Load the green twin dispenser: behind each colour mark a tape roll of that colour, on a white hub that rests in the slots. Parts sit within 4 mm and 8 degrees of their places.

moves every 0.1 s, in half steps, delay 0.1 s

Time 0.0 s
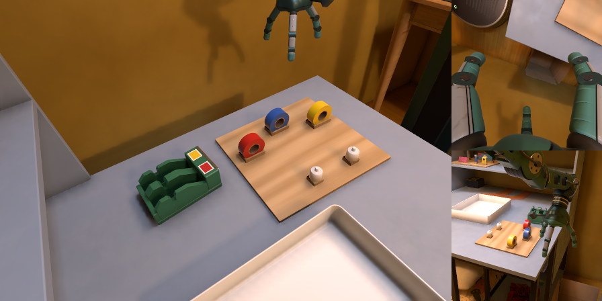C546 R536595444500600500406500465148t500416653i573542653m427542653e581513446

hold
B501500503
B502500512
B504500524
R499500497 B505500537
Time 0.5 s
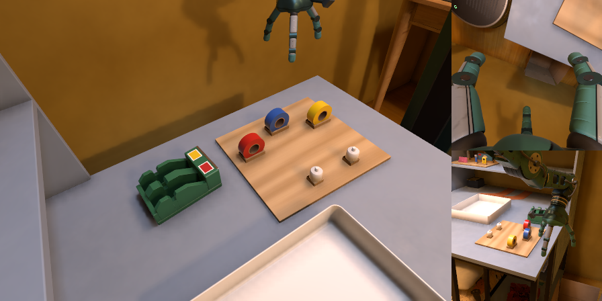C546 R536595441500600500407500463148t500416653i573542653m427542653e581513445

B507500547
R501500496 B509500556
B510501564
B511501571
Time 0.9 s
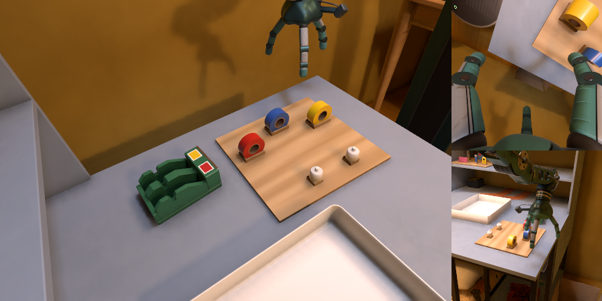C546 R538595420500600500414500450148t500416653i573542653m427542653e581513432

R501500498 B512501575
R501500498 B512501577
B512501578
B512501577
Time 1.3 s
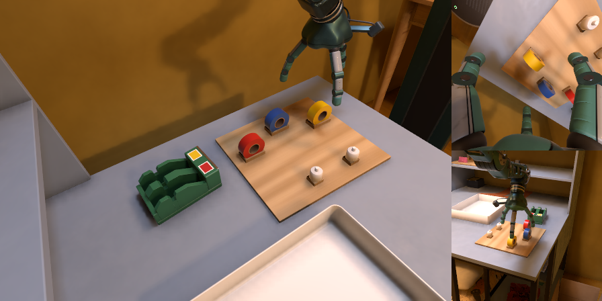C546 R546595389500600500427500431148t500416653i573542653m427542653e585513411

B512501574
B511501569
B510501562
B508501553
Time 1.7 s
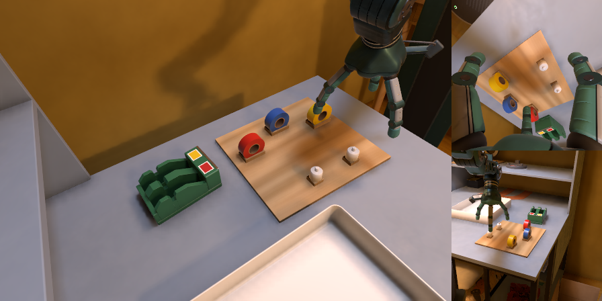C546 R559595364500600500442500419148t500416653i573542653m427542653e594513391

R499500502 B507501543
B505500533
B503500522
B502500510
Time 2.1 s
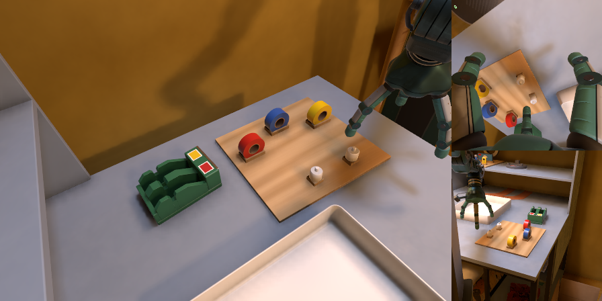C546 R571595348500600500454500411148t500416653i573542653m427542653e602513380

R498498503 B507500502
B520500500
B535500499
B547500499
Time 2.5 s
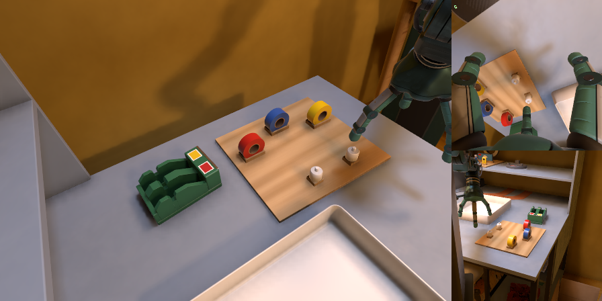C546 R571594345500600500455499411148t500416653i573542653m427542653e601513375

B554500499
R497506493 B554500499
B548500499
B537500500
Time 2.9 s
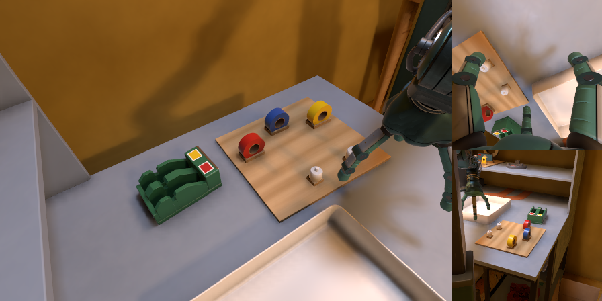C546 R559596321500600500455501411148t500416653i573542653m427542653e592513356

B523500500
B508500498
B502500489
B504500475
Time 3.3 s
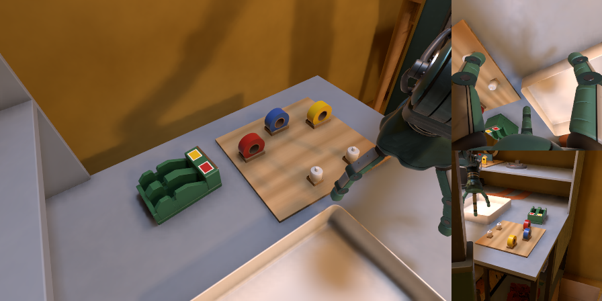C546 R555595314500600500455501411148t500416653i573542653m427542653e586513346

B509500460
R494504498 B513500447
B516499437
B517499429
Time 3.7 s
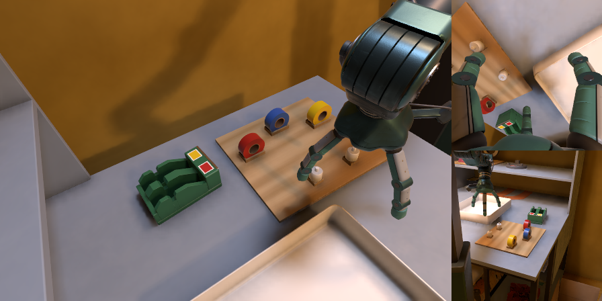C546 R540595324500600500444500417148t500416653i573542653m427542653e577513350

R499498502 B517499427
B517499428
B516499431
B514499438
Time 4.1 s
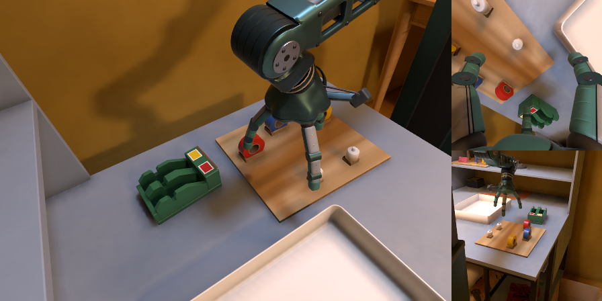C546 R518595342500600500427500431148t500416653i573542653m427542653e560513359

B512499448
B509500462
R503500499 B505500477
hold
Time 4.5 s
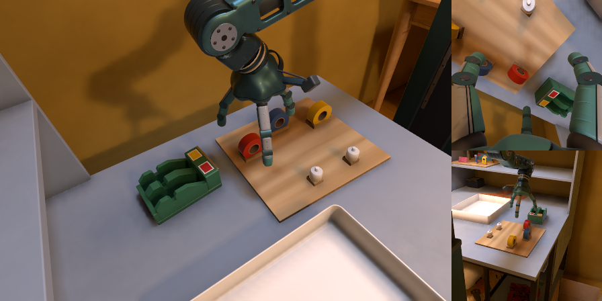C546 R505595356500600500418500442148t500416653i573542653m427542653e549513368

R504498498
hold
hold
hold
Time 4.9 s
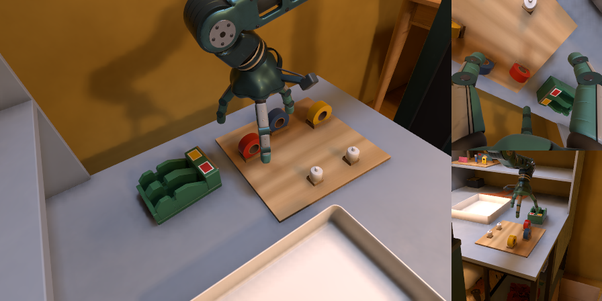C546 R506595356500600500418500443148t500416653i573542653m427542653e548513369

hold
hold
hold
R504504493502494501500t500503500i497498500m503498500
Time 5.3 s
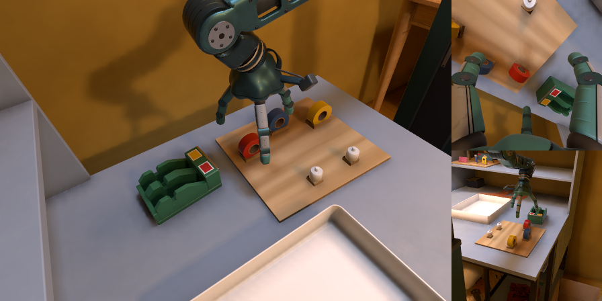C546 R505595356500600500418500443148t500416653i573542653m427542653e548513368

R509512487503486502500t500509500i493496500m507496500
R515522474506474506500t500512500i490494500m510494500
R523528462509464508500t500510500i490495500m510494500
R533532454511456509500t500508500i491495500m509495500
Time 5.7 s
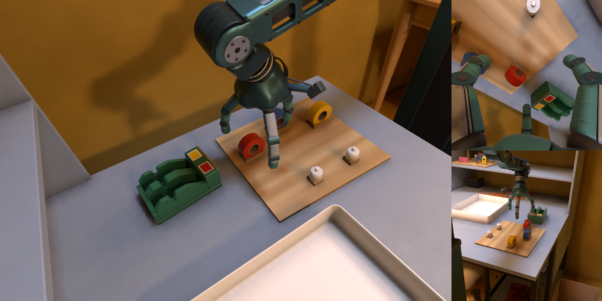C546 R508598352497600503427500432132t500426653i564537653m436537653e551515366

R539534452512450511500t500505500i491495500m509495500
R545532453514446512500t500505500i491495500m509495500
R549526455515446510500t500506500i491495500m509495500
R554520462518446509500t500507500i492495500m508495500
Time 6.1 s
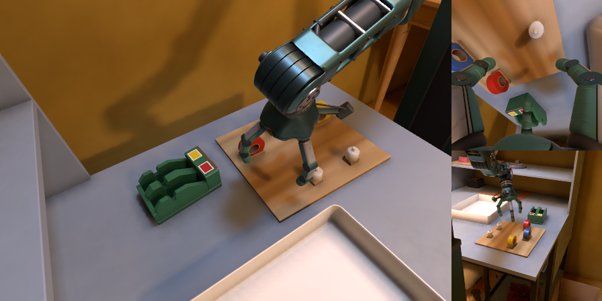C546 R516605342487599509458503409111t500433653i554531653m446531653e564524359

R557516468518448509500t500508500i496498500m504498500
R559512477518448509500t500508500i497498500m503498500
R562508483521448509500t500499500i497498500m503498500
R564506490522448510500t500507500i484491498m516491498
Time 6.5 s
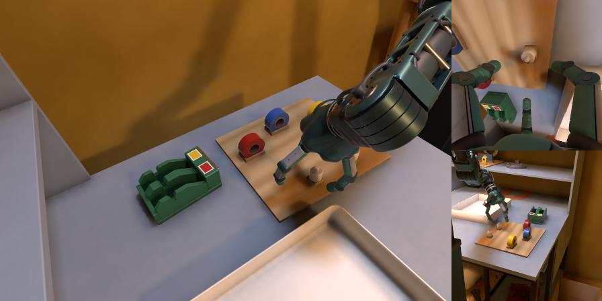C546 R529608336475596515496515401096t500443653i548528653m452528653e581534358

R563504496525450509500t500501500i499500500m501500500
R563502503525450509500t500501500i501501500m499501500
R565500507526452508500t500501499i507504500m493504500
R563498513528452509500i504502500m496502500
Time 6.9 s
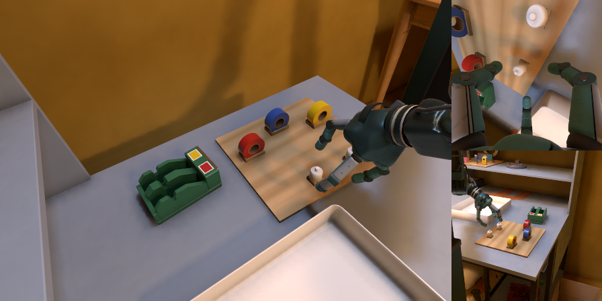C546 R542608336461590520530533411089t500444653i544526653m456526653e597542364

R561494516529452510500t500502500
R554492524529454510500
R545492530530456513500
R531490533529456514500
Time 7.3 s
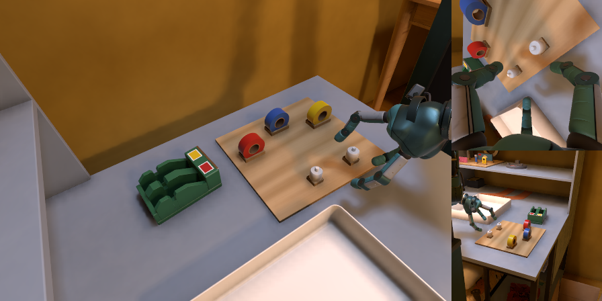C546 R554607340447581523555554436091t500446653i547527653m453527653e608547375

R520488532528456516500
R507488529526460515500
R499490523523464513500
R495490518518470512500
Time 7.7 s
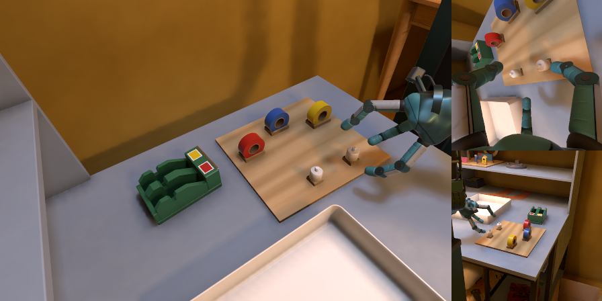C546 R557604347431570519563571468091t500446653i547527653m453527653e613549389

R494492516515476510500
R495494511512484508500
R496494507508488506500
R498496503505490503500
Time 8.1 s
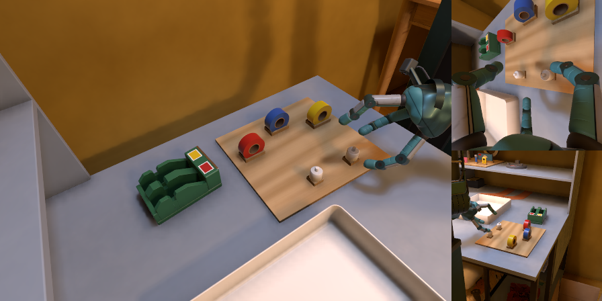C546 R556602350424563515561578486091t500446653i547527653m453527653e614550397

R499498502503494502500
hold
hold
hold
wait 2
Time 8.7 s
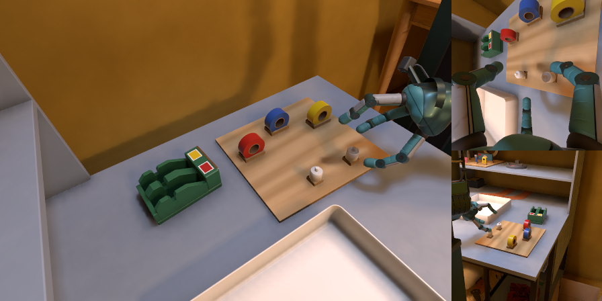C546 R556601350422562513561579490091t500446653i547527653m453527653e614549399

R499502504t500505500i495497500m505497500
R501506510t500511500i490494500m510494500
R500512514t500512500i490494500m510494500
R500518514t500512500i490494500m510494500
R499526509t500504499i495497499m505497499
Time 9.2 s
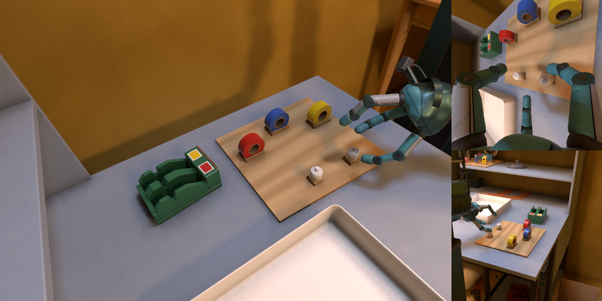C546 R556603352422562513561579490074t500455653i539523653m461523653e614549400

R499530504t500512497i484491496m516491496
R501528503t500503500i497498500m503499500
R501526503t500509499i491495498m509495498
R500522500t500497502i505503502m495503502
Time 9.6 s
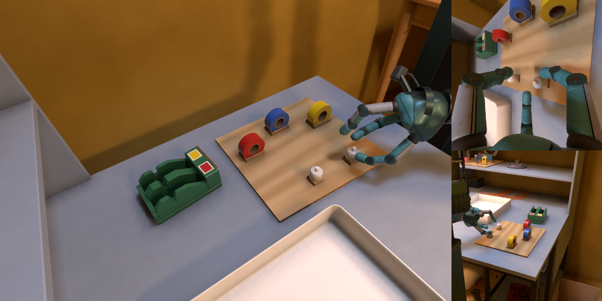C546 R555609353422561513561579490049t500465651i528516651m472516651e614550398

R500516500t500497501
R500510500
R500506500
hold
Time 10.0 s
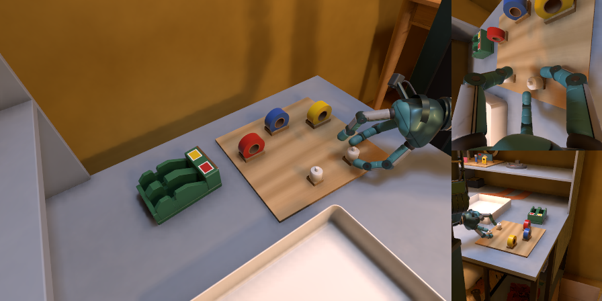C546 R555612353422561513561579490057t500463653i532518652m468518652e614550396

hold
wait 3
Rt500511502i492495501m508495501
Rt500508503
Rt500508503i492495501m508495501
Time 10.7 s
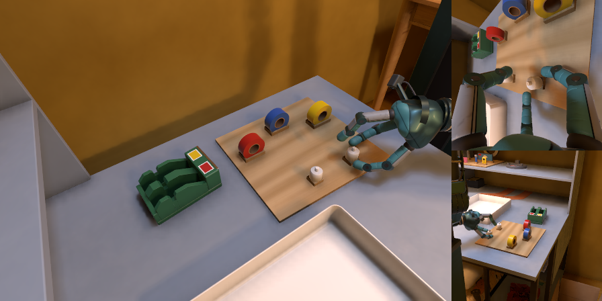C546 R555613353422562513561579490056t500464653i531518653m469518653e614550396

Rt500512500i490494499m510494499
Rt500514499i492495499m508495499
Rt500516498
Rt500513497
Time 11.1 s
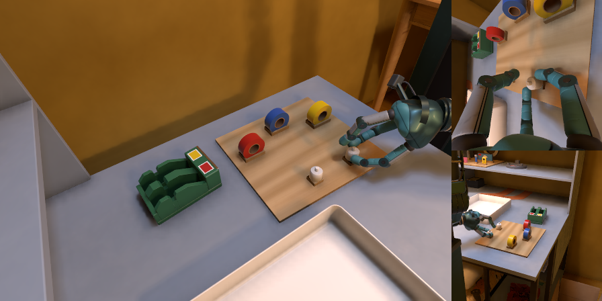C546 R555613353422562513561579490029t500479655i520512653m480512653e614550396

Ri495497499m505497499
Ri493496498m507496498
Ri491495497m509495497
Ri490494495m510494495
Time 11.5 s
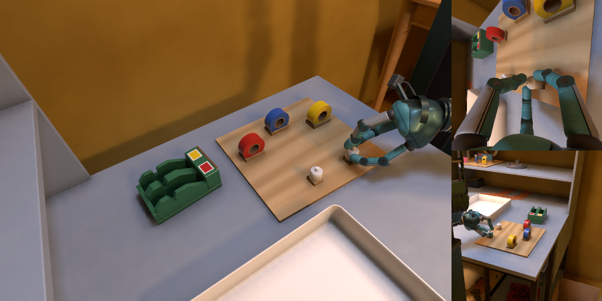C546 R555613353422562513561579490018t500491652i519511654m481511654e614550396

Ri489494494m511493494
Rt500501500
R500498500
R500492500
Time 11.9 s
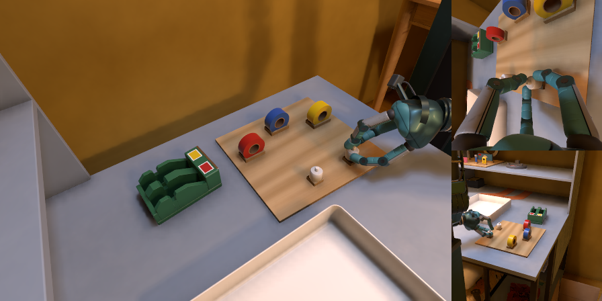C546 R555613353422562513561579490017t500491653i518511653m482510653e614550396

R500478500
R499468502501502498500
R494462506499508494500
R489464509495516489500
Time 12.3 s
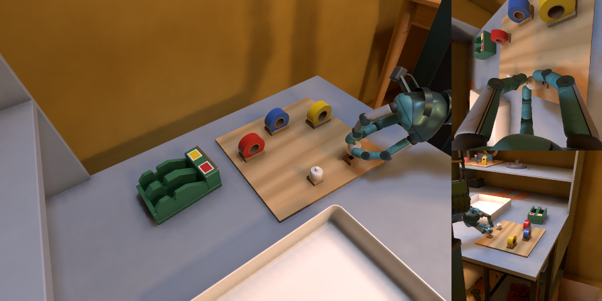C546 R555607354423563514562578489017t500492653i518511653m482510653e614550398

R483472518492526480500
R478482522489536473500
R473492526487542470500
R471496529484544466500
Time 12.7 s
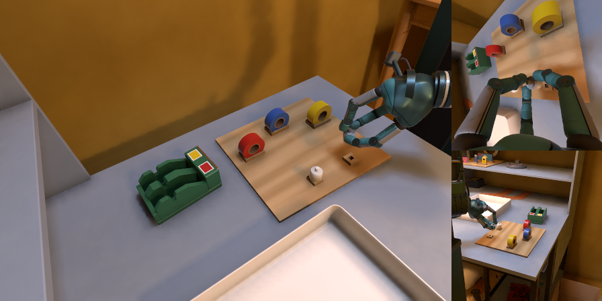C546 R552603358439575524569566470017t500492653i518511653m482510653e615549400

R472496534481542463500
R475492538478540464500
R476490547475538465500
R475488553473536465500
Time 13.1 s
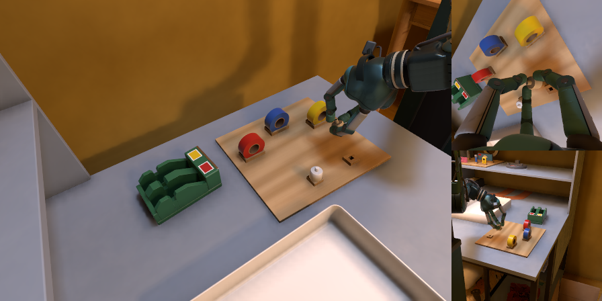C546 R547602366471592526570539440017t500492653i518511653m482510653e614550394

R476488561469534467500
R479486565466532468500
R481486569463528468500
R481488572461524472500
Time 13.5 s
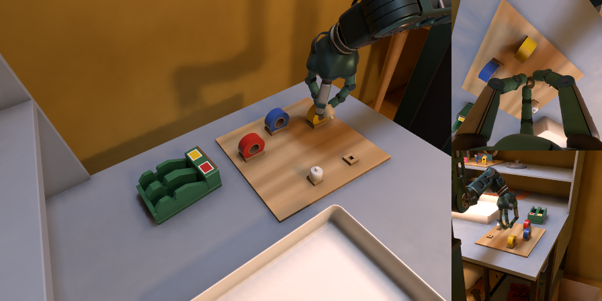C546 R543600378501600505558504418017t500492653i518511653m482510653e611550392

R480492573457520474500
R483498573457514474500
R485508567458510477500
R487516559460506481500
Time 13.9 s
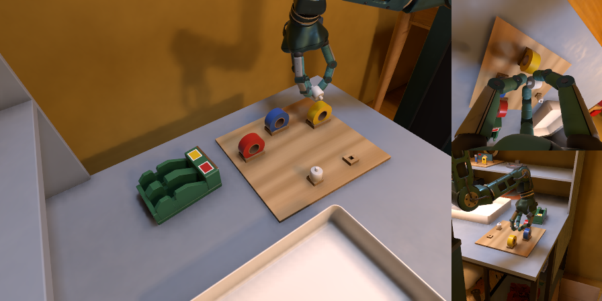C546 R539598392520594473544466417017t500492653i518511653m482510653e602549394

R493522546466502487500
R499526531474500492500
R502526518482500495500
R502520511486502496500
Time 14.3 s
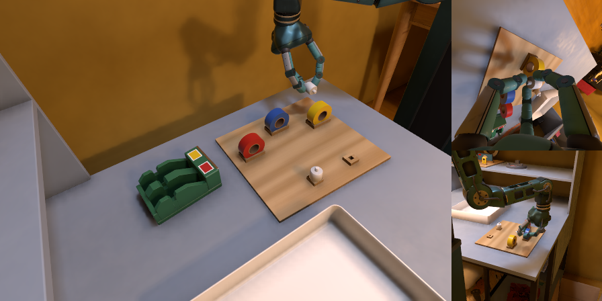C546 R538602400528583452538444426017t500492653i518511653m482510653e593547399

R502514504491502499500
R501510503496500499500
hold
hold
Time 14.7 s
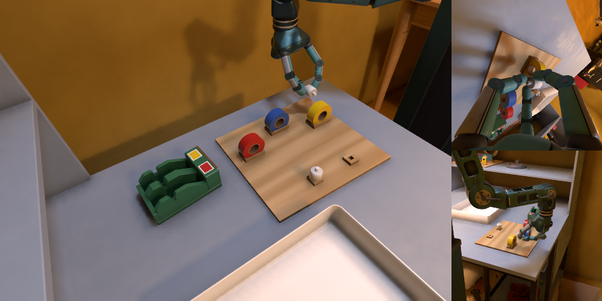C546 R538606402530578445537438431017t500492653i518511653m482510653e591546401

hold
hold
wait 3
R500506500
R501512498502498501500
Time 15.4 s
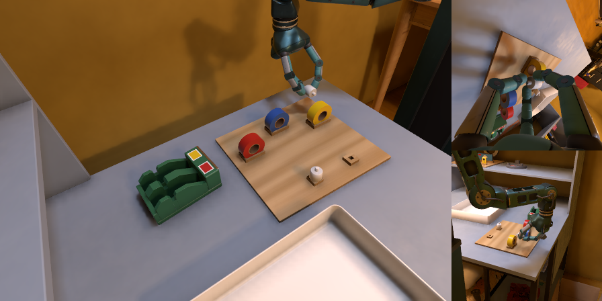C546 R538606402529579445537438431017t500492653i518511653m482510653e591546401

R499522497503498502500
R501530496503498502500
R503534492503498502500
R504532491
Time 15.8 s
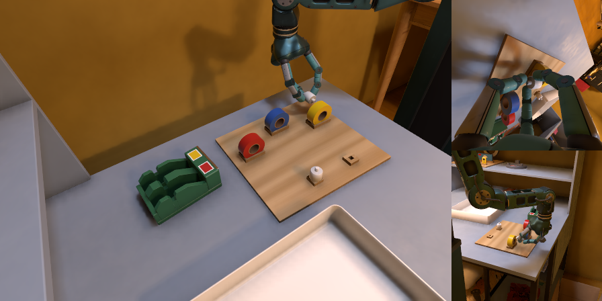C546 R538610401529580447538440430017t500492653i518511653m482510653e591546401

R505524489502500501500
R506514487
R509508487
R508502488
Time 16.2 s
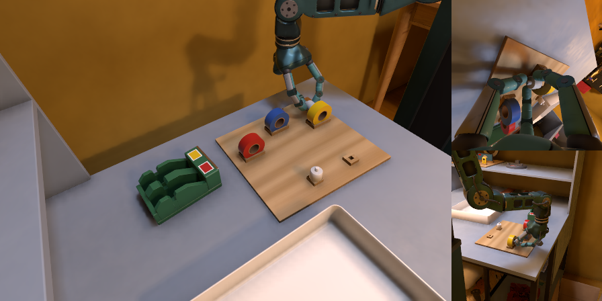C546 R540616398529581448539441430017t500492653i518511653m482510653e592547400

R505500489
R505500489
R504500491
R506500492
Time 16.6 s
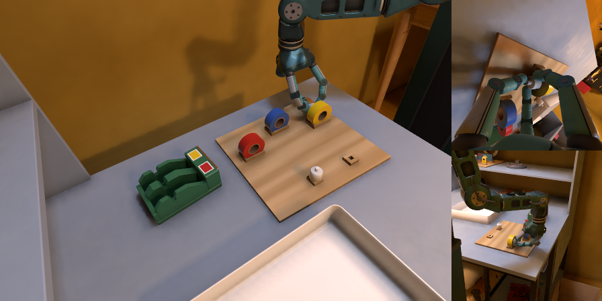C546 R541616396529581448539441429017t500492653i518511653m482510653e594547399

hold
R502500497
hold
hold
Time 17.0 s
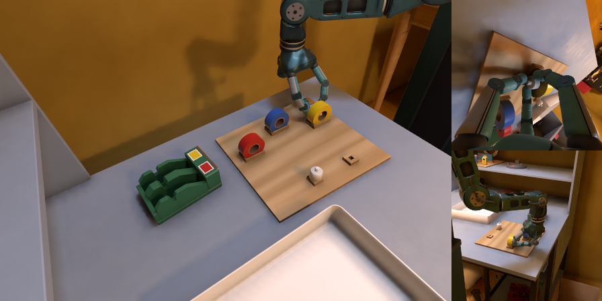C546 R541616395529581448539441429017t500492653i518511653m482510653e595548398

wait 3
Ri506503500m494503500
Ri508505500m492505500
Ri508504499m492504499
Ri505503500m495503500
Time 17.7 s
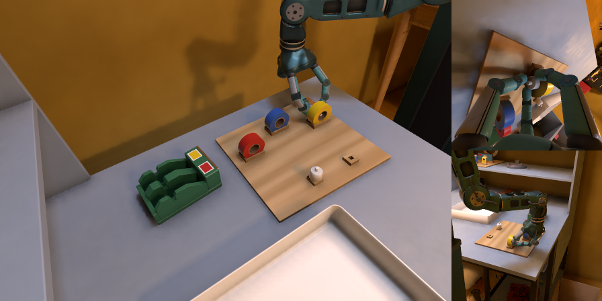C546 R541616395529581448539441430022t500492653i522512653m479512653e595548398

Ri499499500m500500501
Ri497498501m504498502
Ri496498501m507496502
Rm507496501
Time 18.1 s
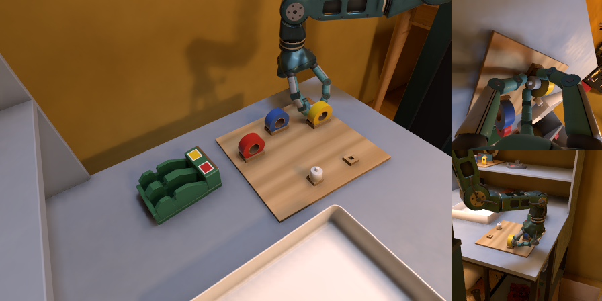C546 R541616395529581448539441430025t500492653i524514653m477513654e595548398

Ri498499500m507496500
Rm501499499
Rm498501499
Ri499499499m493504499
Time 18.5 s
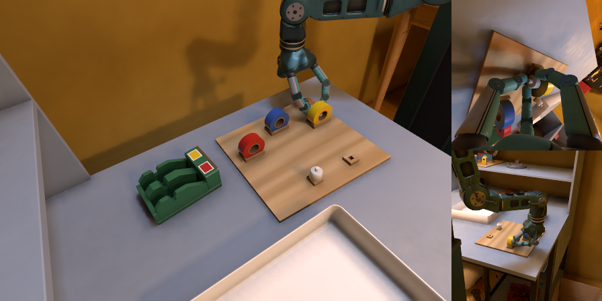C546 R541616395529581448539441430020t500492653i522513653m482510654e595548398

Rm493504499
R499496502m497502499
R497494505m500500499
Ri501500500m502499500
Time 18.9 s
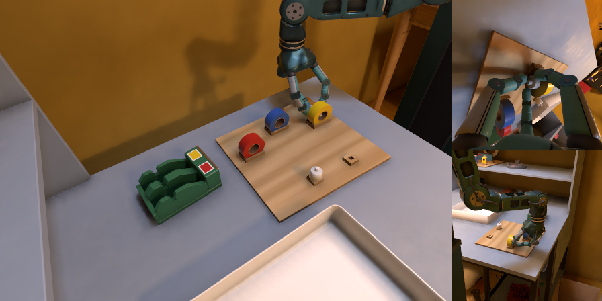C546 R541616395529581448539441430023t500492653i521512652m476514653e595548398

hold
R500500500i504502500m496502500
Ri511506501m491505500
Ri516509503m491505500
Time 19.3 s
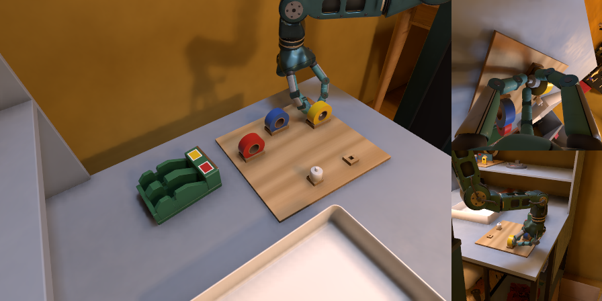C546 R541615396529581448539441430024t500492653i523513652m476514653e595547399

Ri516509503m490506500
Ri516509502m489506500
Ri516509501m490506500
Ri516509500
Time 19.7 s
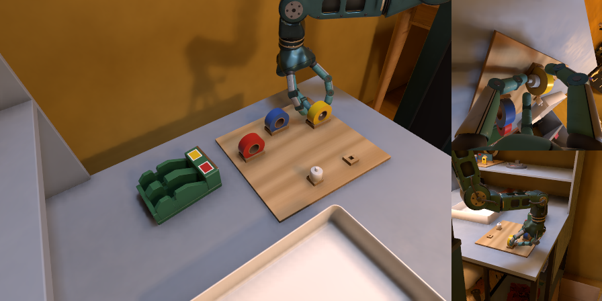C546 R541615396529581448539441430048t500492653i541524656m464521653e595547399

Ri516509499m497502500
Ri515508497
Ri512507497
hold
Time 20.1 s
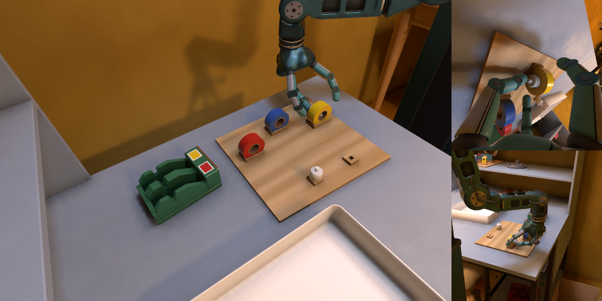C546 R541615396529581448539441430065t500492653i559534654m460523653e595547399

hold
R502504497
R503506495
R504506491
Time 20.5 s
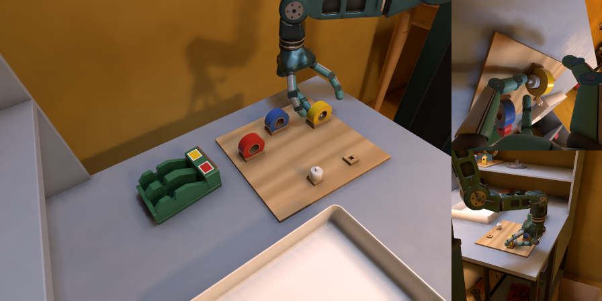C546 R541616395529581448539441430069t500492653i565537653m460523653e595547399

R503504488
R501502484
R497498483
R496496485
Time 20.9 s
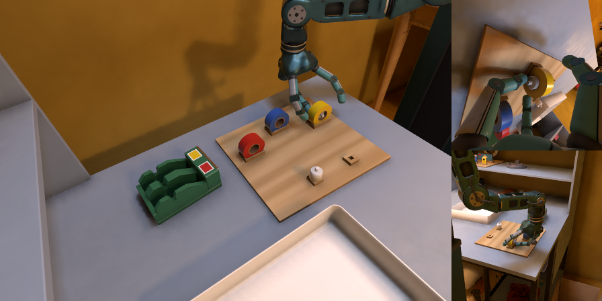C546 R542617392529581448539441429069t500492653i565537653m460523653e596548398

R497494486
R499494490
R500496493
hold
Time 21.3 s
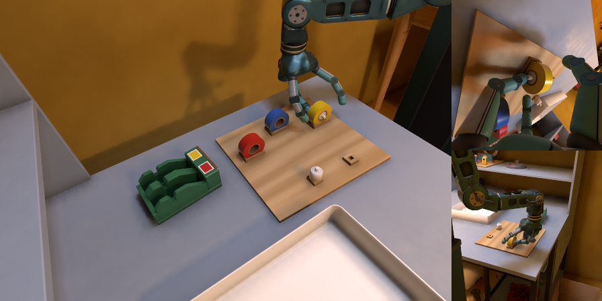C546 R541616390529581448539441429069t500492653i565537653m460523653e596548397

hold
Rt500499500
hold
hold
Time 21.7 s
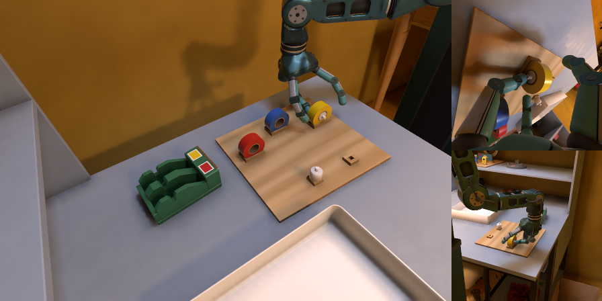C546 R541615390529581448539441429070t500491653i565537653m460523653e596548397

R499500502502498501500
R498500503503496502500t500501500
R494498501509490508500
R492496497514484514500
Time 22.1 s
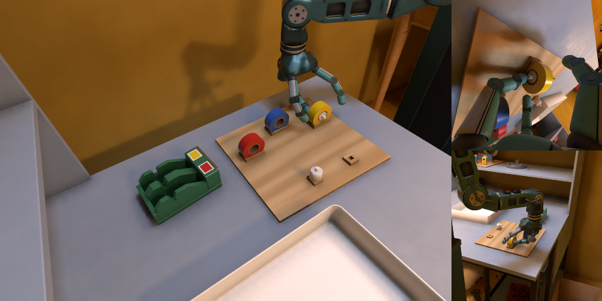C546 R541615390529582451542443429070t500491653i565537653m460523653e596548397

R491494492522478522500
R492492487528472526500
R492492487531466530500
R490492486531466530500
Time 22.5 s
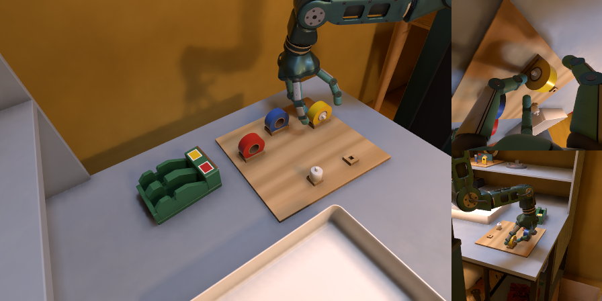C546 R539614389521593471563464431069t500492653i565537653m460523653e602549395

R493494486529468529500
R494496487527470525500
R500498486520476520500
R504498483514484514500
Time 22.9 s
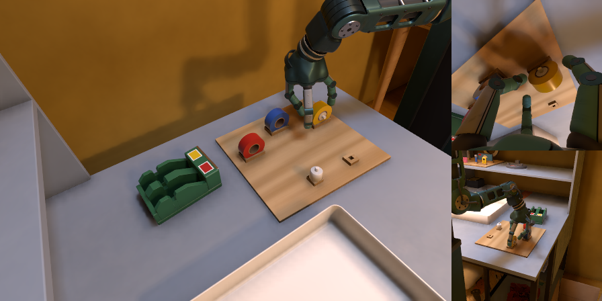C546 R537613387507599493581490442069t500492653i565537653m460523653e612550394

R507500486509492508500
R508500488
R509500494
R507500497
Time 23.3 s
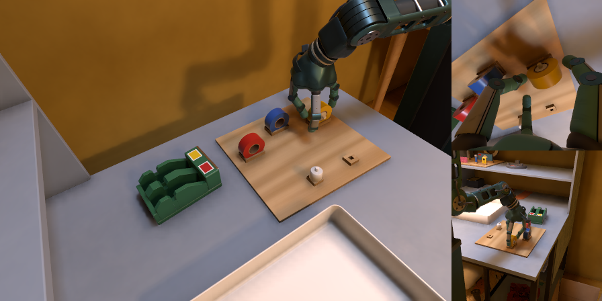C546 R538613384500600500586500448069t500492653i565537653m460523653e616550395

hold
hold
hold
Rm510494501
Rm506496503
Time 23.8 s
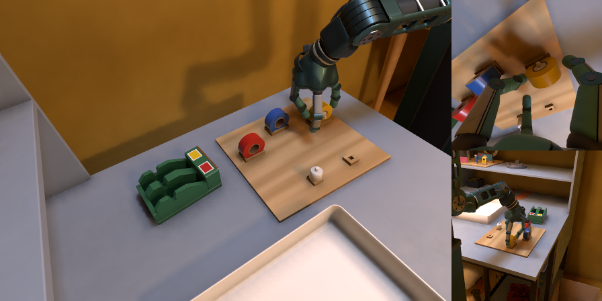C546 R539613384500600500585500448069t500492653i565537653m460523653e616550395

Rm506496503
Rm507496502
Rm507496502
Rm508495501
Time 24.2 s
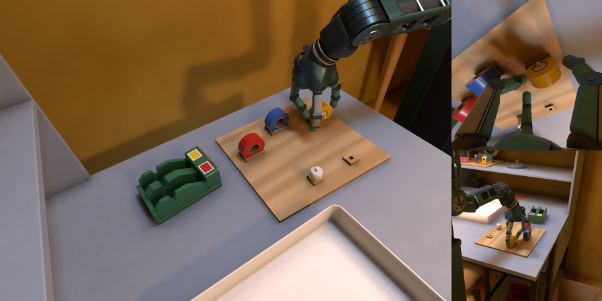C546 R539613384500600500585500448064t500492653i565537653m467519656e616550395

Rm509495500
Rm511494499
Rm511494498
Rm511494498
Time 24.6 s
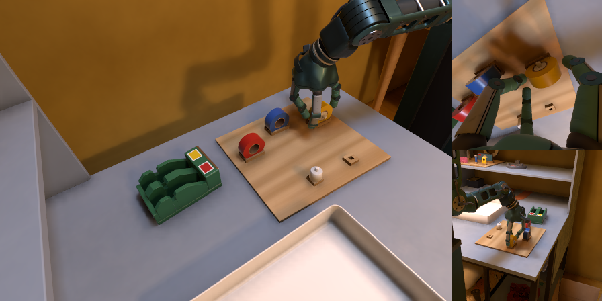C546 R539613384500600500585500448056t500492653i565537653m477513656e616550395

Rm511494497
Rm509495497
Ri494496500
Ri493496501
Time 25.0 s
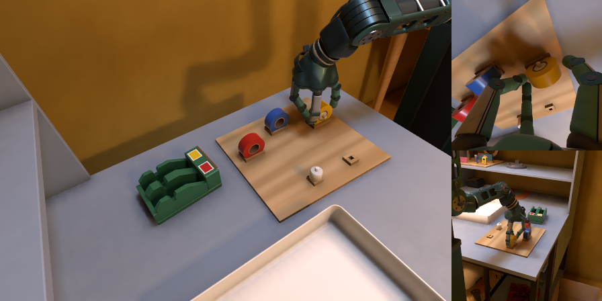C546 R539613384500600500585500448046t500492653i565537653m490506654e616550395

Ri493496501
Ri493496500
hold
Ri495497499
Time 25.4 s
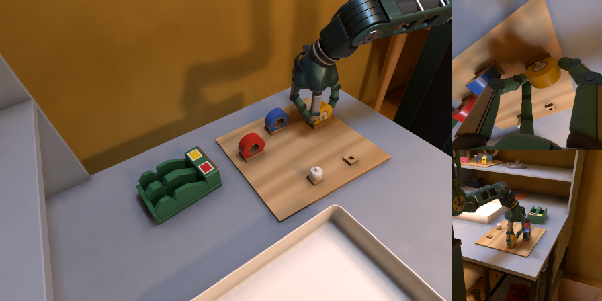C546 R539613384500600500585500448040t500492653i558534653m491505653e616550395

Rt500500499i494496499m502499499
Ri492496499m503498499
Ri490494500m505497499
Rt500502499i487493500m505497499
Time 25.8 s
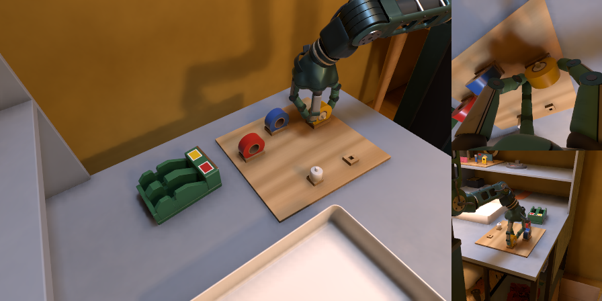C546 R539613384500600500585500448039t500491652i557533652m492505653e616550395

Ri485491501m506497498
hold
hold
R500496500t500501500i497498501m500500498
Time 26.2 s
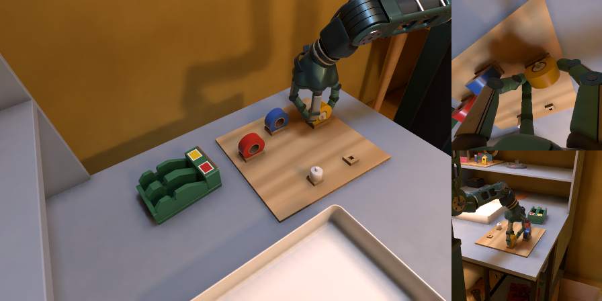C546 R539613384500600500585500448038t500491652i556532652m492504654e616550395

R500492500t500502500i494497501
R500482500t500503500i492495501
R500472500t500504500i488493501m501499497
R500464500i485491501m503498498
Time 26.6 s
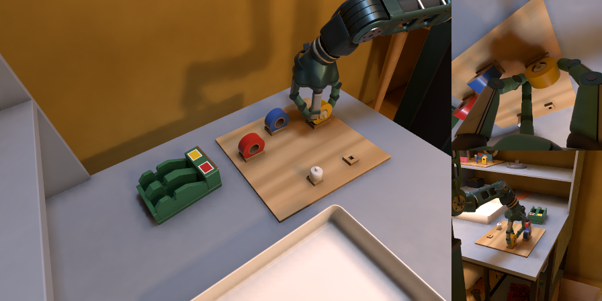C546 R539611384500600500585500448039t500491653i557533652m491505652e616550395

R500462500t500504498i484491500m504498498
R500468500
R500480500
R498490499
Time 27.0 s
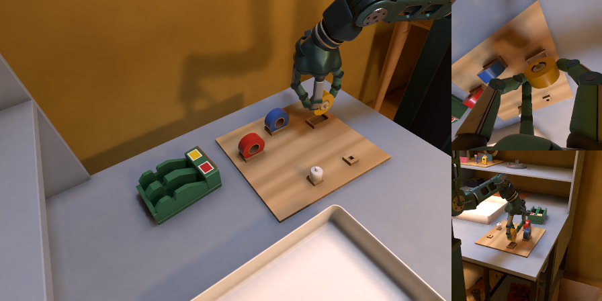C546 R539604384500600500585500448038t500491654i555532652m492505652e616550395

Rt500501499i497498500m501500501
Rt500501498i495497500m502499502
Rt500502497i493496500m504498501
Rt500503496i490494500
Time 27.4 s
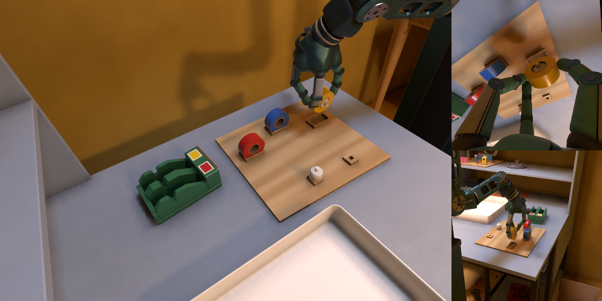C546 R539603384500600500585500448039t500491653i556533652m492505653e616550395

Rt500502498i493496500m502499499
Rt500501500i501501500m500500499
Rt500500501i505503500
Rt500500501m499500499
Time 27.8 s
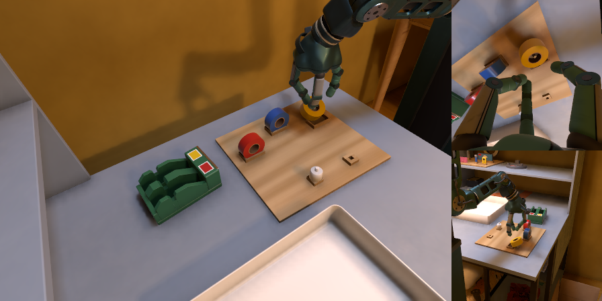C546 R539603384500600500585500448031t500491651i548527652m493504653e616550395

Rt500515491i495497500m493504500
Rt500525482
Rt500524481m493504499
Rt500521479m493504499
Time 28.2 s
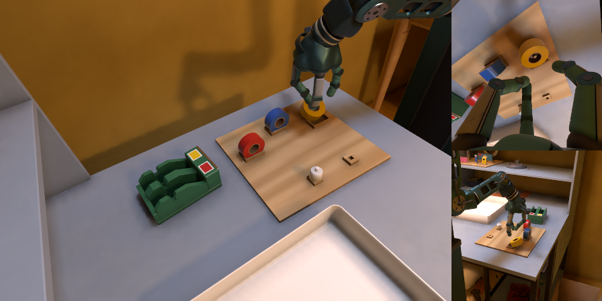C546 R539603384500600500585500448031t500503645i548528652m488507653e616550395

Rt500517477m493504499
Rt500512478m491505500
Rt500505490m490506501
Rt500501496m489506501
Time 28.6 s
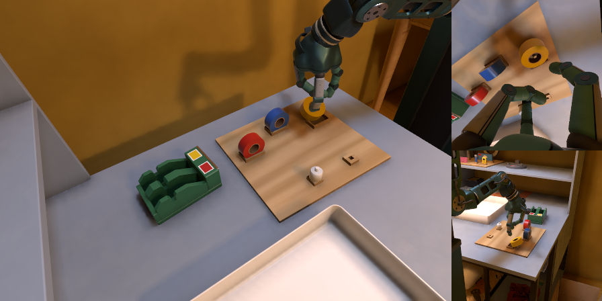C546 R539603384500600500585500448051t500527617i545526652m481511652e616550395

Rt500499497m489506501
Rt500500497m489506501
Rt500500496m489506500
Rt500500496m489506500
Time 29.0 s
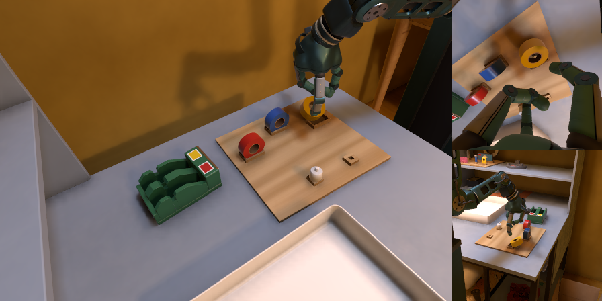C546 R539603384500600500585500448061t500528611i545526652m468518653e616550395

Rt500500496m490506499
Rt500500495
Rt500500496
hold
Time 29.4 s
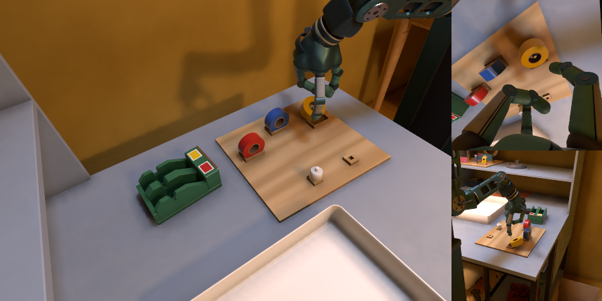C546 R539603384500600500585500448070t500528606i545526652m457525653e616550395

hold
Rt500501501
R502500501
R501502506498504499500t500501502
R499504512495512497500t500500502
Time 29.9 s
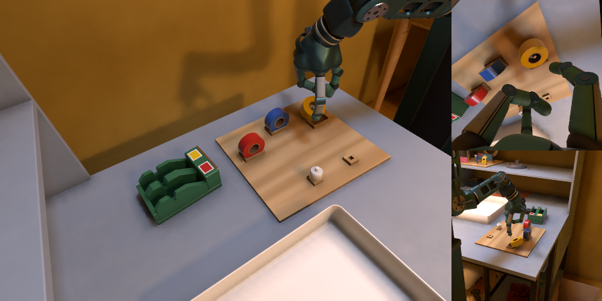C546 R539603384500600500585500448072t500529605i545526652m455526653e616550395

R499508519491522492500
R501512527489530488500t500500501
R502514533486536486500
R501516534484538485500
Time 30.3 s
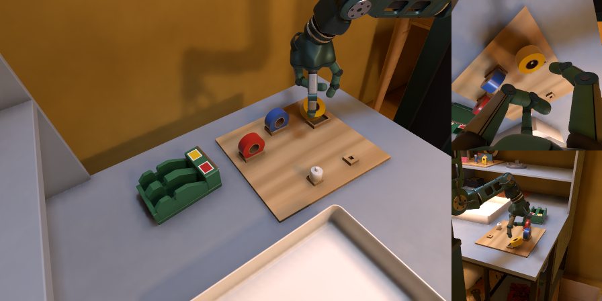C546 R539605388507599492574490434072t500529606i545526652m455526653e614550394

R503516535486538486500
R502518533487534487500
R502520526491528489500
R501522517493518493500
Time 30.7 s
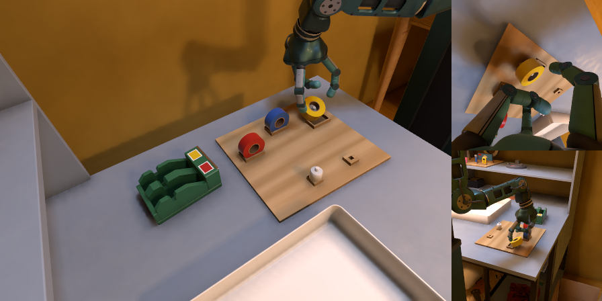C546 R540609395513597478552475419072t500530607i545526652m455526653e608549394

R502524508498510496500
R501524503
R500518500500500500500
R500514500
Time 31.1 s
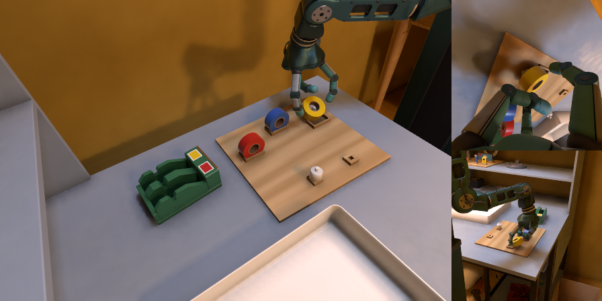C546 R540614397514596476546472416072t500530607i545526652m455526653e606549395

R500508500
R500504500
hold
hold
R500500500
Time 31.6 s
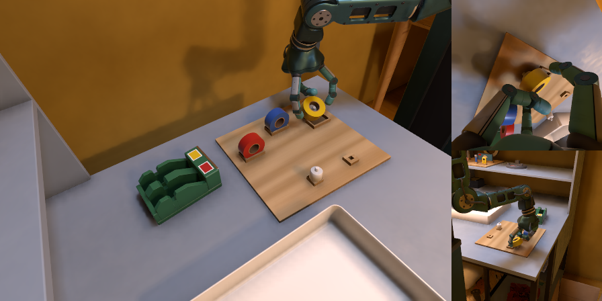C546 R540615397514596475546472416072t500530607i545526652m455526653e606549395

hold
hold
Ri495497500m504497500
Ri488493500m512493500
Ri488493500m512493500
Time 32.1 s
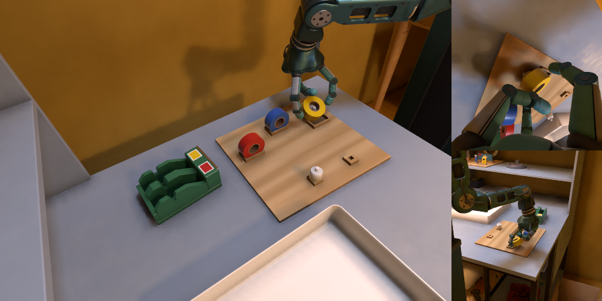C546 R540615397514596475546472416069t500530607i543525652m457525653e606549395

Ri491495500
Ri495497500m505497500
Ri492496499m507496499
Ri489494499m510494499
Ri487493498m512493498
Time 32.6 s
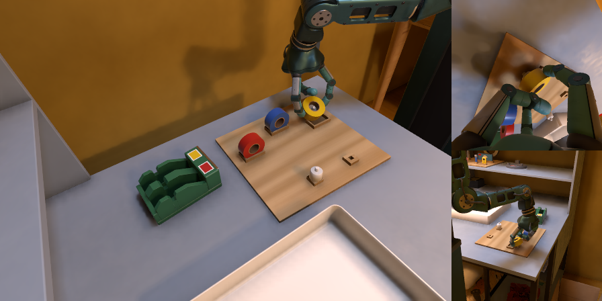C546 R540615397514596475546472416057t500530607i535520653m465520653e606549395

Ri486492497m514492497
Ri485491496m515491496
hold
hold
R499502502495500497500
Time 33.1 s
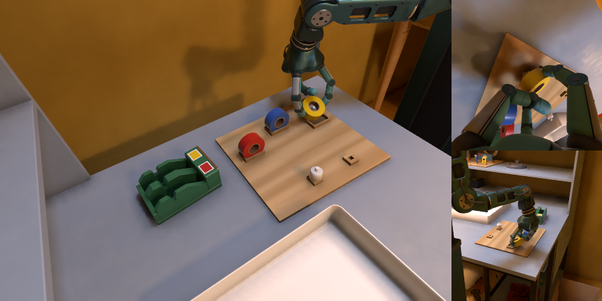C546 R540615397514596475546472416056t500530607i534520653m466520653e606549395

R497502505490500493500
R496502507484500492500
R494502508481500490500
R496504509479500488500
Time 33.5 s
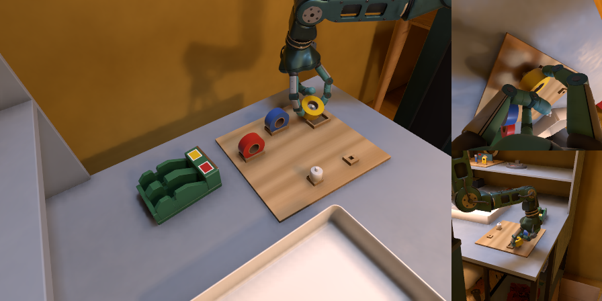C546 R539615397519592467544462419056t500530607i534520653m466520653e602549395

R495506511479500488500
R495508511476500489500
R493508510476500489500
R492508512479500488500
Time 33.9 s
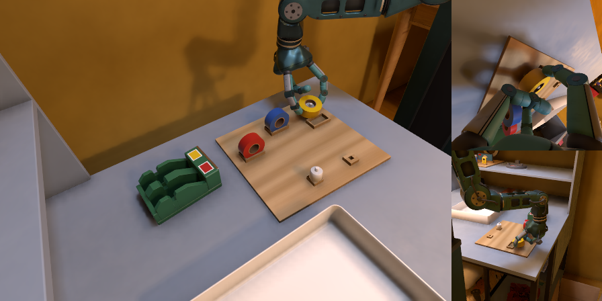C546 R539616399526585454541447426056t500530607i534520653m466520653e594547399

R493510514481500490500
R494510513484500492500
R494508513488500492500
R495504511493500496500
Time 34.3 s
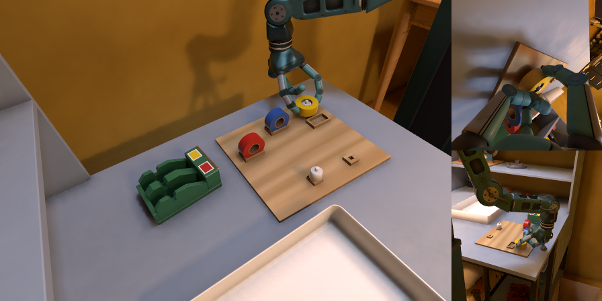C546 R537618401533574442536433435056t500530607i534520653m466520653e585544404

R494500508
R496500507
R496500507
R498500506
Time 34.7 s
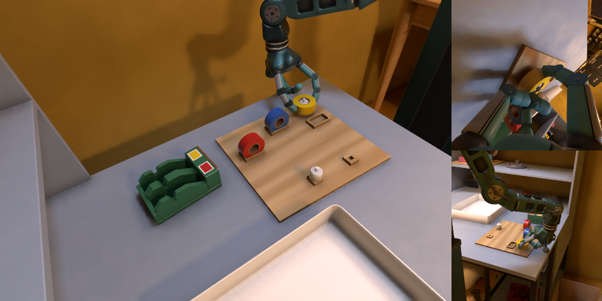C546 R536619403534572439535430437056t500530607i534520653m466520653e581542406

R499500504
hold
hold
hold
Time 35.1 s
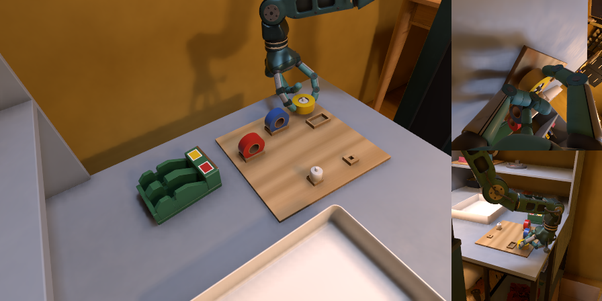C546 R536619404534572439535431437056t500530607i534520653m466520653e581542406

hold
hold
R500498500
R500494500
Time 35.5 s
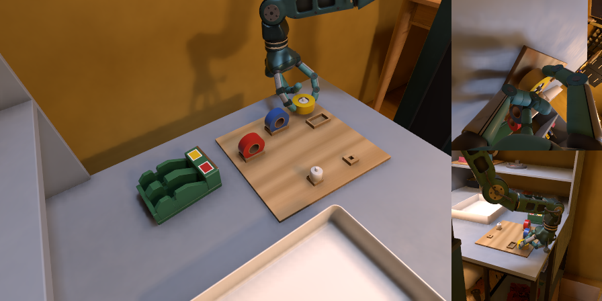C546 R536619404534572440535431437056t500530607i534520653m466520653e581542406

R500490500
R500486500
R500482500
R500480500
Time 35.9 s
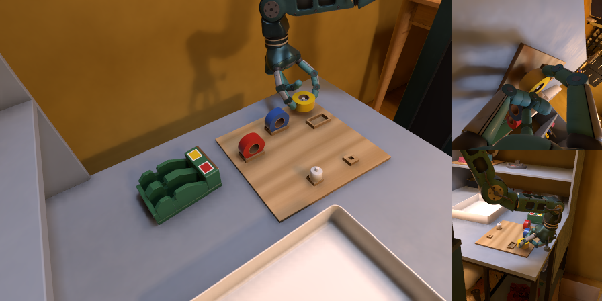C546 R536617404534572440535431437056t500530607i534520653m466520653e581542406

R500478500
R500474500
R499468497503502499500
R500464493507502500500
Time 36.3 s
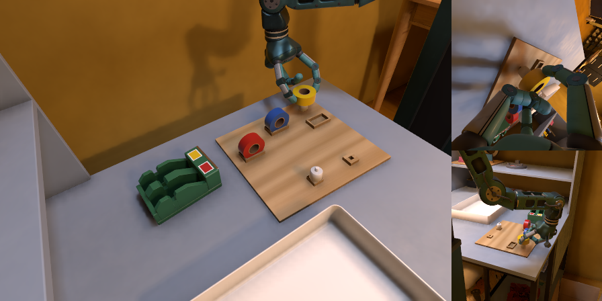C546 R536612404534572440535431437056t500530607i534520653m466520653e583543406

R503466485518502502500
R504468479528504504500
R507476471539504509500
R508486469549504513500
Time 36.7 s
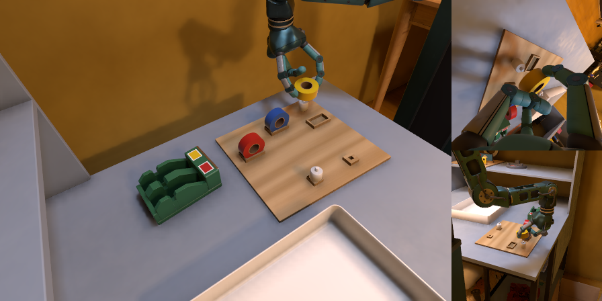C546 R536604401530582452535444425056t500530606i534520653m466520653e588546401

R510498471554504516500
R509504472553502518500
R508508474554500519500
R509508475554500519500
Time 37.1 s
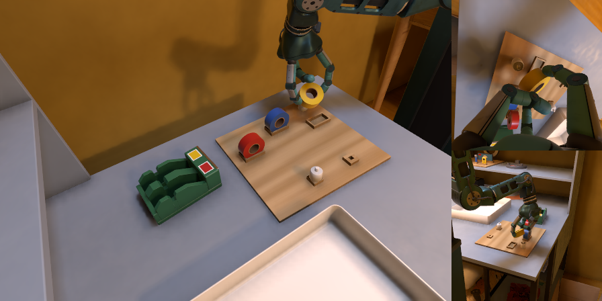C546 R538604396517598488538482409056t500530607i534520653m466520653e600548394

R511508476553498521500
R514506476554496524500
R514504478553494525500
R517502482547492526500
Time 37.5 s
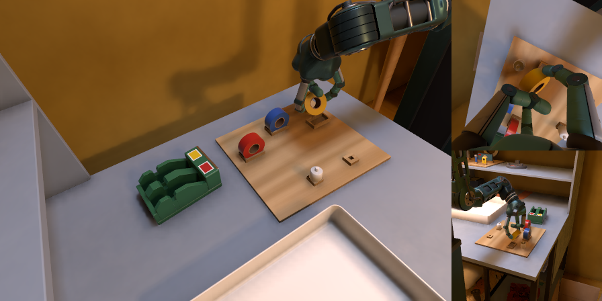C546 R540606392499596529539527412056t500530607i534520653m466520653e605549391

R517502485542490528500
R515502488538488525500
R514502490530490520500
R513502492522492517500
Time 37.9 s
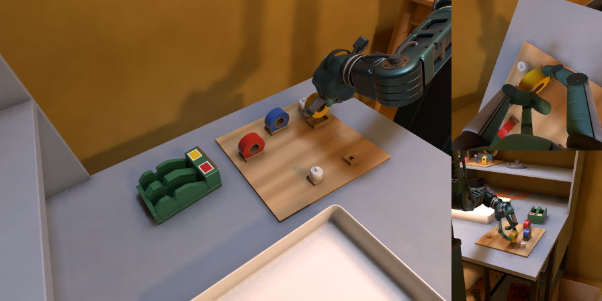C546 R543606389477580555536560429056t500530607i534520653m466520653e607549389

R511500495517492514500
R507500497512494511500
R504500498507496504500
R503500499503498502500
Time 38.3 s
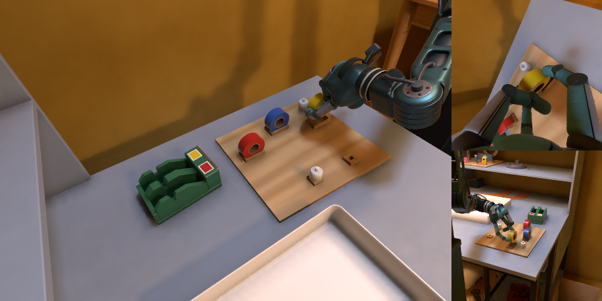C546 R545606389467570563533571438056t500530607i534520653m466520653e608549388

R502500501502500501500
hold
hold
hold
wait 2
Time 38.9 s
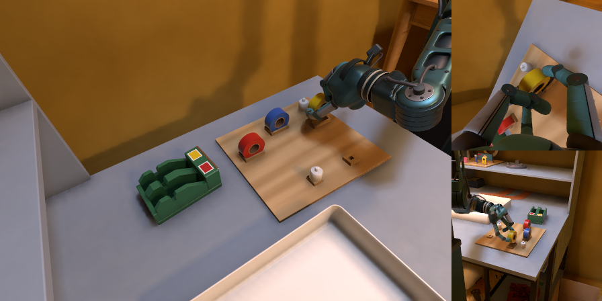C546 R545605389466569563533572439056t500530607i534520653m466520653e608549387

hold
R498504499497500498500
R498506499491498496500
R498510503487498494500
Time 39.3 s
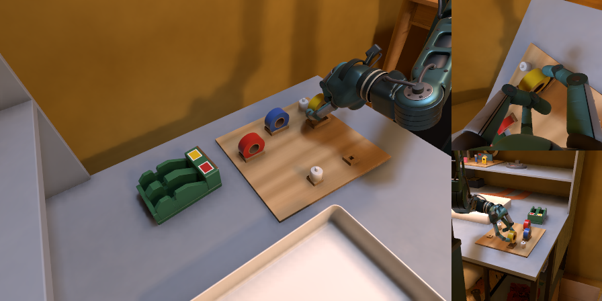C546 R545606388467571562534570438056t500530607i534520653m466520653e608549387

R498512506487500494500
R499510504491500496500
R499510502495500497500
R499508502
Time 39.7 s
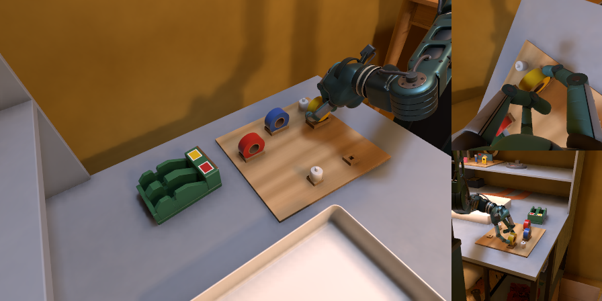C546 R544609389469577556537564432056t500530607i534520653m466520653e609549390

R500506500
R500504500
R499502502
R498500503
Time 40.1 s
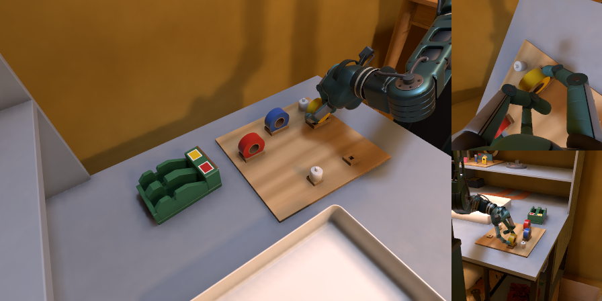C546 R544610389470577556537564432056t500530606i534520653m466520653e609549390

R498500503
R500502500503500502500
R502504497508500506500
R503506495513500506500
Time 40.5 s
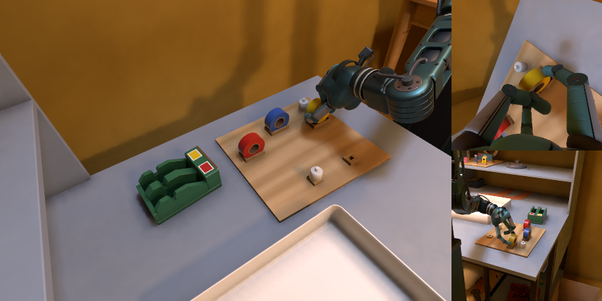C546 R544610390469576557536565433056t500530607i534520653m466520653e609549389

R503506495513500506500
R503506495511500505500
R502506494507500504500
R501504496503500502500
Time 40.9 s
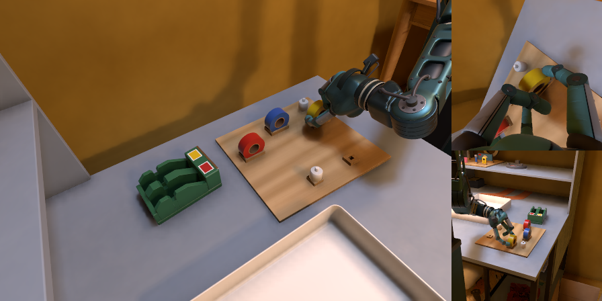C546 R545611389466569563533572439056t500530607i534520653m466520653e606549385

R501502498
R500502500
hold
hold
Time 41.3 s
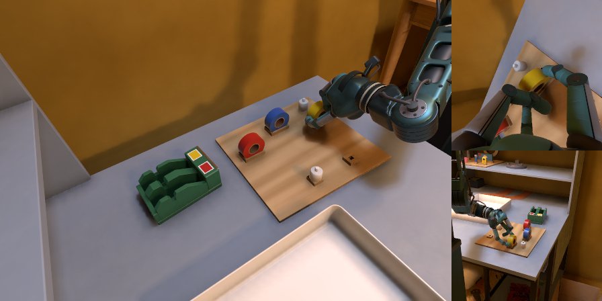C546 R545612388465568564533573440056t500530607i534520653m466520653e605549384

hold
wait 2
Ri510506500m490506500
Ri514508500m486508500
Ri515509501m485509501
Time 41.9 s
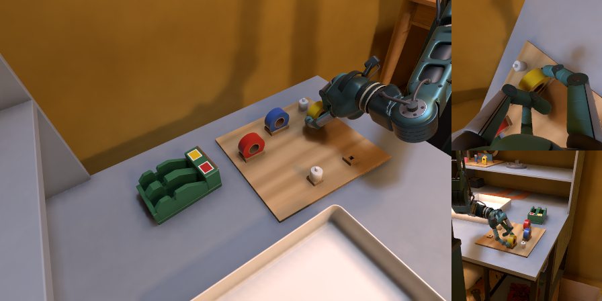C546 R545612388465569564533573440059t500530607i537521654m464521653e605549384

Ri512507499m488507499
Ri502501499m498501499
Ri497498499m502499499
Rm504498499
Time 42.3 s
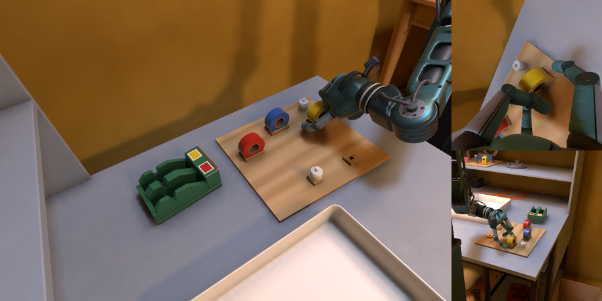C546 R545612388465569564533573440078t500530607i549528653m452528653e605549384

hold
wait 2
R500498500
R500492500
R500482500
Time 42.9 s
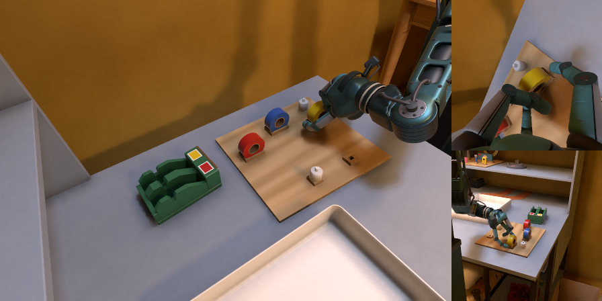C546 R545612388465569564533573440073t500530607i546526653m455526652e605549384

R500474500
R498468506502500501500
R493468514503500502500
R487474523505498503500
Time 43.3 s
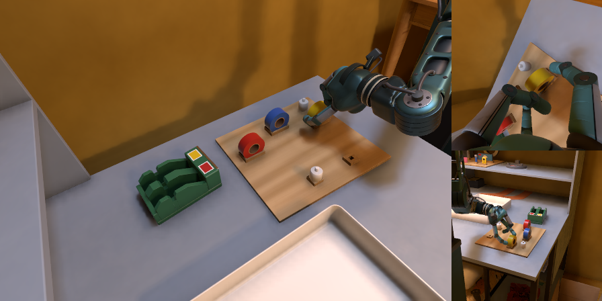C546 R545606389465568564533573440073t500530607i546526653m455526652e607549387

R483480529508498503500
R482488534508498503500
R481494533507496504500
R484496528507496504500
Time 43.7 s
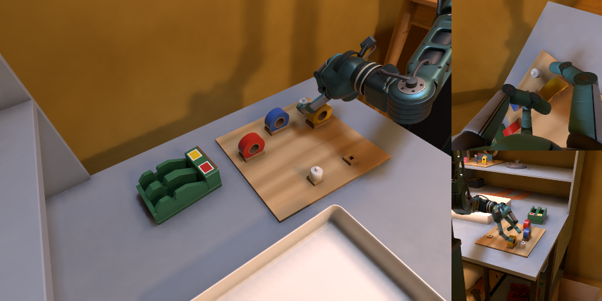C546 R541602395463565567532576444073t500530607i546526653m455526652e609549390

R490496522505498503500
R494498513
R496500507
R498500503502500501500
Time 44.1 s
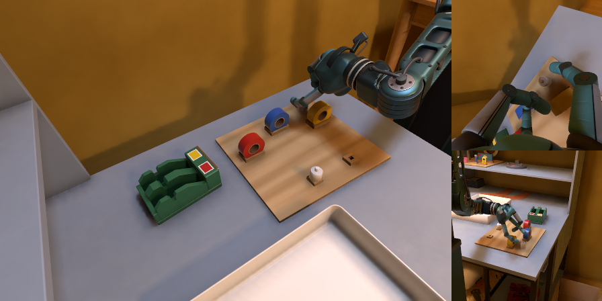C546 R538601400461562568531579447073t500530607i546526653m455526652e610549391

hold
hold
hold
Rt500496511i495497499m505497500
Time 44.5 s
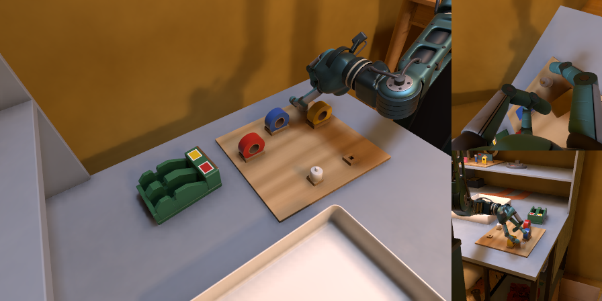C546 R538601400460561568531579447073t500530607i546526653m455526652e610549391

Rt500486524
Rt500486524
Rt500486516
Rt500486512
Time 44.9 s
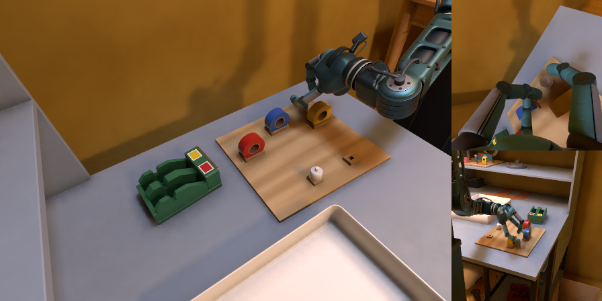C546 R538601400460561568531579447058t500517629i541524652m459524652e610549391

Rt500487508
Rt500490503
Rt500490503
Rt500490502
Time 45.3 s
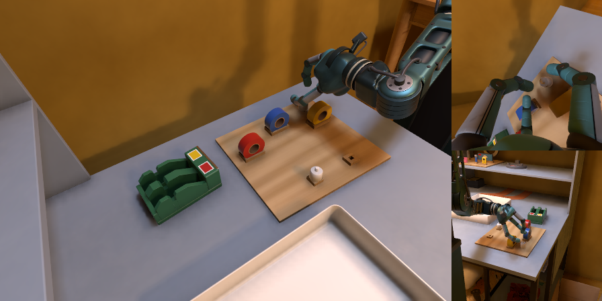C546 R538601400460561568531579447048t500503637i541524652m459523652e610549391

Rt500490502
Rt500490501
Rt500490501
Rt500487504
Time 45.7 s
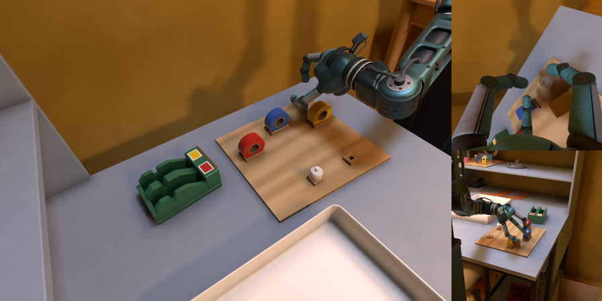C546 R538601400460561568531579447051t500492640i541524652m459523652e610549391

Rt500474511
Rt500474510
Rt500475507
Rt500485503
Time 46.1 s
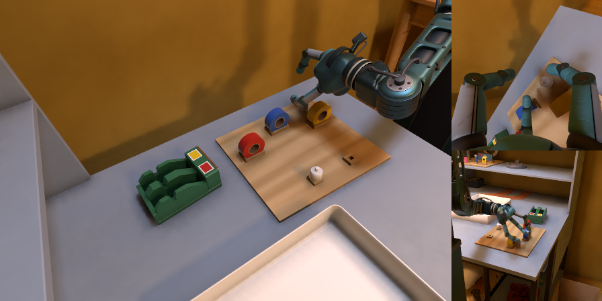C546 R538601400460561568531579447069t500465651i541524652m459523652e610549391

hold
hold
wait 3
R500504500t500502500i499499500m501499500
R500512500t500505500i494496500m504498500
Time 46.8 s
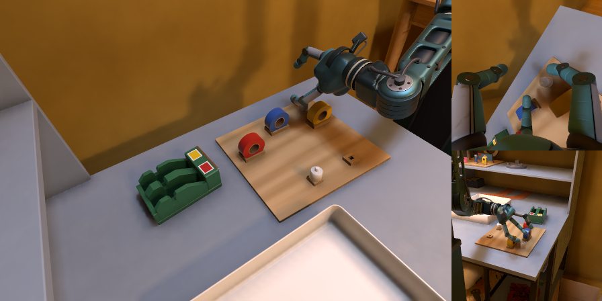C546 R538601400460561568531579447077t500454653i541524652m459523652e610549391

R498522499t500505500i496498500
R498528499t500505500i496498500m504498500
R500532500t500505500i496498500m504498500
R500534500498498499500i496498500m504498500
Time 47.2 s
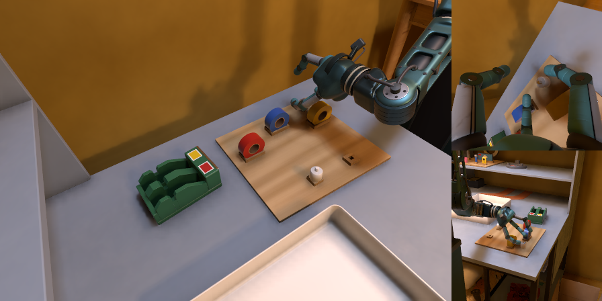C546 R538605400460561568531579447068t500459653i537521652m463522652e608549389

R500530500t500501500i499500500m501499500
R500522500t500506499i494497499m507496499
R500514500t500501500i498499500m502499500
R500508500t500503499i496498499m504498499
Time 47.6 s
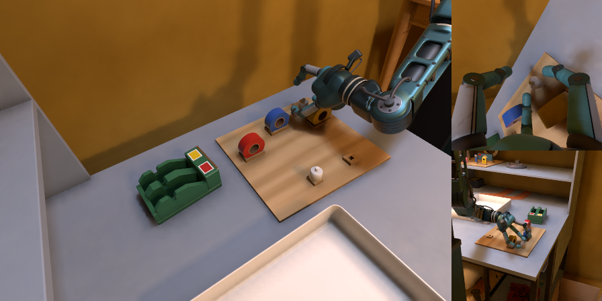C546 R538612400460562568531579447060t500463653i534520652m466520652e605549386

Rt500497500i501500500m499500500
Rt500498500
Ri501501501
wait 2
Rt500509503i493496502m507496502
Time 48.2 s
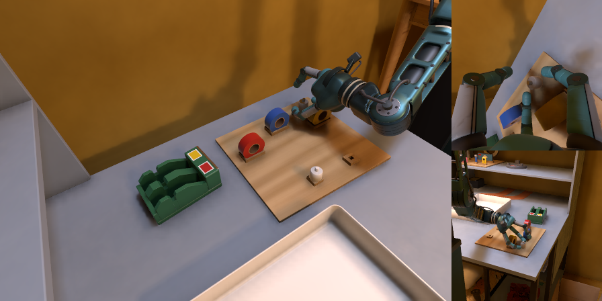C546 R538613400460562568532579447058t500463652i532519652m468518652e604549386

Rt500508504
Rt500508503i492495501m508496501
Rt500512500i490494499m510494499
Rt500515498i491495498m509495498
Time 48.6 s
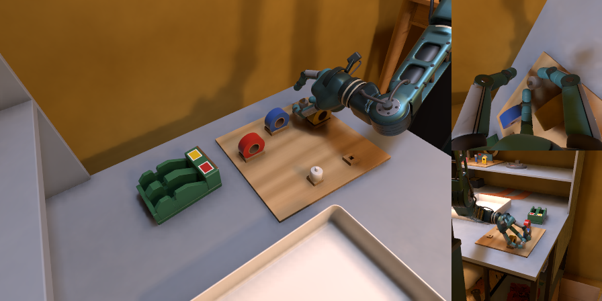C546 R538613400460562568532579447042t500471656i525515654m475515654e604549386

Rt500516498m507496499
Rt500513497i496498499
Ri495497499m504497499
Ri493496498m506496498
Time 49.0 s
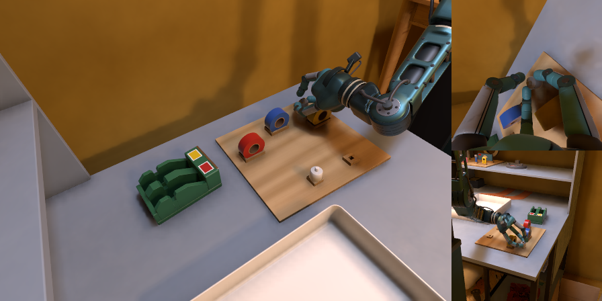C546 R538613400460562568532579447020t500489653i520511653m481511653e604549386

Ri491495498m508495498
Ri489494496m510494497
Ri488493495m511494496
Ri487493494m512493494
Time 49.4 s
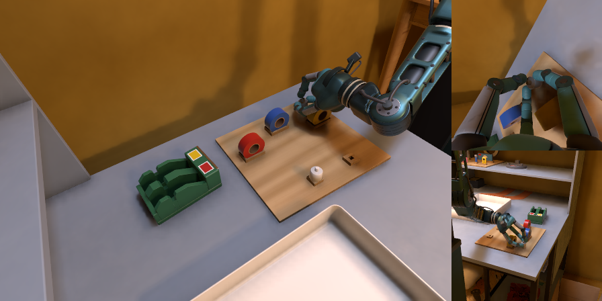C546 R538613400460562568532579447017t500491652i518511654m481511654e604549386

R500498500
R500492500
R500480500
R500470500500502500500
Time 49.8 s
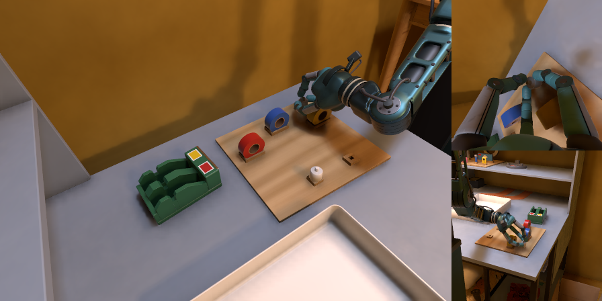C546 R538611400460562568532579447017t500491652i518510654m482511654e605549386

R499466502495504497500
R495466504487506491500
R494476506478508483500
R490488508471512478500
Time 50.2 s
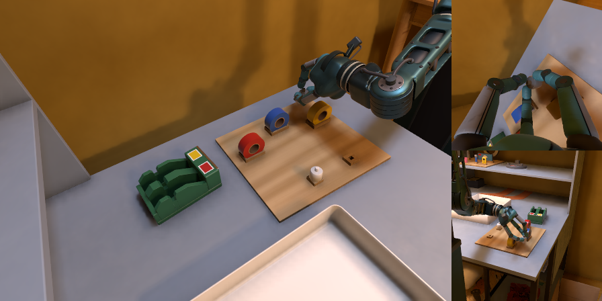C546 R537605400466568564533573440017t500491652i518510654m482511654e609549390

R487498508463514476500
R486504510457514474500
R488506511453510474500
R491504513452508475500
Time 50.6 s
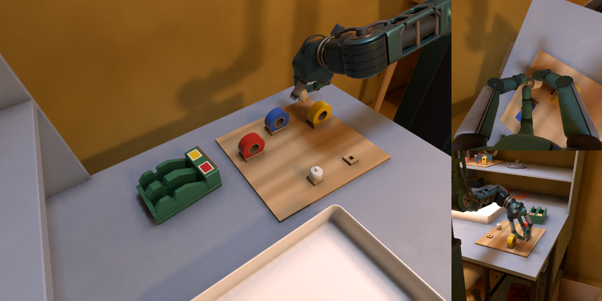C546 R536605402487589544538545420017t500491652i518510654m482511654e608549391

R493502514451506477500
R496500514449504479500
R496500514448502480500
R498500513450502481500
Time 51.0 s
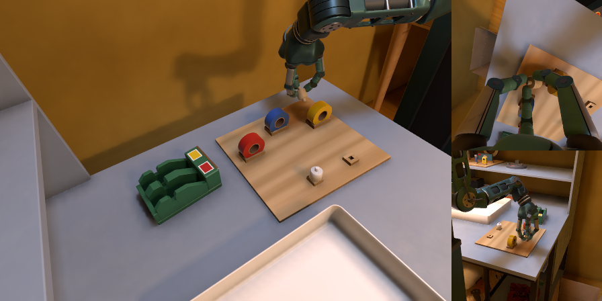C546 R535606404505600508539505408017t500491652i518510654m482511654e605549393

R498498511450500481500
R503498507450498481500
R505498503455496485500
R507500497460496488500
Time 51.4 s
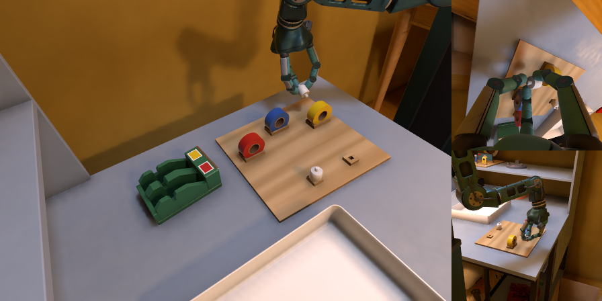C546 R535605405519594471538466414017t500491652i518510654m482511654e597548396

R507502493466496490500
R508504491471496493500
R508502491479498496500
R507502493486498496500
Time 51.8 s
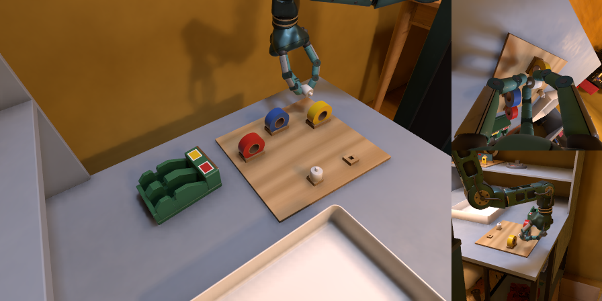C546 R537606403527583450537444426017t500491652i518510654m482511654e592547400

R504502493491498496500
R502502497494500498500
hold
hold
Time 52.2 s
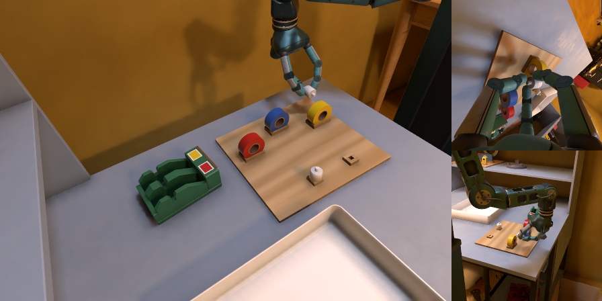C546 R538606402529579445536438430017t500491652i518510654m482511654e591546401

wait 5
R502506501
R503514499
R504522498
R504530498502500501500
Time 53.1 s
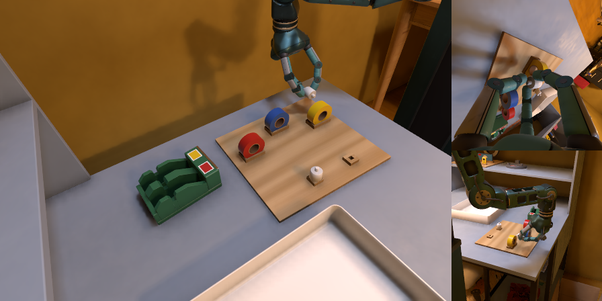C546 R538607402528579445536438430017t500491652i518510654m482511654e591546401

R503532495
R506530492
R507522490
R508514488
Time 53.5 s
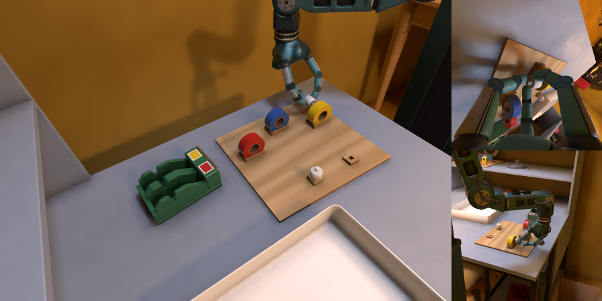C546 R539614401528579446537439430017t500491652i518510654m482511654e592546401

R506508487
R506504487
R506500487
R507500490
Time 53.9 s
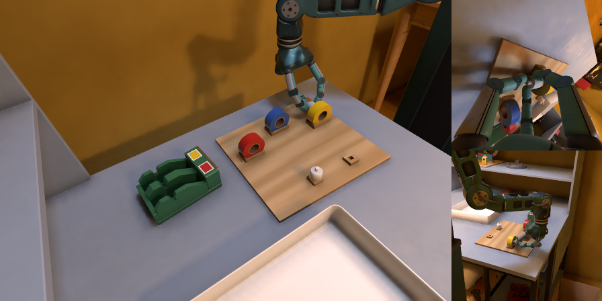C546 R540616398528579446537439430017t500491652i518510654m482511654e593547400

R506500492
R504500491
Ri498499498m502499498
R502500497i498499497m503498497
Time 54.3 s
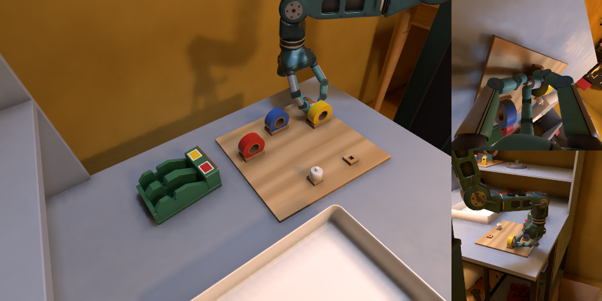C546 R542616396528579446537439430017t500491652i518510654m482511654e595547399

hold
Ri496498496m506497496
Ri494496497m507496496
Ri492495497m508495497
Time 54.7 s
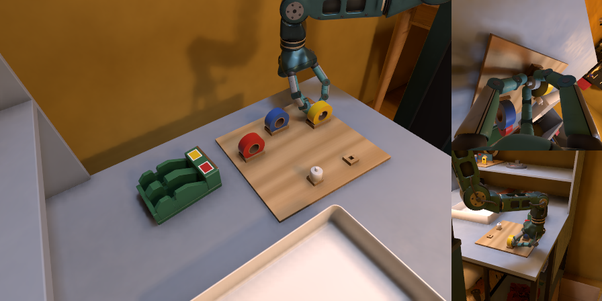C546 R542616396528579446537439430018t500491652i519511652m482511652e595547399

hold
hold
Ri503502500m495503499
Ri505503499m493504498
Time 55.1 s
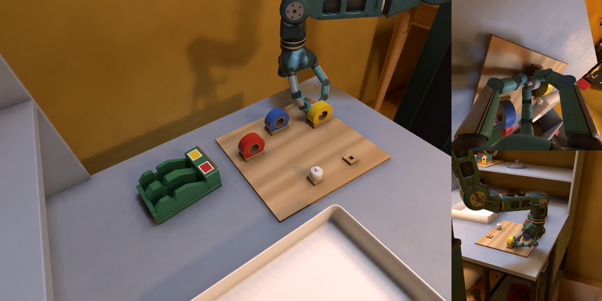C546 R542616396528579446537439430018t500491652i519511652m482510652e595547399

Ri506504499
Rm495503499
Ri500500501m500500501
Ri498499501m502499502
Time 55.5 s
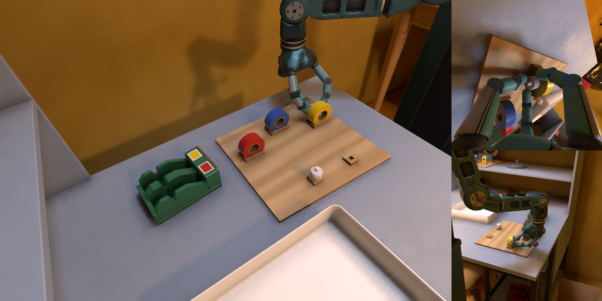C546 R542616396528579446537439430026t500491652i524514651m476514650e595547399

hold
hold
hold
hold
R499496502
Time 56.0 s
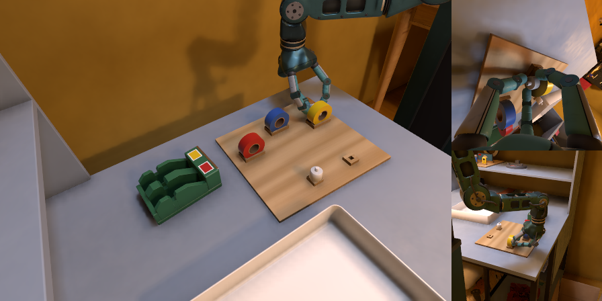C546 R542616396528579446537439430024t500491652i523513652m477513652e595547399

R497494505
hold
hold
hold
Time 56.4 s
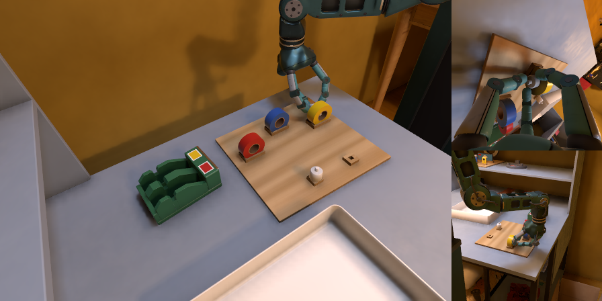C546 R541615396528579446537439430024t500491652i523513652m478513652e595547399

Ri511506501m490506501
Ri516509503
Ri516509503m490506500
Ri516509502m490506500
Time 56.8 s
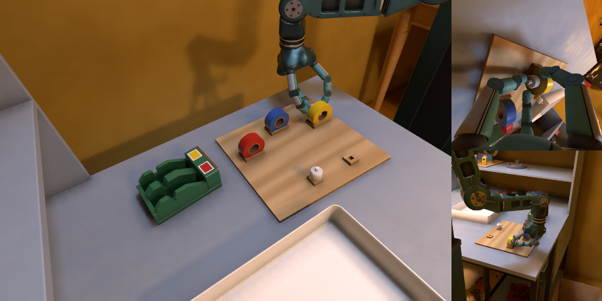C546 R541615396528579446537439430037t500491652i533519654m470517653e595547399

Ri516509500m491505499
Ri516509500m493504500
Ri516509499
Ri516509497
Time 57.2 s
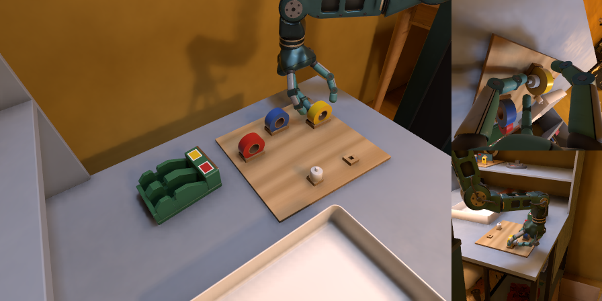C546 R541615396528579446537439430058t500491652i551529655m461523652e595547399

Ri512507497
hold
hold
R502502497
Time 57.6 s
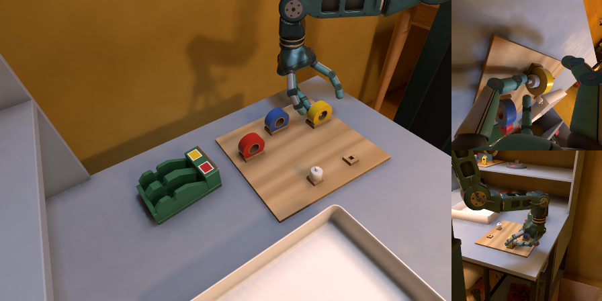C546 R541615396528579446537439430069t500491652i564537653m460523653e595547399

R503506495
R504506491
R503504488
R499502483
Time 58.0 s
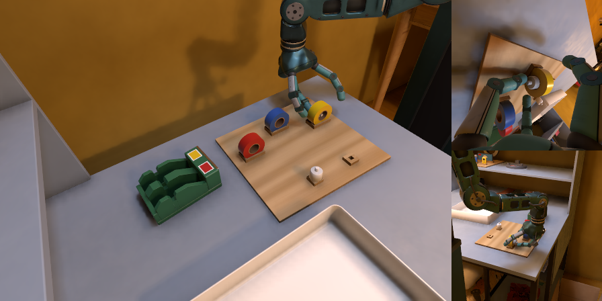C546 R542616395528579446537439430070t500491652i565537652m460523653e595548399

R498500482
R497496483
R497494486
R497494491
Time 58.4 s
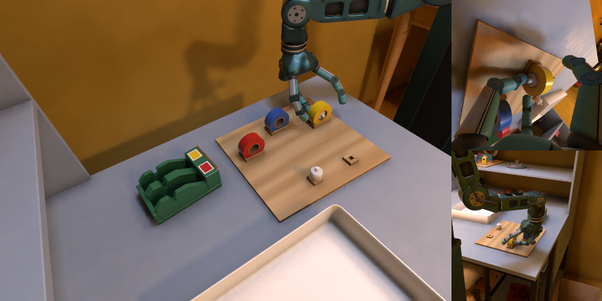C546 R542616391528579446537439430070t500491652i565537652m460523653e596548398

R499496494
R499498497
hold
hold
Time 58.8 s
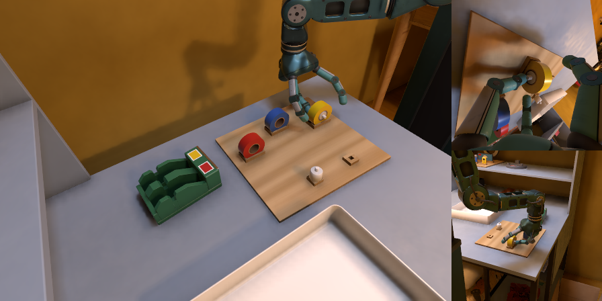C546 R542615390528579446537439430070t500491652i565537652m460523653e596548397

hold
hold
R499500502502498501500
R496498502505496503500
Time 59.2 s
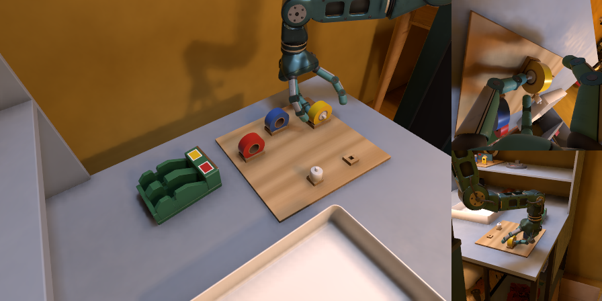C546 R542615390528579446537439430070t500491652i565537652m460523653e596548397

R496496499509490508500
R493496496514482514500
R491494492523474520500
R491494489528470526500
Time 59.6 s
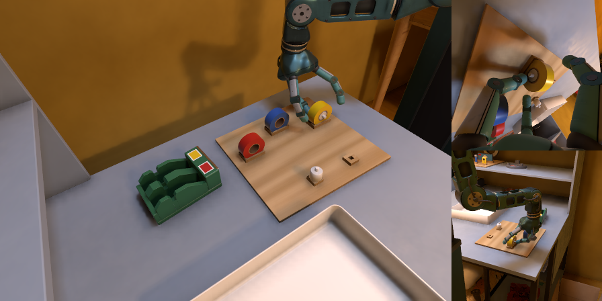C546 R540615390526586456549449429070t500491652i565537652m460523653e598548396

R490494486531466530500
R490494486532464531500
R491494484531466530500
R494494484528468526500
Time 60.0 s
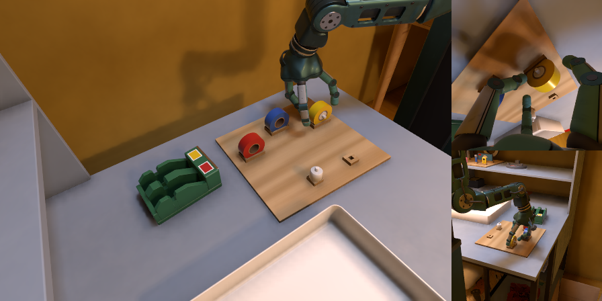C546 R538614388514598483574478437070t500491652i565537652m460523653e607549394

R498496484522474522500
R503498485516482515500
R507500486509490508500
R511500488
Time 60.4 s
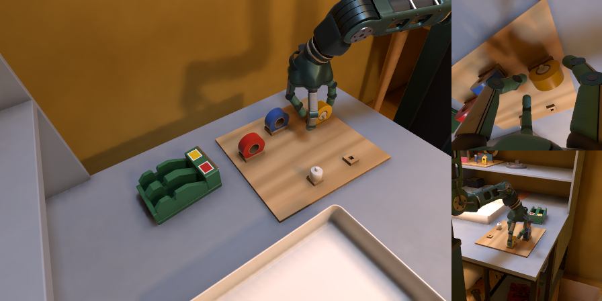C546 R537613385501600500586499449070t500491652i565537652m460523653e614550395

R510500492
R505502496500500500500
hold
hold
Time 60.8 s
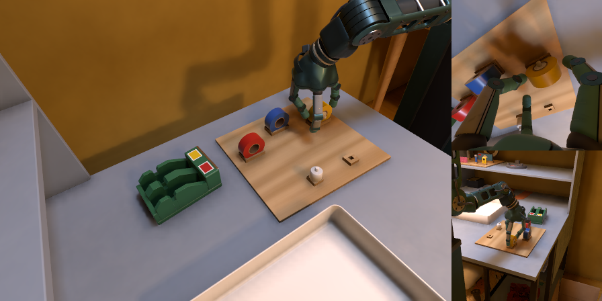C546 R539613384500600500586500450070t500491652i565537652m460523653e616550395

hold
Rm509495501
Rm506496503
Rm506496503
Rm507496502
Rm507496502
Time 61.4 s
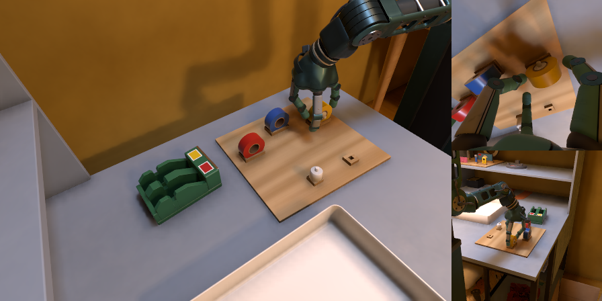C546 R539613384500600500586500450065t500491652i565537652m466520655e616550395

Rm508495501
Rm509495500
Rm510494499
Rm511494498
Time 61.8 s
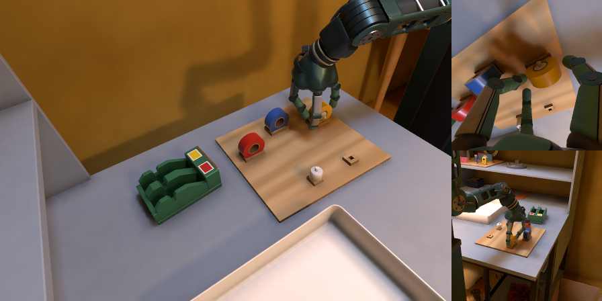C546 R539613384500600500586500450059t500491652i565537652m474515657e616550395

Rm511494498
Rm511494497
Rm510494497
Ri492496500
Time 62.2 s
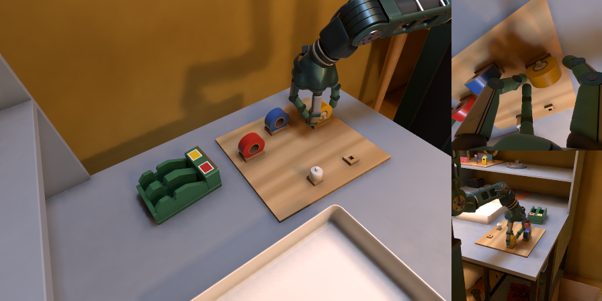C546 R539613384500600500586500450049t500491652i565537652m486508654e616550395

Ri492495501
Ri492495500
Ri494496500m501500500
Ri492495500
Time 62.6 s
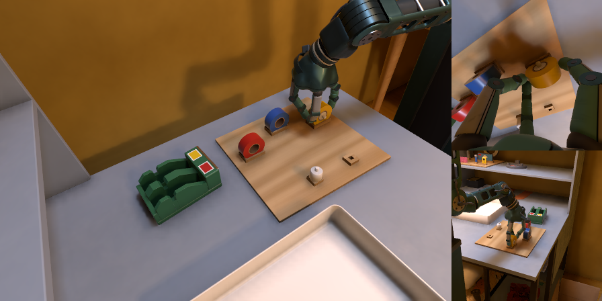C546 R539613384500600500586500450040t500491652i559534653m492505653e616550395

Ri490494500
Rt500501500i488493500m502499499
Ri487492500m503498498
Rt500502500i485491500
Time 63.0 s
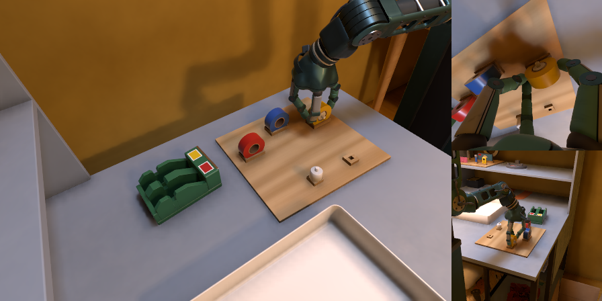C546 R539613384500600500586500450039t500491653i556532652m492505653e616550395

Rt500503500i484491500m505497497
R500500500t500504499
Rm506497496
hold
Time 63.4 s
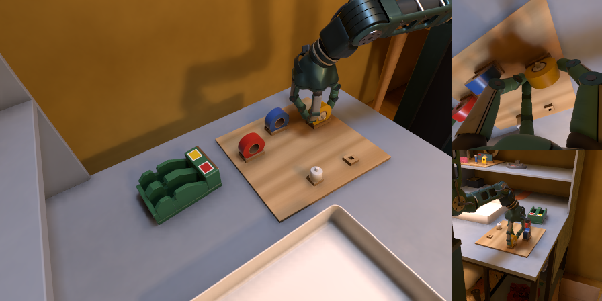C546 R539613384500600500586500450038t500491653i556532652m492505653e616550395

hold
R500496500
R500492500
R500482500
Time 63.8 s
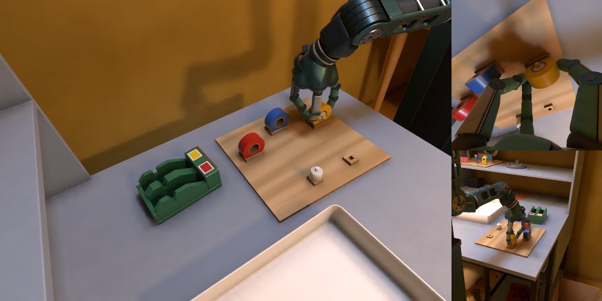C546 R539613384500600500586500450037t500491653i556532652m493504652e616550395

R500472500
R500464500
R500462500
R501468498
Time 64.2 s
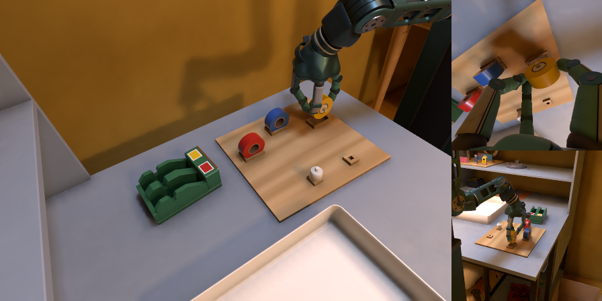C546 R539606384500600500586500450037t500491653i556532652m493504652e617550395

R500478500
R500490500
hold
hold
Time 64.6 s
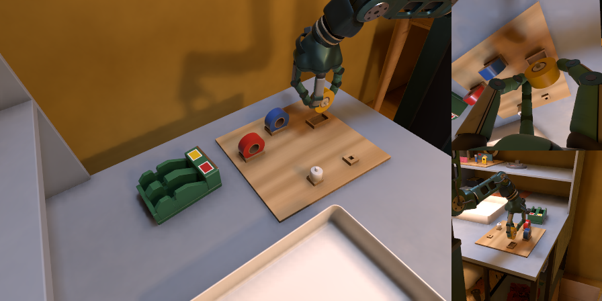C546 R539603384500600500586500450037t500491653i556532652m493504652e616550395

R490496493499500502500
R476492486497500505500
R456488476494500508500
R439482465493500510500
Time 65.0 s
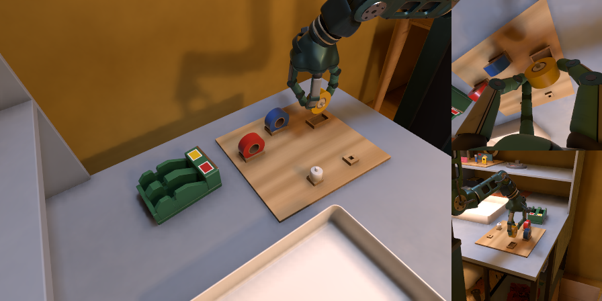C546 R535602381498600498586501450037t500491653i556532652m493504652e615550395

R422474455491500513500
R411470450492500516500
R405468451491500518500
R404468453490500519500
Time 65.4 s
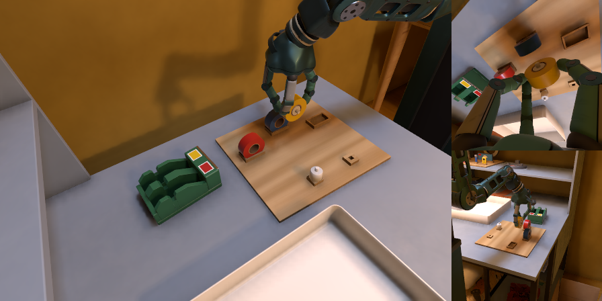C546 R518596371488599492586507450037t500491653i556532652m493504652e603549391

R406466457488498518500
R407464460488496518500
R404460460490496519500
R406458461491496518500
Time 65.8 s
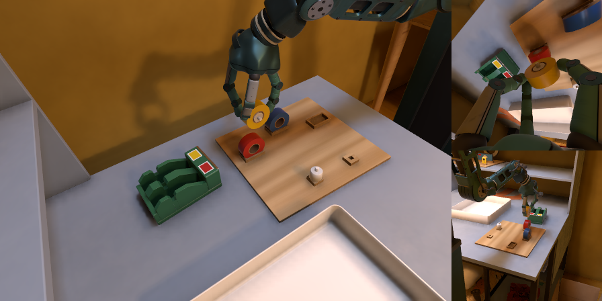C546 R497589361475595484586514450037t500491653i556532652m493504652e589546385

R407456463491496518500
R407454463491496518500
R410450462489498517500
R410448462489498517500
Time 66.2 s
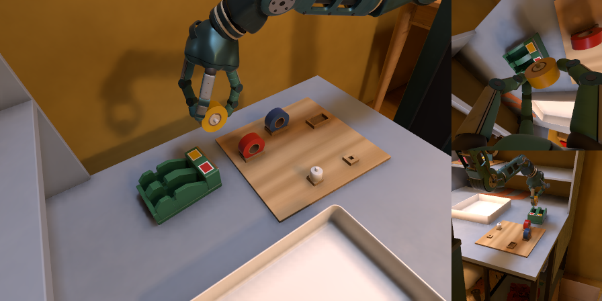C546 R476579352464590476585521451037t500491653i556532652m493504652e575539381

R412446463491498518500
R413444464491498518500
R423448468492498516500
R436454474494496513500
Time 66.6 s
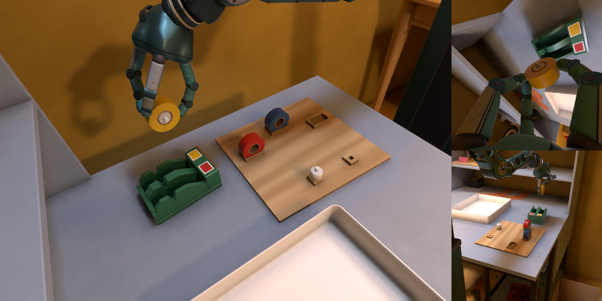C546 R457567344454583469583528451037t500491653i556532652m493504652e562530376

R456466483496498509500
R473478490496498507500
R489490495
hold
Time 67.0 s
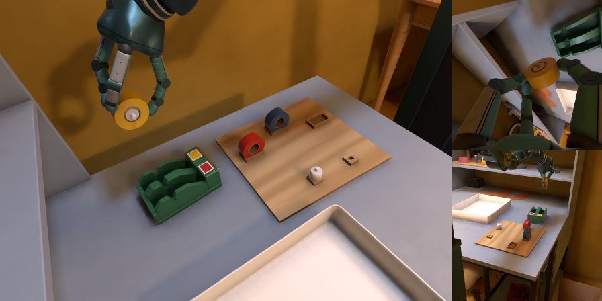C546 R448561340449579465582531452037t500491653i556532652m493504652e554522373

hold
hold
R500508500e501508498
R500522500e501522498
R500536500e501536498
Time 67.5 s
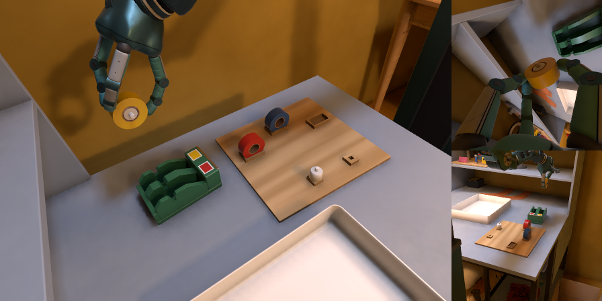C546 R448561340449579465582531452037t500491653i556532652m493504652e554522373

R500546500e501542498
R500552500e501542498
R500548500e501542498
R500542500e501542498
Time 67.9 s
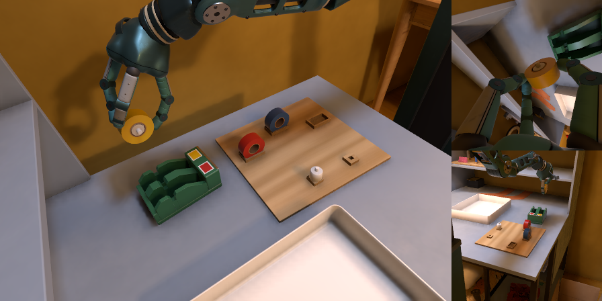C546 R448571340449579465582531452037t500491653i556532652m493504652e554531373

R500538500e501542498
R500540500e501542498
R500542500e501542498
R500542500e501542498
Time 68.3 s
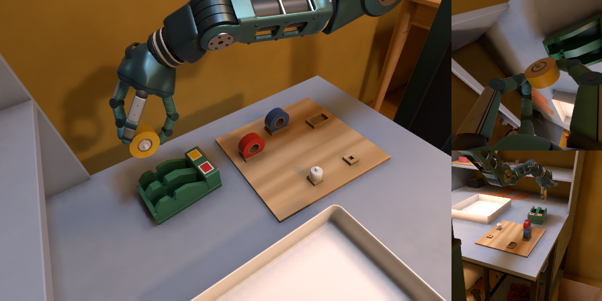C546 R448579340449579465582531452037t500491653i556532652m493504652e554540373

R501540498e501542498
R503536499e501542498
R502526501e500540500
hold
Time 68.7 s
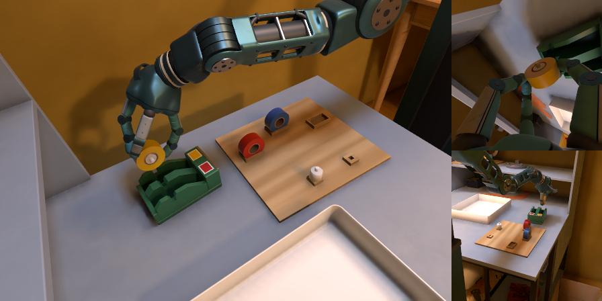C546 R448589340449579465582531452037t500491653i556532652m493504652e554549373

hold
R500498500
hold
hold
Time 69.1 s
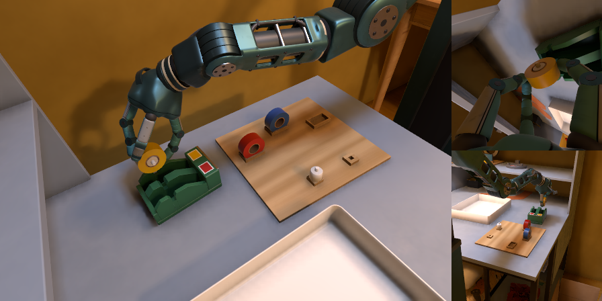C546 R448590340449579465582531452037t500491653i556532652m493504652e554552374

hold
hold
hold
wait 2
R500502500
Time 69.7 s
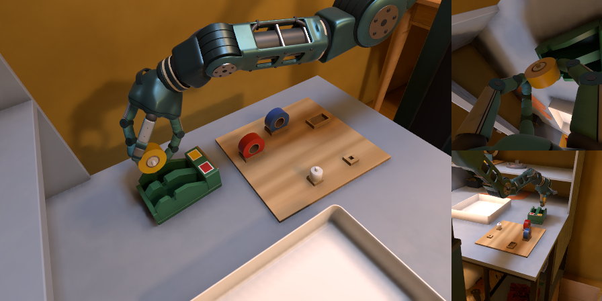C546 R448590340449579465582531452037t500491653i556532652m493504652e554552373

R500506500
R500510500
R501514498
R501520498
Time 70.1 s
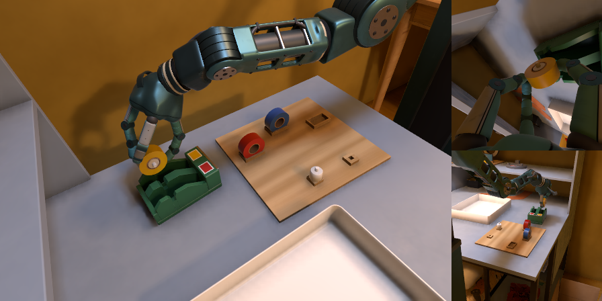C546 R448592340449579465582531452037t500491653i556532652m493504652e554552373

R501524498
R500526500
R500526500
R500528500
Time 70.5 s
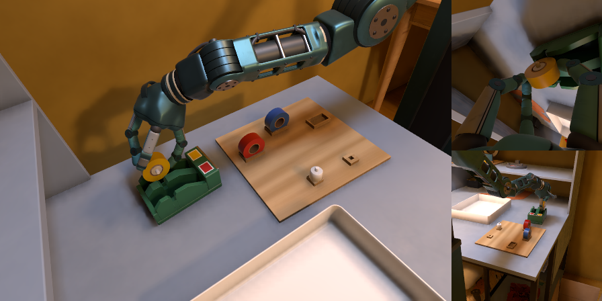C546 R448598340449579465582531452037t500491653i556532652m493504652e554551373

R500528500
R500526500
R500522500
R500518500
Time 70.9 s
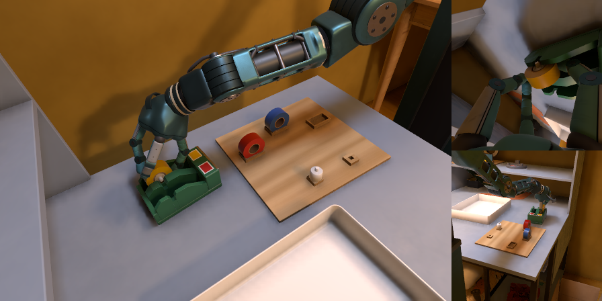C546 R448603340449579465582531452037t500491653i556532652m493504652e553550373

R500514500
R500508500
R500504500
hold
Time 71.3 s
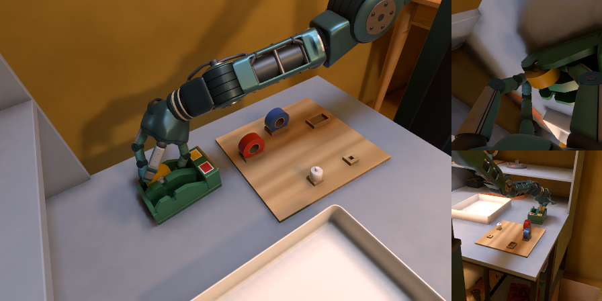C546 R448606340449579465582531452037t500491653i556532652m493504652e552549373

hold
hold
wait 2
R502498501t500500499i499499500m500500501
R502494501t500499500i500500501m501500500
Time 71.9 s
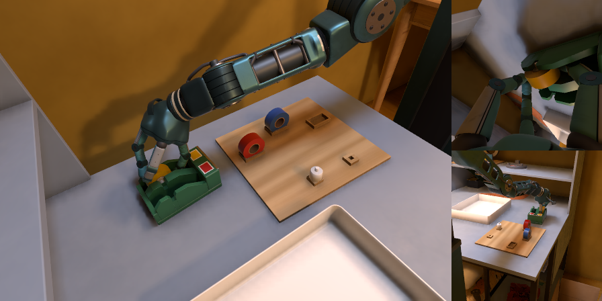C546 R448606340449579465582531452037t500491653i556532652m493504652e552549373

R503488502i501500500m499500500
R507480504t500498500i501500500m499501499
R512470508t500498500i502501500m497502500
R512462508t500494500i504502500m493504500
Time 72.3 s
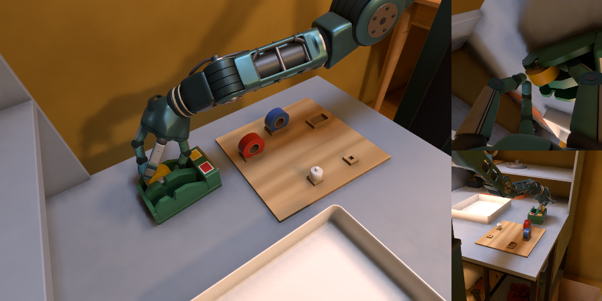C546 R449604340449579465582531452040t500490653i557533652m492504652e554551373

R513462509t500484499i508504500m484509500
R513464509t500478499i511506500m477513500
R510474507t500475499i513507500m476514500
R505484503t500474500m478513501
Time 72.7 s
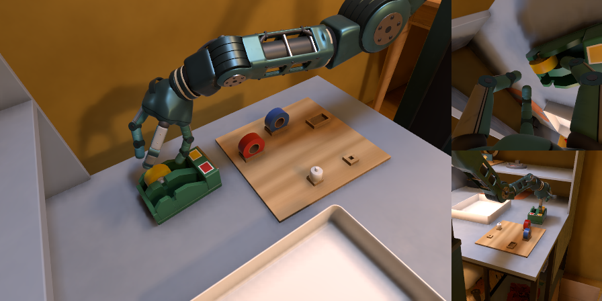C546 R451596342449579465582531451064t500476653i564537652m480512652e558556375

Rt500476500m480511500
Rt500479500m482510500
Rt500481500m483510500
R500498500t500482500m483510500
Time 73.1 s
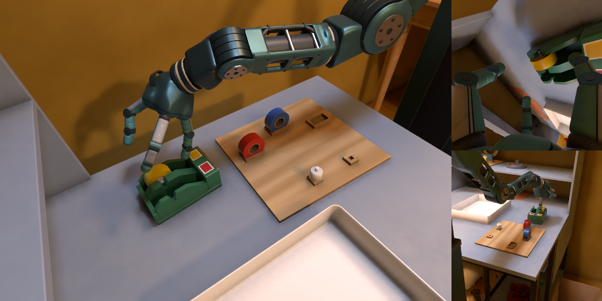C546 R452594343449579465582531452110t500446653i573542652m455526653e558557376

Rt500484500m485509500
Rt500489499
hold
R501500498501500498500t500509500i497498500m503498500
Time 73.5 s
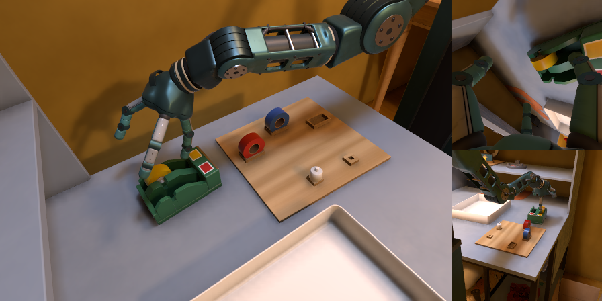C546 R452593343449579465582531452138t500426653i573542652m436537653e558557376

R509498497507502497500t500516500i492495500m509495500
R523498494514502497500t500514500i489494500m510494500
R546498492527506496500t500505500i490494500m510494500
R568498488537510495500i490494500m510494500
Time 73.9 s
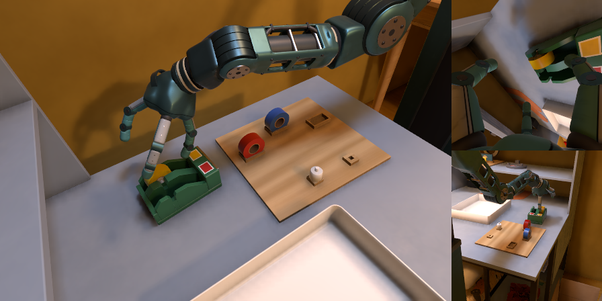C546 R454593342450581469582532452120t500438652i566538653m442533653e559557374

R589504485542512499500t500499500i490494500m508495500
R602512484543514504500t500502500i490494500m504498500
R610518486539516509500t500506500i490494500m503499500
R615522490534516513500t500507500i496498500
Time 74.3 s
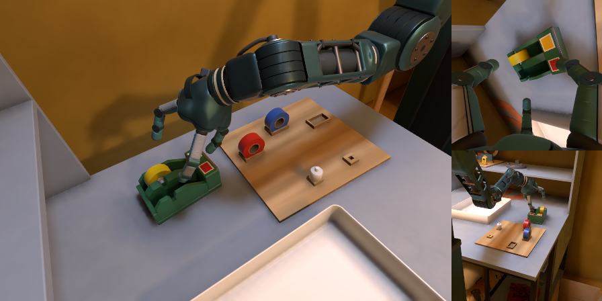C546 R472594340448586498578546457103t500439653i554531652m452528653e571564368

R618524492532514514500t500501500i496498500
R621522494527512513500t500501500
R622518497523510513500t500501500
R620514500521510512500t500501500i497498500m503498500
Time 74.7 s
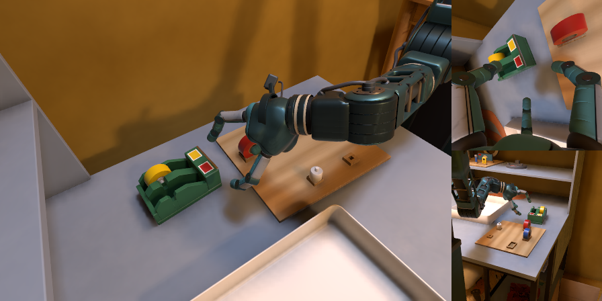C546 R497598340441577523568563462095t500443653i548528652m453527653e588571368

R609510502518508512500t500507500i489494499m511494499
R597508502514504512500t500502500i497498500m503499500
R583508502511504509500t500501500i502501500m497502500
R567506501507504507500
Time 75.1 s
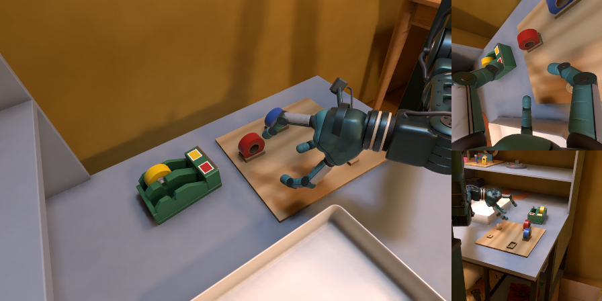C546 R521600340435567535559574467081t500448653i541524652m459524652e601576372

R549506502506502506500
R535504502504500505500
R522502503
R512500501
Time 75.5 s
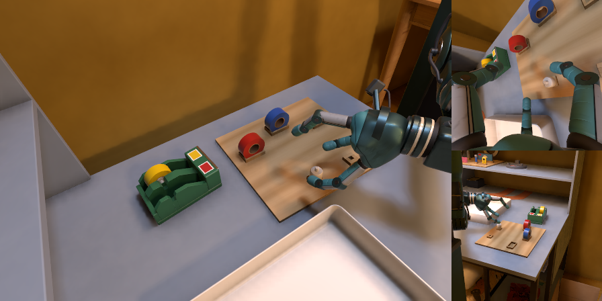C546 R532601341432562538554578470091t500446653i546527652m453527653e606577375

R506500499500502500500
hold
hold
hold
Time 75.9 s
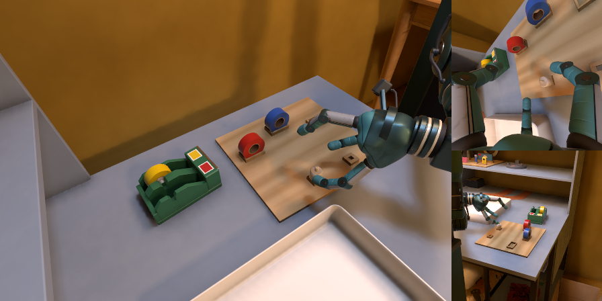C546 R534601341432562539554579469091t500446653i547527652m453527653e606577375

hold
R499506502t500503500i497498500m503498500
R499512502t500509500i492495500m508496500
R497522501t500512500i490494500m510494500
R498530499502498501500t500512500i490494500m510494500
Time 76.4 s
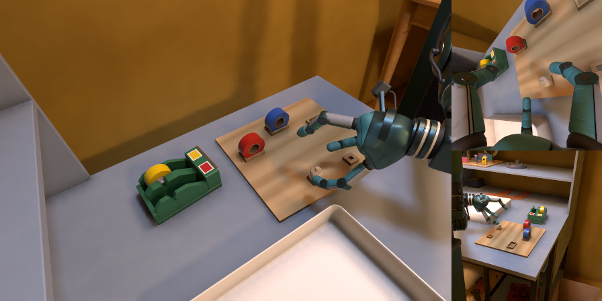C546 R534602341432562539554579469086t500449653i544526652m455526653e606577375

R500534500t500501500i499499500m502499500
R500534500t500508498i490494498m510494498
R500530500t500503500i498499500m502499500
R500522500t500505500i496498500m504498500
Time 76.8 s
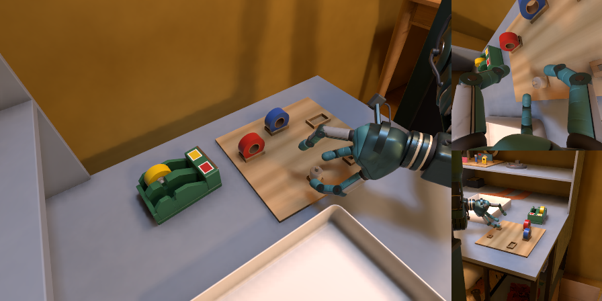C546 R533609341431561539553579470068t500458653i536521652m463521652e606577374

R500514500t500509498i489494497m511494497
R500508500t500501500i499500500m501499500
hold
Ri505503502
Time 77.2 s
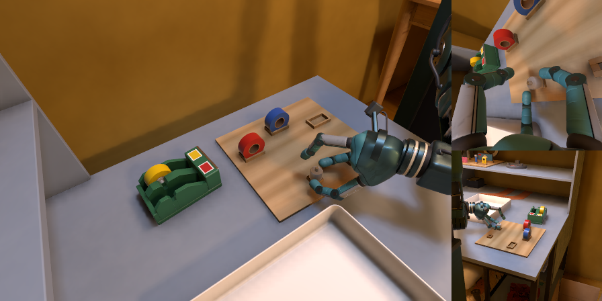C546 R533613341431561539554579470047t500467651i527516651m472516651e606577374

Rt500498501
hold
Rt500499500
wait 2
Rt500510503i492496502m507496502
Rt500508504
Rt500508503i492495501m508495501
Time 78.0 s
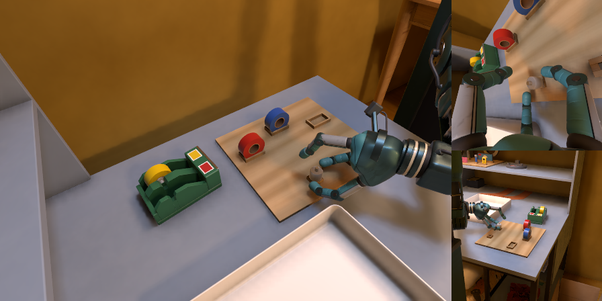C546 R533613341431561539554579470056t500464653i531518653m468518653e606577374

Rt500513500i489494498m510494499
Rt500515498m509495498
Rt500516498m507496499
Rt500512497
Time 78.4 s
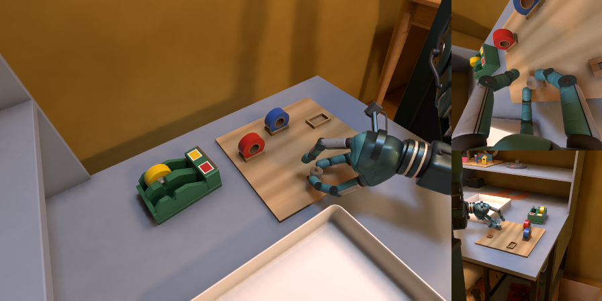C546 R533613341431561539554579470029t500479655i520512653m479512653e606577374

Ri495497499m506497499
Ri493496499m508496498
Ri491495498m509495496
Rt500501500i490494497m511494495
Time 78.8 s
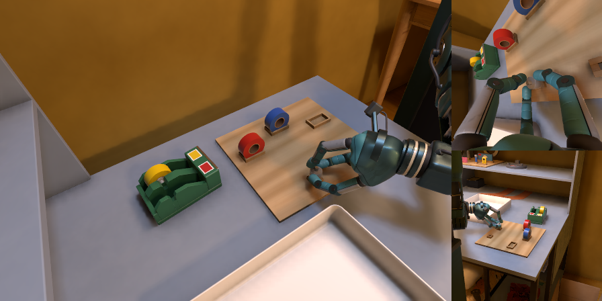C546 R533613341431561539554579470019t500491653i519511653m481511654e606577374

Ri488493495m511494494
Ri488493494
R500496500
R500490500
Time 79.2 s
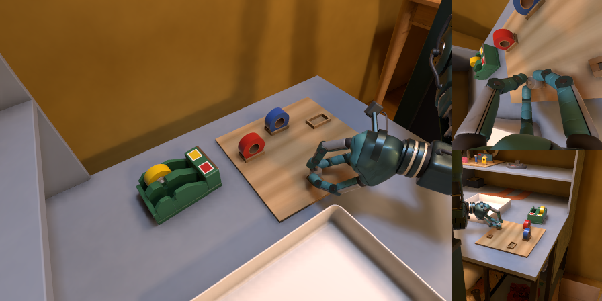C546 R533613341431561539554579470017t500491653i519511654m482510653e606577374

R499480502
R496470502499502497500
R489462505496508492500
R479460510493514486500
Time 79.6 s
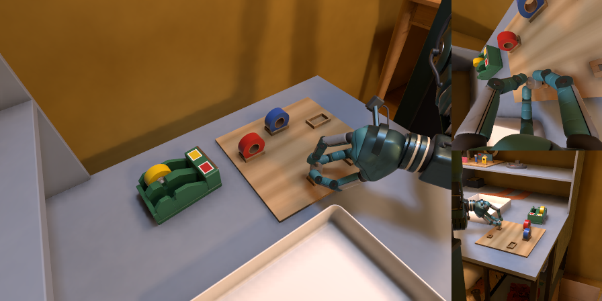C546 R533609341431561539554579470017t500491653i518510654m482511653e606577374

R463466516489520476500
R451476523485526468500
R442484529479530462500
R438488536475530457500
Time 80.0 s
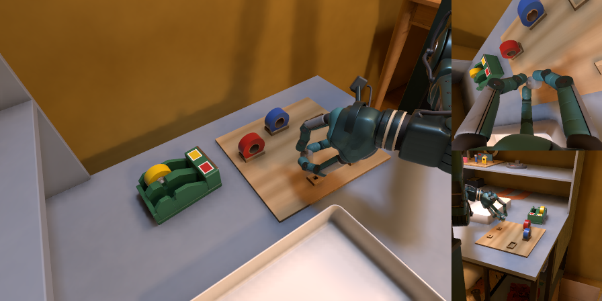C546 R527602345450575542561566456017t500491653i518510654m482511653e599575370

R437486540472528455500
R439486546468524457500
R440486551464520460500
R442486558462518460500
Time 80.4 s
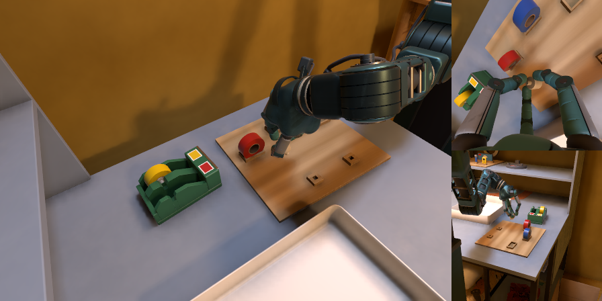C546 R514600353486594532566533432017t500491653i518510654m482511653e581568365

R445488562458516462500
R445490564454516467500
R452496564451516472500
R459502562451516477500
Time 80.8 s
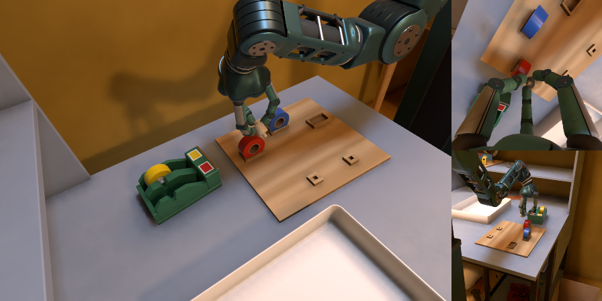C546 R502598365517599501560491420017t500491653i518510654m482511653e562559374

R467512553452516482500
R475518541456514487500
R486526529463512490500
R491528518471512493500
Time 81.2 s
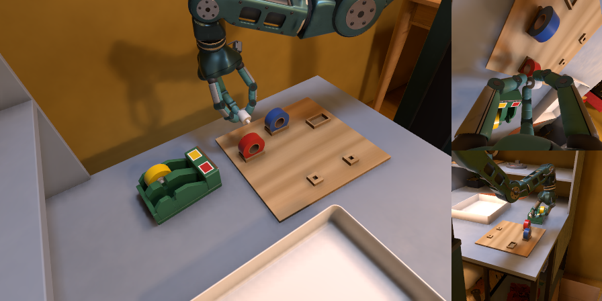C546 R495599375530589465546454424017t500491653i518510654m482511653e551552388

R496526509479510496500
R497520505484508499500
R501516503491506499500
R501510503496504499500
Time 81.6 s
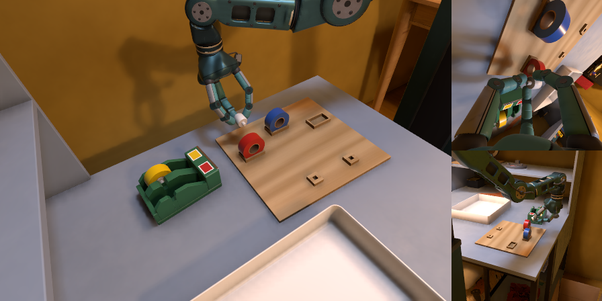C546 R494605378530580447539439430017t500491653i518510654m482511653e549551395

hold
hold
hold
hold
hold
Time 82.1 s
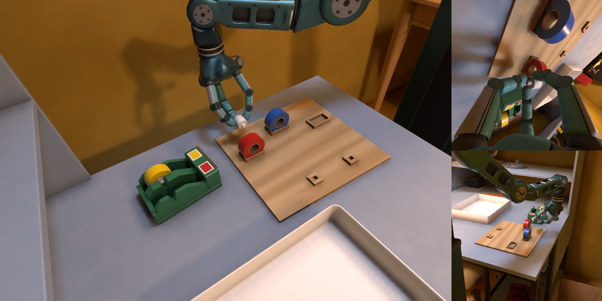C546 R494606378530578445537438431017t500491653i518510654m482511653e549551396

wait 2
R500506500
R501514498502498501500
R502522497
R503530495503498502500
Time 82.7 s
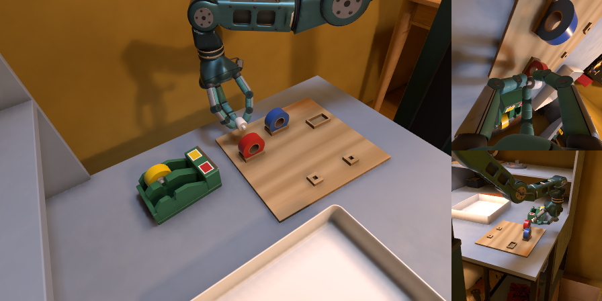C546 R494608378530579446538439431017t500491653i518510654m482511653e550551396

R503534492
R505532489503498502500
R508524488
R508514488
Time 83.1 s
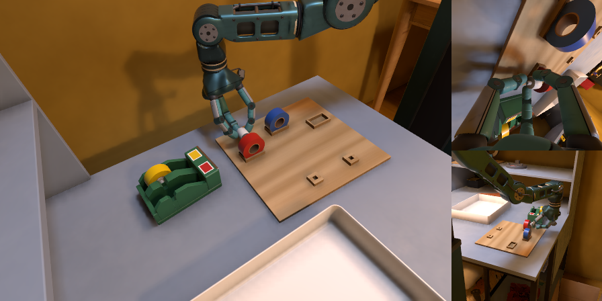C546 R495615376529580448540440430017t500491653i518510654m482511653e551552394

R506506487
R506502487
R505500489
R507500490
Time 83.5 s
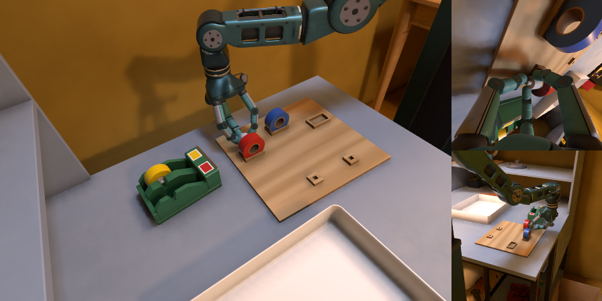C546 R496616373529581448540441430017t500491653i518510654m482511653e552554393

R507500490
R504500491
R502500494
R502500497
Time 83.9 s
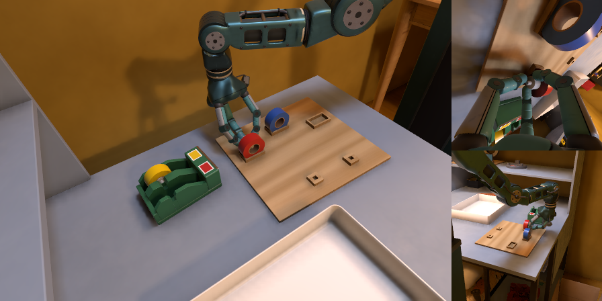C546 R497616371529581448540441430017t500491653i518510654m482511653e553555392

hold
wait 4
Ri506503500m494503500
Ri508505500m492505500
Rm492504499
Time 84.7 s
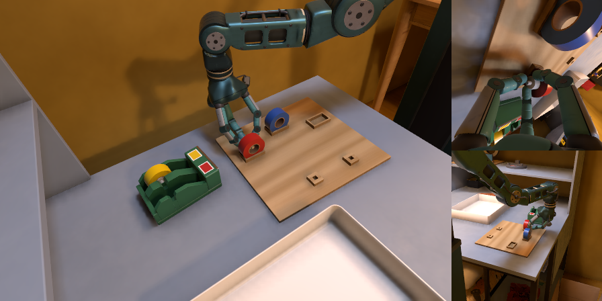C546 R498616371529580448540441430018t500491653i519511654m481511653e554555392

Rm495503500
Ri499499500m499501501
Ri496498500m503498501
Ri495497500m506497501
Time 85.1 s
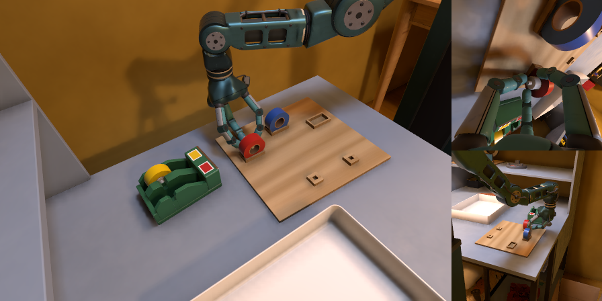C546 R498616371529580448540441430028t500492653i525515654m474515652e554555392

Ri497498500m508495500
hold
Rm501499500
Rm497502499
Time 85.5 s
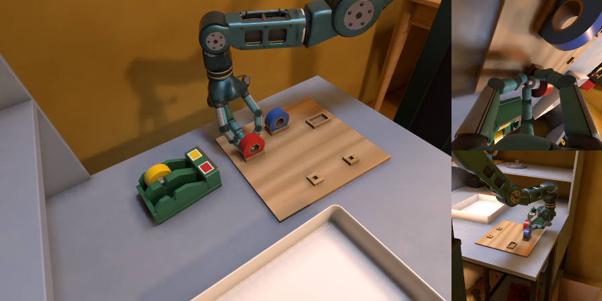C546 R498616371529580448540441430020t500492653i521512654m480511653e554555392

Ri501500500m494503499
Rm494503499
Rm498501500
R499496502m500500501
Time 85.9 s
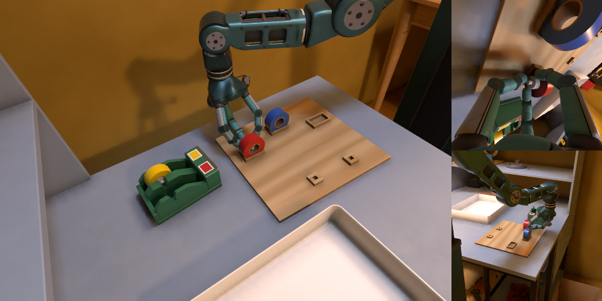C546 R498616371529580448540441430023t500492653i521512654m477513652e554555392

R497494505m503498501
hold
Ri500500499m501499500
hold
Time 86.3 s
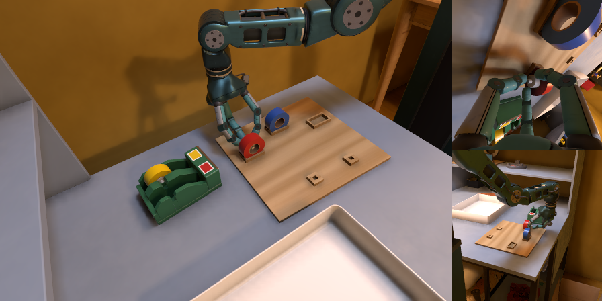C546 R497615372529580448540441430023t500492653i522513654m478513653e553555392

hold
Ri509505500m492505500
Ri516509504
Ri516509503m491505500
Ri516509502m490506500
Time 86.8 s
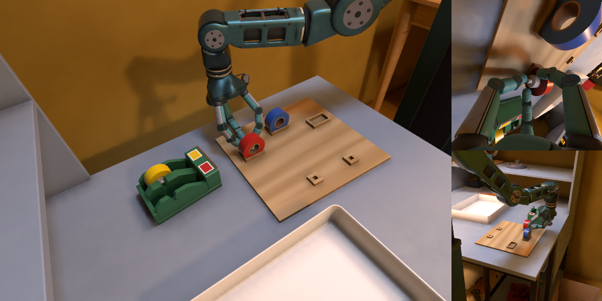C546 R497615372529580448540441430031t500492653i528516654m474515653e553555392

Ri516509501m490506500
Ri516509500m491505499
Ri516509499m490506499
Ri514508497m495503499
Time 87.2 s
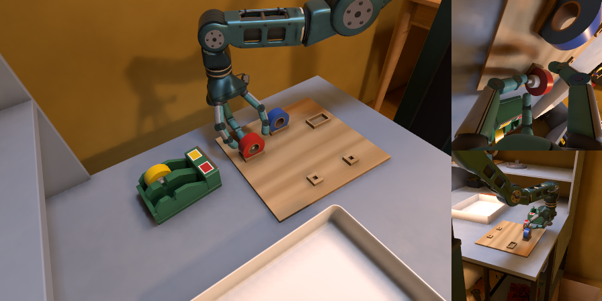C546 R497615372529580448540441430054t500492653i547527657m463521653e553555392

Ri512507497m498501500
Ri509505497
hold
Rm501499500
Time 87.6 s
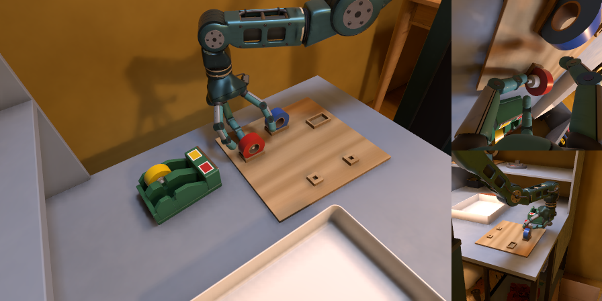C546 R497615372529580448540441430068t500492653i562536654m459524652e553555392

hold
R501502498
R503506495
R504506491
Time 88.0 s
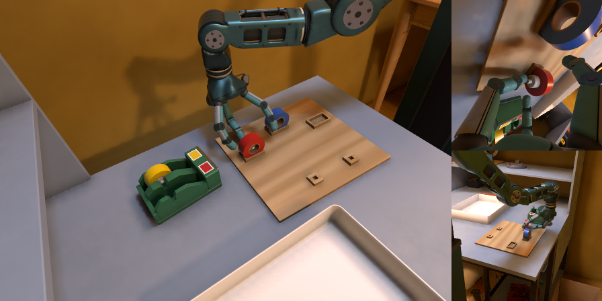C546 R497616372529580448540441430070t500492653i564537653m460523652e553555392

R502504487
R501502484
R498500484
R497496486
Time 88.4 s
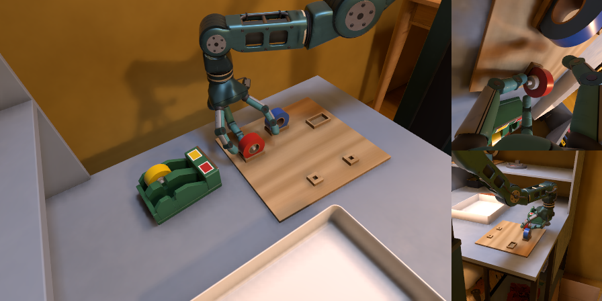C546 R498617369529580448540441430070t500492653i564537653m460523652e554555391

R497494486
R498494489
R499496494
R499498497
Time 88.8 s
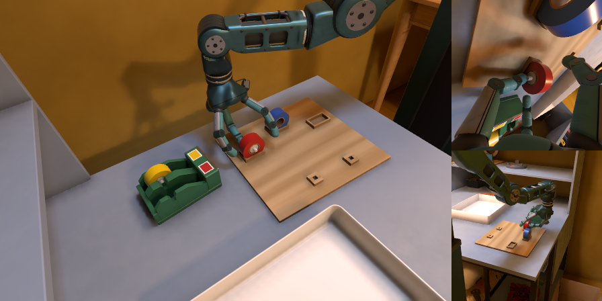C546 R497615366529581448540441430070t500492653i564537653m460523652e553555389

hold
hold
hold
hold
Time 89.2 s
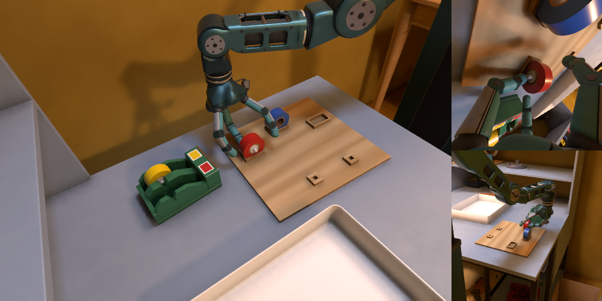C546 R497615366529580448540441430070t500492653i564537653m460523652e553554389

R499500502
R497498501503496502500
R494496498508488510500
R492496494515478517500
R491494492521470526500
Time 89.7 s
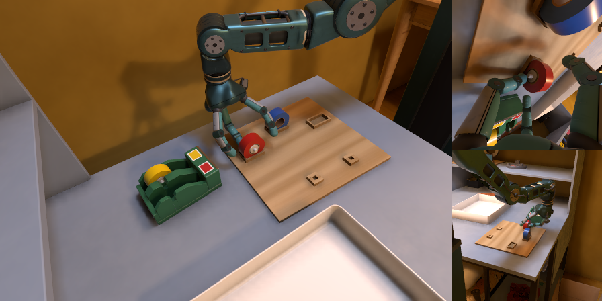C546 R496615366529583452545444430070t500492653i564537653m460523652e553555388

R489492488525464531500
R489492483527462532500
R491492482525462531500
R498494482521468526500
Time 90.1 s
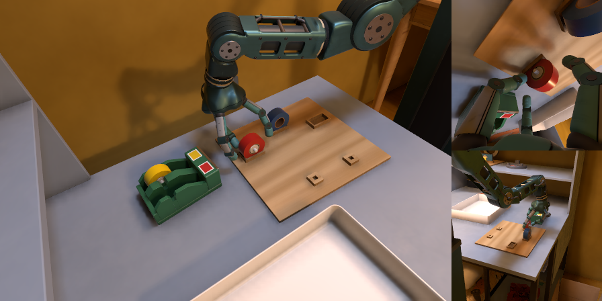C546 R494614365521593470568464436070t500492653i564537653m460523652e560559383

R502496482516476520500
R507498486509486511500
R511500488504494505500
R508502491
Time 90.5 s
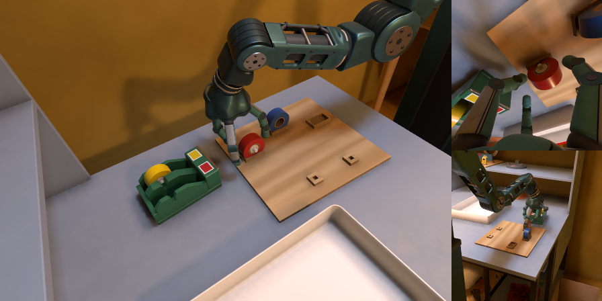C546 R494613361508599488585487450070t500492653i564537653m460523652e566564379

R506502494
hold
hold
hold
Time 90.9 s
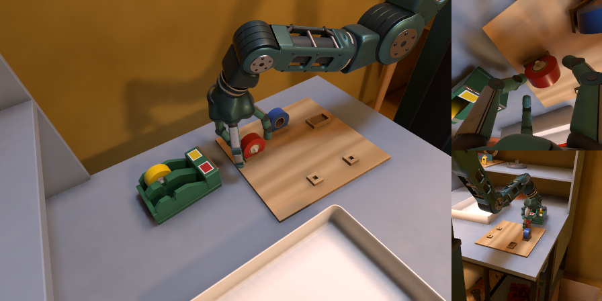C546 R495613360507599488586488450070t500492653i564537653m460523652e568565379

Rm509495501
Rm506496503
Rt500500499m506496503
Rm507496502
Rm507496502
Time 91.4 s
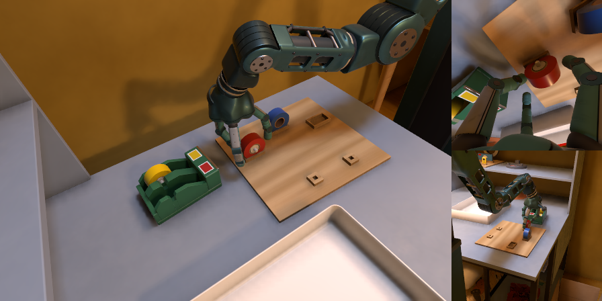C546 R495613360507599488586488450065t500492652i564537653m465520655e568565379

Rt500501500m507496502
Rt500501501m508495501
Rm510494499
Rt500501501m511493498
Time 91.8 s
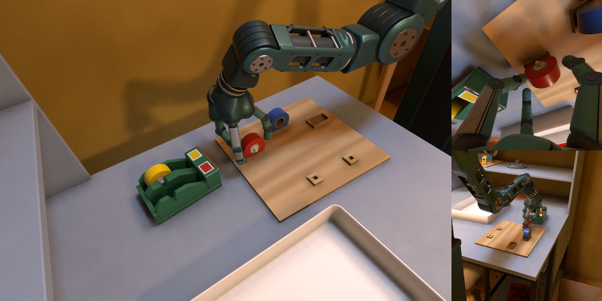C546 R495613360507599488586488450058t500492653i564537653m474515657e568565379

Rt500500501m512493498
Rm511494497
Rt500499500m510494497
Rt500499498i493496500
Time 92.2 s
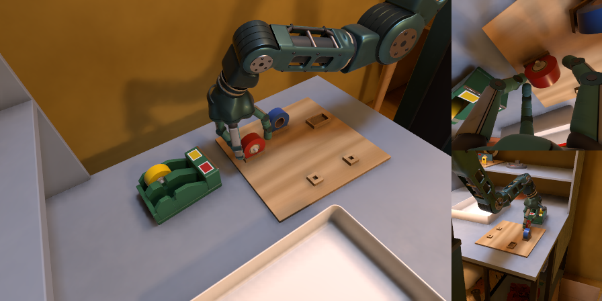C546 R495613360507599488586488450048t500492654i564537653m487507654e568564379

Ri492495501
Rt500499497i492495500
Rt500501500i494496500
Ri493496500m501499500
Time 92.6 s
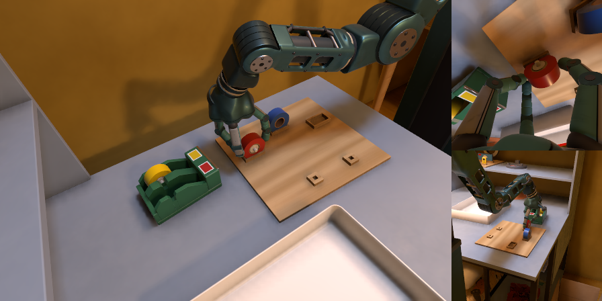C546 R495613360507599488586488450040t500490651i558533653m492505653e568565379

Rt500503502i492495499m502499499
Rt500503502i490494500m503498499
Rt500504501i489494500m505497498
Rt500504499i486492500m506497497
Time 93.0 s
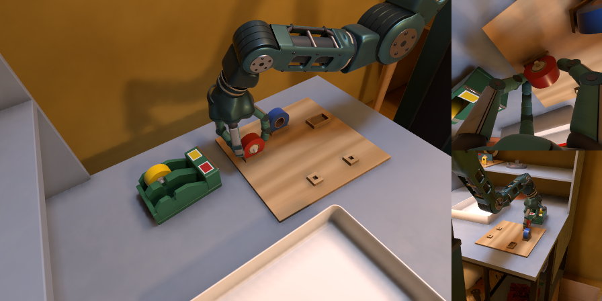C546 R495613360507599488586488450039t500491654i556532652m492505653e568565379

Rt500505496i484491500m506497496
hold
hold
Rt500500498i497498501m500500501
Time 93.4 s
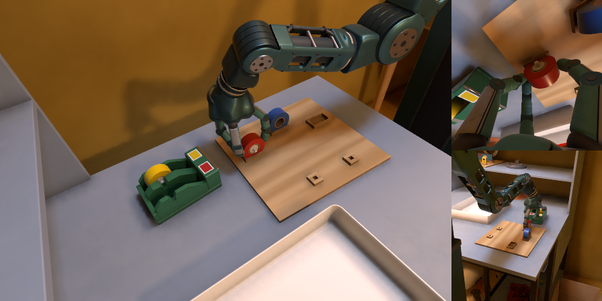C546 R495613360507599488586488450037t500491653i556532652m493504652e568565379

Rt500501498i495497502
R500496500i492496502
R500492500t500503498i489493502
R500482500t500504499i486492501m501500499
R500472500t500504499i486492500m502499497
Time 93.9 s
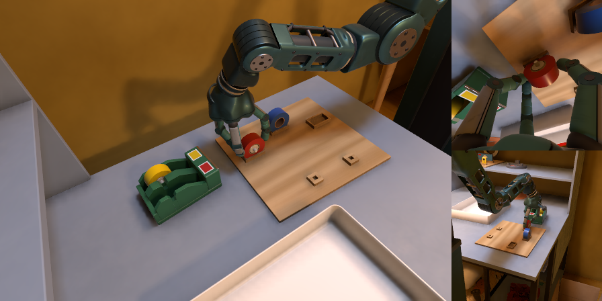C546 R495612360507599488586488450038t500491652i555532653m492505654e568564379

R500464500
R500462500
R500468500
R498478499t500501500i498499499m502499501
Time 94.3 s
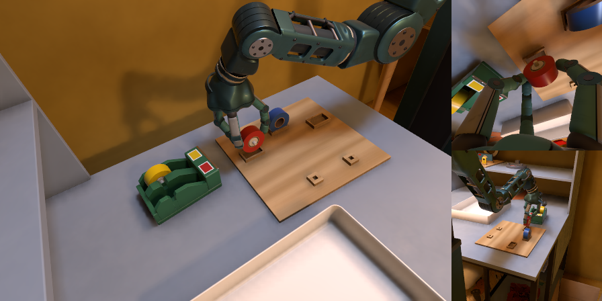C546 R495606360507599488586488450037t500491652i554531653m492505652e567564378

R498488499i498499498m503498501
R500496500t500502500m505497500
Rt500503499i495497498
Ri493496500
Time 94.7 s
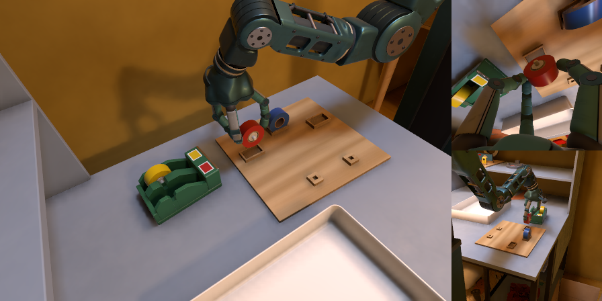C546 R495603360507599488586488450038t500491653i555532651m493504654e566563378

Rt500502499i491495502m504498497
Rt500500499i498499503m499500498
Rt500501499i496498504m497502499
R495496497499502504500t500501498i494497503m496502499
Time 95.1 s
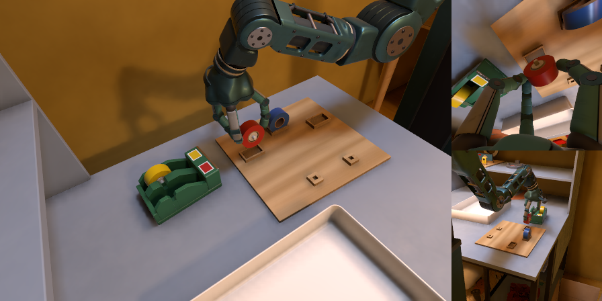C546 R495603360507599488586488450037t500491653i555532652m493504653e566563378

R490492493498506511500i492496502m498501499
R480484487496510521500t500501500i499499499m501499500
R472478481493512529500t500499501i502501498
R478482486493508522500i504502498m502499500
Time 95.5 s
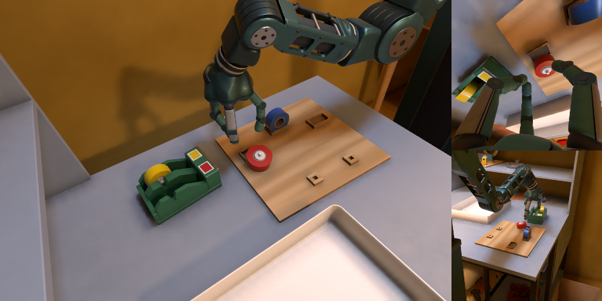C546 R492601358498599486584494447034t500492651i549528655m490506652e567564378

R493494493497502508500m502499500
hold
Rt500502500i498499500m497502500
Rt500521485i492496500m493504500
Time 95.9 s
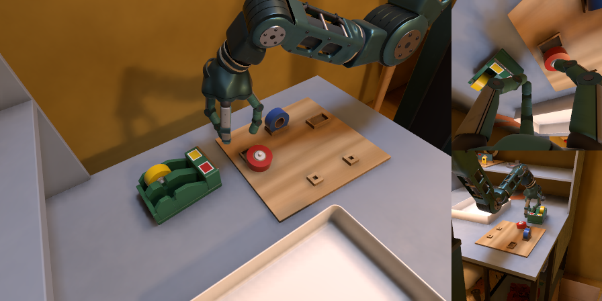C546 R489599356489598483583500444036t500491652i553530653m492505653e569565377

Rt500525482
Rt500524481m493504500
Rt500519477m493504499
Rt500515478m492504500
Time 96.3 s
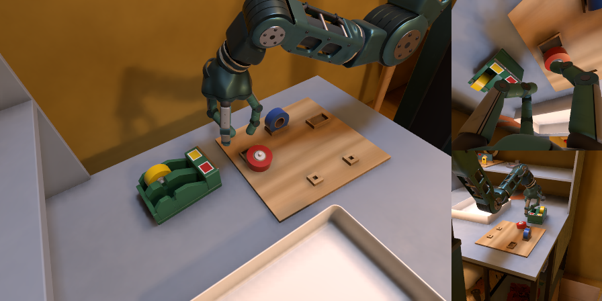C546 R489599356489598483583500444040t500515636i546527653m485509653e569565377

Rt500510480m491505500
Rt500503493m490506501
Rt500500497m490506501
Rt500499498m489506501
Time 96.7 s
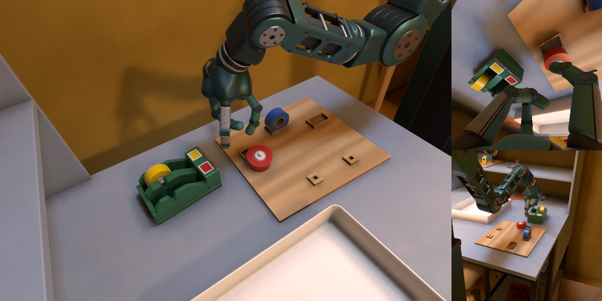C546 R489599356489598483583500444056t500529613i545526653m476514653e569565377

Rm489506500
Rt500500497m489506500
Rt500500496m489506499
Rt500500496m491505499
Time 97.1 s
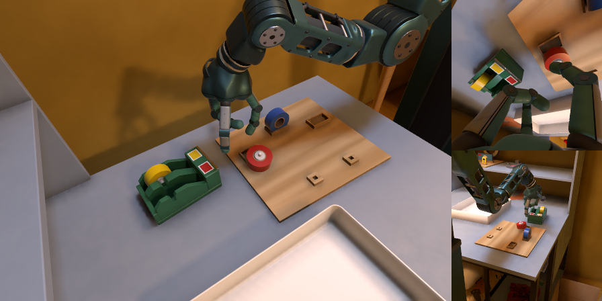C546 R489599356489598483583500444065t500529611i545526653m464521653e569565377

Rt500500496
Rt500500496
hold
hold
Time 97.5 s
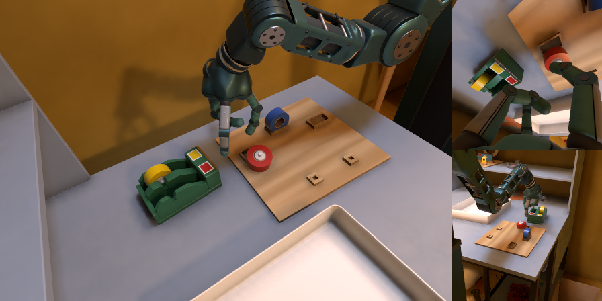C546 R489599356489598483583500444072t500529606i545526653m455526652e569565377

hold
R503504502496504495500t500500501
R509508504493508488500
R516516506491512477500t500501502
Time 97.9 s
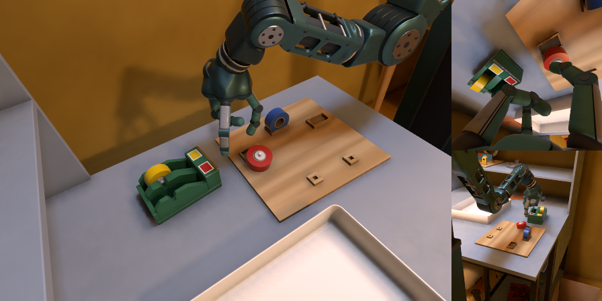C546 R490599356491598482582497442072t500529605i545526653m455526652e568565378

R522524507487516470500
R527532510483522460500
R533536512479524455500
R532538514481522456500
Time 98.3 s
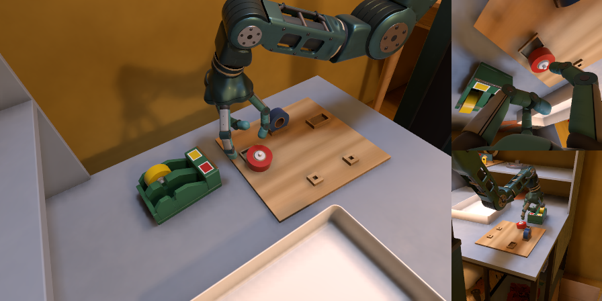C546 R496605358512595472569471434073t500530606i545526653m455526652e563562379

R528538512482520462500
R519536508487516472500
R514534504492510483500
R506532502497504491500
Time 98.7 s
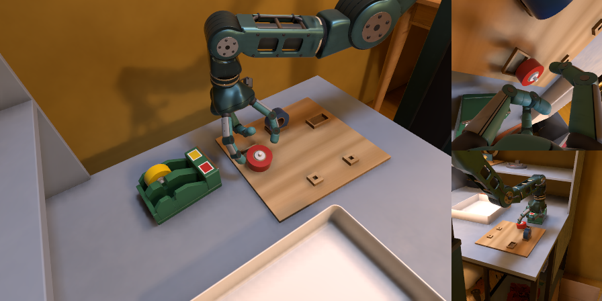C546 R502613360531586458549448430073t500530606i545526653m455526652e558558383

R503528502
R500522500
R500516500
R500510500
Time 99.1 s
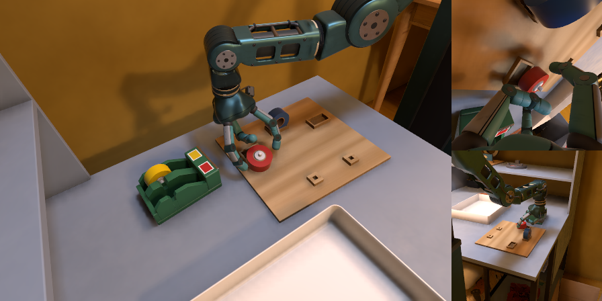C546 R502618360533584457547446430073t500530606i545526653m455526652e557557384

R500506500
hold
hold
hold
hold
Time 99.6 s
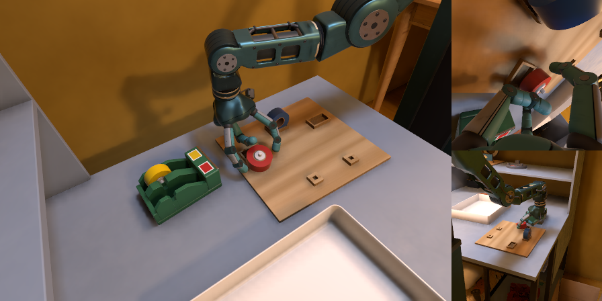C546 R502620360532584457547446430073t500530606i545526653m455526652e557557384

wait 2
Ri492495499m508495500
Ri487492499m512493500
Ri488493500m512493500
hold
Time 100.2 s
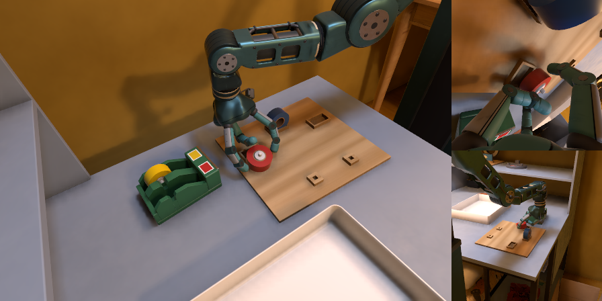C546 R502620360532584457547446430064t500530606i539523652m460523652e557557384

Ri495497500m505497500
Ri492496499m508495499
Ri490494499m511494499
Ri487493498m513492498
Ri486492497m514492497
Ri485491496m515491496
hold
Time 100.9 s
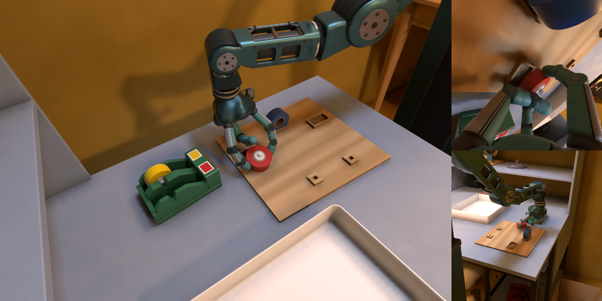C546 R502619360533584457547446430056t500530606i534520653m466520654e557557384

hold
R500500500498500499500
R500500500496500499500
R501498498492500497500
R502496497489500495500
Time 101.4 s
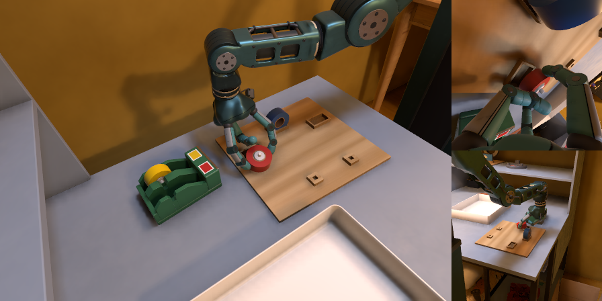C546 R502619360533583455547445431056t500530606i534520653m466520654e557557384

R502496494487500491500
R503498492487500491500
R504500491486500493500
R505500489486500493500
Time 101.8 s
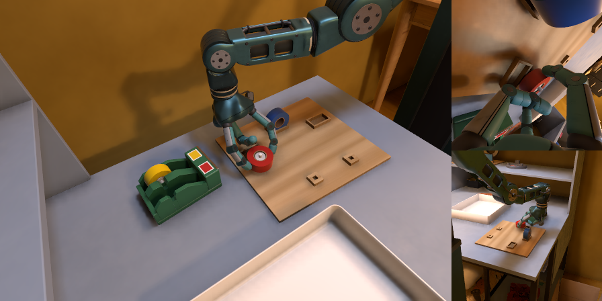C546 R503619358538576448543435437056t500530606i534520653m466520654e554555386

R506500487489500495500
R507500486493500496500
R509502487497500498500
R506500487
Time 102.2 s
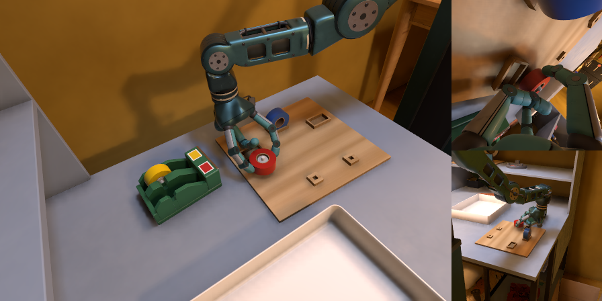C546 R505619355541571443541429442056t500530606i534520653m466520654e553554386

R507500490
R504500493
R502500497
hold
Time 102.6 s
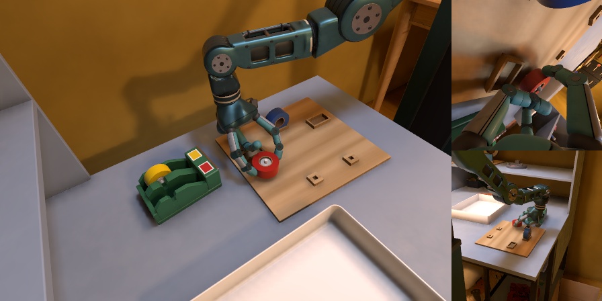C546 R506619353541571442541429442056t500530606i534520653m466520654e554555386

hold
hold
hold
R500498500
R500494500
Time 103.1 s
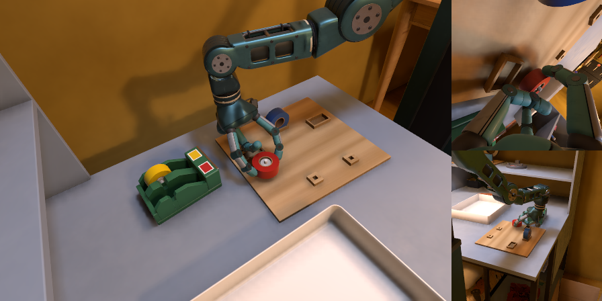C546 R506619353541571442541429442056t500530606i534520653m466520654e554555386

R500490500
R500486500
R500482500
R500480500
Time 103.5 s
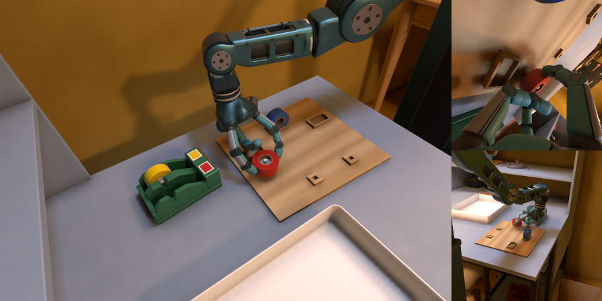C546 R506617353541571442541429442056t500530606i534520653m466520654e554555386

R500478500
R500476500
R498470503503500499500
R496464507509500501500
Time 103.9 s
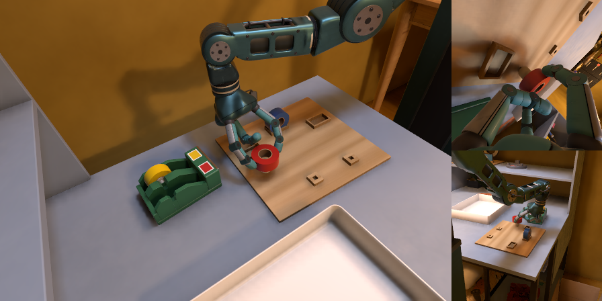C546 R506612353541571442541430442056t500530606i534520653m466520654e555555386

R492460512519502503500
R488460518531504508500
R486466522542504513500
R485476523549506516500
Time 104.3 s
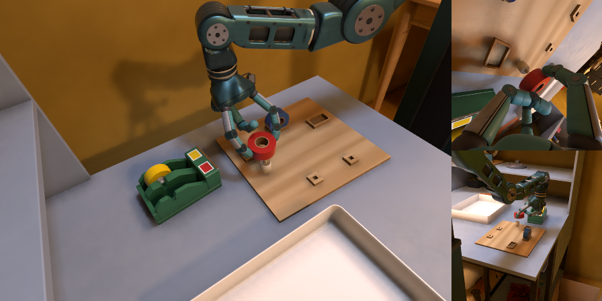C546 R504604356537580452542440432056t500530606i534520653m466520654e554555383

R485488519553508518500
R487496516554506519500
R492504512553506521500
R493506507553504525500
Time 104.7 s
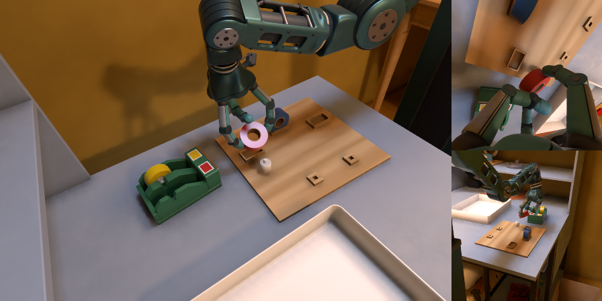C546 R500602362523596485544476414056t500530606i534520653m466520654e556555375

R498508503552502527500
R502510501551500529500
R504512501549496530500
R507510500547494531500
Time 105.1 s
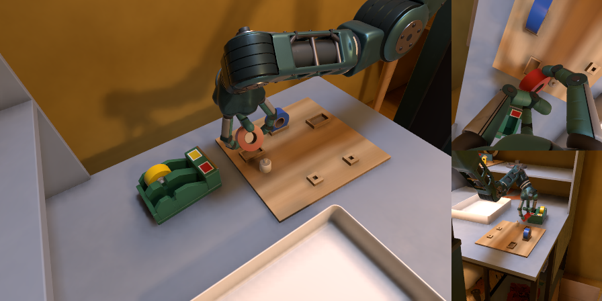C546 R499603364503598522543519411056t500530606i534520653m466520654e562557367

R509508501542492530500
R509506501536492529500
R509506501531492523500
R507504500524492518500
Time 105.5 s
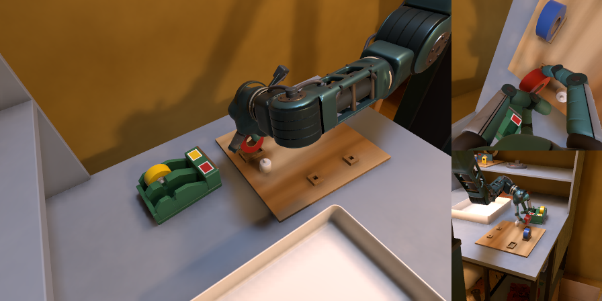C546 R500605365480584550538554425056t500530606i534520653m466520654e571561362

R506504502519494515500
R504502501515496510500
R503500499508498506500
R502500501505498503500
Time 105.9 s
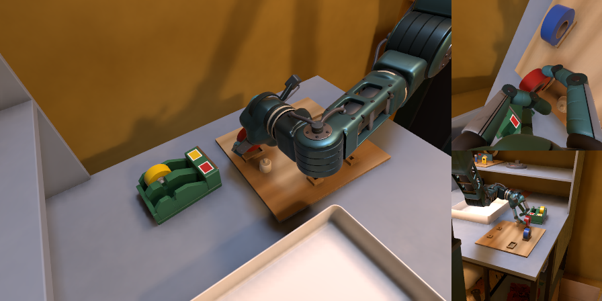C546 R501605365468572561535569436056t500530606i534520653m466520654e574562361

hold
R500500500500500500500
hold
hold
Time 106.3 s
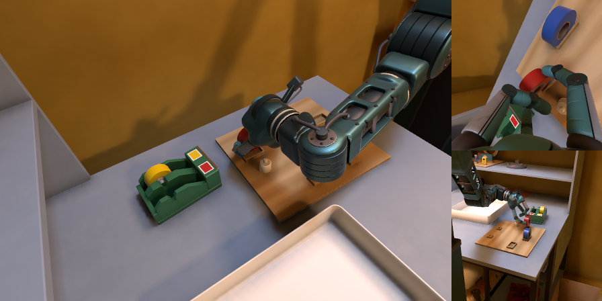C546 R501605365466570562534571438056t500530606i534520653m466520654e575562361

hold
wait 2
R503502499505500503500
R505508496512502508500
R504512493514502507500
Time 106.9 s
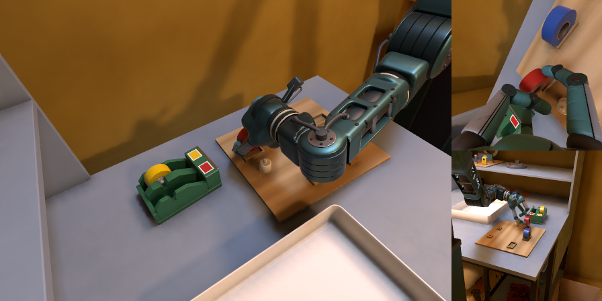C546 R501605365466569563533572439056t500530606i534520653m466520654e575562360

R502510494513500506500
R502510497507500504500
R501510498503500502500
R500508500
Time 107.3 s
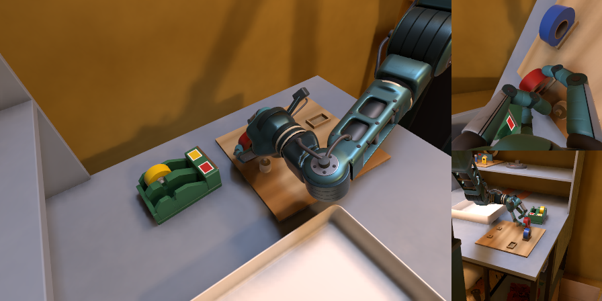C546 R502608364463562569529579445056t500530606i534520653m466520654e572558356

R500506500
R501504498
R501502496
R503500495
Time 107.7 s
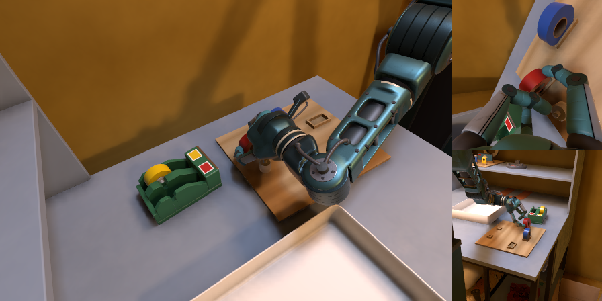C546 R502609364463561570529579446056t500530606i534520653m466520654e571556354

hold
R500502500497500498500
R498504503493500496500
R498504506489500495500
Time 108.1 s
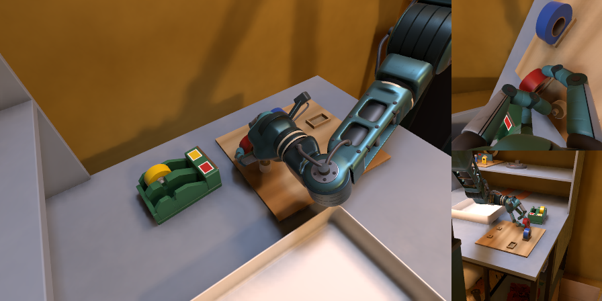C546 R502609363463562569529578445056t500530606i534520653m466520654e571556354

R498504506487500494500
R498506506489500495500
R497506505492498497500
R498504503497498498500
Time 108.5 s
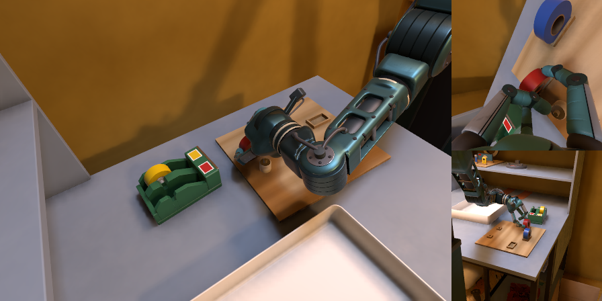C546 R502610365466569564532572439056t500530606i534520653m466520654e573560358

R499504502498500499500
hold
hold
hold
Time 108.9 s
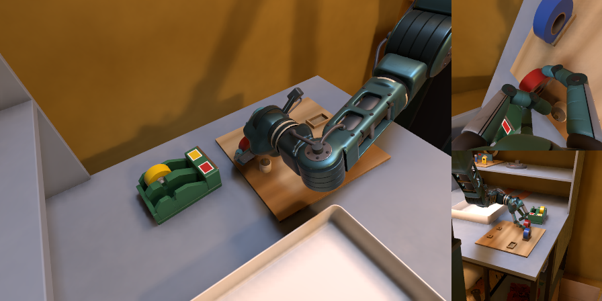C546 R501611365466571562534571438056t500530606i534520653m466520654e573561359

hold
hold
Ri510506500m490506500
Ri514508500m486508500
Ri515509500m485509500
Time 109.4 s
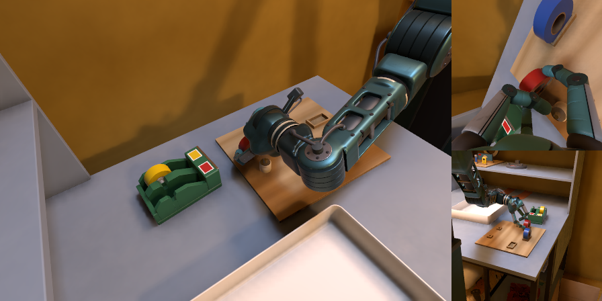C546 R501611365466571562533571438059t500530606i536521654m464521654e573561359

Ri512507499m488507499
Ri502501499m498501499
Ri498499499m502499499
Ri496498499m504498499
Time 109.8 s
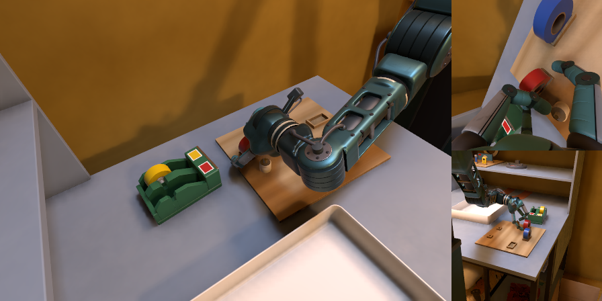C546 R501611365466571562533571438077t500530606i548528653m452528653e573561359

Rm503498500
Rm502499500
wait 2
R500496500
R500492500
R501484498
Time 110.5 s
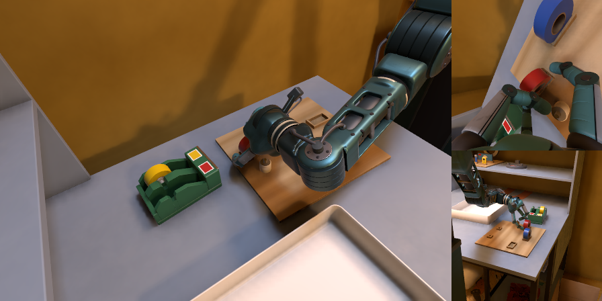C546 R501611365466571562533571438073t500530606i546526652m455526653e573561359

R503474495
R508468488502496501500
R512468479503488502500
R517474468505478503500
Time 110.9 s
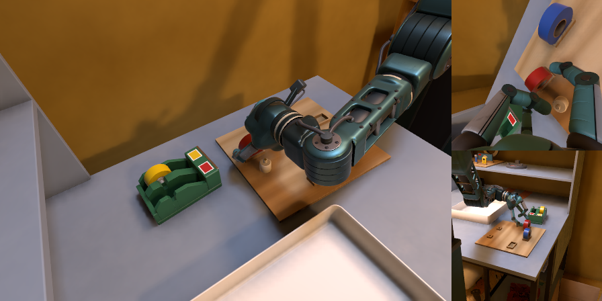C546 R502605363464570562535571439073t500530606i546526652m455526653e576563360

R518480462508472506500
R519488460510468507500
R521494461508468506500
R517496468507474504500
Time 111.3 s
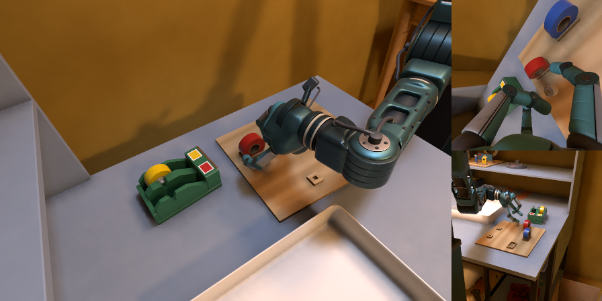C546 R506601355449565556544576452073t500530606i546526652m455526653e585568362

R511498476504480505500
R507500486502486504500
R504500491502492501500
hold
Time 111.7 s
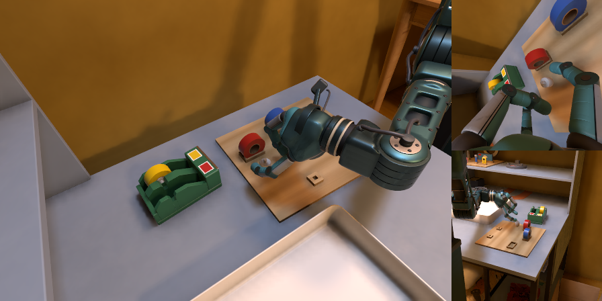C546 R508601350440562550547578460073t500530606i546526652m455526653e591571365

hold
hold
Rt500496510i495497500m505497500
Rt500486525
Rt500486525
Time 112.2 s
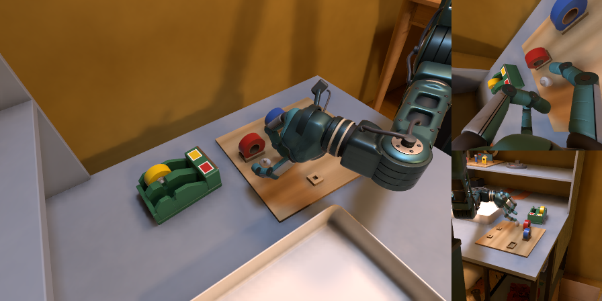C546 R508601350440562550548578460069t500528611i544525652m457525653e591571366

Rt500485519
Rt500484514
Rt500486510
Rt500490503
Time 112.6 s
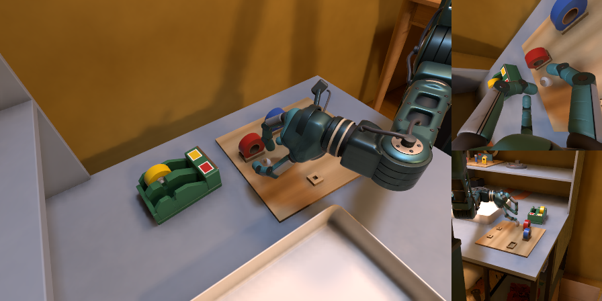C546 R508601350440562550548578460052t500509637i541524652m459523653e591571366

Rt500490503
Rt500490502
Rt500490502
Rt500490502
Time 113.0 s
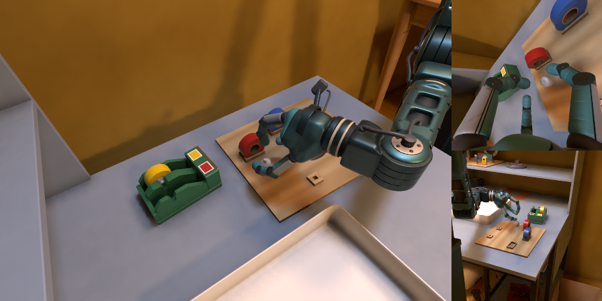C546 R508601350440562550548578460049t500496642i541524652m459523653e591571366

Rt500490501
Rt500487503
Rt500477509
Rt500473509
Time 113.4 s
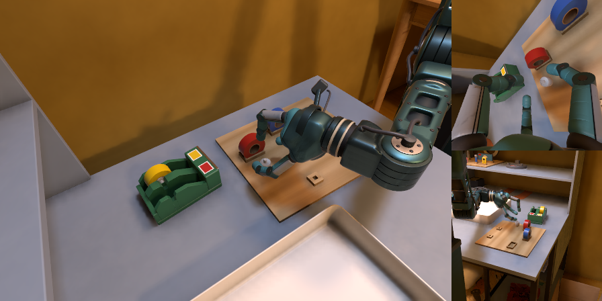C546 R508601350440562550548578460057t500483644i541524652m459523653e591571366

Rt500475506
Rt500484502
hold
hold
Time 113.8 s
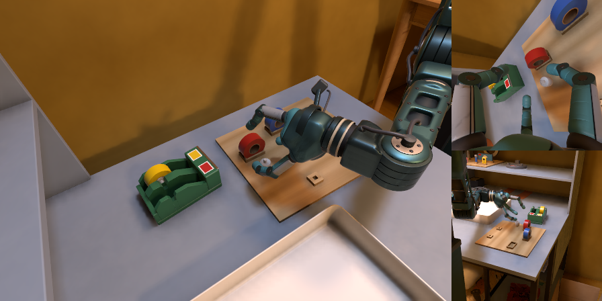C546 R508601350440562550548578460076t500455652i541524652m459523653e591571366

hold
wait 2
R500504500502500501500t500502500i499499500m502499500
R500512500t500505500i496498500m504497500
R502522501t500505500
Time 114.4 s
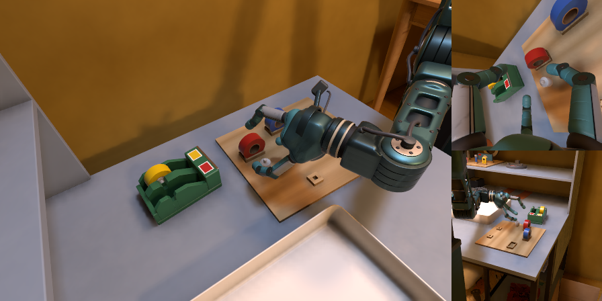C546 R508601350440561551547579461076t500454653i540523652m460523653e591571365

R502530501t500505500i496498500m505497500
R502534501t500505500i496498500m505497500
R500534500i496498500
R500530500i496498500
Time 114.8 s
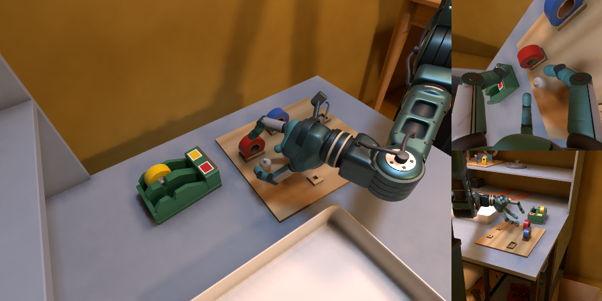C546 R508608350439561551547579461064t500461653i536521652m466520653e591571365

R500522500t500504499i497498500m504498499
R500514500t500501500m501499500
hold
R500502500
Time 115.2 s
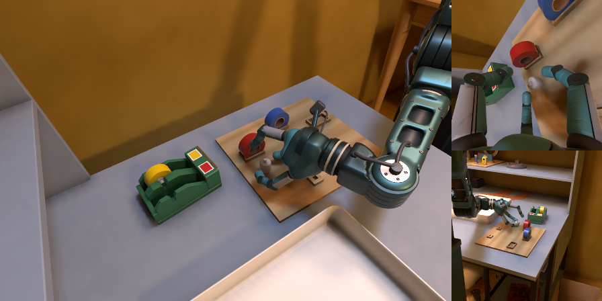C546 R508612350439561551547579461057t500464652i533519652m468518652e590570363

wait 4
Rt500510502i493496502m508495501
Rt500508503
Rt500508503i492495501m509495501
Rt500512501i490494499m510494499
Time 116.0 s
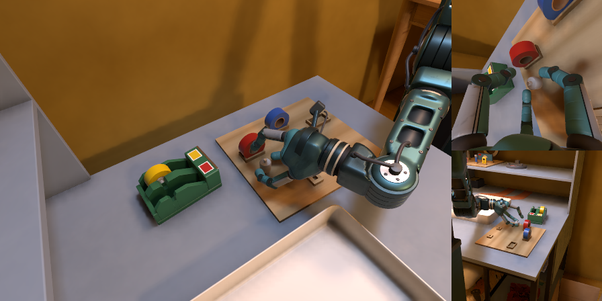C546 R508612350440561551547579461045t500470655i528516654m474515654e590570363

Rt500514499i490495499
Rt500516498i493496499
Rt500513497
Ri495497498m504498499
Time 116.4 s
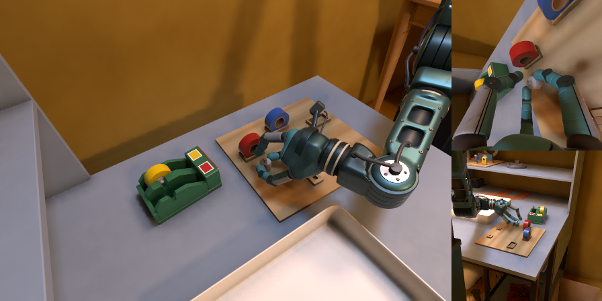C546 R508612350440561551547579461023t500486655i520511654m481511653e590570363

Ri493496497m506496498
Ri491495496m508495497
Ri490494495m510494496
Ri489493494m511494495
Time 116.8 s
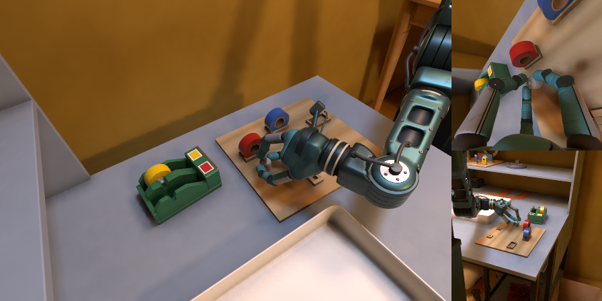C546 R508612350440561551547579461017t500492653i518511653m481511653e590570363

Ri488493494m512493494
R500496500
R500492500
R500480500
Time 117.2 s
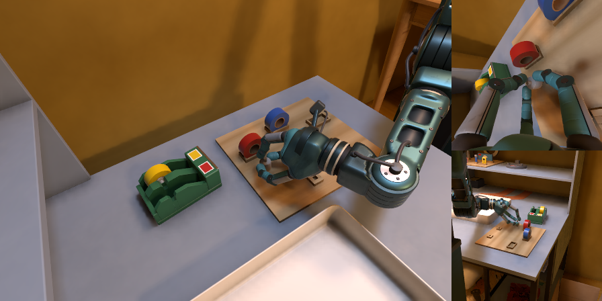C546 R508612350440561551547579461017t500492653i518510652m482511653e590570363

R501466503
R499454509496506495500
R496450517492512487500
R491450528487520477500
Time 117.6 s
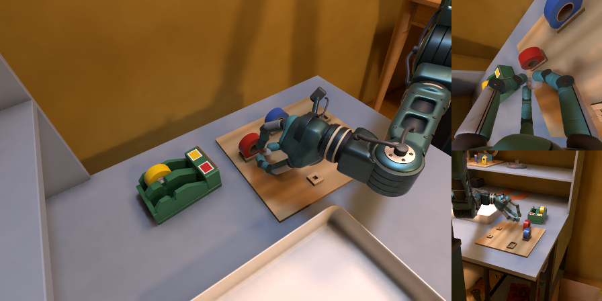C546 R508605351441563551548578459017t500492653i518510652m482511653e591571365

R486456539482526469500
R481464547478528461500
R478474555473528458500
R471484562470526458500
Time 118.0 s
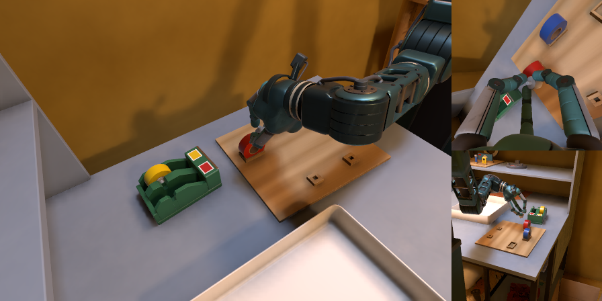C546 R506596360471583548556556438017t500492653i518510652m482511653e583568365

R466496566467522459500
R463510567461518462500
R461522566456514466500
R463532559451510472500
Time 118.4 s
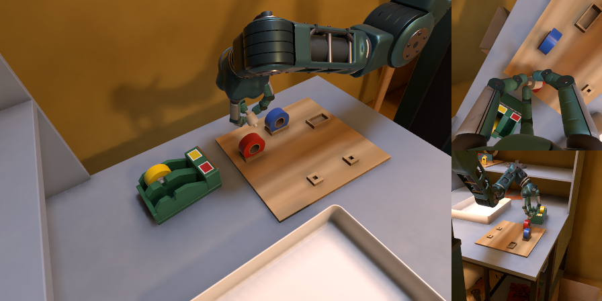C546 R500596371501595530557524421017t500492653i518510652m482511653e566561370

R467536550448508477500
R474534536446510484500
R480530523447510486500
R488522511450510488500
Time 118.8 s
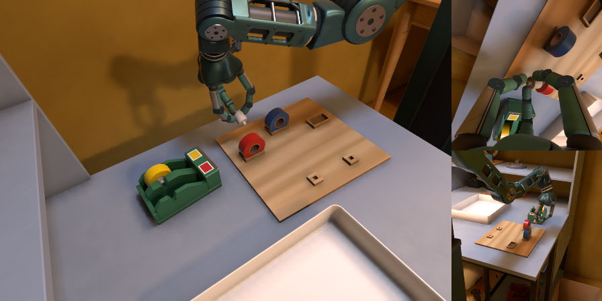C546 R493604382522597487550477416017t500492653i518510652m482511653e554555383

R494512501453510491500
R503504492462508492500
R506500487469506492500
R507498486477506495500
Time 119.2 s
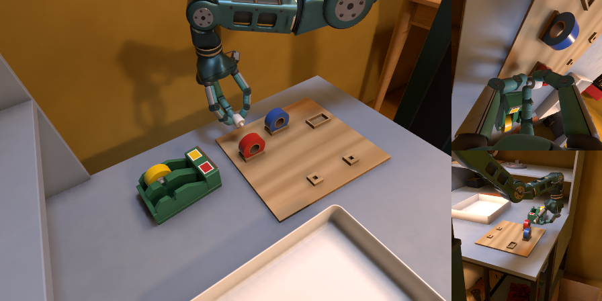C546 R493606381528585456542448425017t500492653i518510652m482511653e550551393

R506498487483504496500
R507498490489502498500
R503498495494502498500
hold
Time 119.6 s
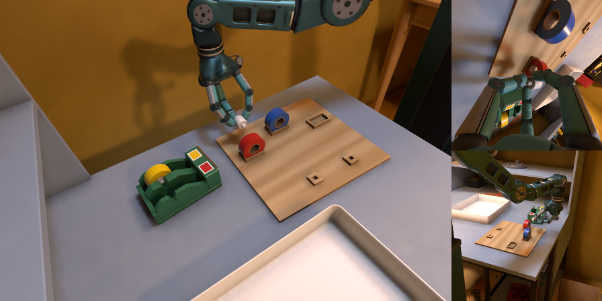C546 R494606378529579446538439431017t500492653i518510652m482511653e550551395

R501500498
hold
hold
hold
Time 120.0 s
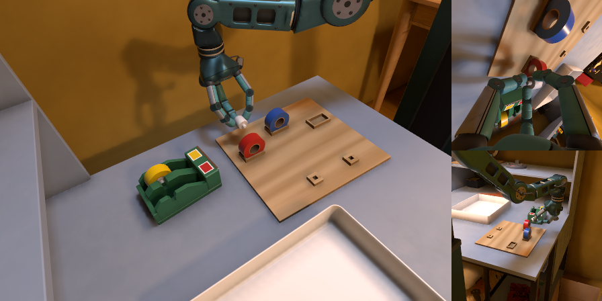C546 R494606378529579446537438431017t500492653i518510652m482511653e550551396

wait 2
R500506500
R500512500
R503522499
R504530498
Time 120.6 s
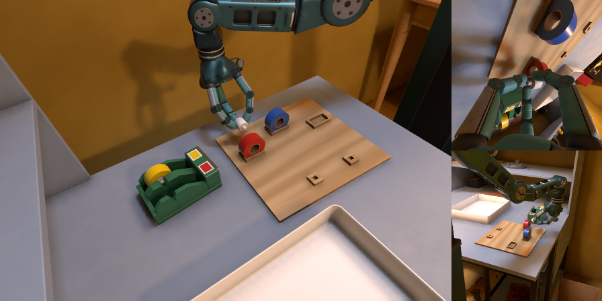C546 R494608378529579446538438431017t500492653i518510652m482511653e550551396

R504534493502502501500
R506532492
R508526488
R506516487
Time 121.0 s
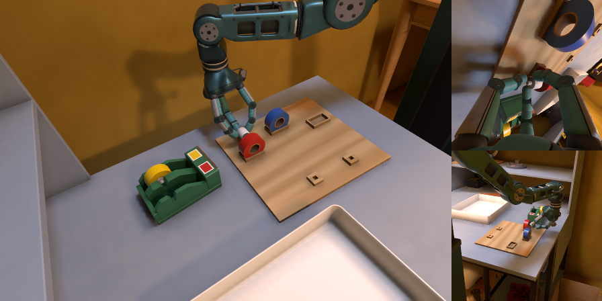C546 R495615376529579446537439430017t500492653i518510652m482511653e551552395

R506506487
R506502487
R508500488
R507500490
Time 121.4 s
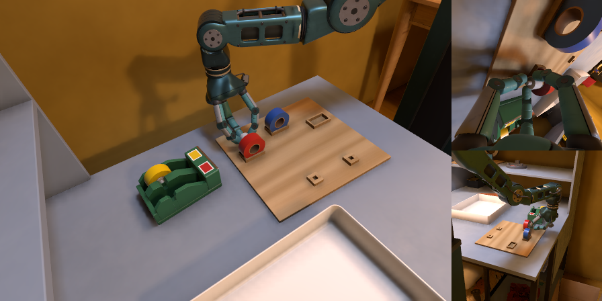C546 R496616374528579446537439430017t500492653i518510652m482511653e552554394

R506500492
R504500491
hold
R502500497
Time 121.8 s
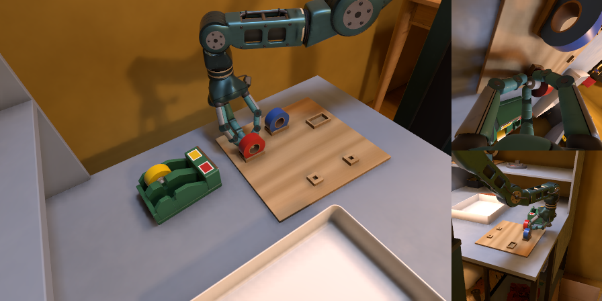C546 R498616372528579446537439430017t500492653i518510652m482511653e554555393

hold
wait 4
Ri506503500m494503500
Ri508505500m492505500
Ri508504499m492504499
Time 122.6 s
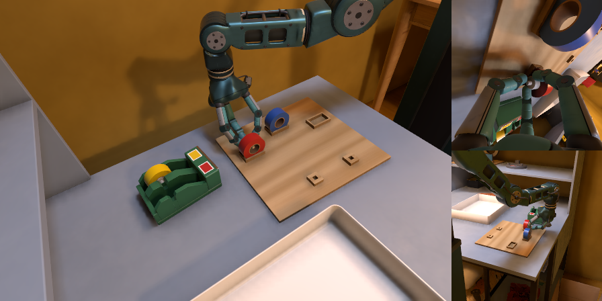C546 R498616371528579446537439430017t500492653i518511652m481511653e554555392

Ri505503500m495503500
Ri499500500m501499500
Ri497498501m503498501
Ri496497501
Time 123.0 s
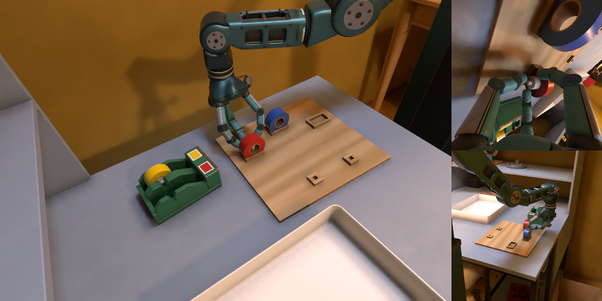C546 R498616371528579446537439430028t500492653i525514652m474515653e554555392

Ri496498501m503498500
Ri498499500
Ri500500499
hold
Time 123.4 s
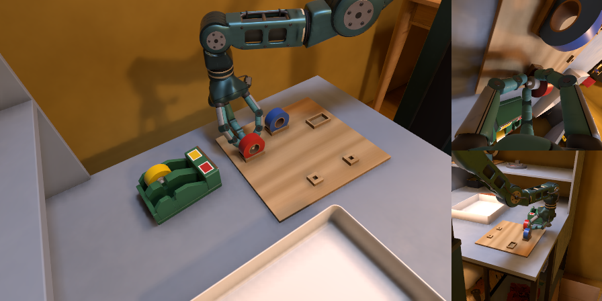C546 R498616371528579446537439430021t500492653i521512653m478513653e554555392

Ri501501500
R500498500
R499496502
R497494505
hold
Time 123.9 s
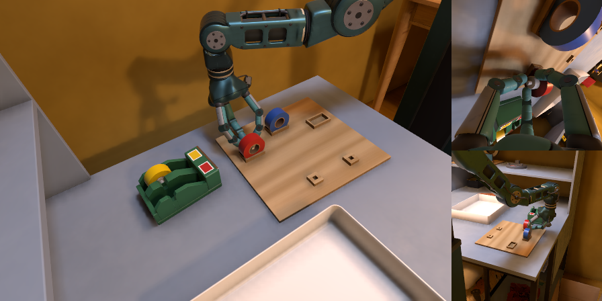C546 R498616372528579446537439430022t500492653i522513653m478512653e554555392

hold
hold
Ri510506500m491505500
Ri516509504
Ri516509503m491505500
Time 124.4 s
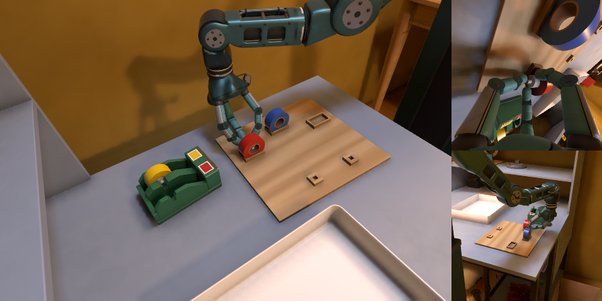C546 R497615372528579446537439430024t500492653i523513653m477513653e554555393

Ri516509502m490506500
Ri516509501m490506500
Ri516509500m490506500
Ri516509499m492505499
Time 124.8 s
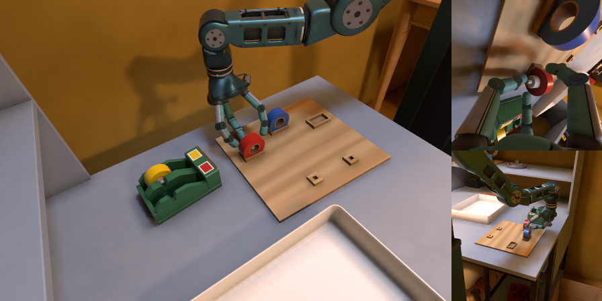C546 R497615372528579446537439430048t500492653i543525656m466520653e554555393

Ri514508497m496502499
Ri512507497m499500500
Ri509505497
hold
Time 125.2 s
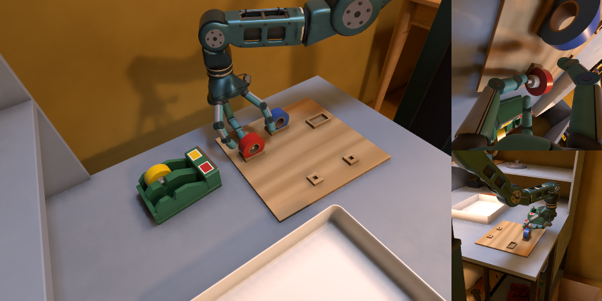C546 R497615372528579446537439430067t500492653i560535654m459524652e554555393

hold
R501502498
R503506495
R504506491
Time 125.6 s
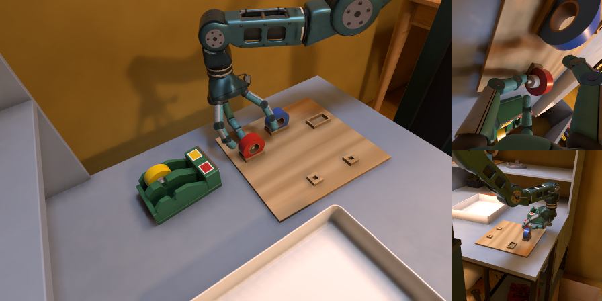C546 R498616372528579446537439430070t500492653i565538652m459523653e554555393

R502504487
R499502483
R496500481
R497496483
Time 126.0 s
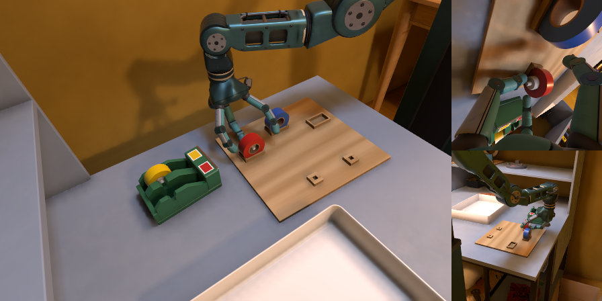C546 R498617370528579446537439430070t500492653i565538652m459523653e554555391

R496494488
R497494491
R500496493
hold
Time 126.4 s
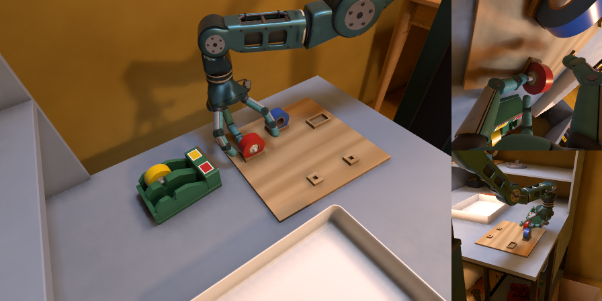C546 R497616367528579446537439430070t500492653i565538652m459523653e553554390

hold
hold
R500500500
hold
hold
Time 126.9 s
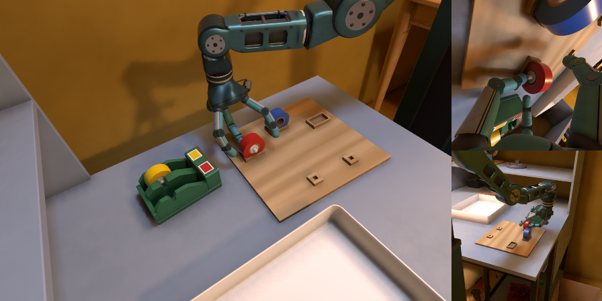C546 R497615366528579446537439430070t500492653i565538652m459523653e553555390

hold
R499500502502498501500
R496498502503496502500
R494496498509490508500
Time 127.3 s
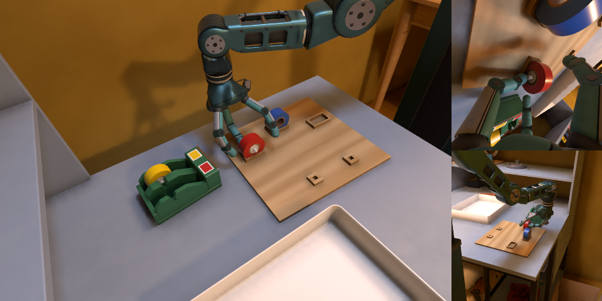C546 R497615366529580447538440430070t500492653i565538652m459523653e553554390

R492496497516484515500
R493496493522476522500
R492494487528468526500
R491496484532466528500
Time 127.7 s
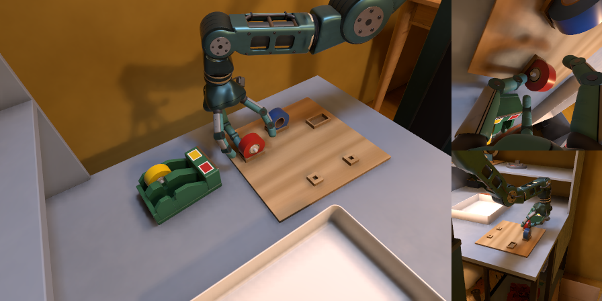C546 R495615366524589462555455430070t500492653i565538652m459523653e556556386

R491496484532466531500
R493496486531466530500
R494496487530468527500
R500498486524474521500
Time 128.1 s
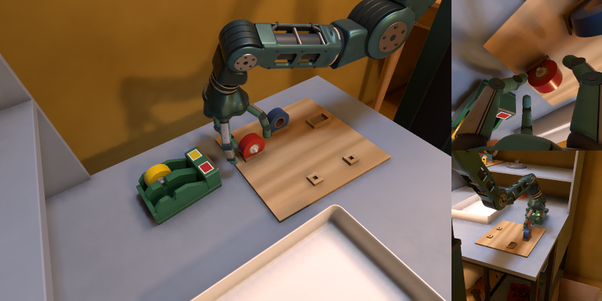C546 R493614363509599489579486440070t500492653i565538652m459523653e563561380

R504498483516482515500
R507500486509490508500
R509500489
R510500492
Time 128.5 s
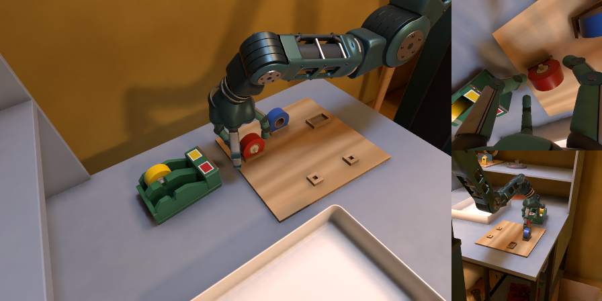C546 R494614360500600500586500450070t500492653i565538652m459523653e569565376

hold
hold
hold
R500500500
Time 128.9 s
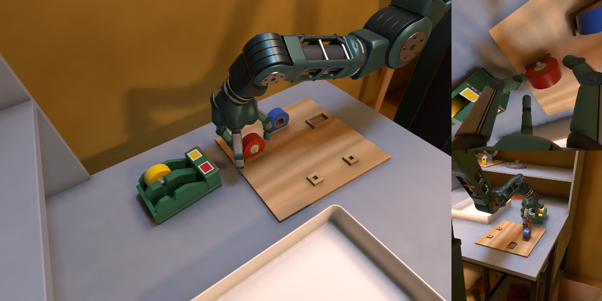C546 R495614360501600500586499449070t500492653i565538652m459523653e570565376

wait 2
Rm510494501
Rm506496503
Rm506496503
Rm507496502
Rm507496502
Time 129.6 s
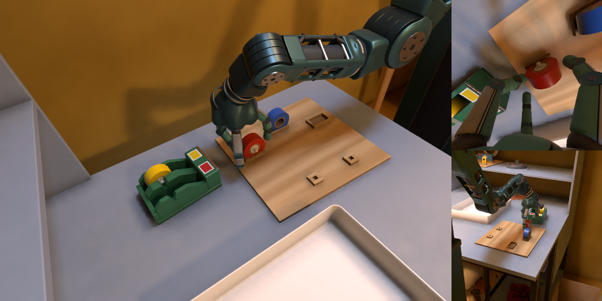C546 R495614360501600500586499449065t500492653i565538652m466520656e570565376

Rm508495501
Rm509495500
Rm511494499
Rm511494498
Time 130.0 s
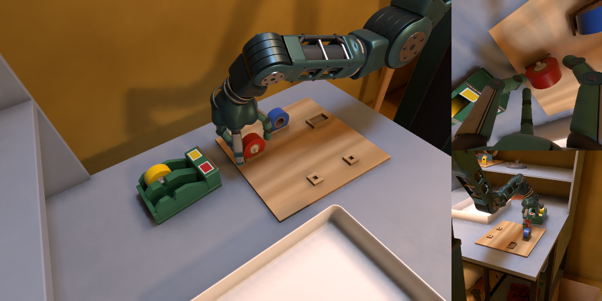C546 R495614360501600500586499449058t500492653i565538652m475514657e570565376

Rm511494498
Rm511493497
Rm510494497
Ri493496501
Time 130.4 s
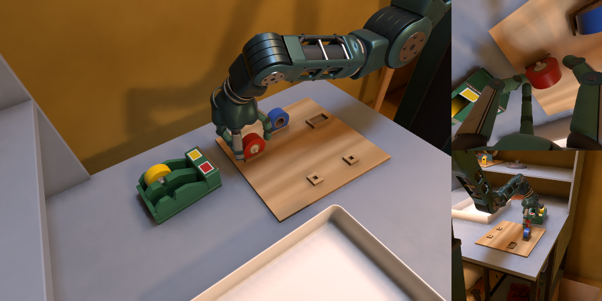C546 R495614360501600500586499449048t500492653i565538652m488507654e570565376

Ri492495501
Ri492495501
Ri493496500
Ri494496500
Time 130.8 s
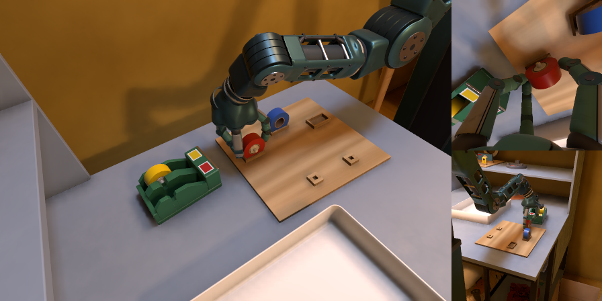C546 R495614360501600500586499449040t500492653i558534653m492505653e570565376

Ri493496499
Rt500500499i492496499m502499499
Ri491495500
Rt500501498i488493500m503498498
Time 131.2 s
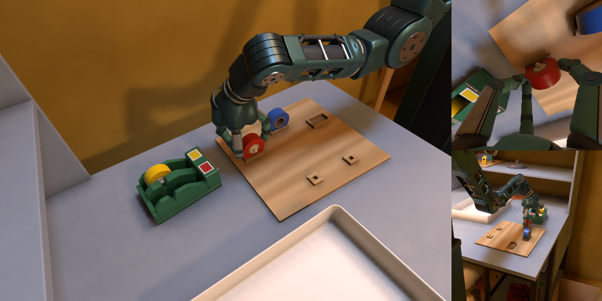C546 R495614360501600500586499449039t500491653i557533652m492505653e570565376

Rt500502498i486492500m504498497
Rt500503499i484491501m505497497
hold
hold
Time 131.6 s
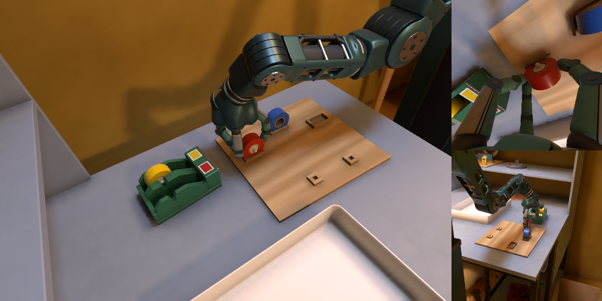C546 R495614360501600500586499449038t500491652i556532652m492504652e570565376

R500496500t500501500i497498500m501500500
R500492500t500501501i494497501
R501482498t500502501i492495501m502499500
R501472498i488493501m503498500
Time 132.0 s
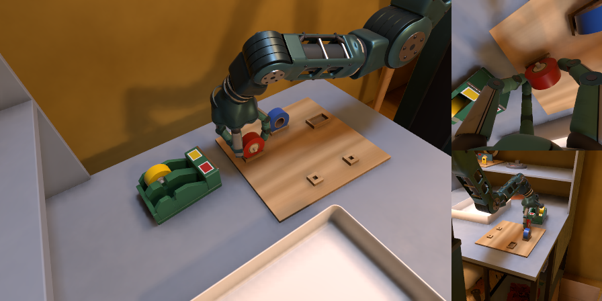C546 R495613360501600500586499449039t500491653i557533652m492505653e570565376

R500464500t500503499i485491500m504498499
R500462500t500503498i484491501m505497498
R500468500
R500478500
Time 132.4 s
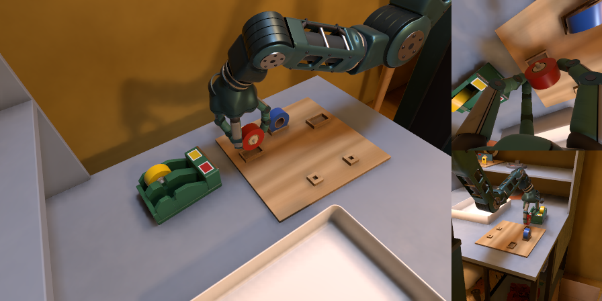C546 R495606360500600500586500449038t500491654i556532652m492505654e569565376

hold
hold
hold
R492492494498498503500
R479484488494496508500
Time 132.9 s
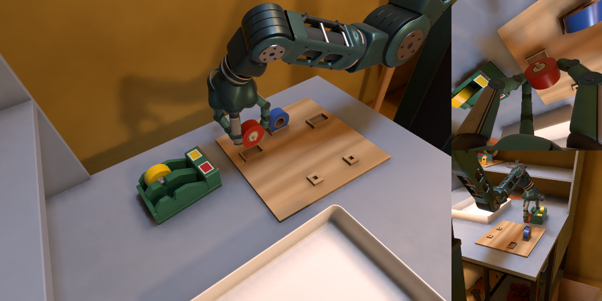C546 R495603360501600500586500449038t500491653i556532653m492505654e568564375

R462472477489496517500
R446464466482498524500
R429458455479500532500
R419460449478500536500
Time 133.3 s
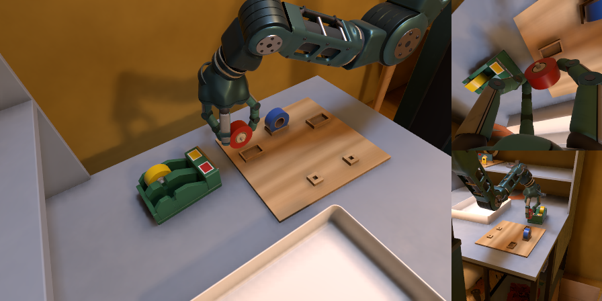C546 R489599356492599494587504451038t500491653i556532653m492505654e566563375

R415464444477498538500
R419472441478496536500
R425480443482494531500
R436490448485494526500
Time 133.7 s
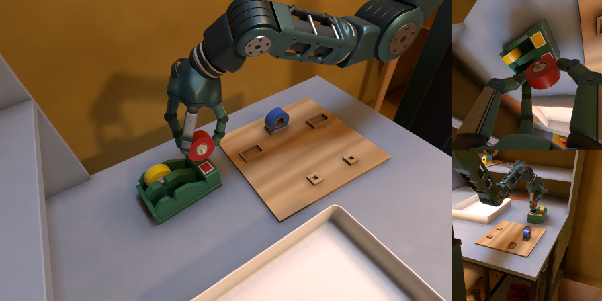C546 R468590342465590475585520450038t500491653i556532653m492505654e562559372

R451498458488496521500
R466506468490496515500
R478510476493496510500
R487510484497496508500
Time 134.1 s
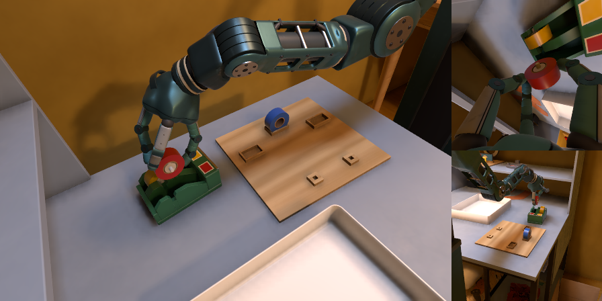C546 R457589332453581466583528451038t500491653i556532653m492505654e559555370

R492508490498496506500
R496506495
hold
hold
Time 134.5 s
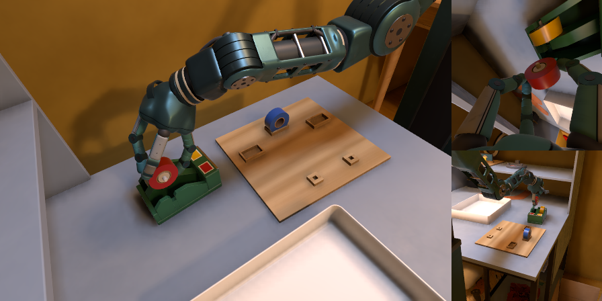C546 R455591330450579463583530453038t500491653i556532653m492505654e558554370

hold
hold
hold
hold
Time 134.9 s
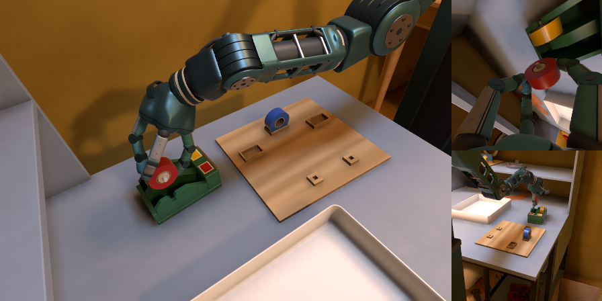C546 R455591330450579463583530453038t500491653i556532653m492505654e558554369

hold
R500502500
R500506500
R499510502498500499500
R499514502
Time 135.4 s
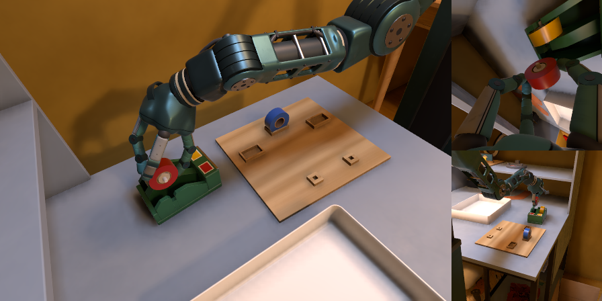C546 R455592330450579463583530453038t500491653i556532653m492505654e558554369

R499520502
R500524500
R500526500501500498500
R500526500
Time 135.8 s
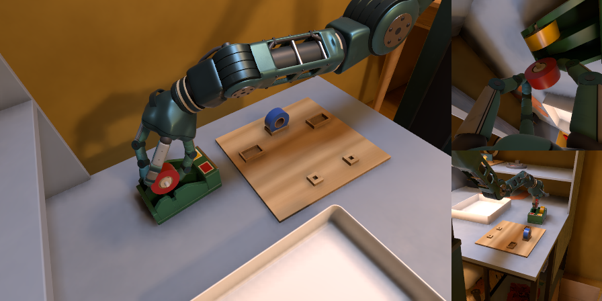C546 R454596330451579463583529453038t500491653i556532653m492505654e558554370

R500526500
R500528500
R500526500
R500522500
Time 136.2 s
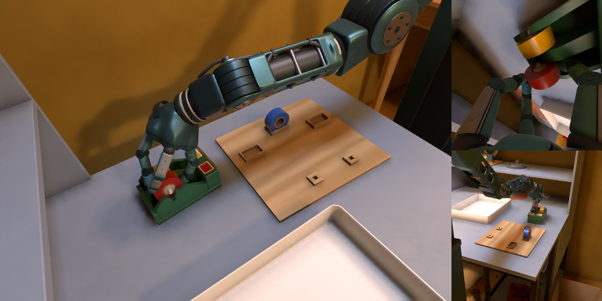C546 R454601330451579463583529453038t500491653i556532653m492505654e557553369

R500516500
R500512500
R500508500
R501504498
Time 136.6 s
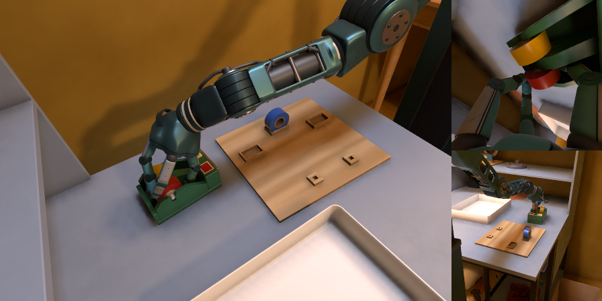C546 R454606330451579463583529453038t500491653i556532653m492505654e556552369

hold
R502502501
hold
hold
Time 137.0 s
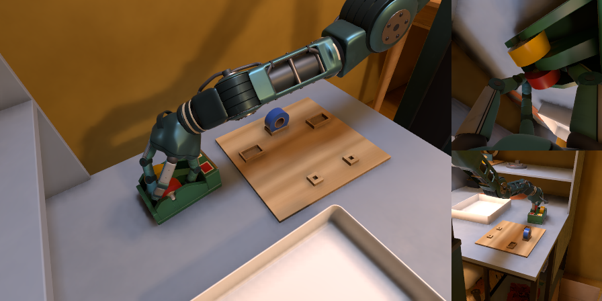C546 R454607330451579463583529453038t500491653i556532653m492505654e556552369

R500500500
hold
hold
R502498501t500500499i499499500m500500499
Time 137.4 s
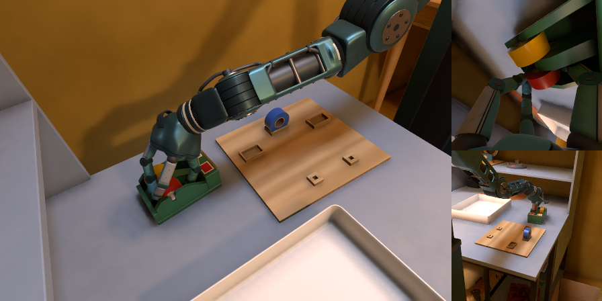C546 R454607330451579463583529453038t500491653i556532653m492505654e556552369

R502494501t500501500i500500501m501500500
R505486503t500499500i501500500m499501500
R508476506t500498500i501500500m498501500
R511464509t500497500i501500500m498501500
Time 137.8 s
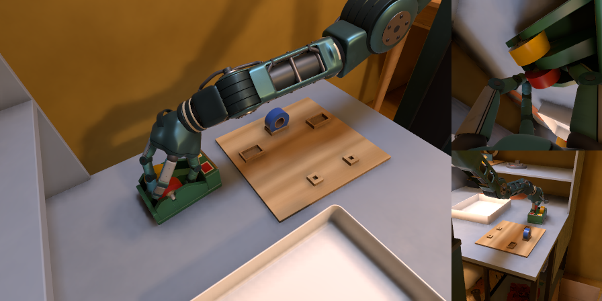C546 R455605330451579463583529453040t500491653i558533653m492505654e557553369

R515456510t500495500i503502500m496502500
R521446512t500486500i508504500m488507500
R527440513t500477500i512507500m479512499
R531436515t500473499i513507499m475515499
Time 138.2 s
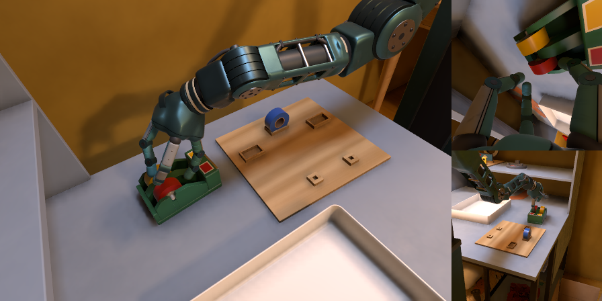C546 R458596332451579463583529453049t500485653i560535653m488507654e562558372

R535432516t500475499m476514499
R534436513t500478499m479512499
R531446511t500480500i501501500m482511500
R521460509t500481500m483510500
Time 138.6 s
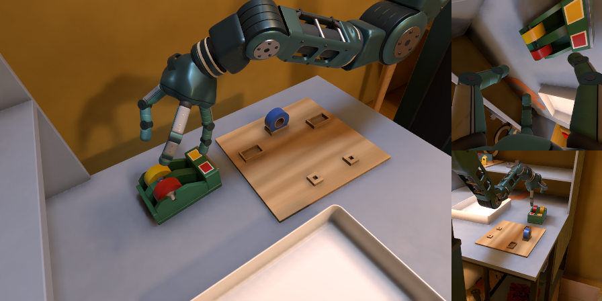C546 R465582336451579463583529453100t500454652i573542652m461523653e566562374

R513476506t500481500m483510500
R505490503t500483500m484509500
Rm489506499
Rt500493499
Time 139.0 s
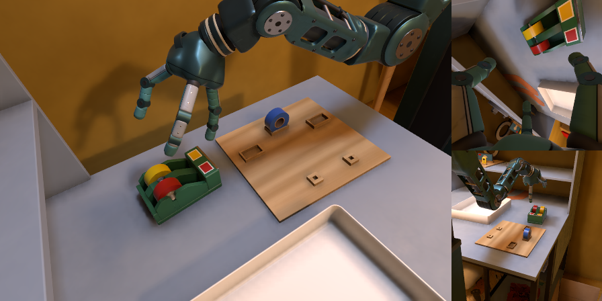C546 R469576337451579463583529453128t500433653i573542652m443533653e567563374

Rt500498499
Rt500499500
hold
hold
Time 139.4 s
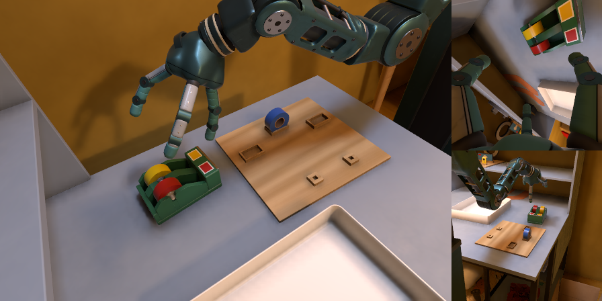C546 R469576337451579463583529453141t500424652i573542652m435538652e567563374

hold
hold
hold
hold
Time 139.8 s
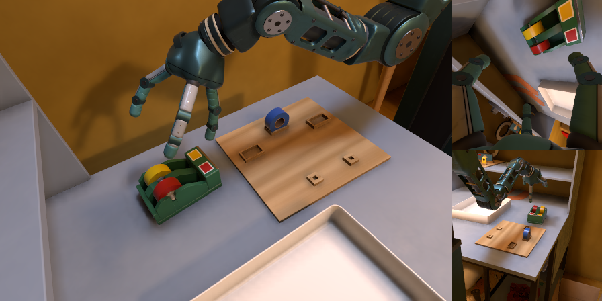C546 R469576337451579463583529453141t500424653i573542652m434538652e567563374

hold
hold
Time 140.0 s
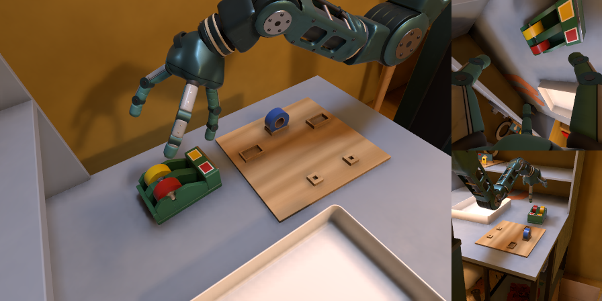C546 R469576337451579463583529453141t500424653i573542652m434538652e567563374

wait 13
Ri499499500
Ri497499500
Ri496498500
Ri496498500
Ri497498500
Ri497498500
done
